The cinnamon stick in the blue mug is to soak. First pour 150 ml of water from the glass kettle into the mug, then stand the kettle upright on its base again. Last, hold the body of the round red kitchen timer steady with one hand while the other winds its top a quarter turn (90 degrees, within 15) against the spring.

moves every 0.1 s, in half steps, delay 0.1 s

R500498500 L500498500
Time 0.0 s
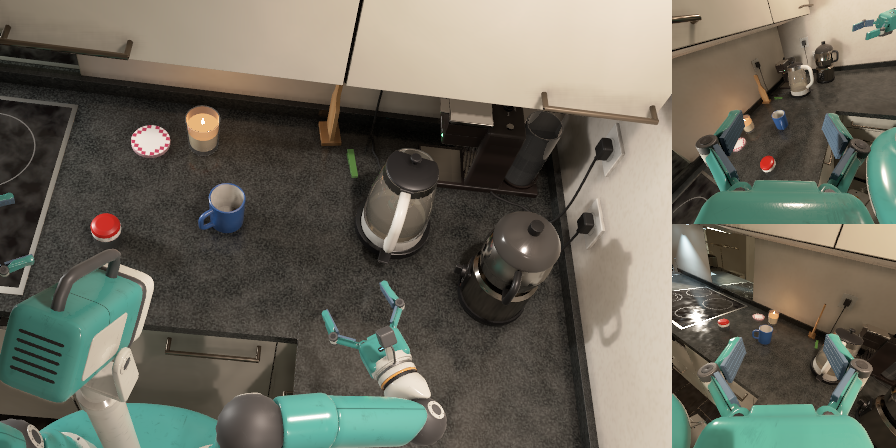C559 R553787383456507590587477544096e513756317 L416784405589507545541531414096e393759316

R502504506501502502500 L506502506498500501500
R507512515503506501500 L514510517497500503500
R514526531506512504500 L528526535493500504500
R524542549509518508500 L547542554487500506500
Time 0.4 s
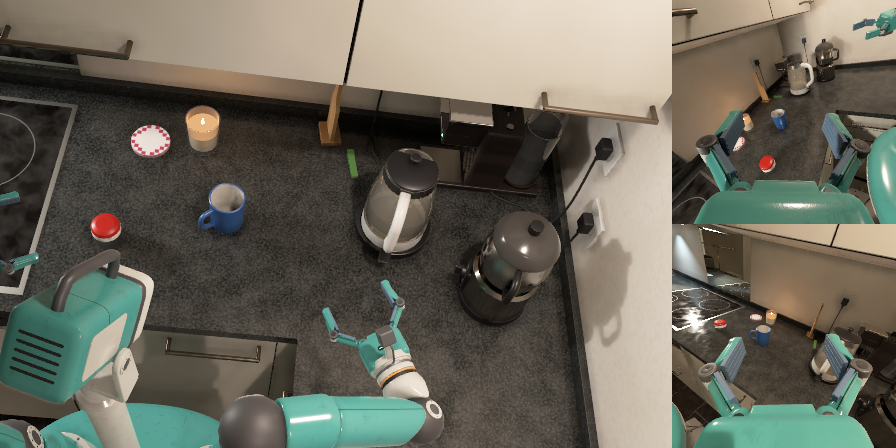C559 R554789386459505591588477541096e514756317 L418786407589509545541530414096e392759317

R532556565511522509500 L561554571484498509500
R537566576514528510500 L567560579482498510500
R538572580514530512500 L569562583480498511500
R538574580513530513500 L569564585480498511500
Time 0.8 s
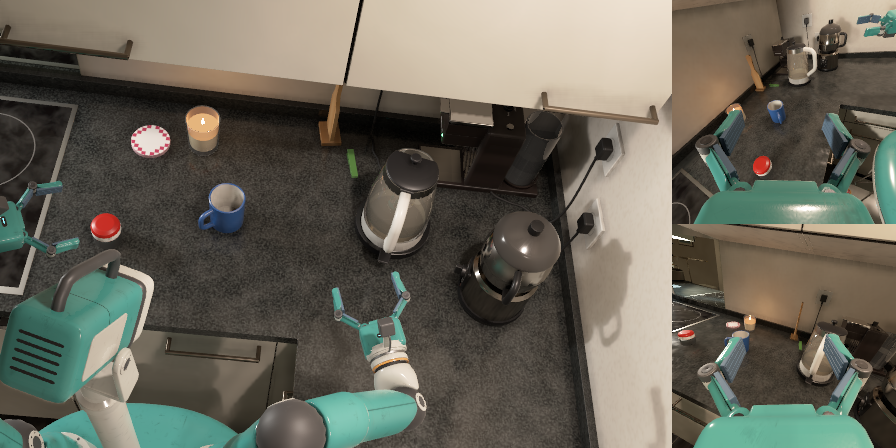C559 R561802400475494597595481523096e527757317 L431798423588520543539522410096e386760328

R538574580513532513500 L571564584480498511500
R538574580514532512500 L571564584480498511500
R538574580514532512500 L571564584483498512500
R540574580514532510500 L571564584483498512500
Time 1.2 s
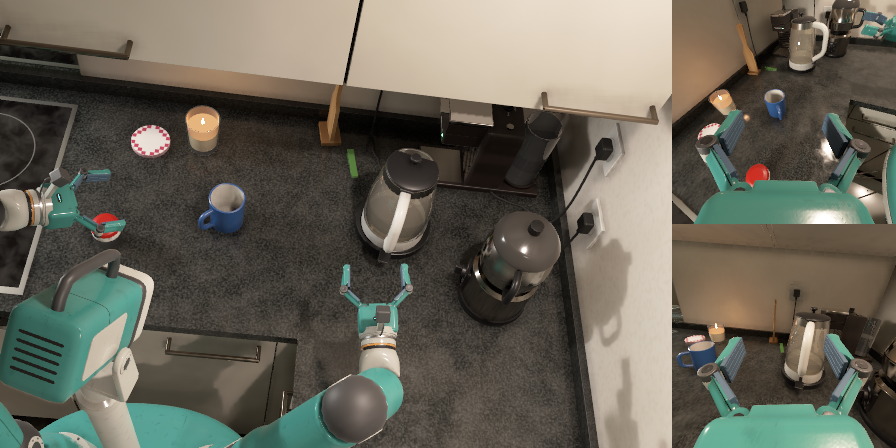C559 R569819418498482598599489500096e549764329 L447813441586533540538511408096e386763350

R538570574512530511500 L568560581482498510500
R533562565512526511500 L562556575482498510500
R524546549511520507500 L548542558485498507500
R516530531508514504500 L531526538491498505500
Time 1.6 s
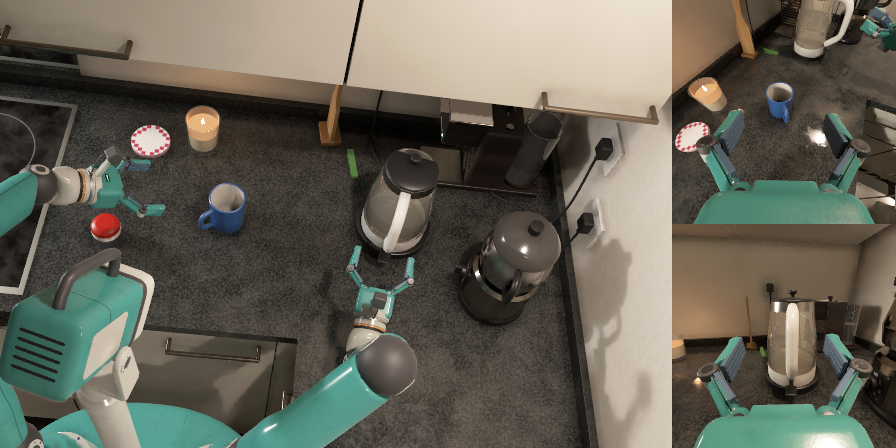C559 R576834434519474595598498480096e564779351 L461826458582545535538502407096e394771372

R509512514503508503500 L514512519
hold
hold
hold
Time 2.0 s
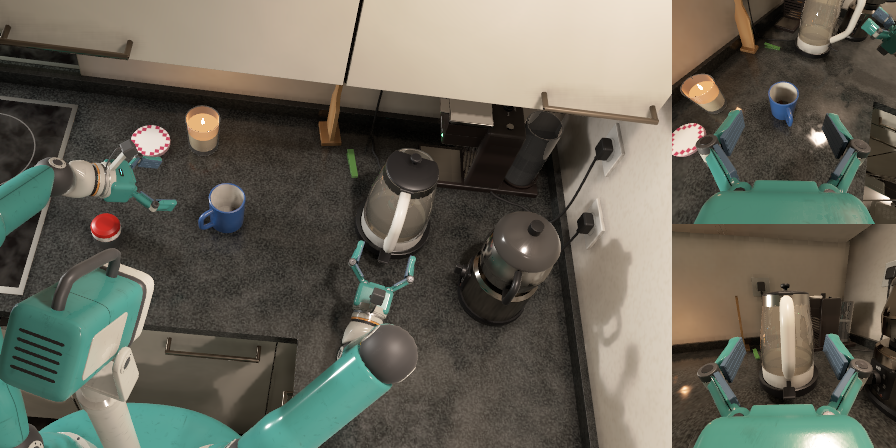C559 R578837437524473593597500475096e566784358 L464829462581547534538500408096e398774378

R500498500 L500498500
hold
hold
R499494498 L499494498
hold
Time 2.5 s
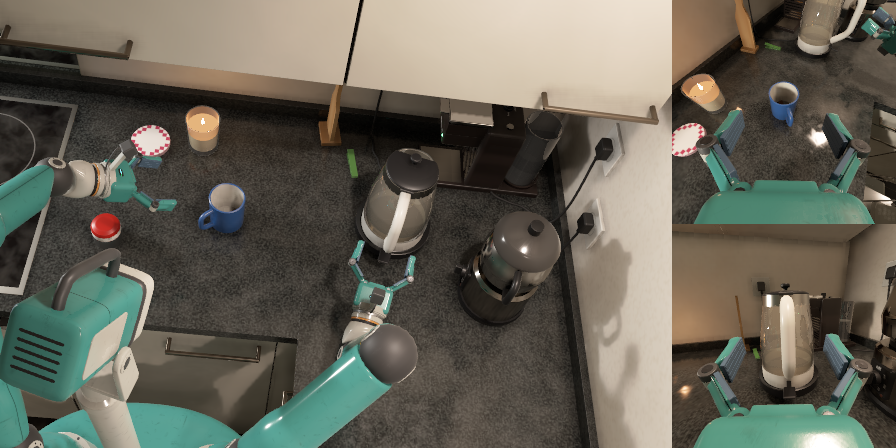C559 R578837437524473593597500475096e566784359 L464829462581547534539500408096e397774378

hold
hold
R504498505502500499462
R506498513506500498500
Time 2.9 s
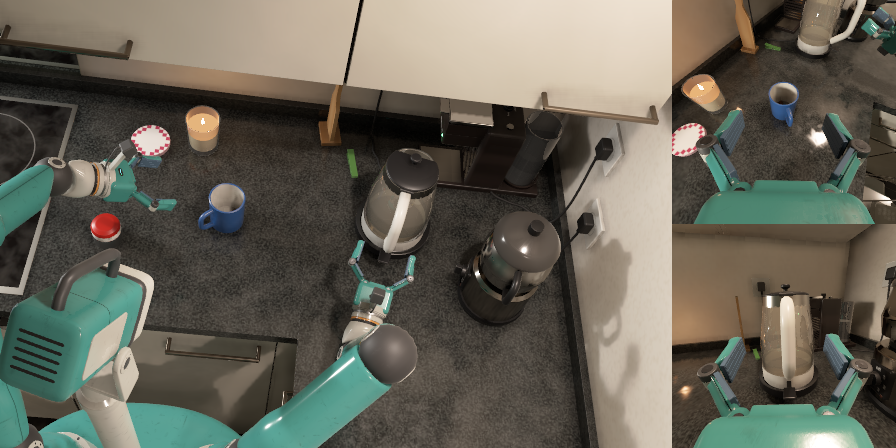C559 R578836437524473593597500475096e566784358 L464828462581547534539500408096e397774378

R510496526510500497500
R515494539513500496500
R520496548516500497500
R518496551514498498500
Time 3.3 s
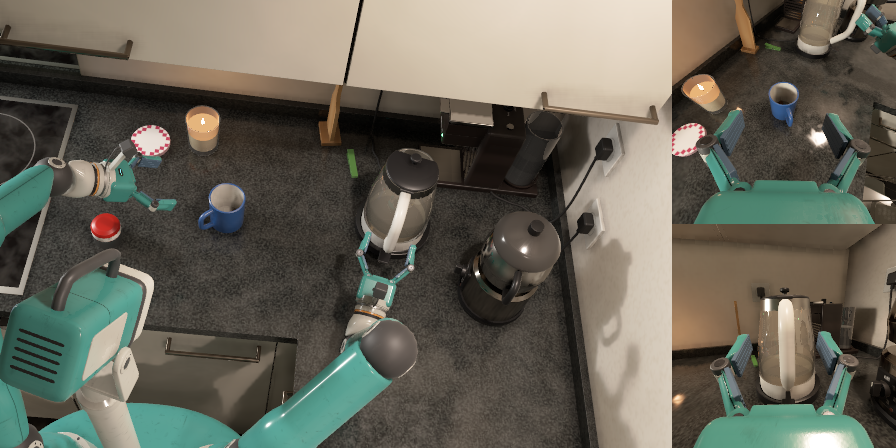C559 R580836443524466591597500475075e567788363 L464828462581547534539500408096e397774378

R514496544510500497500
R512496536508500498500
R510496530
R506496525504500499500
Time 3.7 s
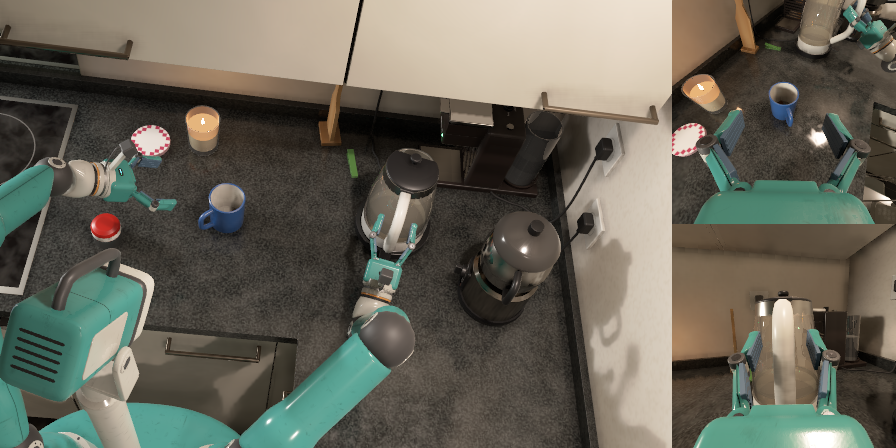C559 R583836453522458588597500475058e568795370 L464828462581547534539500408096e397774378

R504496518
R503496510
hold
hold
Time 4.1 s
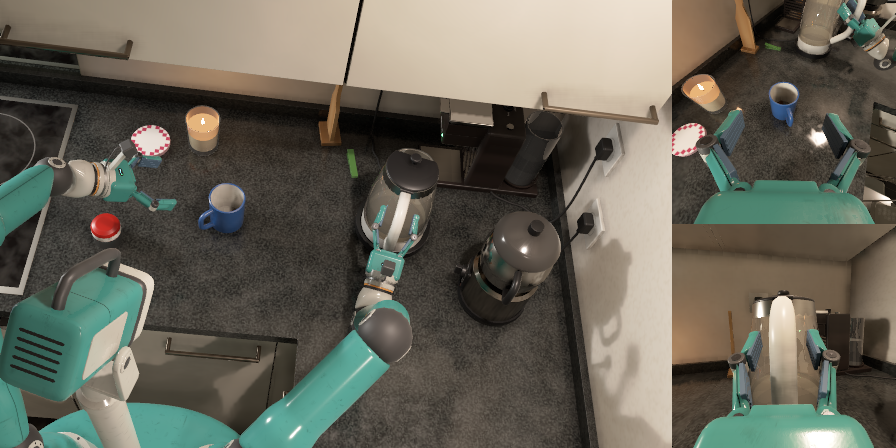C559 R584835457522456587597500475058e568797372 L464828462581547534539500408096e397774378

R500498500500500500460
R500498500500500500460
R499498498500500500460
R499496498500500500460
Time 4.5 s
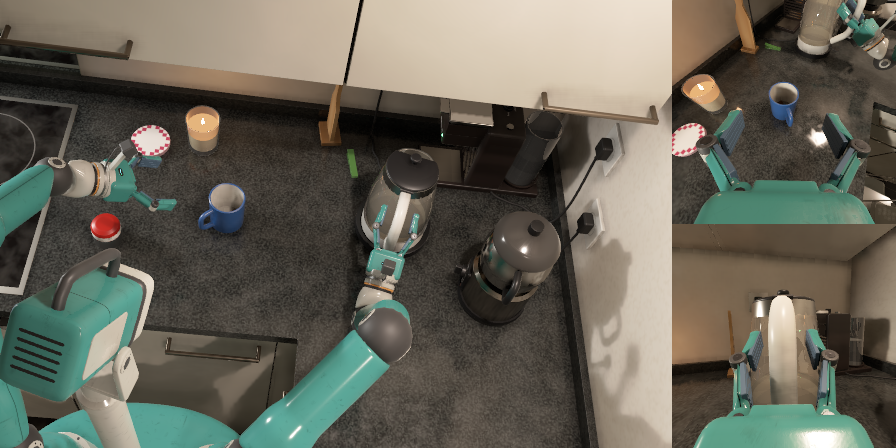C559 R584836458522456587597500475052e568797372 L464828462581547534539500408096e397774378

R501496497500500500460
R501496497500500500466
R499498498
hold
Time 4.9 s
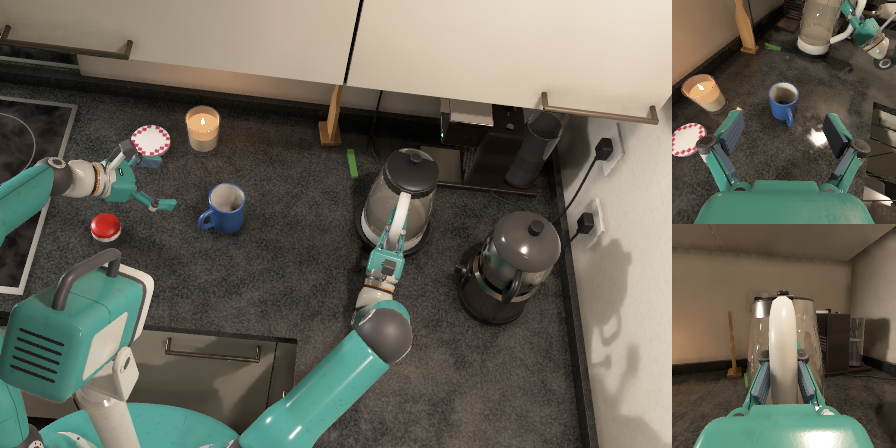C559 R585835457522456587597500476006e568797372 L464828462581547534539500408096e397774378

hold
hold
hold
hold
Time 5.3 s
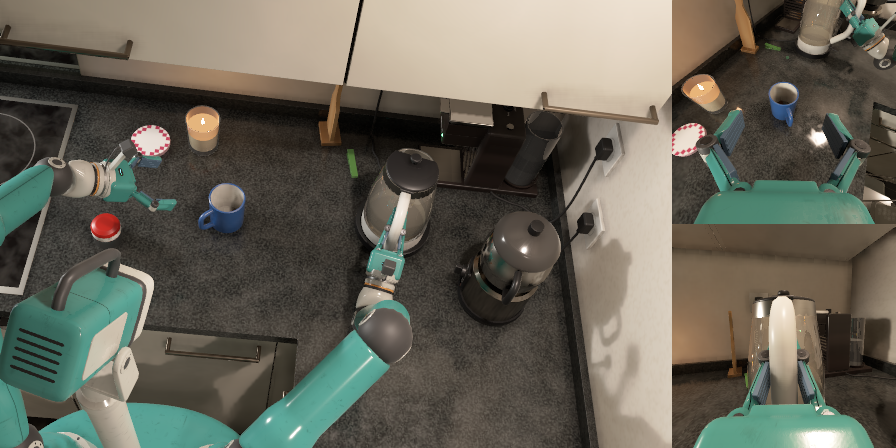C559 R584835457521456587597500476005e568797372 L464828462581547534539500408096e397774378

R499494498503502501500
R499486498504502501500
R499474498508502499500
R501460496514500498500
R500446494519500494500
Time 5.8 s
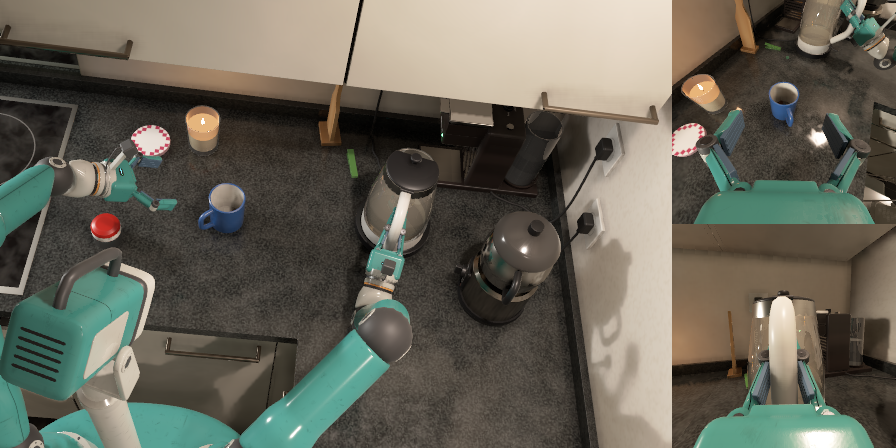C559 R585835458522456587597500475005e567797372 L464829462581547534539500408096e397774378

R498444492521500493500
R499454496519500494500
R497468499516500497500
R499478498
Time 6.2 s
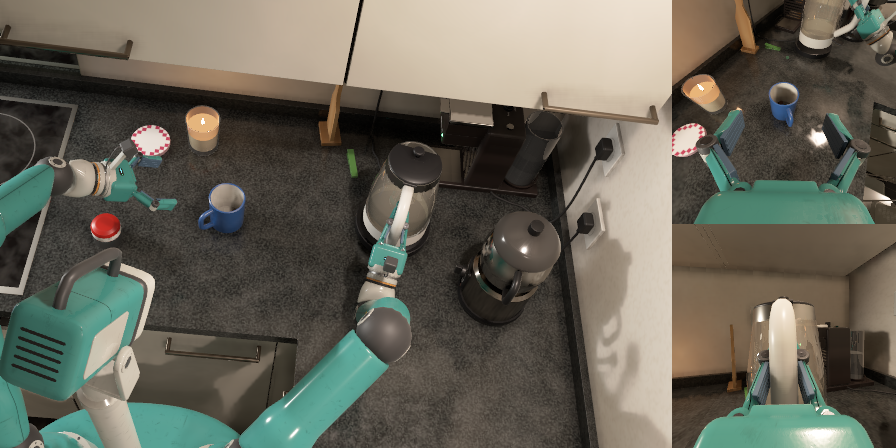C559 R584827457521449584597500476004e566795371 L464828462581547534539500408096e397774378

R499484498510500497500
hold
R499488496510500497500
hold
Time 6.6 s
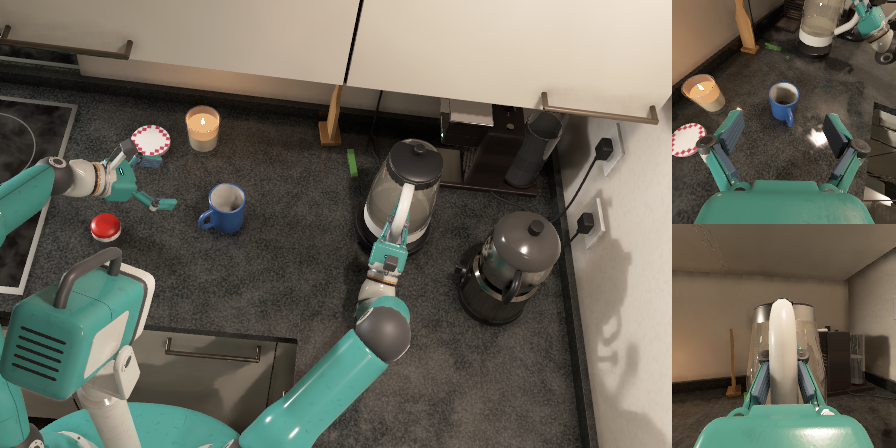C559 R585826457521448583597500476004e566795371 L464828462581547534539500408096e397774378

R499488498510500497500
R499488498
hold
hold
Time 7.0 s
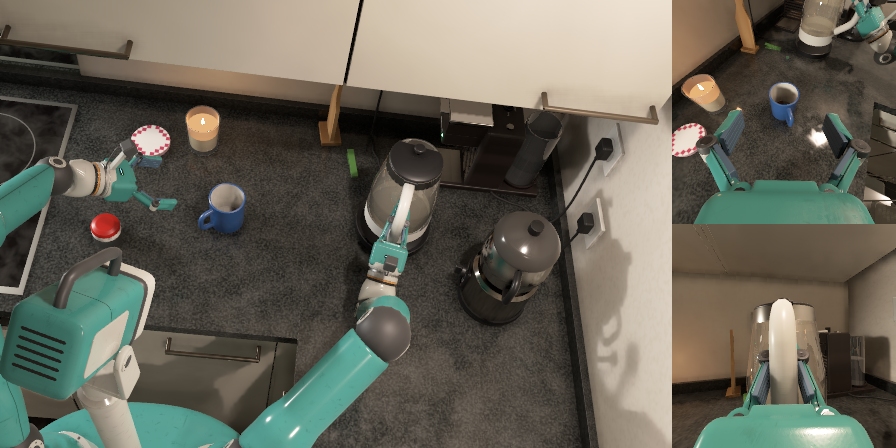C559 R585826457521447582597500476004e566795372 L464828462581547534539500408096e397774378

R499486496510500499500
R496484495508498498500
R492482494505496496500
R484476490499490498500
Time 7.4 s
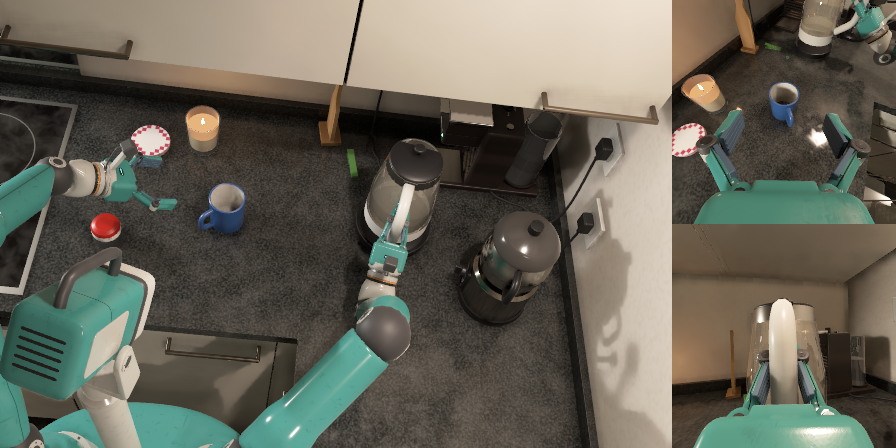C559 R584826457520447582597500476004e566795371 L464828462581547534539500408096e397774378

R477468486495484497500
R469460483492478496500
R465456482490474495500
R463454483488474495500
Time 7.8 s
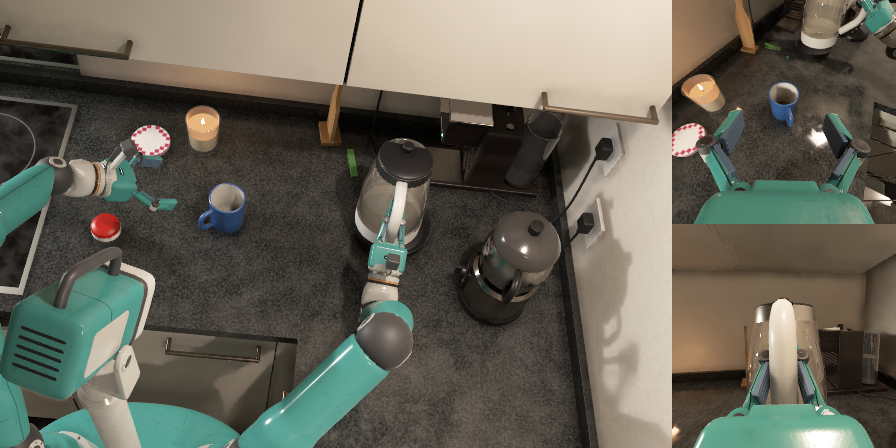C559 R580822455510455589599498488004e565788364 L464828462581547534539500408096e397774378

R462454481486474494500 L499496496
R462454481487474494500
R462456481488474495500
R461460483488474495500
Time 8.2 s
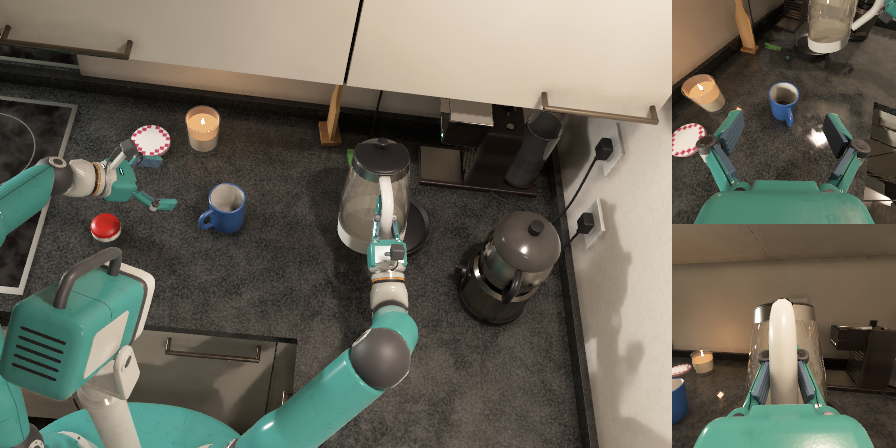C559 R572815451489471595599496510004e561776352 L464828462581547534539500408096e397774378

R458464486486474494500
R456468489485476492500
R453474490485476492500
R451478493487476492500
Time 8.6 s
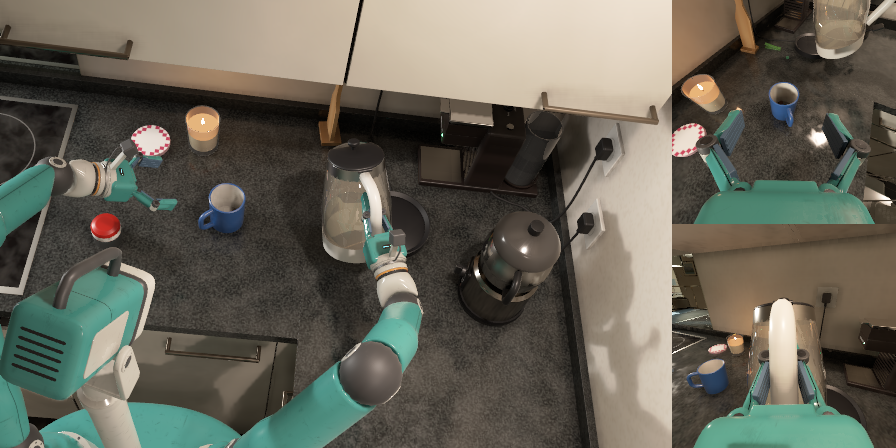C559 R562809448467490594594495533004e555769342 L464828462581547534539500408096e397774378

R448482496484476490500
R449486499484478488500
R446490501483478487500
R444494503485478486500
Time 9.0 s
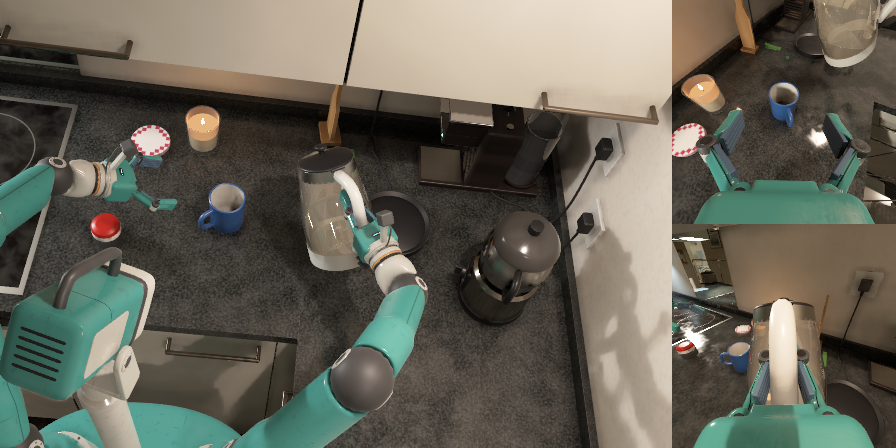C559 R552808448452507588587495548004e552767341 L464828462581547534539500408096e397774378

R443498506484478484500
R441502506482478485500
R441502506482478483500
R441502506482478483500
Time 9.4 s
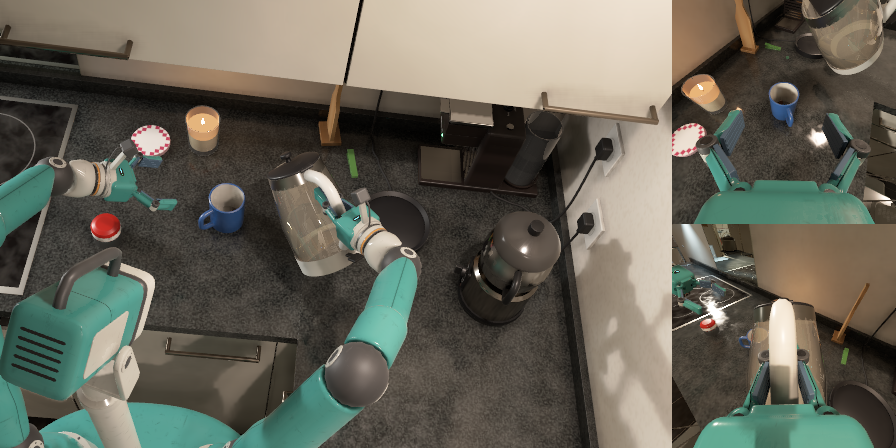C559 R540809449440526576577494563004e550767343 L464828462581547534539500408096e397774378

R441502506482478483500
R440504511482480483500
R438508518481484481500
R437514526483490478500
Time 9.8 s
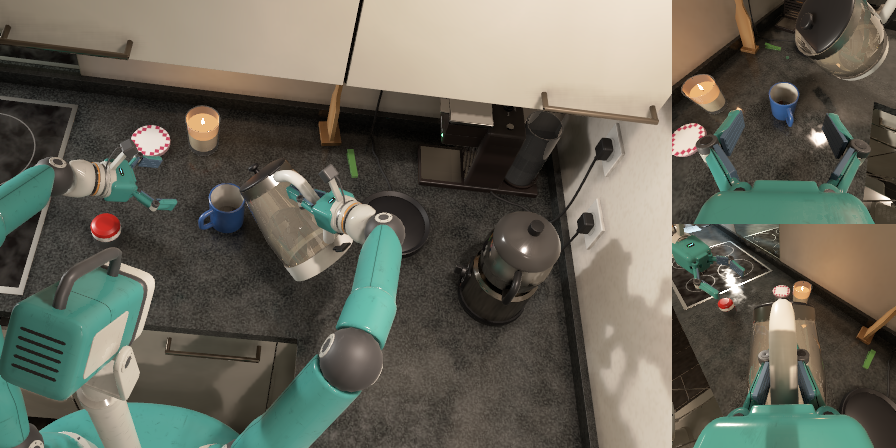C559 R526812452434546559565496576004e548767349 L464828462581547534539500408096e397774378

R438520535483496478500
R448518534486500481500
R466510524491500486500
R484500509
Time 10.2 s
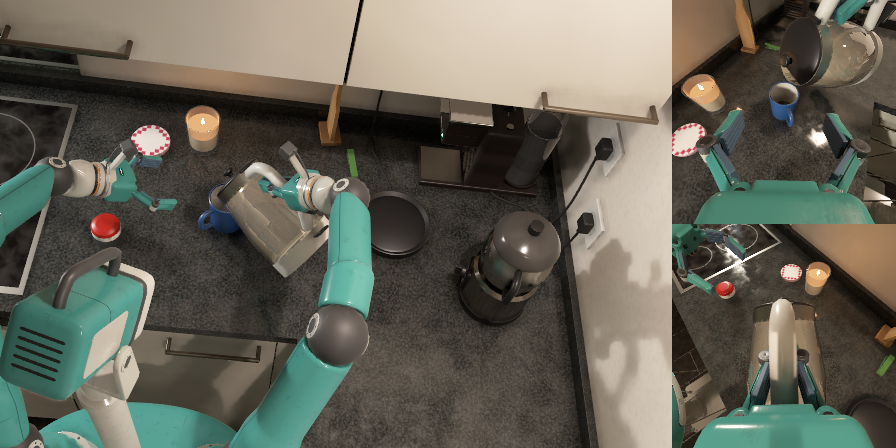C559 R513818459439563548561498579004e543770360 L464828462581547534539500408096e397774378

R497494499498500494500
hold
R500490494494500496500
R500490494492500496500
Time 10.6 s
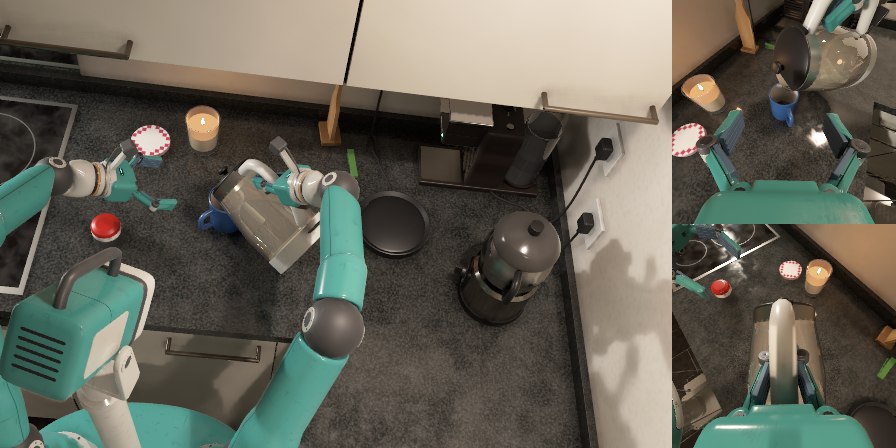C559 R511819461441564548561497579004e542770362 L464828462581547534539500408096e397774378

hold
hold
R502492493496500495500
hold
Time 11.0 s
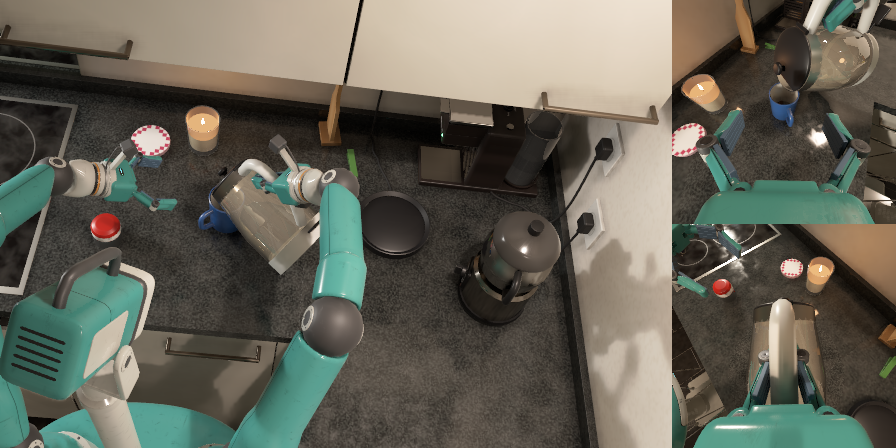C559 R511819461440565547561499579004e542771362 L464828462581547534539500408096e397774378

R501490496
R501490496497500497500
hold
R500492494496500495500
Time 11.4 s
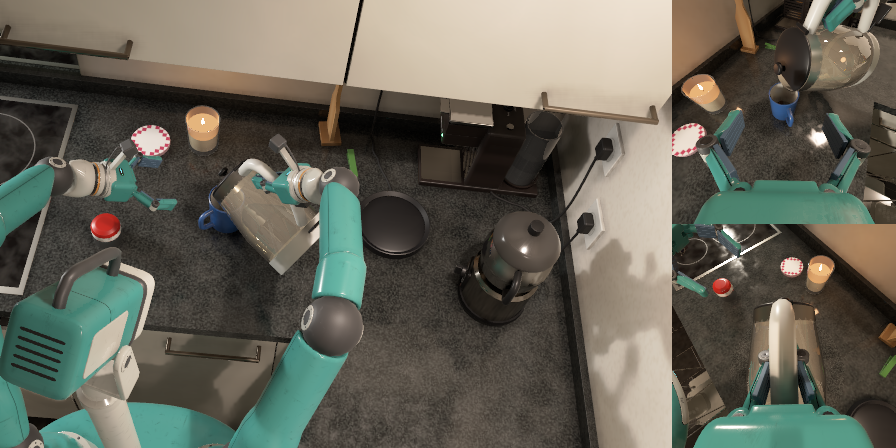C559 R511819461441566546561500579004e542771363 L464828462581547534539500408096e397774378

hold
hold
hold
hold
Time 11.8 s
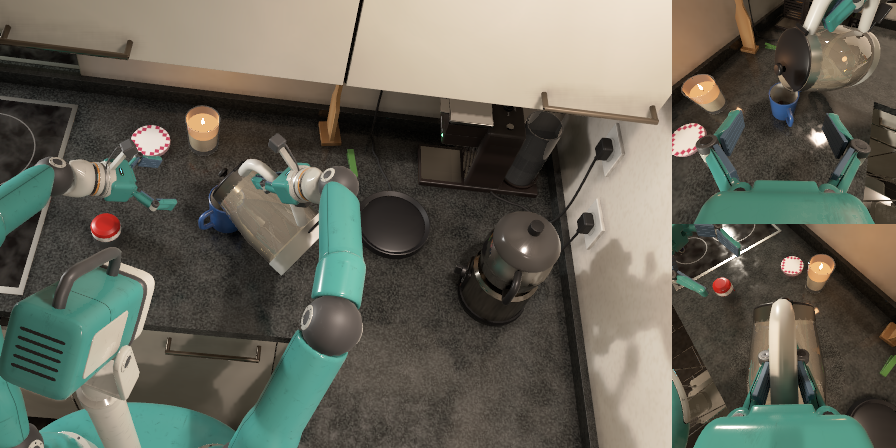C559 R511819461441567546561499579004e542771363 L464828462581547534539500408096e397774378

hold
hold
hold
hold
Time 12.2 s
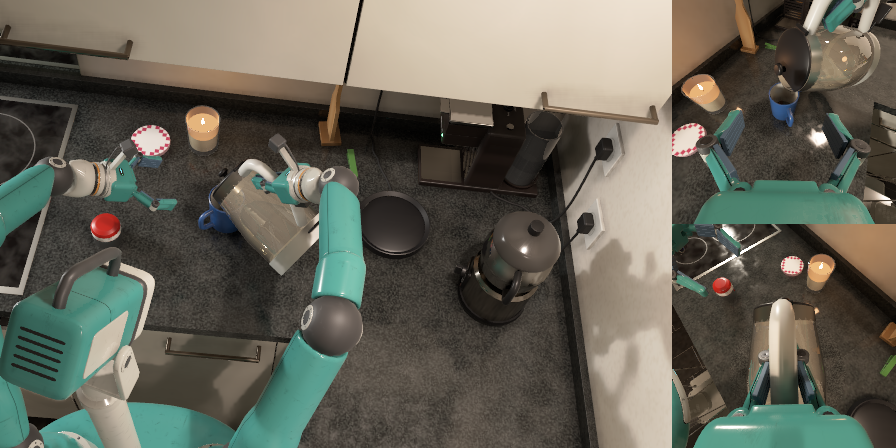C559 R511819461441567546561500579004e542771363 L464828462581547534539500408096e397774378

hold
hold
hold
hold
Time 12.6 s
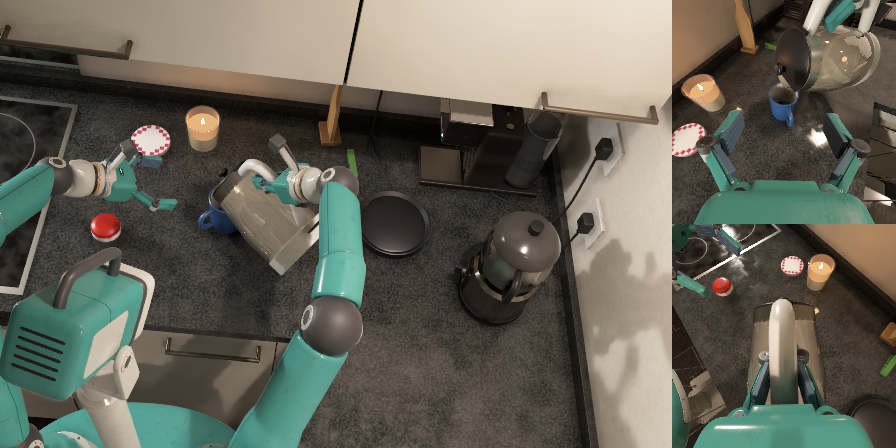C559 R511819461441567546561500579004e542771363 L464828462581547534539500408096e397774378

hold
R497488497494500494500
R494488500490500489500
R489486504489498487500
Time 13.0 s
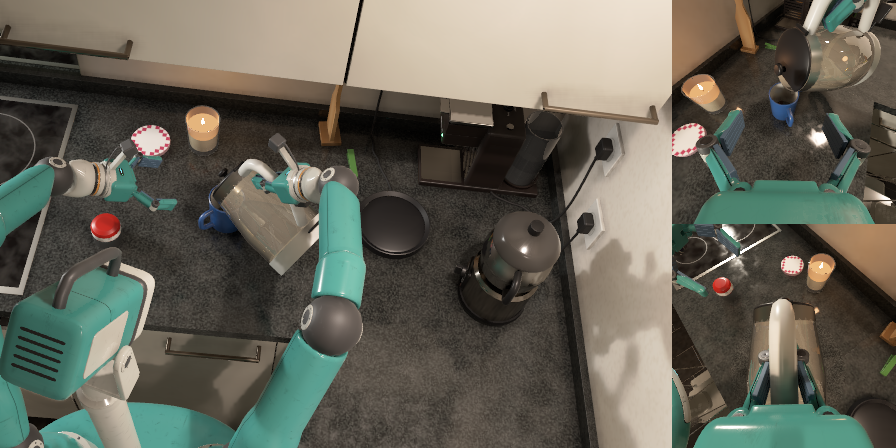C559 R511819461442568545561500579004e541771363 L464828462581547534539500408096e397774378

R487486506491498486500
R487486506491500484500
R485486505488500483500
R485486505489500485500
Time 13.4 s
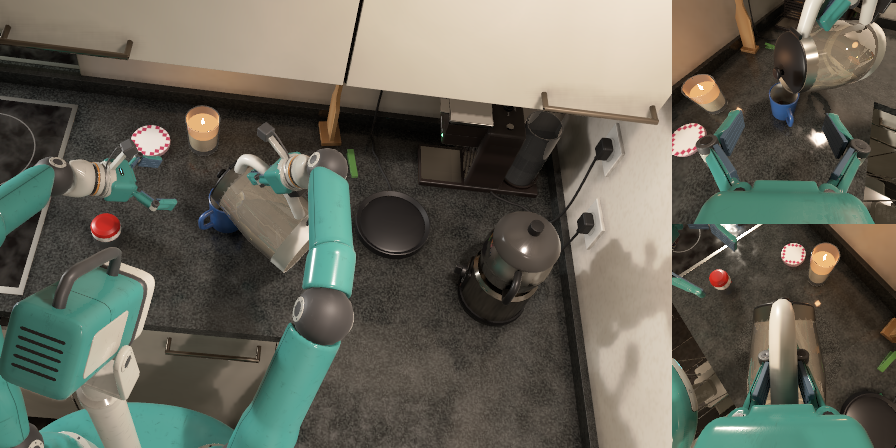C559 R508818463448576539560500580004e538772368 L464828462581547534539500408096e397774378

R485486507491500484500
R489488504491500486500
R492488501492500488500
R496488499
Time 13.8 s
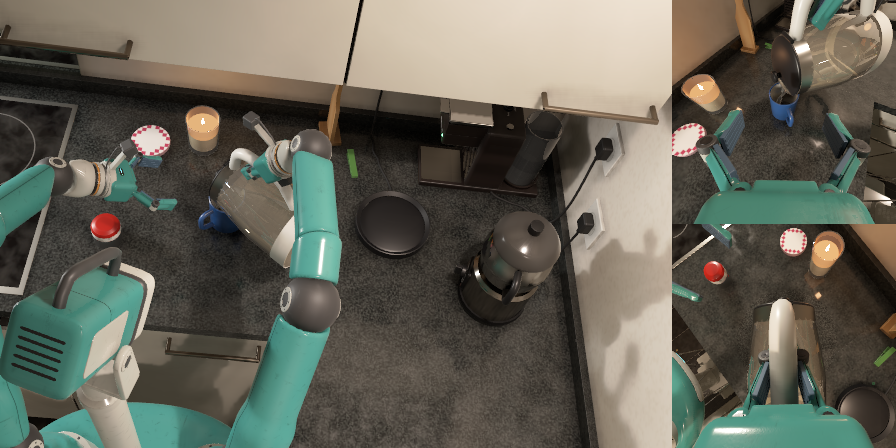C559 R505817466455583534561500580004e533775374 L464828462581547534539500408096e397774378

hold
R502490493496500495500
hold
R500490494496500493500
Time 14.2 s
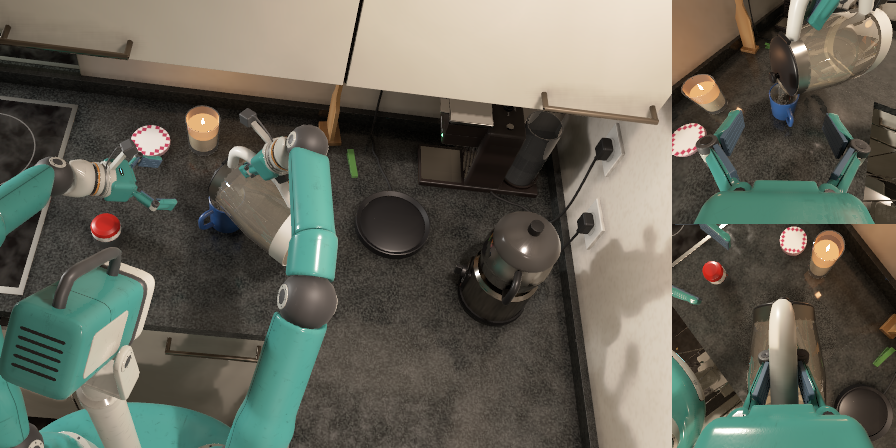C559 R504817466456583533561500579004e532776375 L464828462581547534539500408096e397774378

R500490494
R501492491
R503492491499500496500
R505492490499500498500
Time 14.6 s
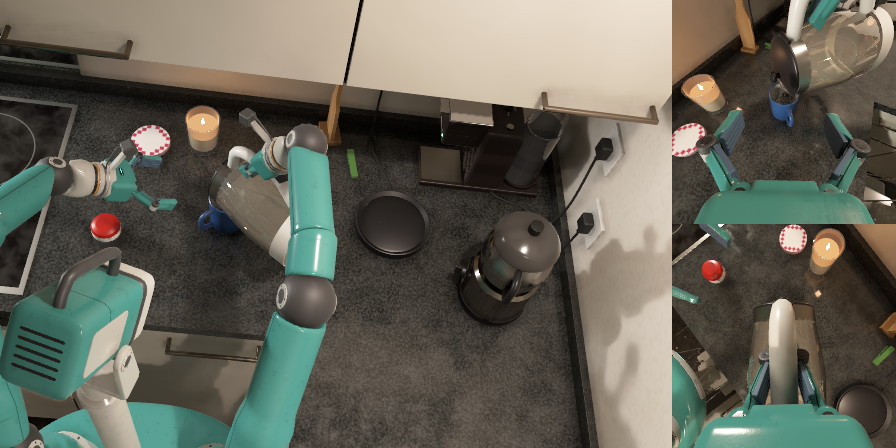C559 R504817466457584533561500579004e532776375 L464829462581547534539500408096e397774378

hold
hold
hold
hold
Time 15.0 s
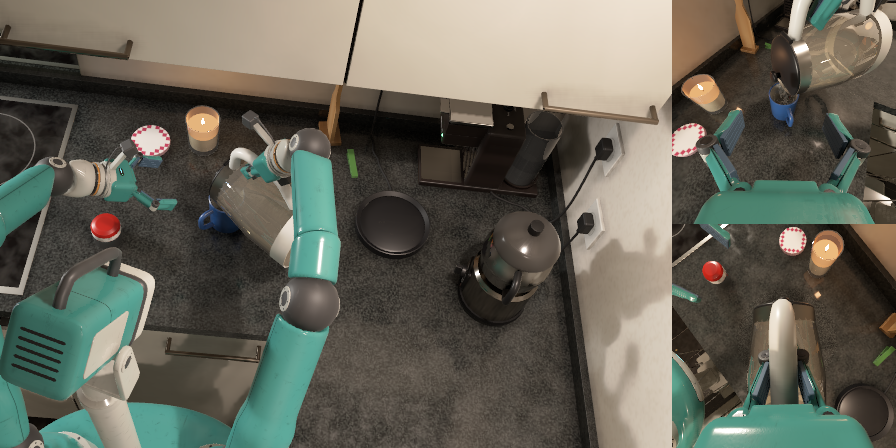C559 R505817466456583534561500579004e533775374 L464828462581547534539500408096e397774378

hold
R501490491
R501490489
R501490489
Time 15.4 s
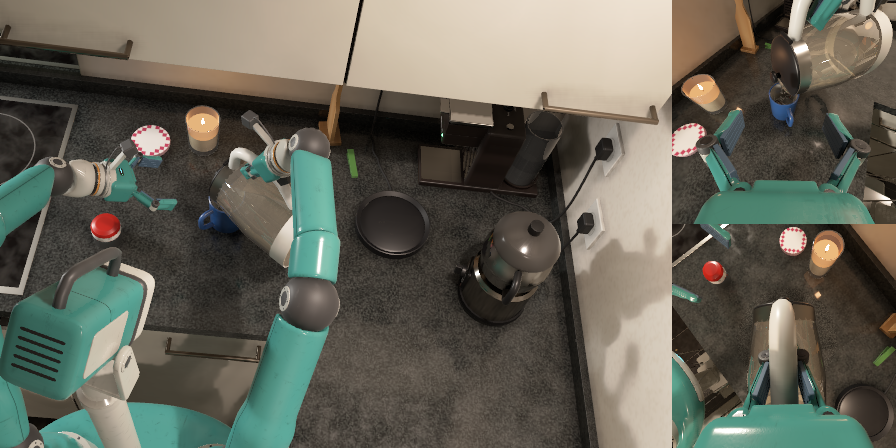C559 R505817466456583534561500579004e533775374 L464828462581547534539500408096e397774378

hold
hold
hold
hold
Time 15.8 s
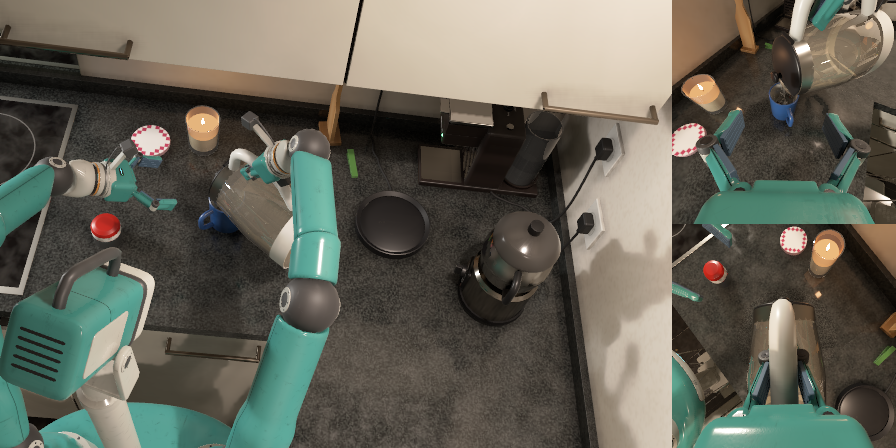C559 R505817465456583534561500579004e533774373 L464828462581547534539500408096e397774378

hold
hold
hold
hold
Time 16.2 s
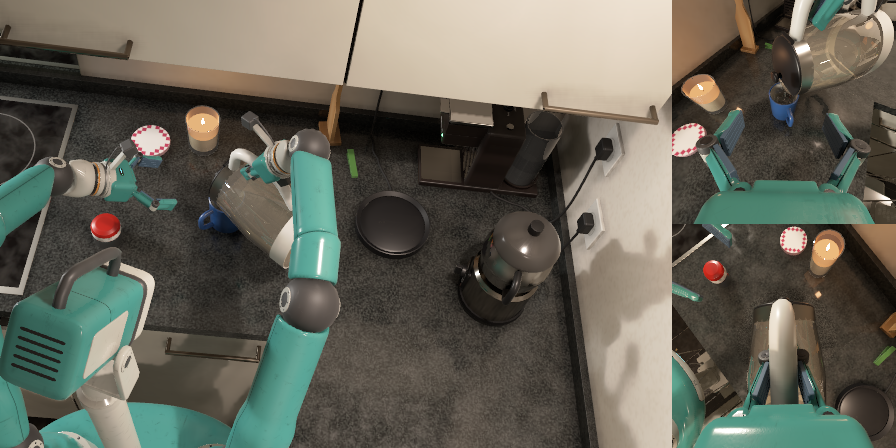C559 R505817465456583534561500579004e533774373 L464828462581547534539500408096e397774378

hold
hold
hold
hold
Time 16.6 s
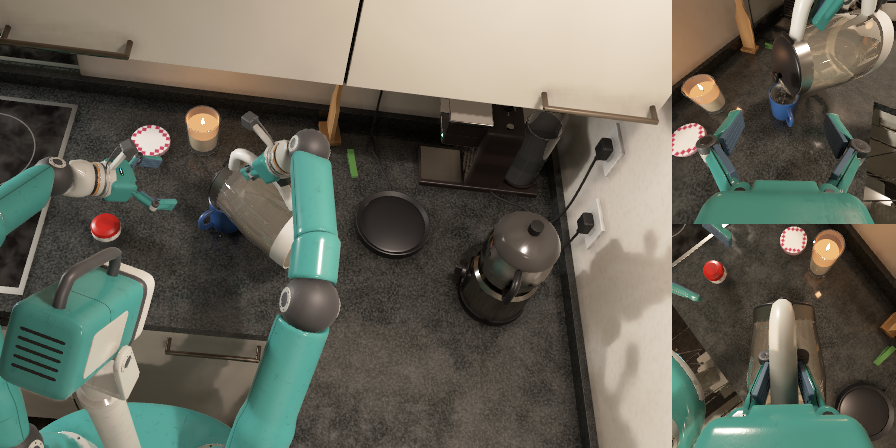C559 R505817465456583534561500579004e533774373 L464828462581547534539500408096e397774378

hold
hold
hold
hold
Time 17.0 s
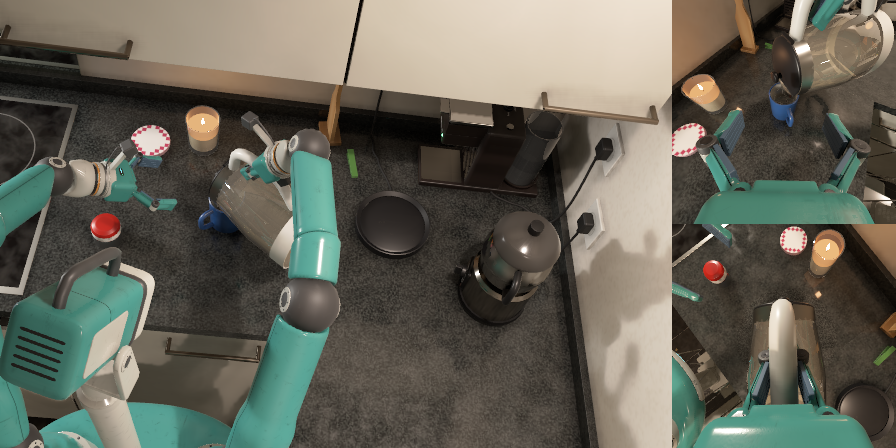C559 R505817465456583534561500579004e533774373 L464828462581547534539500408096e397774378

hold
hold
hold
hold
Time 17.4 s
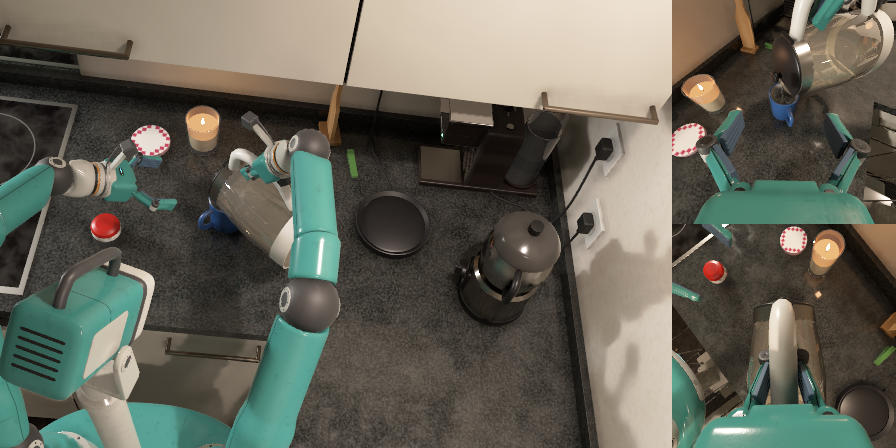C559 R505817465456583534561500579004e533774373 L464828462581547534539500408096e397774378

hold
hold
hold
hold
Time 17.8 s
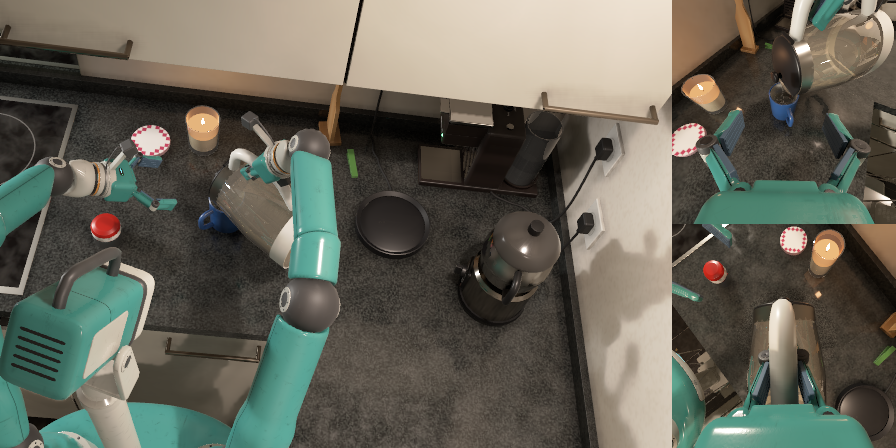C559 R505817465456583534561500579004e533774373 L464828462581547534539500408096e397774378

hold
hold
hold
hold
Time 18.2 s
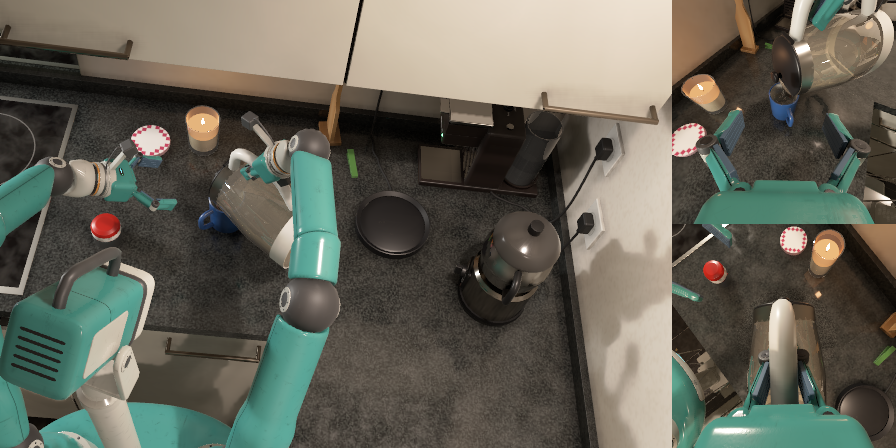C559 R505817465456583534561500579004e533774373 L464828462581547534539500408096e397774378

hold
hold
hold
hold
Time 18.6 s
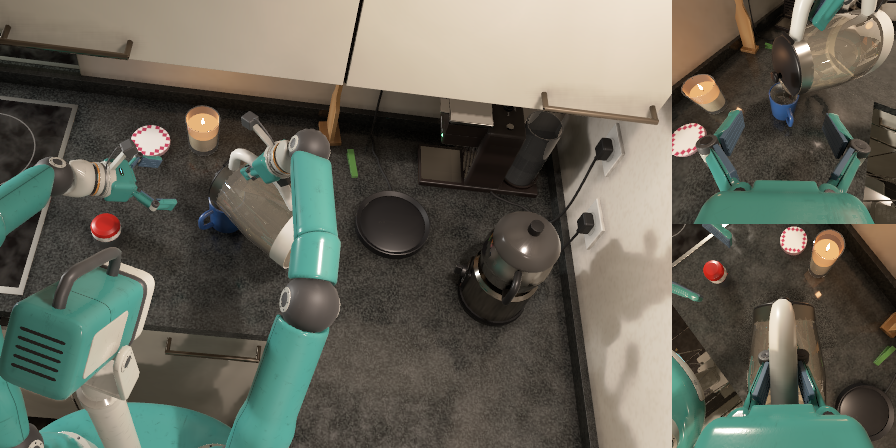C559 R505817465456583534561500579004e533774373 L464828462581547534539500408096e397774378

hold
hold
hold
hold
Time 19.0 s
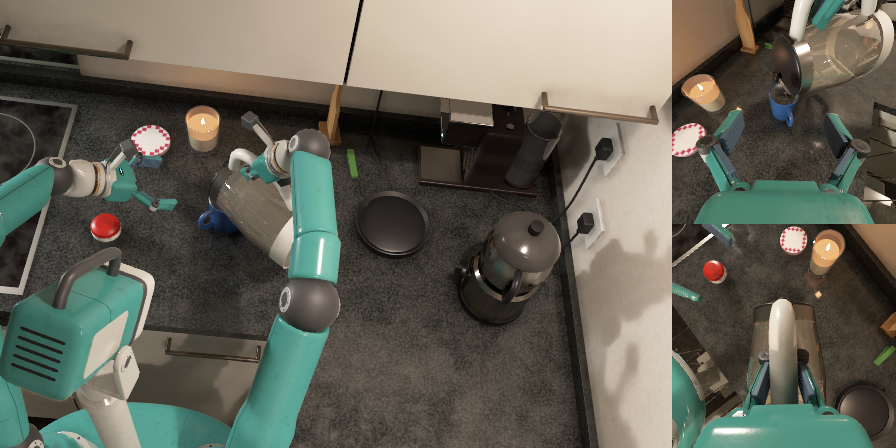C559 R505817465456583534561500579004e533774373 L464828462581547534539500408096e397774378

R498490494
R495488497493500492500
R493488498493500490500
R494488500494500489500
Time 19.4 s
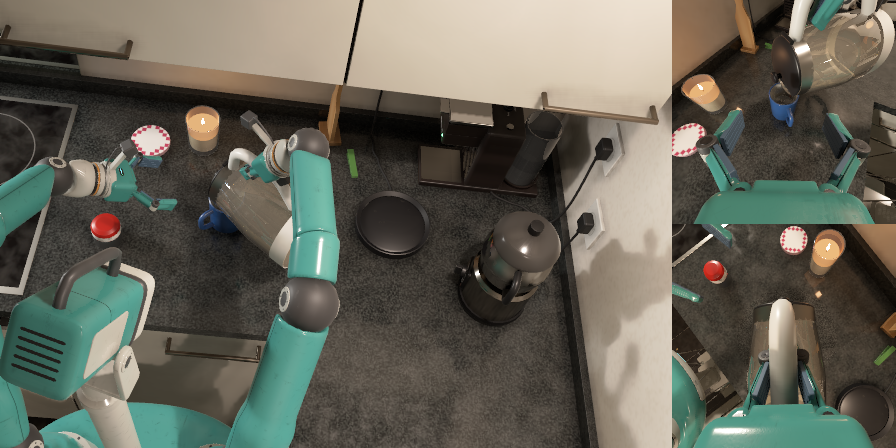C559 R504817465456584533561500579004e532775374 L464828462581547534539500408096e397774378

hold
hold
hold
hold
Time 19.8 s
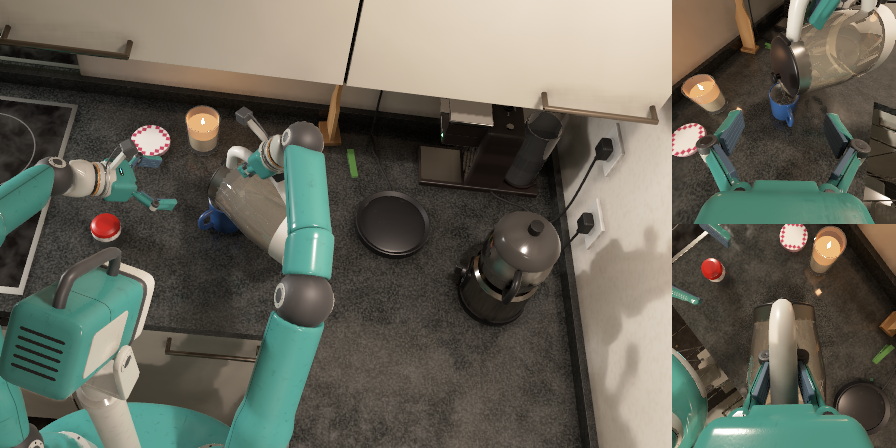C559 R504816466458585532561500579004e531776376 L464828462581547534539500408096e397774378

hold
hold
hold
hold
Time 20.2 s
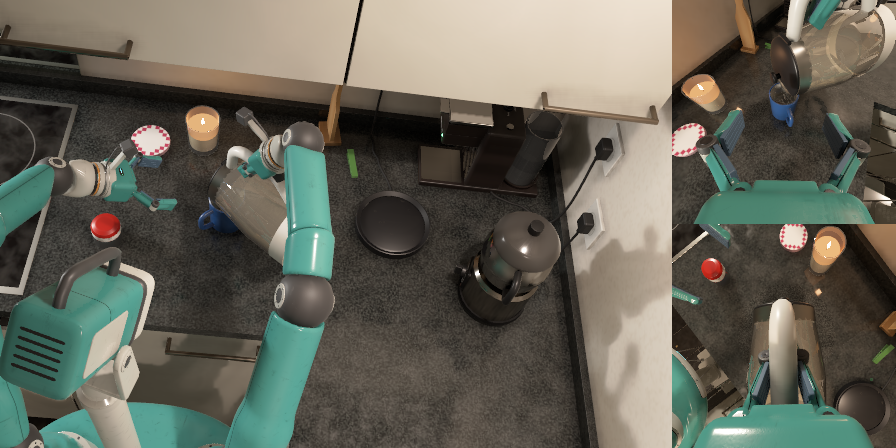C559 R504816466458585532561500579004e531776376 L464828462581547534539500408096e397774378

R507494489500498500500
R514496485504498505500
R519496479505500509500
R520496477505500509500
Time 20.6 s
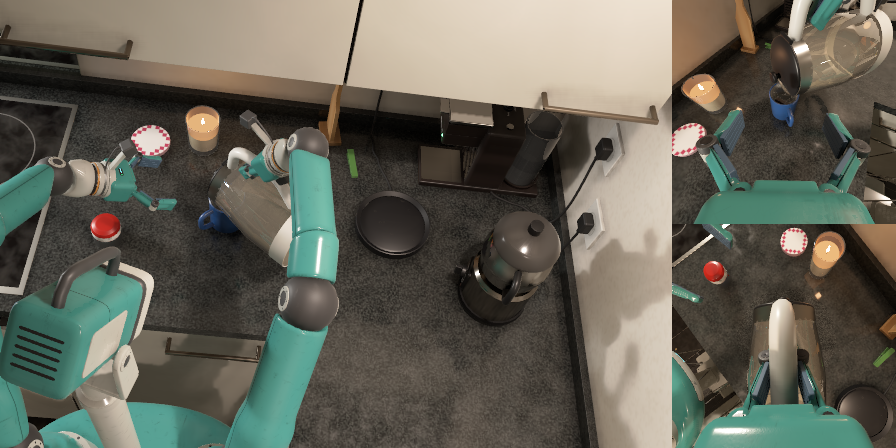C559 R505817466454582535560500580004e534774373 L464829462581547534539500408096e397774378

R517496480504500507500
R513494483504500505500
R509492489
hold
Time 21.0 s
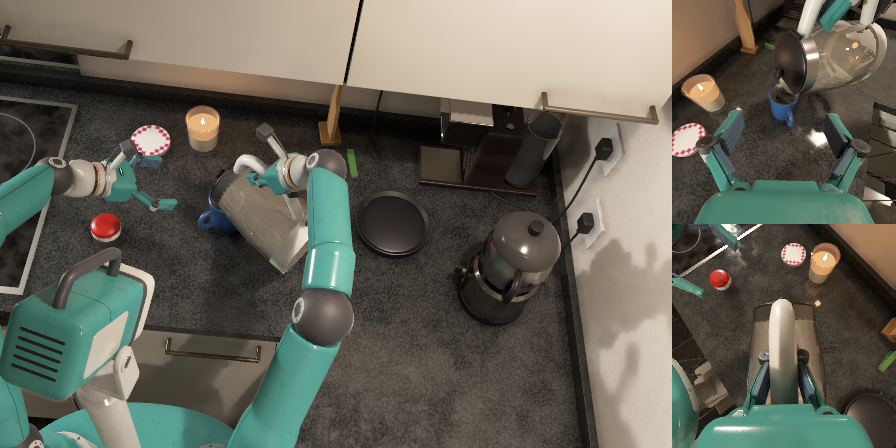C559 R508818462446574541561500580004e539772366 L464828462581547534539500408096e397774378

R500492494496500495500
hold
hold
hold
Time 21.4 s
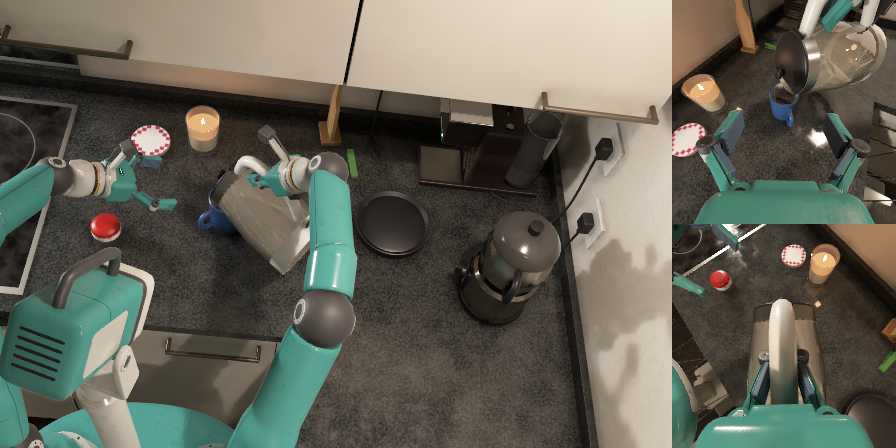C559 R509818462446574541561500579004e539772366 L464829462581547534539500408096e397774378

hold
R501490496499500496500
hold
hold
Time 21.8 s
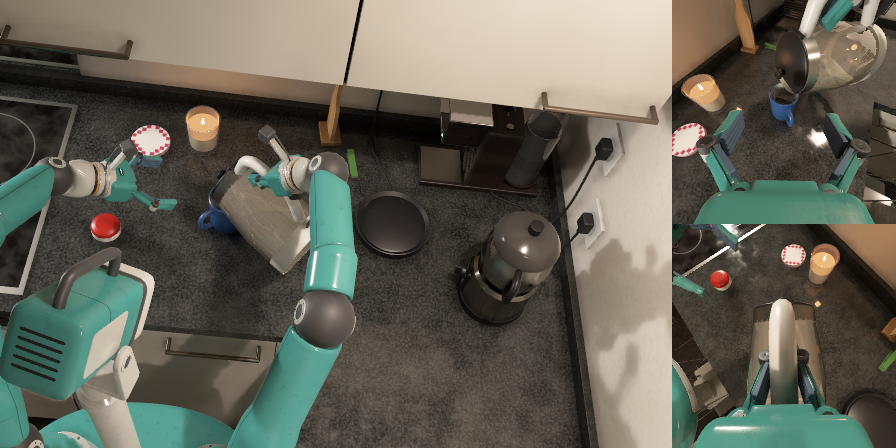C559 R509818462446574541561500579004e539771366 L464828462581547534539500408096e397774378

R500492494
hold
hold
hold
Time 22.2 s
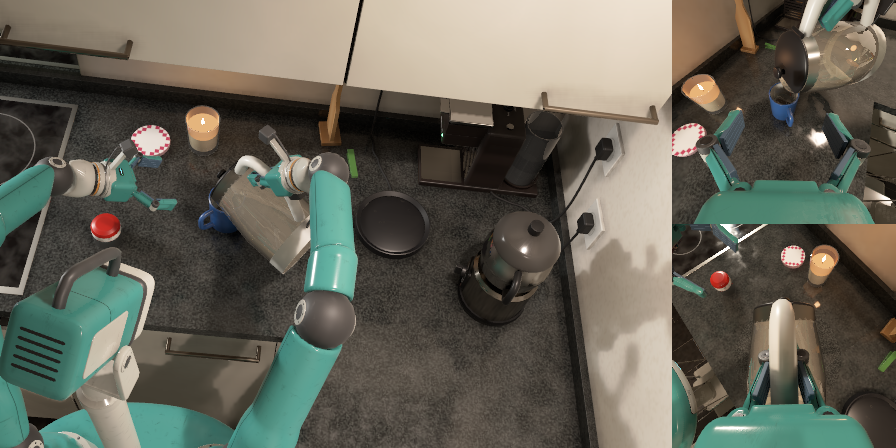C559 R509818462446573541561500579004e539771366 L464828462581547534539500408096e397774378

hold
hold
hold
hold
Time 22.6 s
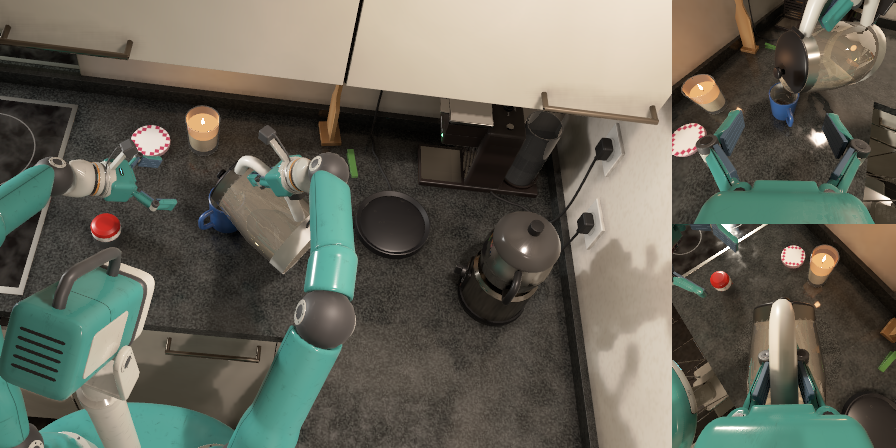C559 R509818462446573541561500579004e539771366 L464828462581547534539500408096e397774378

hold
hold
hold
hold
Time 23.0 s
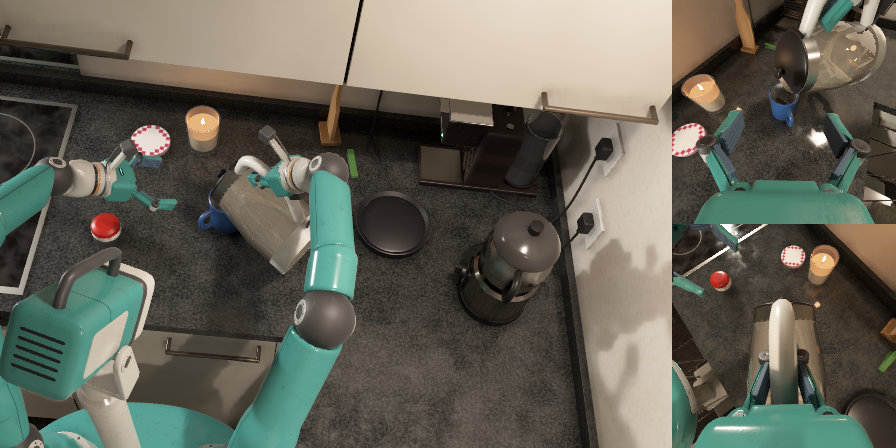C559 R509818462446573541561500579004e539771366 L464828462581547534539500408096e397774378

hold
hold
hold
hold
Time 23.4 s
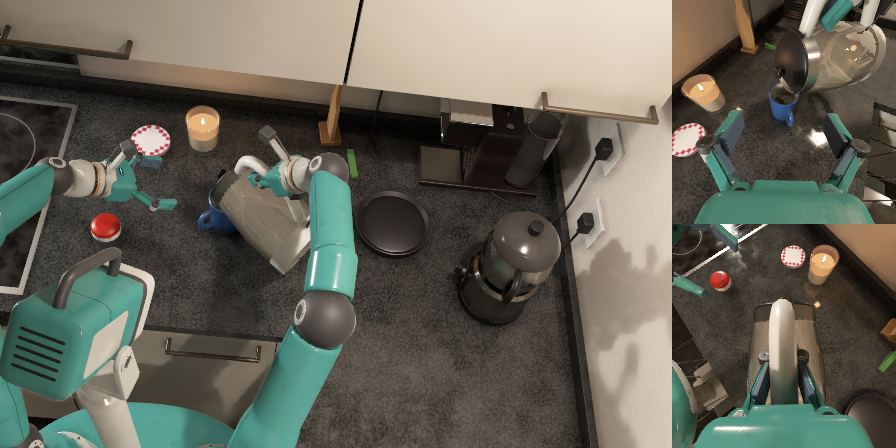C559 R509818462446573541561500579004e539771366 L464828462581547534539500408096e397774378

hold
hold
hold
hold
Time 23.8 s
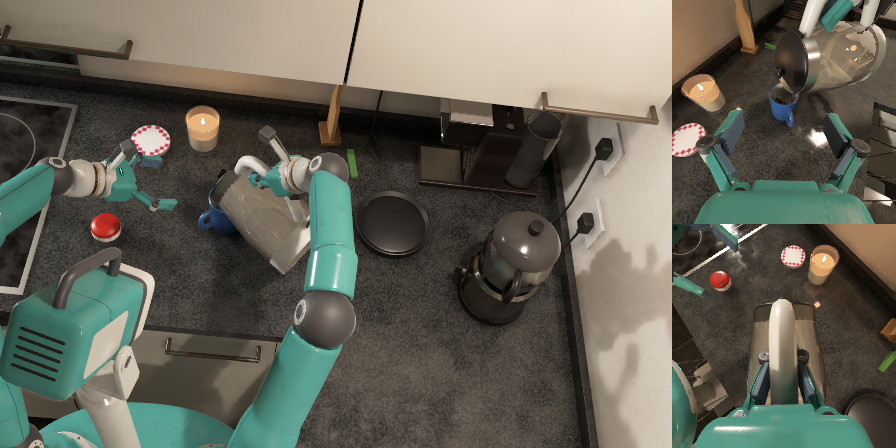C559 R509818462446573541561500579004e539771366 L464828462581547534539500408096e397774378

hold
hold
hold
hold
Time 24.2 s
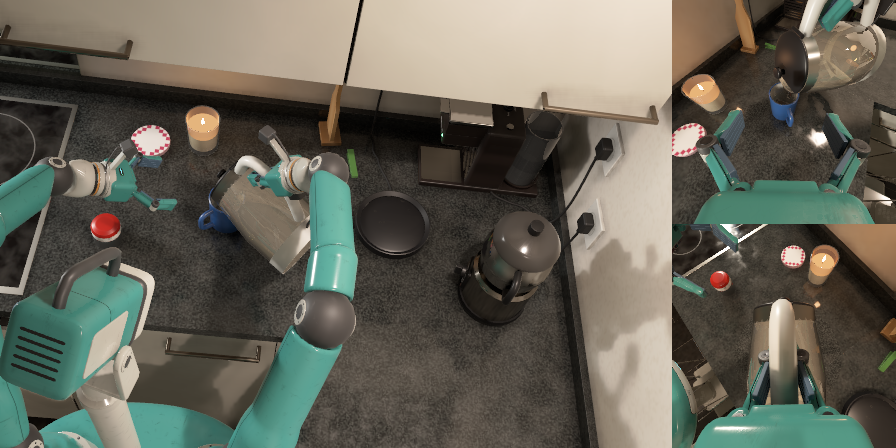C559 R509818462446573541561500579004e539771366 L464828462581547534539500408096e397774378

hold
hold
hold
hold
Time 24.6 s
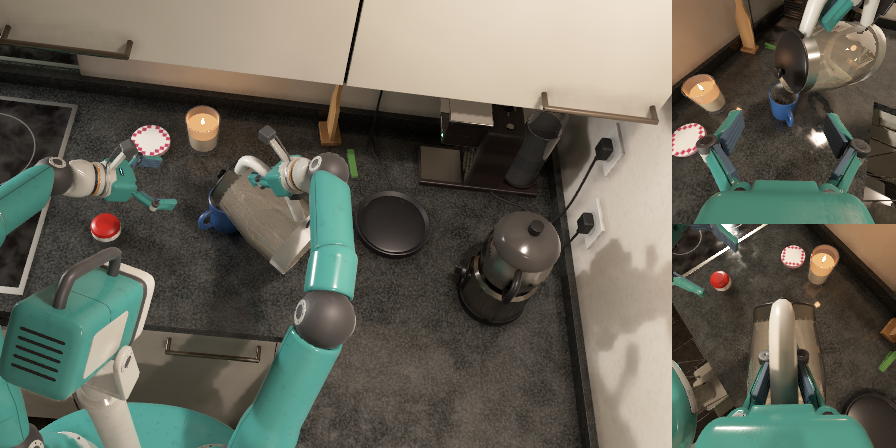C559 R509818462446573541561500579004e539771366 L464828462581547534539500408096e397774378

hold
hold
hold
hold
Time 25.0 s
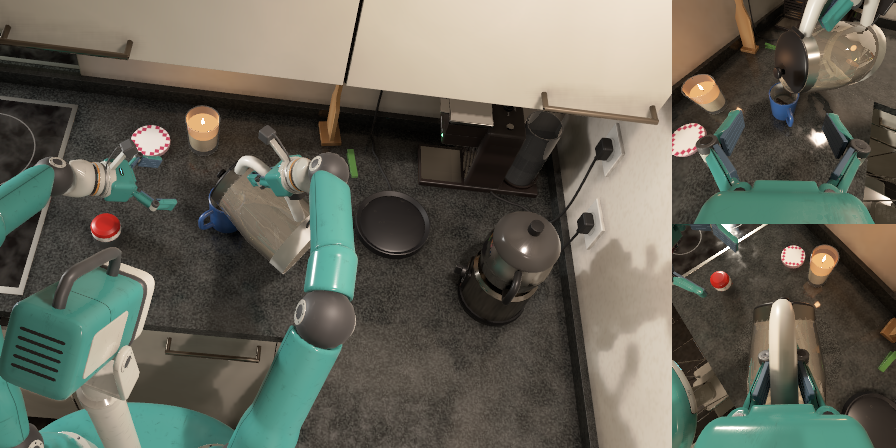C559 R509818462446573541561500579004e539771366 L464828462581547534539500408096e397774378

hold
hold
hold
hold
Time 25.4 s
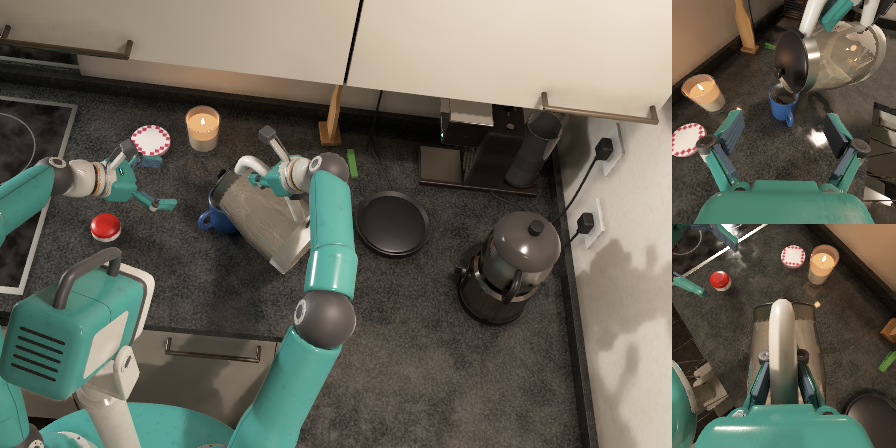C559 R509818462446573541561500579004e539771366 L464828462581547534539500408096e397774378

hold
hold
hold
R509488489500500500500
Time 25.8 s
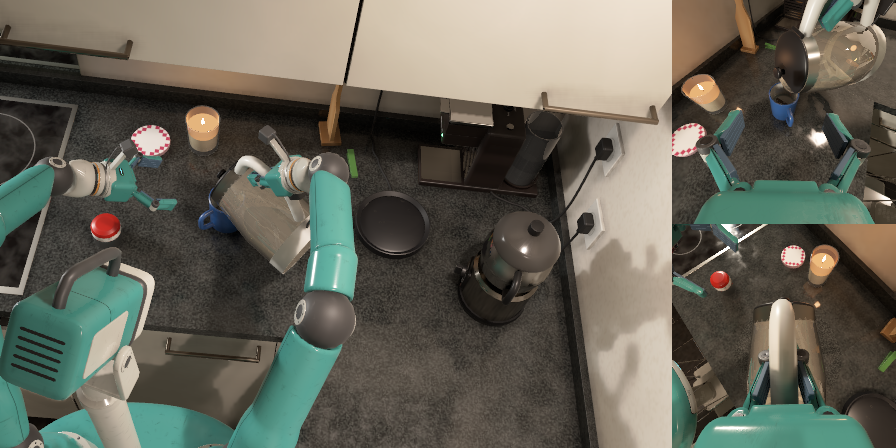C559 R509818462446573541561500579004e539771366 L464828462581547534539500408096e397774378

R519484479504500505500
R536476468507500510500
R549470457511500515500
R557468454516502518500
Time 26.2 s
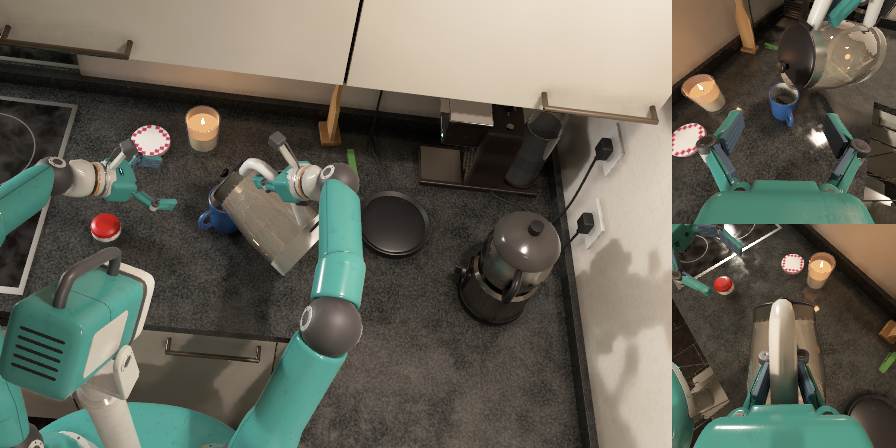C559 R514816458440565546561500579004e544769358 L464828462581547534539500408096e397774378

R562470457519506519500
R563474467518512517500
R559476475518516515500
R559478481519520513500
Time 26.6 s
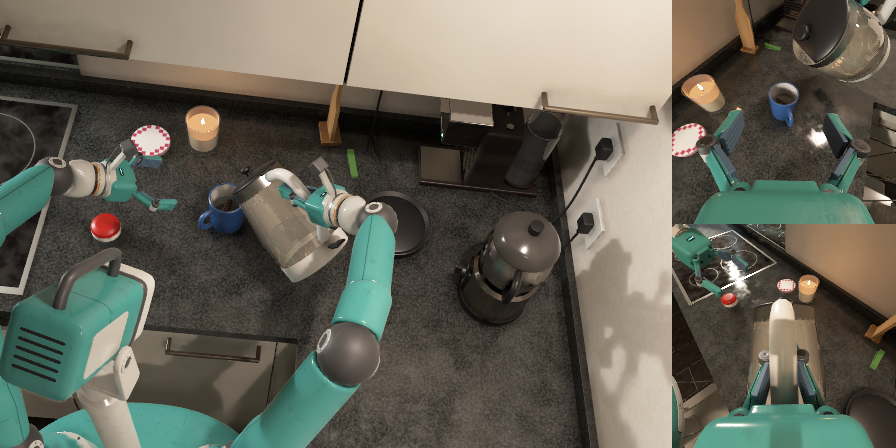C559 R528812451434545560566498575004e549767347 L464828462581547534539500408096e397774378

R560480485519522513500
R560482485519522513500
R558482485519524515500
R559482487519524515500
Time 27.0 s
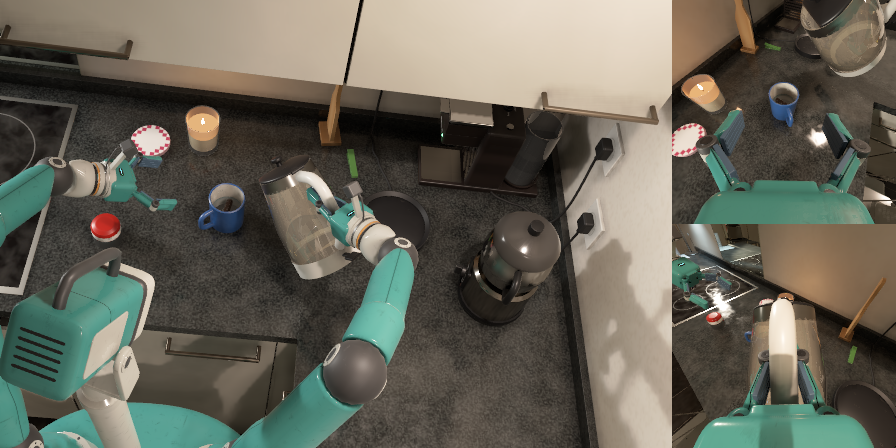C559 R539809449440528575577495564004e550766342 L464828462581547534539500408096e397774378

R557484488519524515500
R556490492521524514500
R553494496523524512500
R552500498523524512500
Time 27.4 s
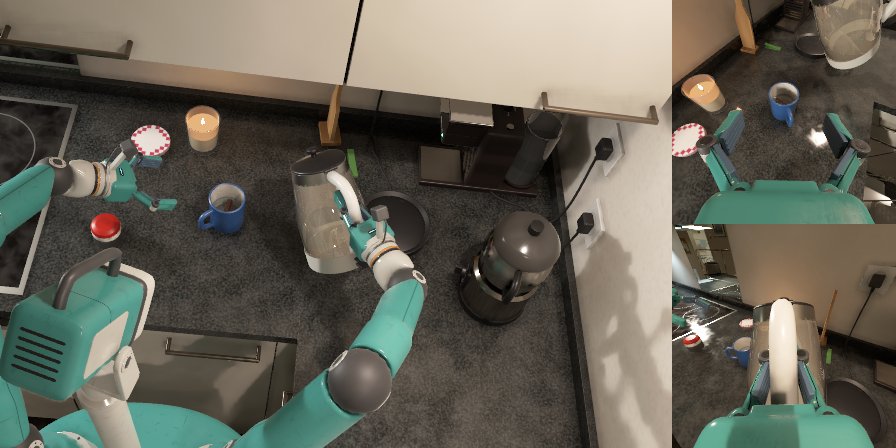C559 R552808447453508588588495548004e552767340 L464828462581547534539500408096e397774378

R549502501522524510500
R547508504522526510500
R546512506523526507500
R543518509523526505500
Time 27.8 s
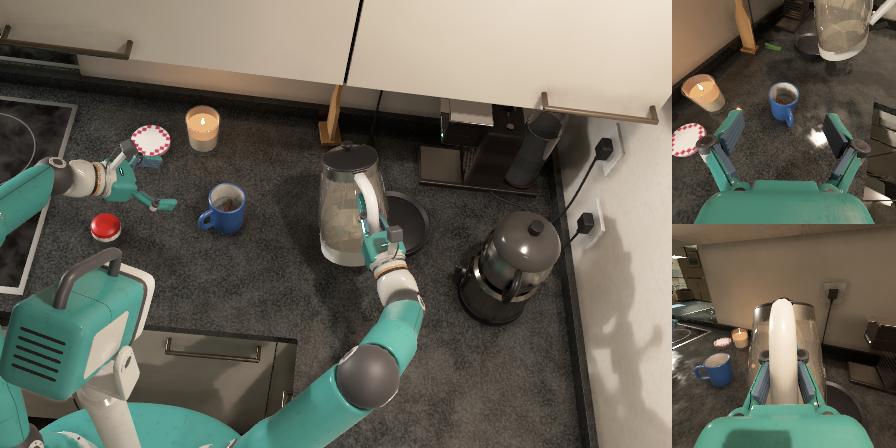C559 R563810448470489595596494529004e556770343 L464828462581547534539500408096e397774378

R542522512523528505500
R538526513525528505500
R536528514524528503500
R537528516524528503500
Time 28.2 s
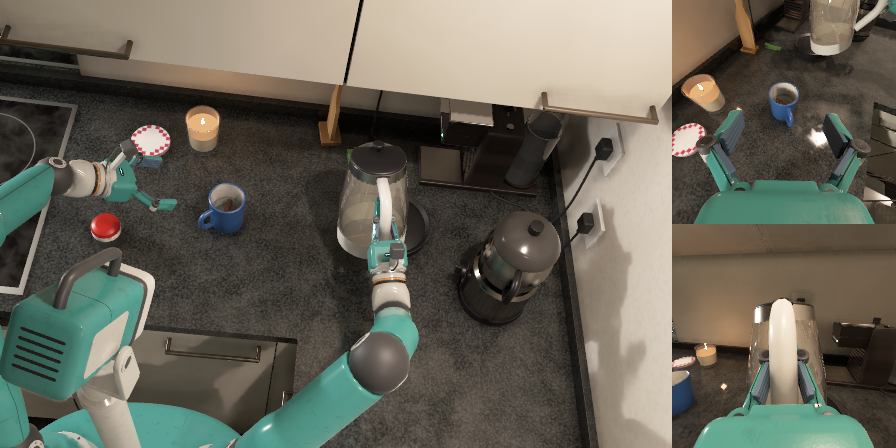C559 R573817451492472596600494507004e561777353 L464828462581547534539500408096e397774378

R537526516526528502500
R532522515525526500500
R527518512523522501500
R519510507519514500500
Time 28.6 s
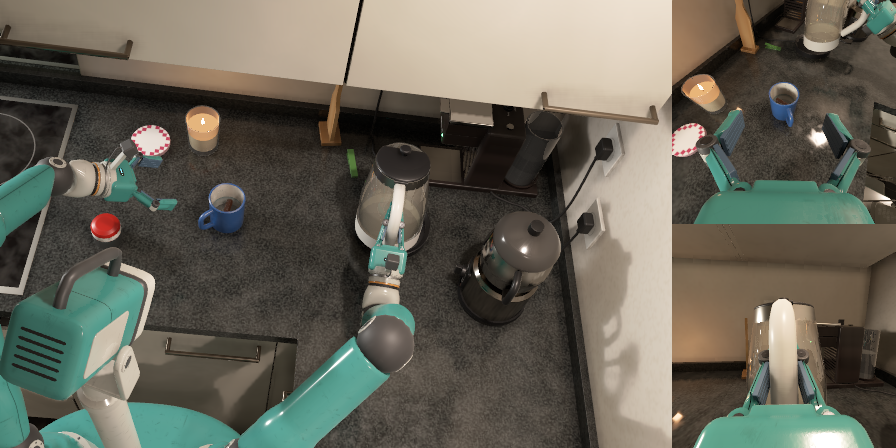C559 R581826455513457590599495484004e566789365 L464828462581547534539500408096e397774378

R511502503513508500500
R504492499508504499500
hold
hold
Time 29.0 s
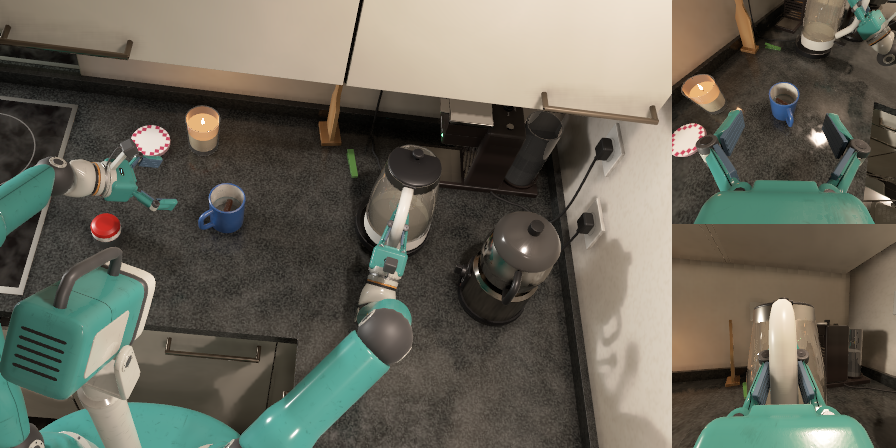C559 R585829457521452585597498475004e567794370 L464828462581547534539500408096e397774378

hold
R497492499508500498500
R497494499
R497500499510500499500
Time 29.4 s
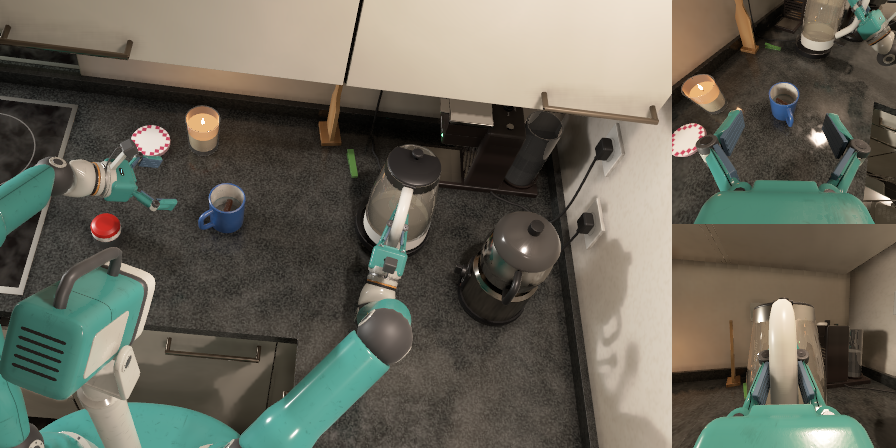C559 R585829457521452585597498475004e567795370 L464828462581547534539500408096e397774378

R499502498
R499502498508500499500
R499496498
hold
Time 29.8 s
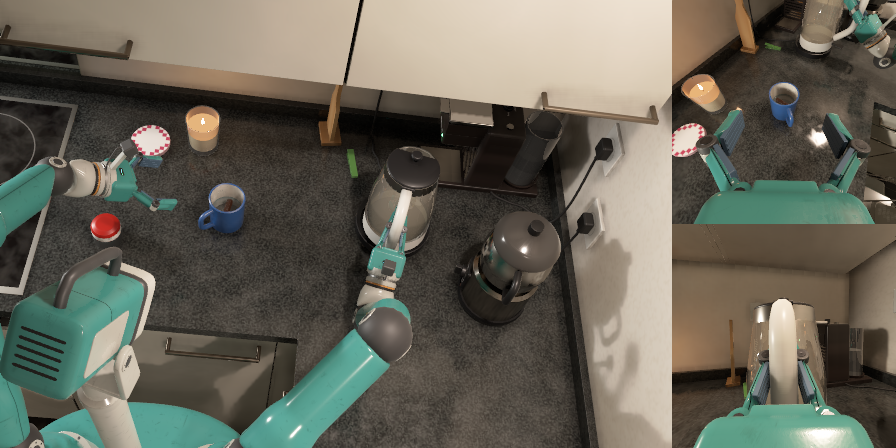C559 R585832457521450584597499475004e567797372 L464829462581547534539500408096e397774378

hold
hold
hold
R499490496508500499500
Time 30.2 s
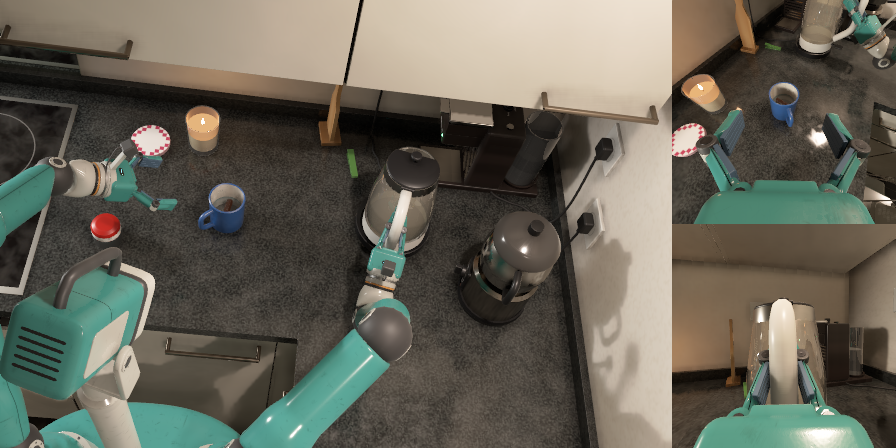C559 R584832457521450584597499475004e567798372 L464828462581547534539500408096e397774378

R499490496510500499500
R497492499510500499500
R499494498
R499496498508500499500
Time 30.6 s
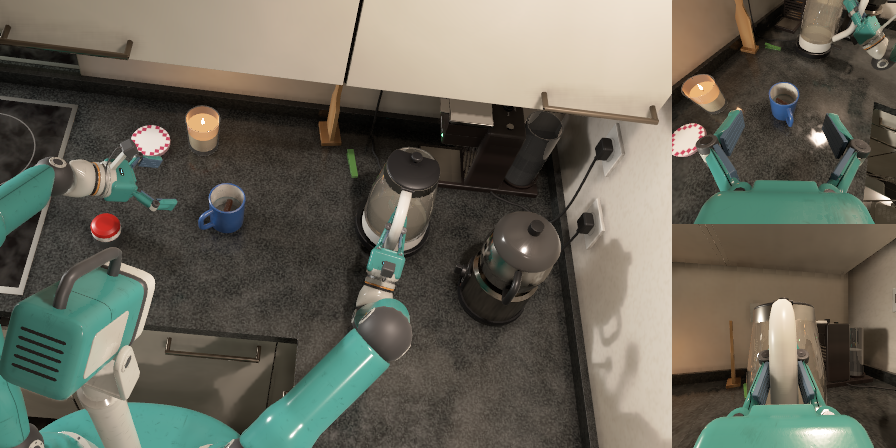C559 R584832457521449583597500475004e568799373 L464828462581547534539500408096e397774378

R499498496
R499500498
R499498498501500497500
R499496496
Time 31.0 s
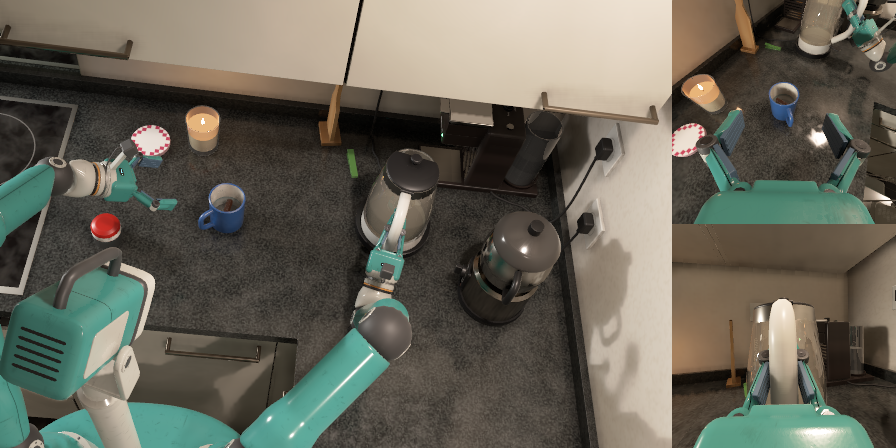C559 R584834457521448583597500475004e568801374 L464828462581547534539500408096e397774378

R501498496499500498500
R499498498496500499500
R499498498493500498500
R499500498
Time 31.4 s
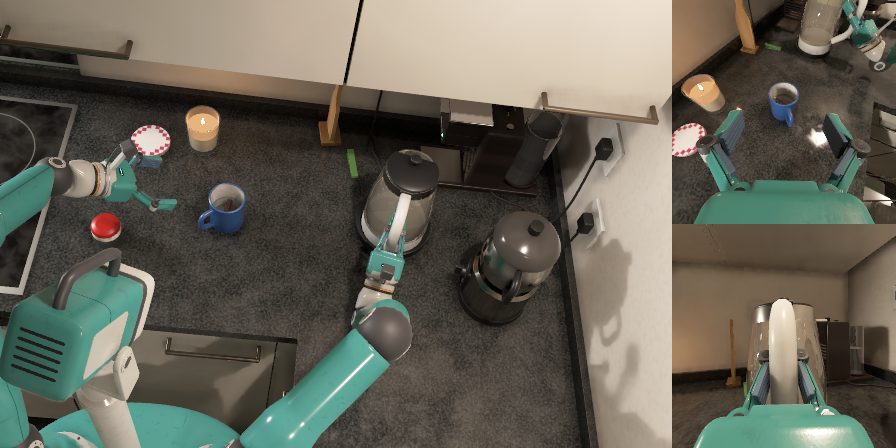C559 R585834457521448583597500476004e568801374 L464828462581547534539500408096e397774378

hold
hold
R499500498
hold
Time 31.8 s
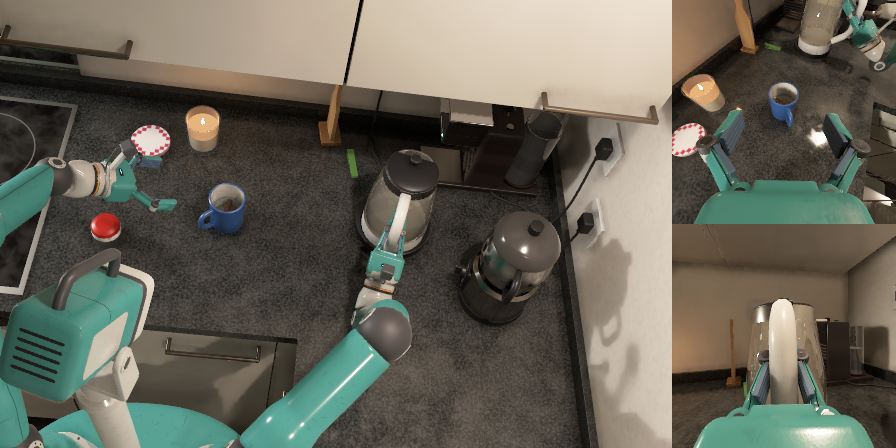C559 R584834457521448583597500476004e568801374 L464828462581547534539500408096e397774378

R499504496494500502540
R499500498492500502540
R499498496492500502540
R498498492494500500540
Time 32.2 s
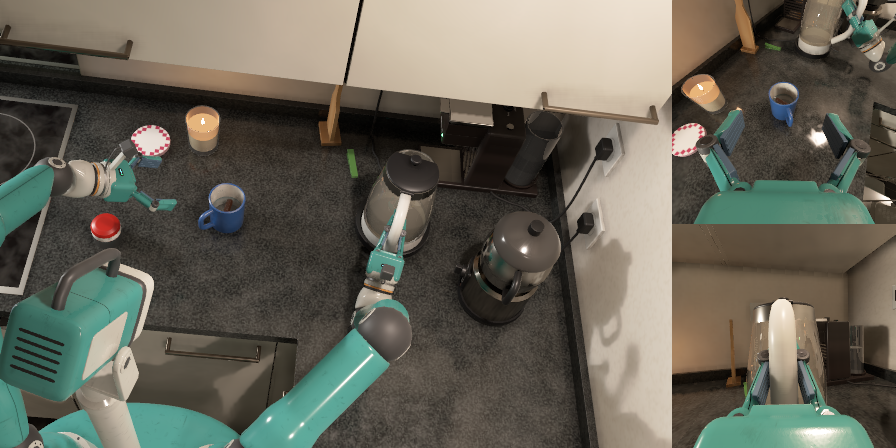C559 R585835457521449583597500475010e568801374 L464828462581547534539500408096e397774378

R496498489494500500540
R495500477490500503535
R492500463487500504540
R487498447482500504529
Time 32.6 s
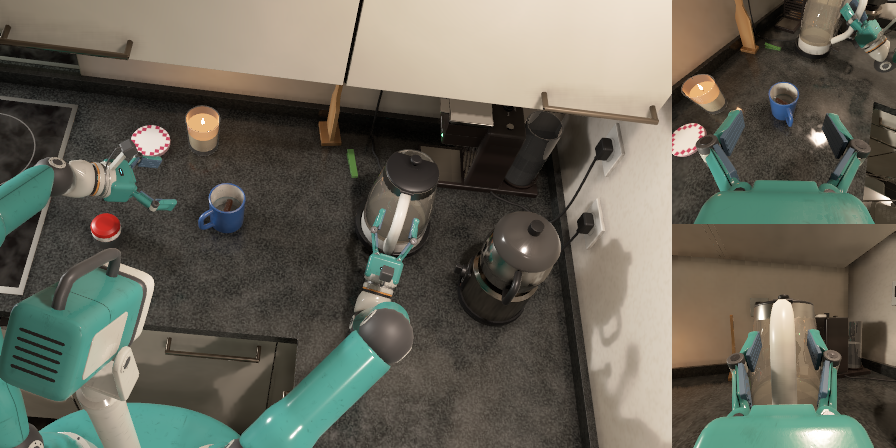C559 R584835454522454586597500475067e568797371 L464828462581547534539500408096e397774378

R484498438480500504500
R484500438482500504500
R484500444485500505500
R490498461489500504500
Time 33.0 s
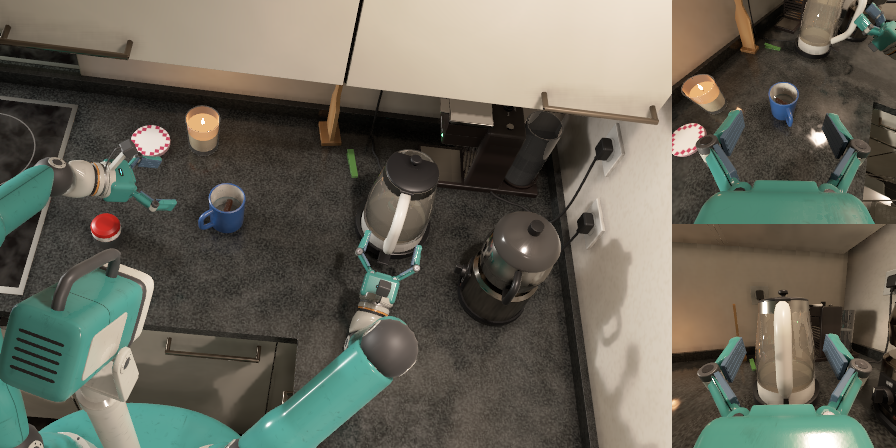C559 R581835441523467591597500475096e567788362 L464828462581547534539500408096e398774378

R495498477494500502500
R499498490
hold
hold
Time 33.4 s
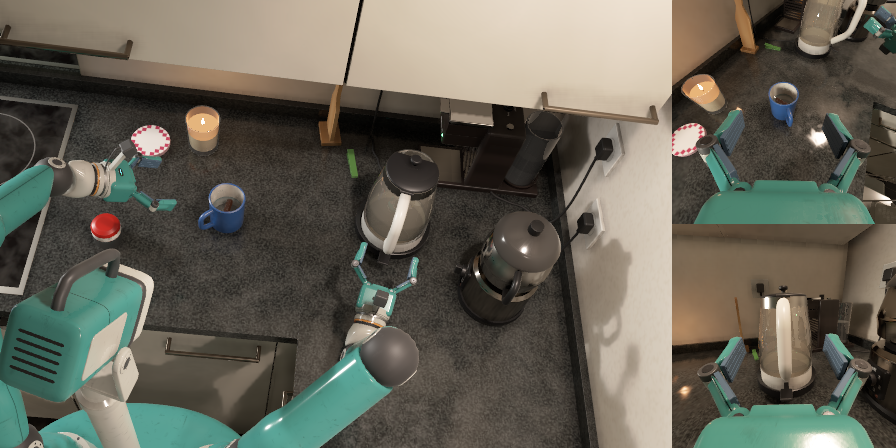C559 R579836436524472593597500475096e567784357 L464828462581547534539500408096e397774378

hold
hold
hold
hold
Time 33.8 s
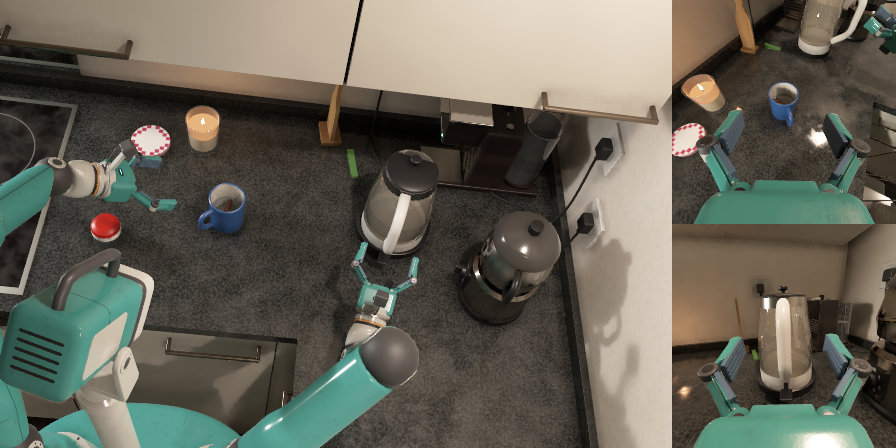C559 R579836436524472593597500475096e567784357 L464828462581547534539500408096e397774378

R501498502
hold
R501496502
R500496500
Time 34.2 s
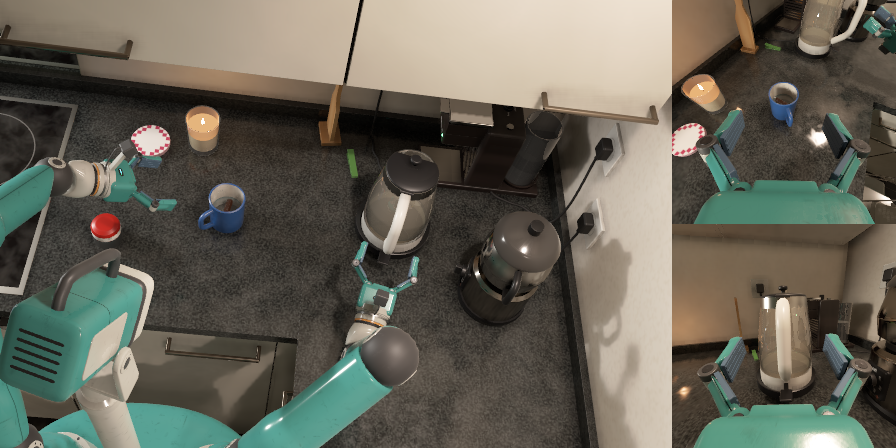C559 R579836436524472593597500475096e567784357 L464828462581547534539500408096e397774378

hold
R497496497498498501500 L497500497499500503500
R484490497497494499500 L484506497496500508500
R467480496495490497500 L466512492494498513500
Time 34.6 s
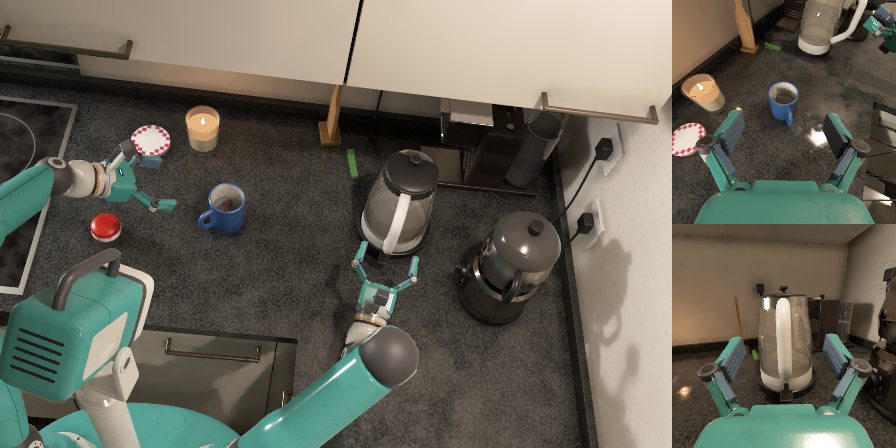C559 R579835436523473593597500476096e566783356 L463829462581548534538500408096e397774378

R439466494492482494500 L439526486489498525500
R415454490489474493500 L416538481484496537500
R398448489487468494500 L399544480481496544500
R389444489485466492500 L392548478479496547500
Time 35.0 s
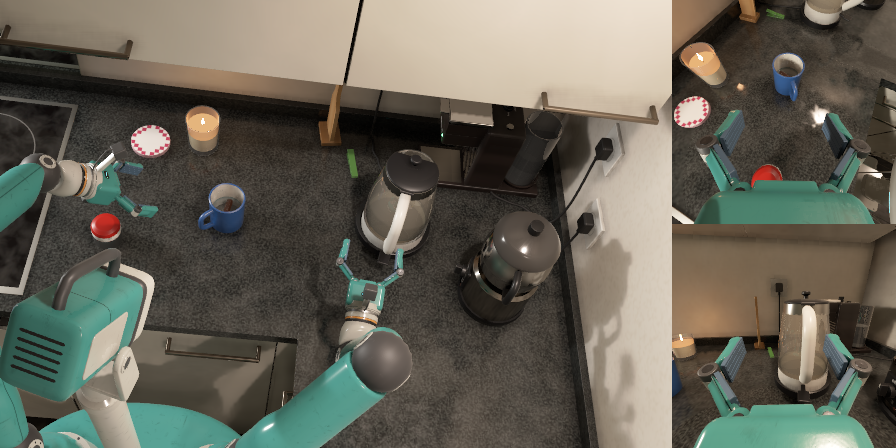C559 R567829435511477597599496488096e561776351 L452835459571564531540500408096e395773375

R389444489485466492500 L397546481481496544500
R389446487485464492500 L412538482483496539500
R389454489485464492500 L439526488488498529500
R393462492485466492500 L464514493493498517500
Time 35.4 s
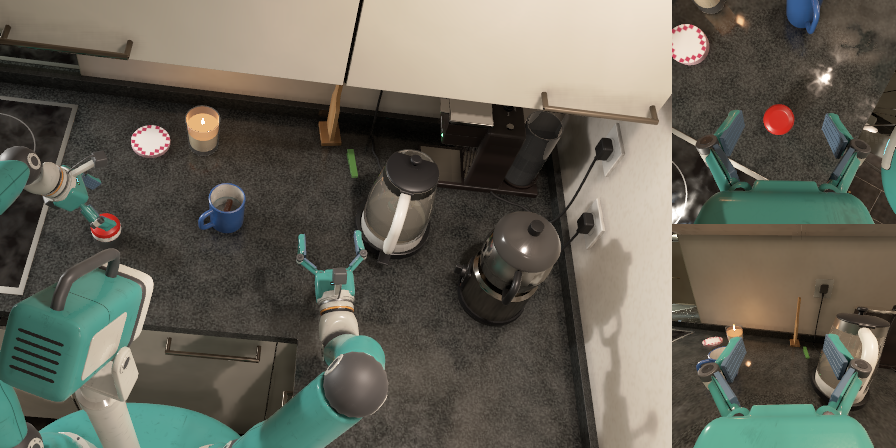C559 R543818433485488598599490514096e549764336 L430845455547586522543500410096e392773374

R394474498485466492500 L484506497496500508500
R396486502487466492500
R397498506487466492500
R400512509485468492500
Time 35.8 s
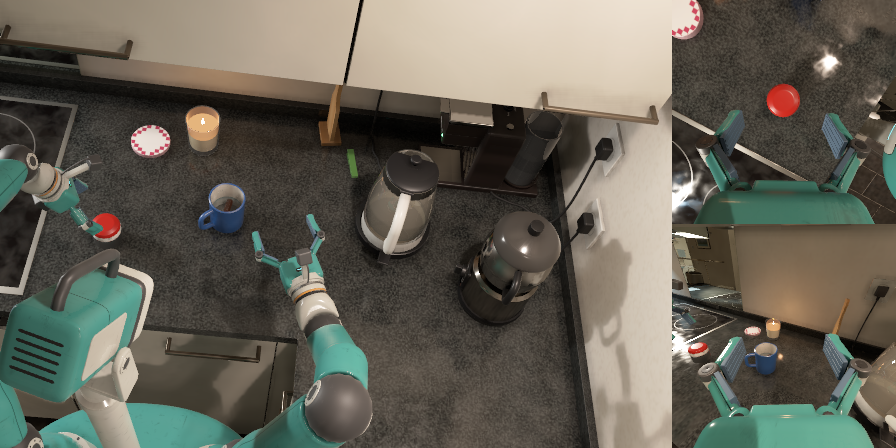C559 R520813432461500592591487539096e543761328 L425847454540590519543500410096e392774375

R401524513486468494500
R401536517487468494500
R404548522487468494500
R405560526487470494500
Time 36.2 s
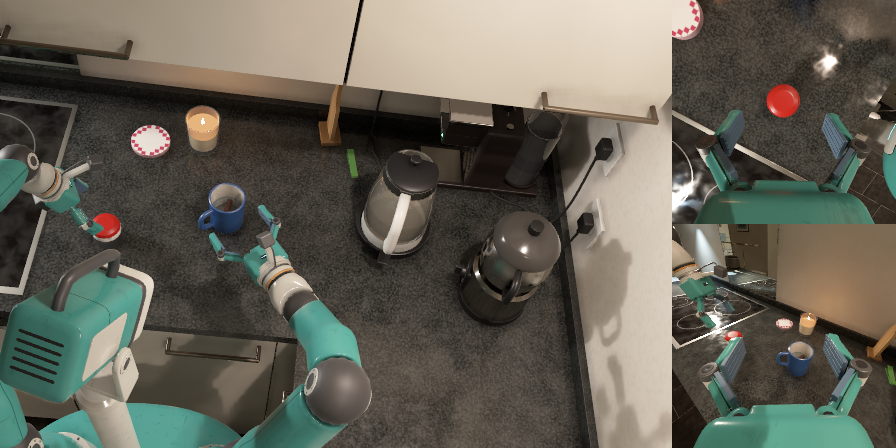C559 R498818435441512580579488560096e543762336 L425847454540590519543500410096e392774375

R406568528487470494500
R409574529487470494500
R409578529487472494500
R409580529487472494500
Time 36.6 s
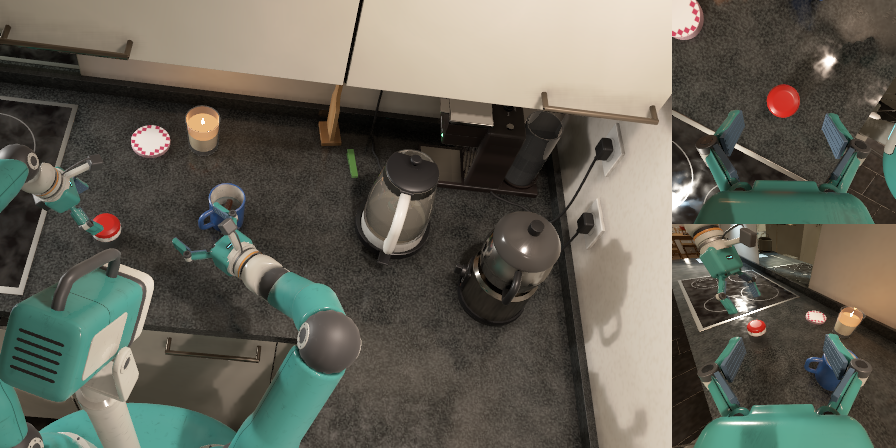C559 R478832441426522563563491577096e540767357 L425847454540590519543500410096e392774375

R409578529487470494500
R410576529488472495500
R418572526488474495500
R429562521490478495500
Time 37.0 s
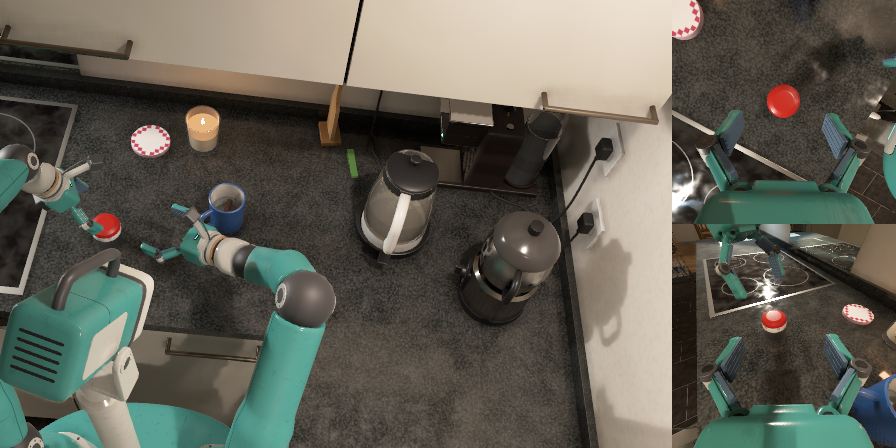C559 R458849447416531544545496589096e530778378 L425847454540590519543500410096e392774375

R450542514492486496500
R471524507496492499500
R489508504
hold
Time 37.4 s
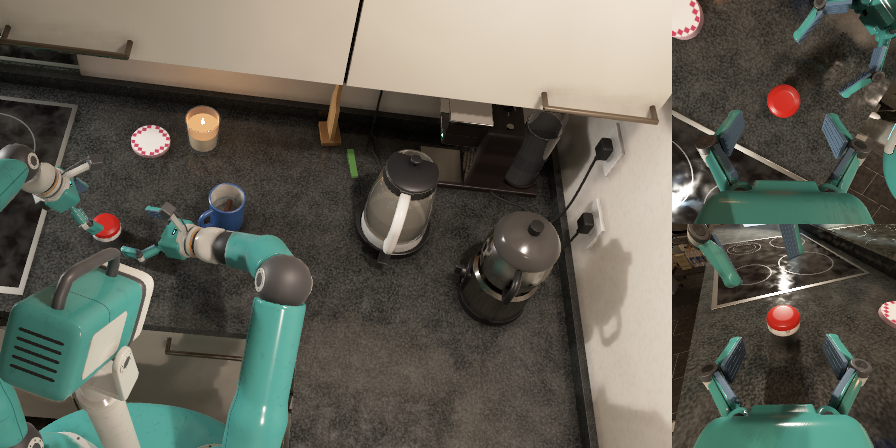C559 R447859451412536531533500594096e523787389 L425847455540590519543500410096e392774375

hold
R496504499500500500491 L499498498500500500489
R488510502
R479520507
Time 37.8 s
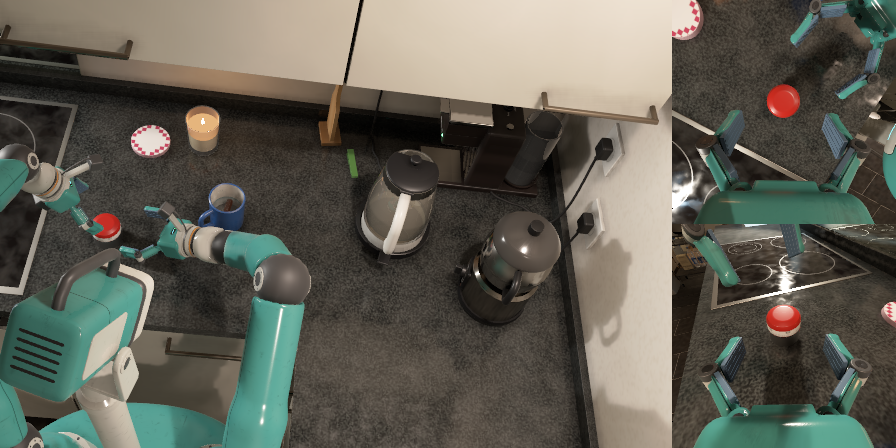C559 R446860451412536531533500594096e522787389 L425847454540590519543500410096e392774375

R471528509
R464536512
R460536513
R462530512 L502500499
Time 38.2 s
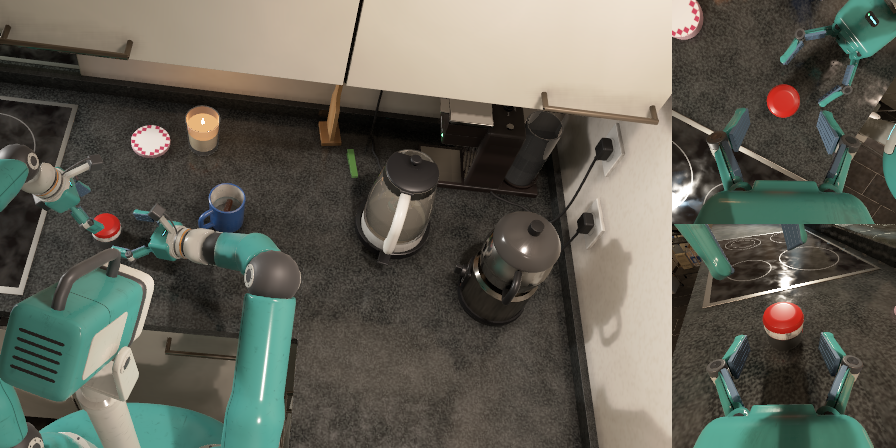C559 R440866453412536531533500594087e518793394 L425847454540590519543500410085e392774375

R468522510 L504506499
R475514508 L506514500
R481510506 L509522503
R487506504 L512530505
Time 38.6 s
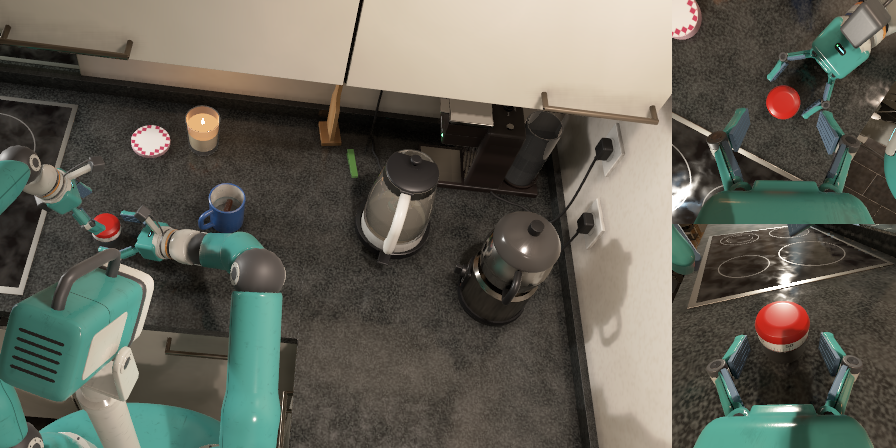C559 R433872456412536531533500594087e512798397 L426849455540590519543500410085e392774376

R492502502500500500460 L514532504
R496500499500500500460 L514532504
R497498497500500500460 L512532505
R499496498 L512530505
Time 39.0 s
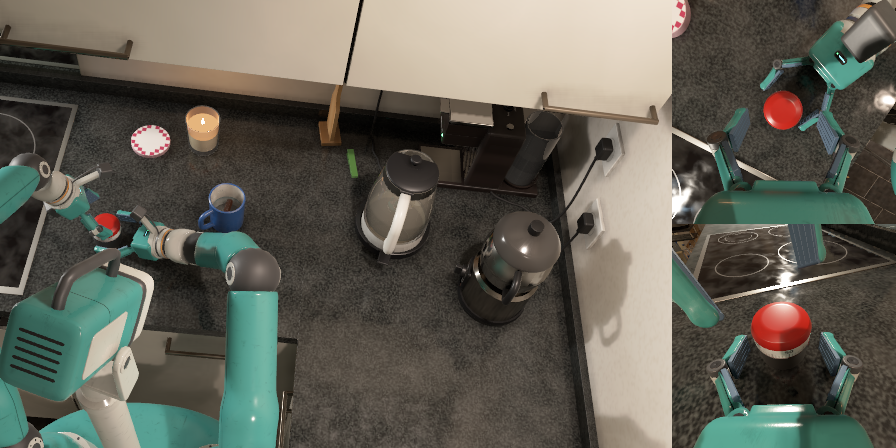C559 R431874456412536531533500594086e510800398 L429856456540590519543500410085e393776379

R502496499502500499460 L509526503
R502496499502500499460 L507516502
R499498498500500500490 L504508501
R499498498500500500490 L502504499
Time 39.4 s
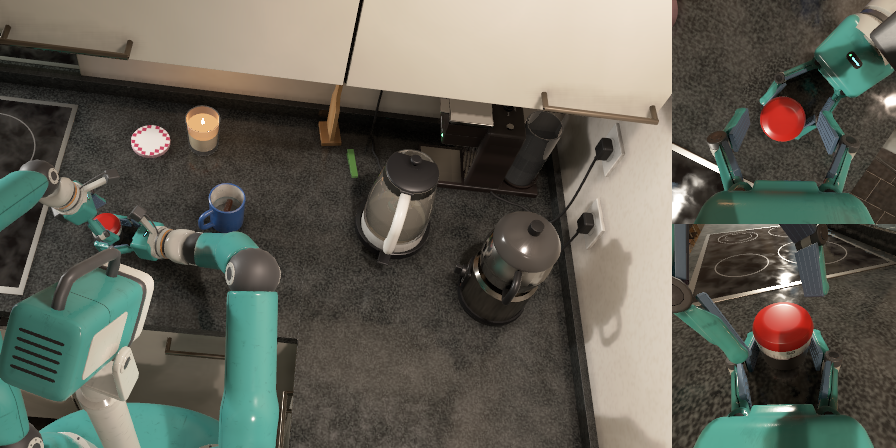C559 R431874456412536531533500594061e510800398 L431862457540590519543500410085e394779382

R499498498500500500490
hold
hold
hold
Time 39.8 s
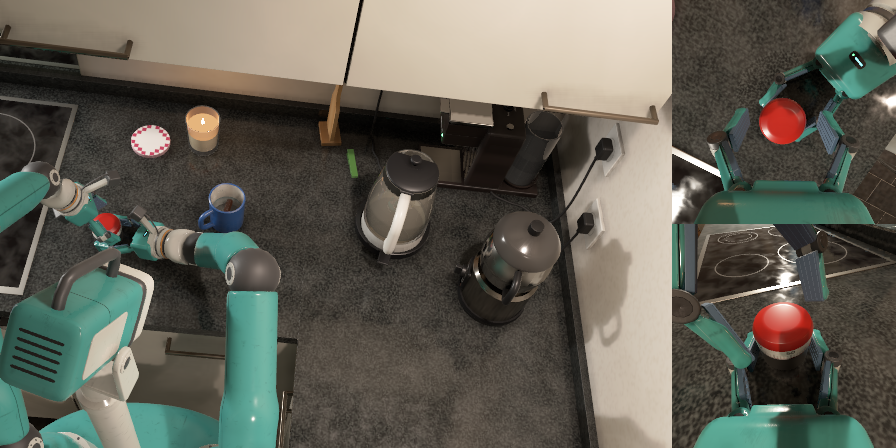C559 R431874456412536531533500594061e510800398 L431863457540590519543500410085e394779383

hold
L500496500500500500460
L500496500500500500460
L501498497500500500460
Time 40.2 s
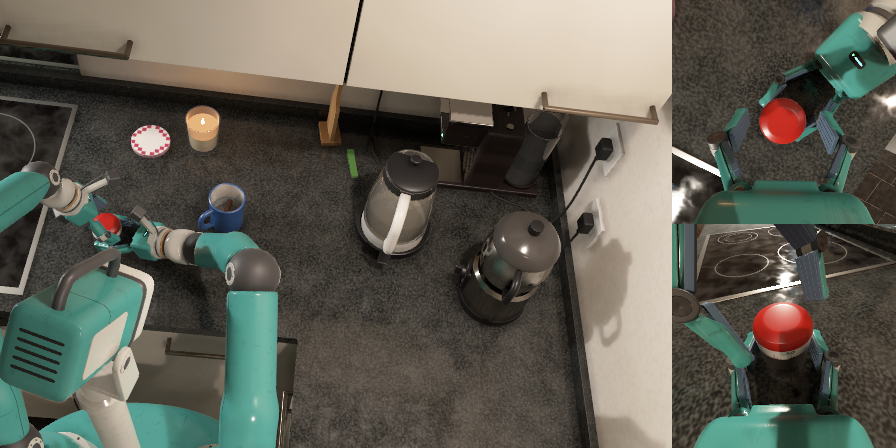C559 R431874456412536531533500594061e510800398 L431863457540590519543500410085e394779383

L501498497500500500460
L499496498500500500460
L501496497500500500460
L501496497500500500490
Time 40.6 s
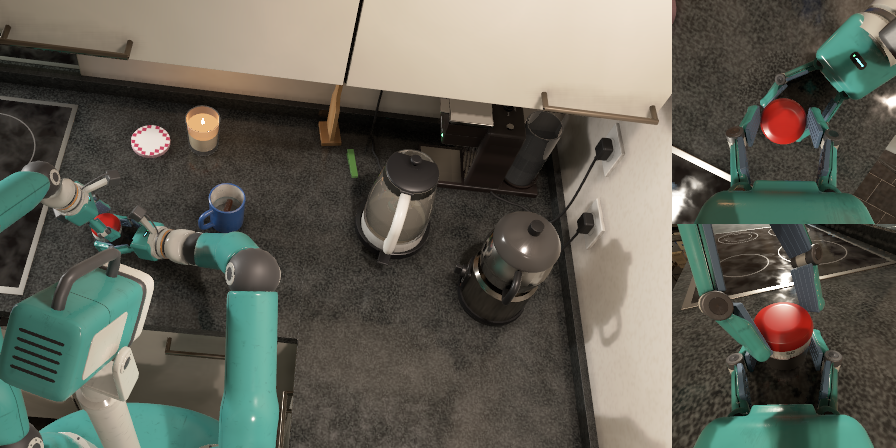C559 R431874456412536531533500594061e510800398 L431863457540590519543500410061e394779383

L501496497500500500490
L501496497500502500490
L501496497500506500500
L501496497500514500500
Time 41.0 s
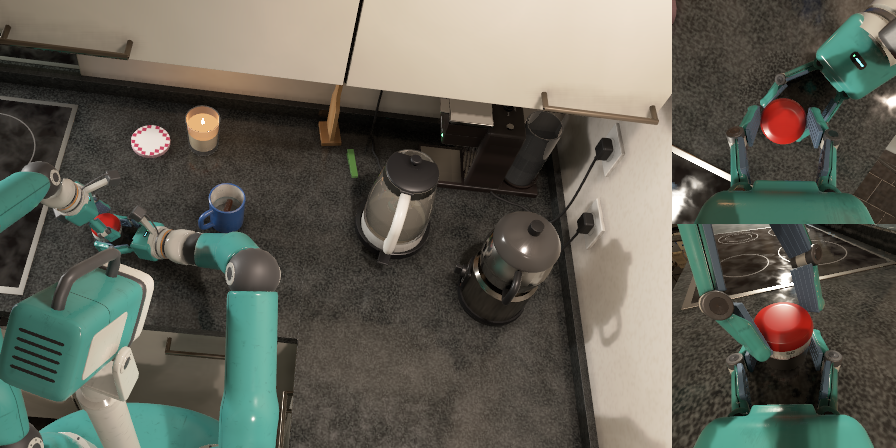C559 R431874456412535531533500594061e510800398 L431863457539590519543501410060e394779383

L501496496500524500500
L501498496500532500500
L501498496498536501500
L501498496498538501500
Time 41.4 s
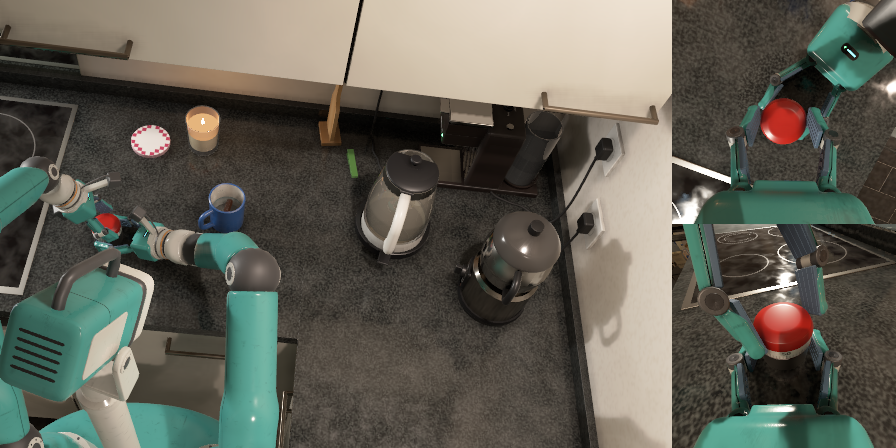C559 R431874456412536531534500594061e510800398 L431863457542590513528501404060e394781385

L501498496500538500500
L501498496500538500500
L501498496500538500500
L501498496500538500500
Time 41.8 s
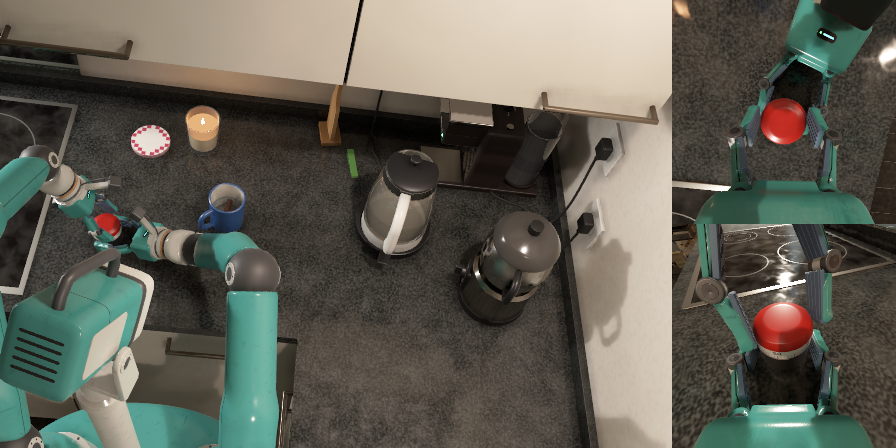C559 R431874456412536531534500594061e510800398 L431863457544590501501500400060e396785389

L501498496500538500500
L501498496500538500500
L501498496500538500500
L499498496498538501500
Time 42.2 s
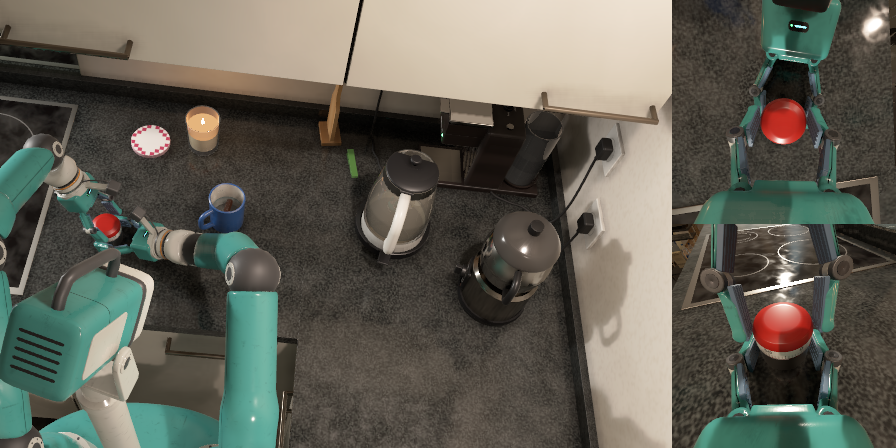C559 R431874456412536531534500594061e510800398 L431863456542590489473500404060e398790394

L499498496498538501500
L499498496500536500500
L501498496500536500500
L501496496500538500500
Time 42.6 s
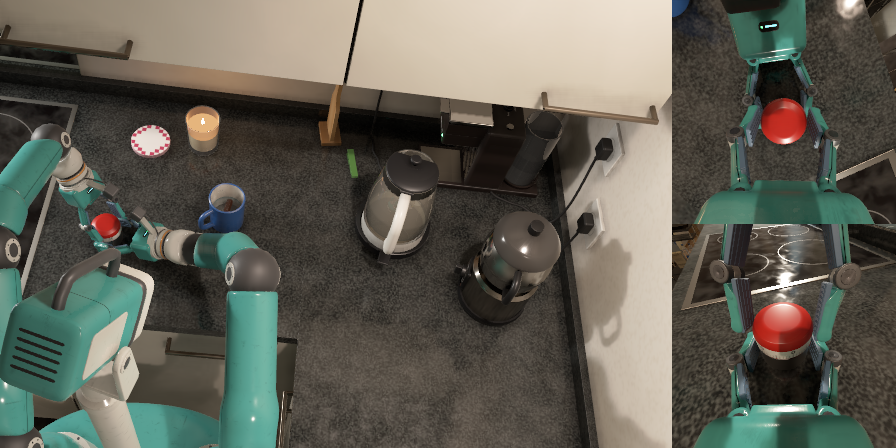C559 R431874456412536531533500594061e510800398 L431863456538590477448500415060e401796399

L499496496500538500500
L499496496500538500500
L499496496500538500500
L499496496498536501500
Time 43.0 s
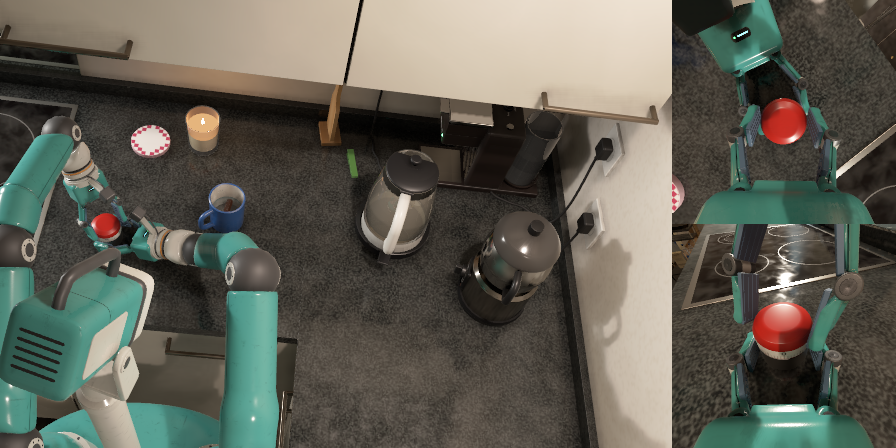C559 R431874456412536531533500594061e510800398 L431863456529590467424501435060e407804404

L499496496498534501500
L499496496501528502500
L499496496501518502500
L501496496500510500500
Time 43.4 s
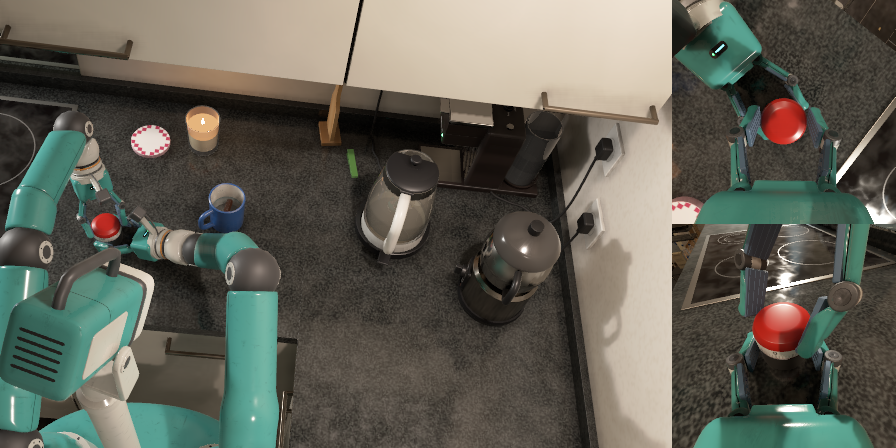C559 R431874456412535531533500594061e510800398 L431863456521590462412500453060e411809406

hold
hold
L501496496498500501520
hold
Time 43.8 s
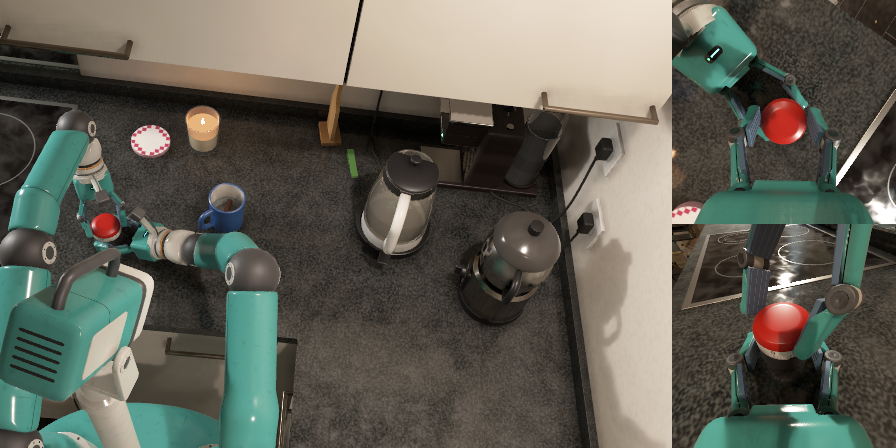C559 R431874456412535531533500594061e510800398 L430863455519590461410500456060e411810406

hold
hold
L500498500
hold
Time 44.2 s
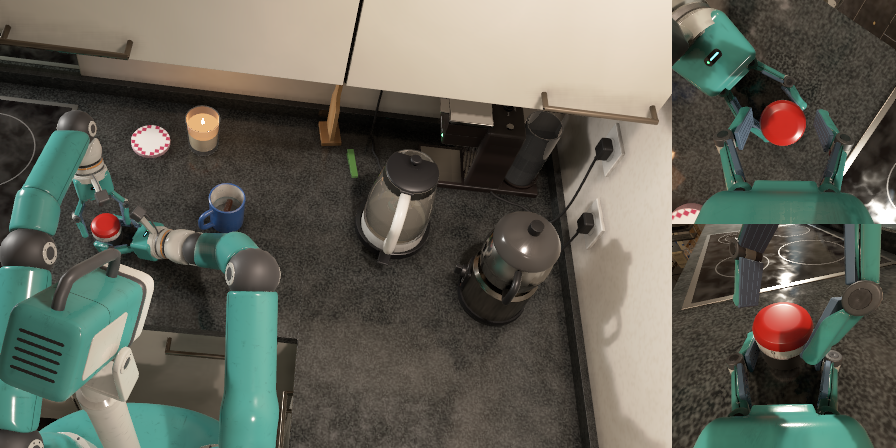C559 R431874456412536531533500594061e510800398 L431863455519590460410500457081e412810407

L500498500502500499516
L499490498
R500498500500500500535 L496480495
L495466491
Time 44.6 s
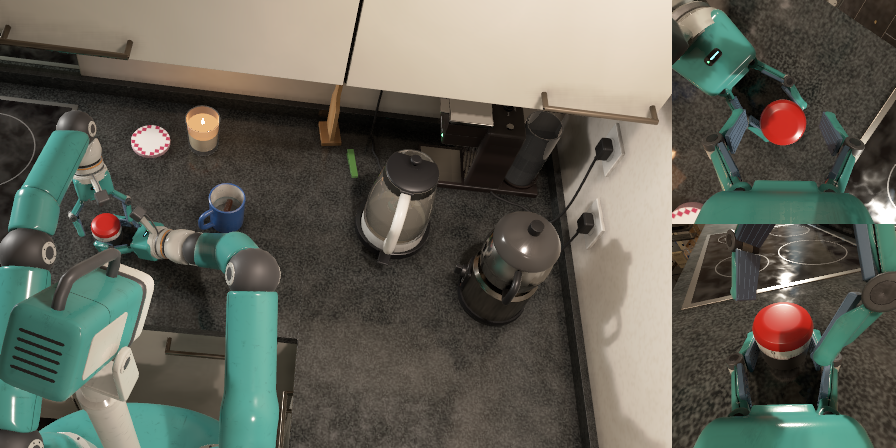C559 R431874456412536531533500594061e510800398 L430862455519590461410500457095e411809406

L492454488
R499496498 L491440484
R501494497 L489436480
R507492496 L490438482
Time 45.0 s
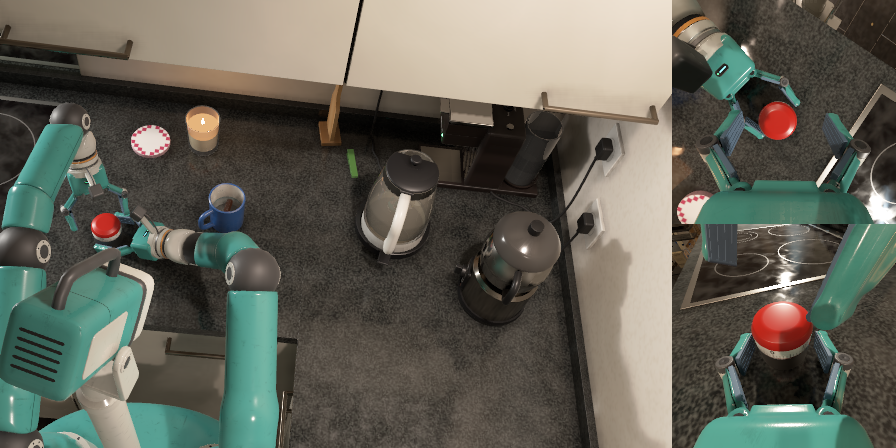C559 R431874457412536531533500594082e510800398 L429853453519590461410500457096e410804404

R515488493 L491446486
R526480490 L495460491
R537470486 L498476492
R547452483 L498488494
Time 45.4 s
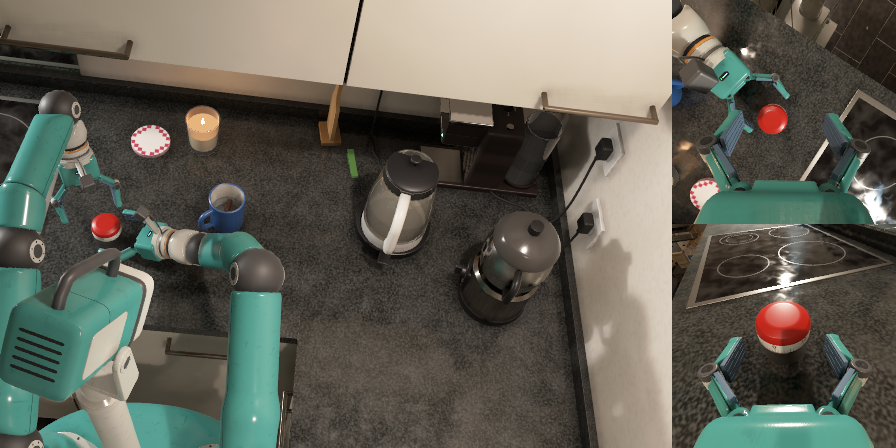C559 R434872455412536531533500594096e513798397 L427842450519590461410501457096e410799402

R548438480
R544436482
R539442483
R528456489
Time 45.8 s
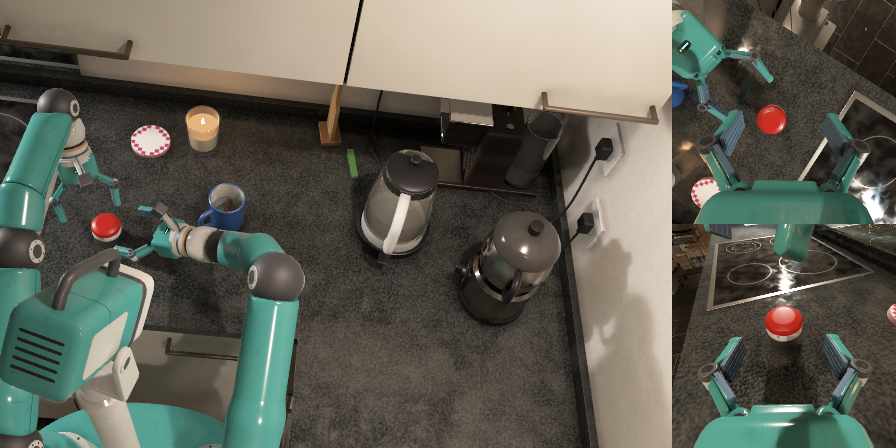C559 R444860452412536531533500594096e521788390 L427841450519590461410501457096e409799401

R517472493
R507486496
hold
hold
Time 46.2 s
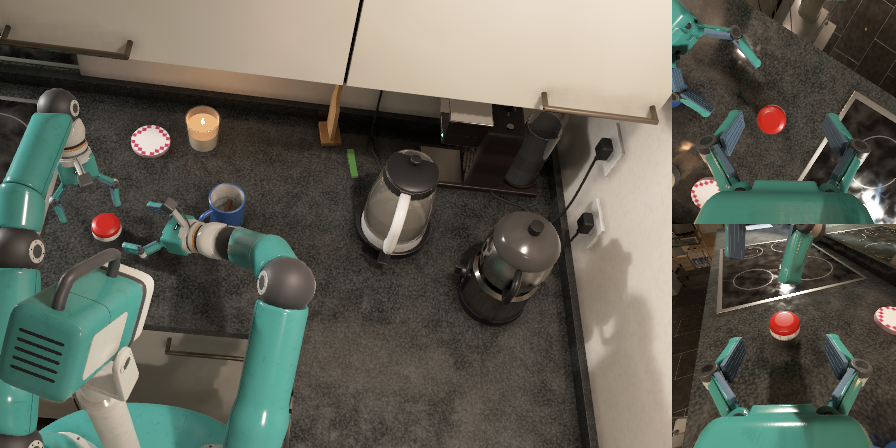C559 R448854450412536531533500594096e524783386 L427841450519590461410500457096e409799401

hold
hold
hold
hold
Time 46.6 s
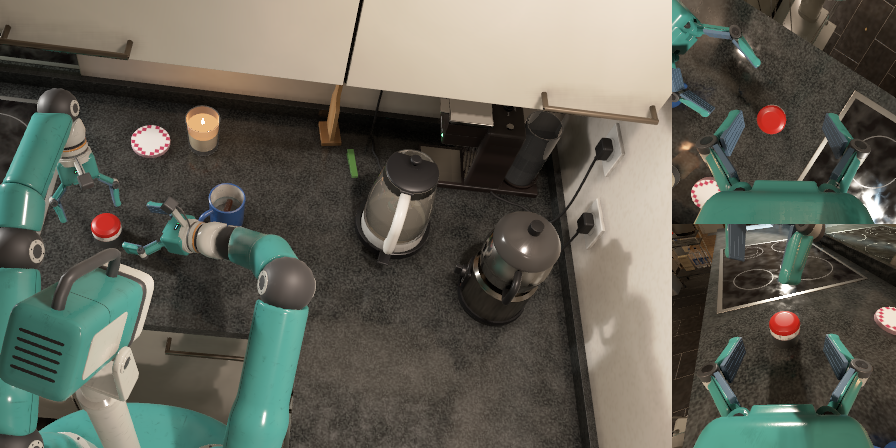C559 R448854450412536531533500594096e524783386 L427841450519590461410500457096e409799401

hold
hold
hold
hold
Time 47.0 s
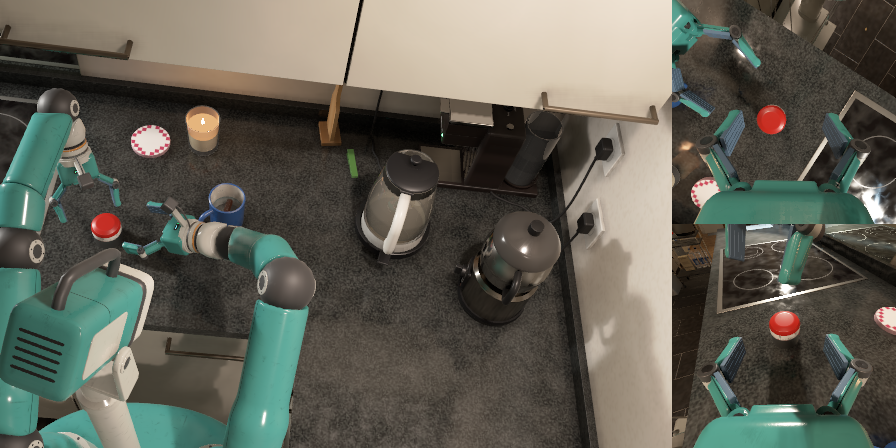C559 R448854450412536531533500594096e524784386 L427841450519590461410500457096e409799401

hold
hold
hold
hold
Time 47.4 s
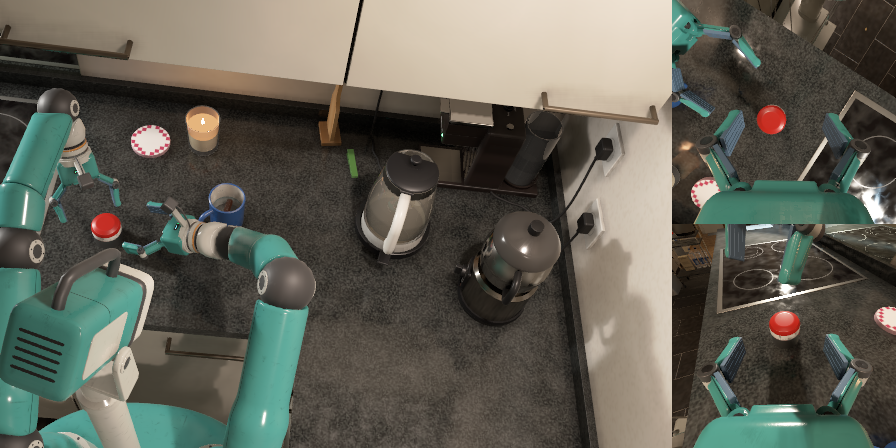C559 R448854450412536531533500594096e524784386 L427841450519590461410500457096e409799401

hold
hold
hold
hold
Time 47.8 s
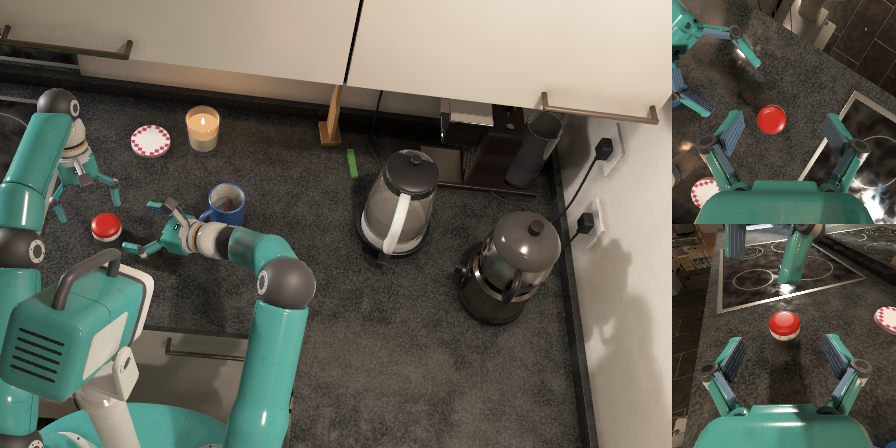C559 R448854450412536531533500594096e524784386 L427841450519590461410500457096e409799401

done
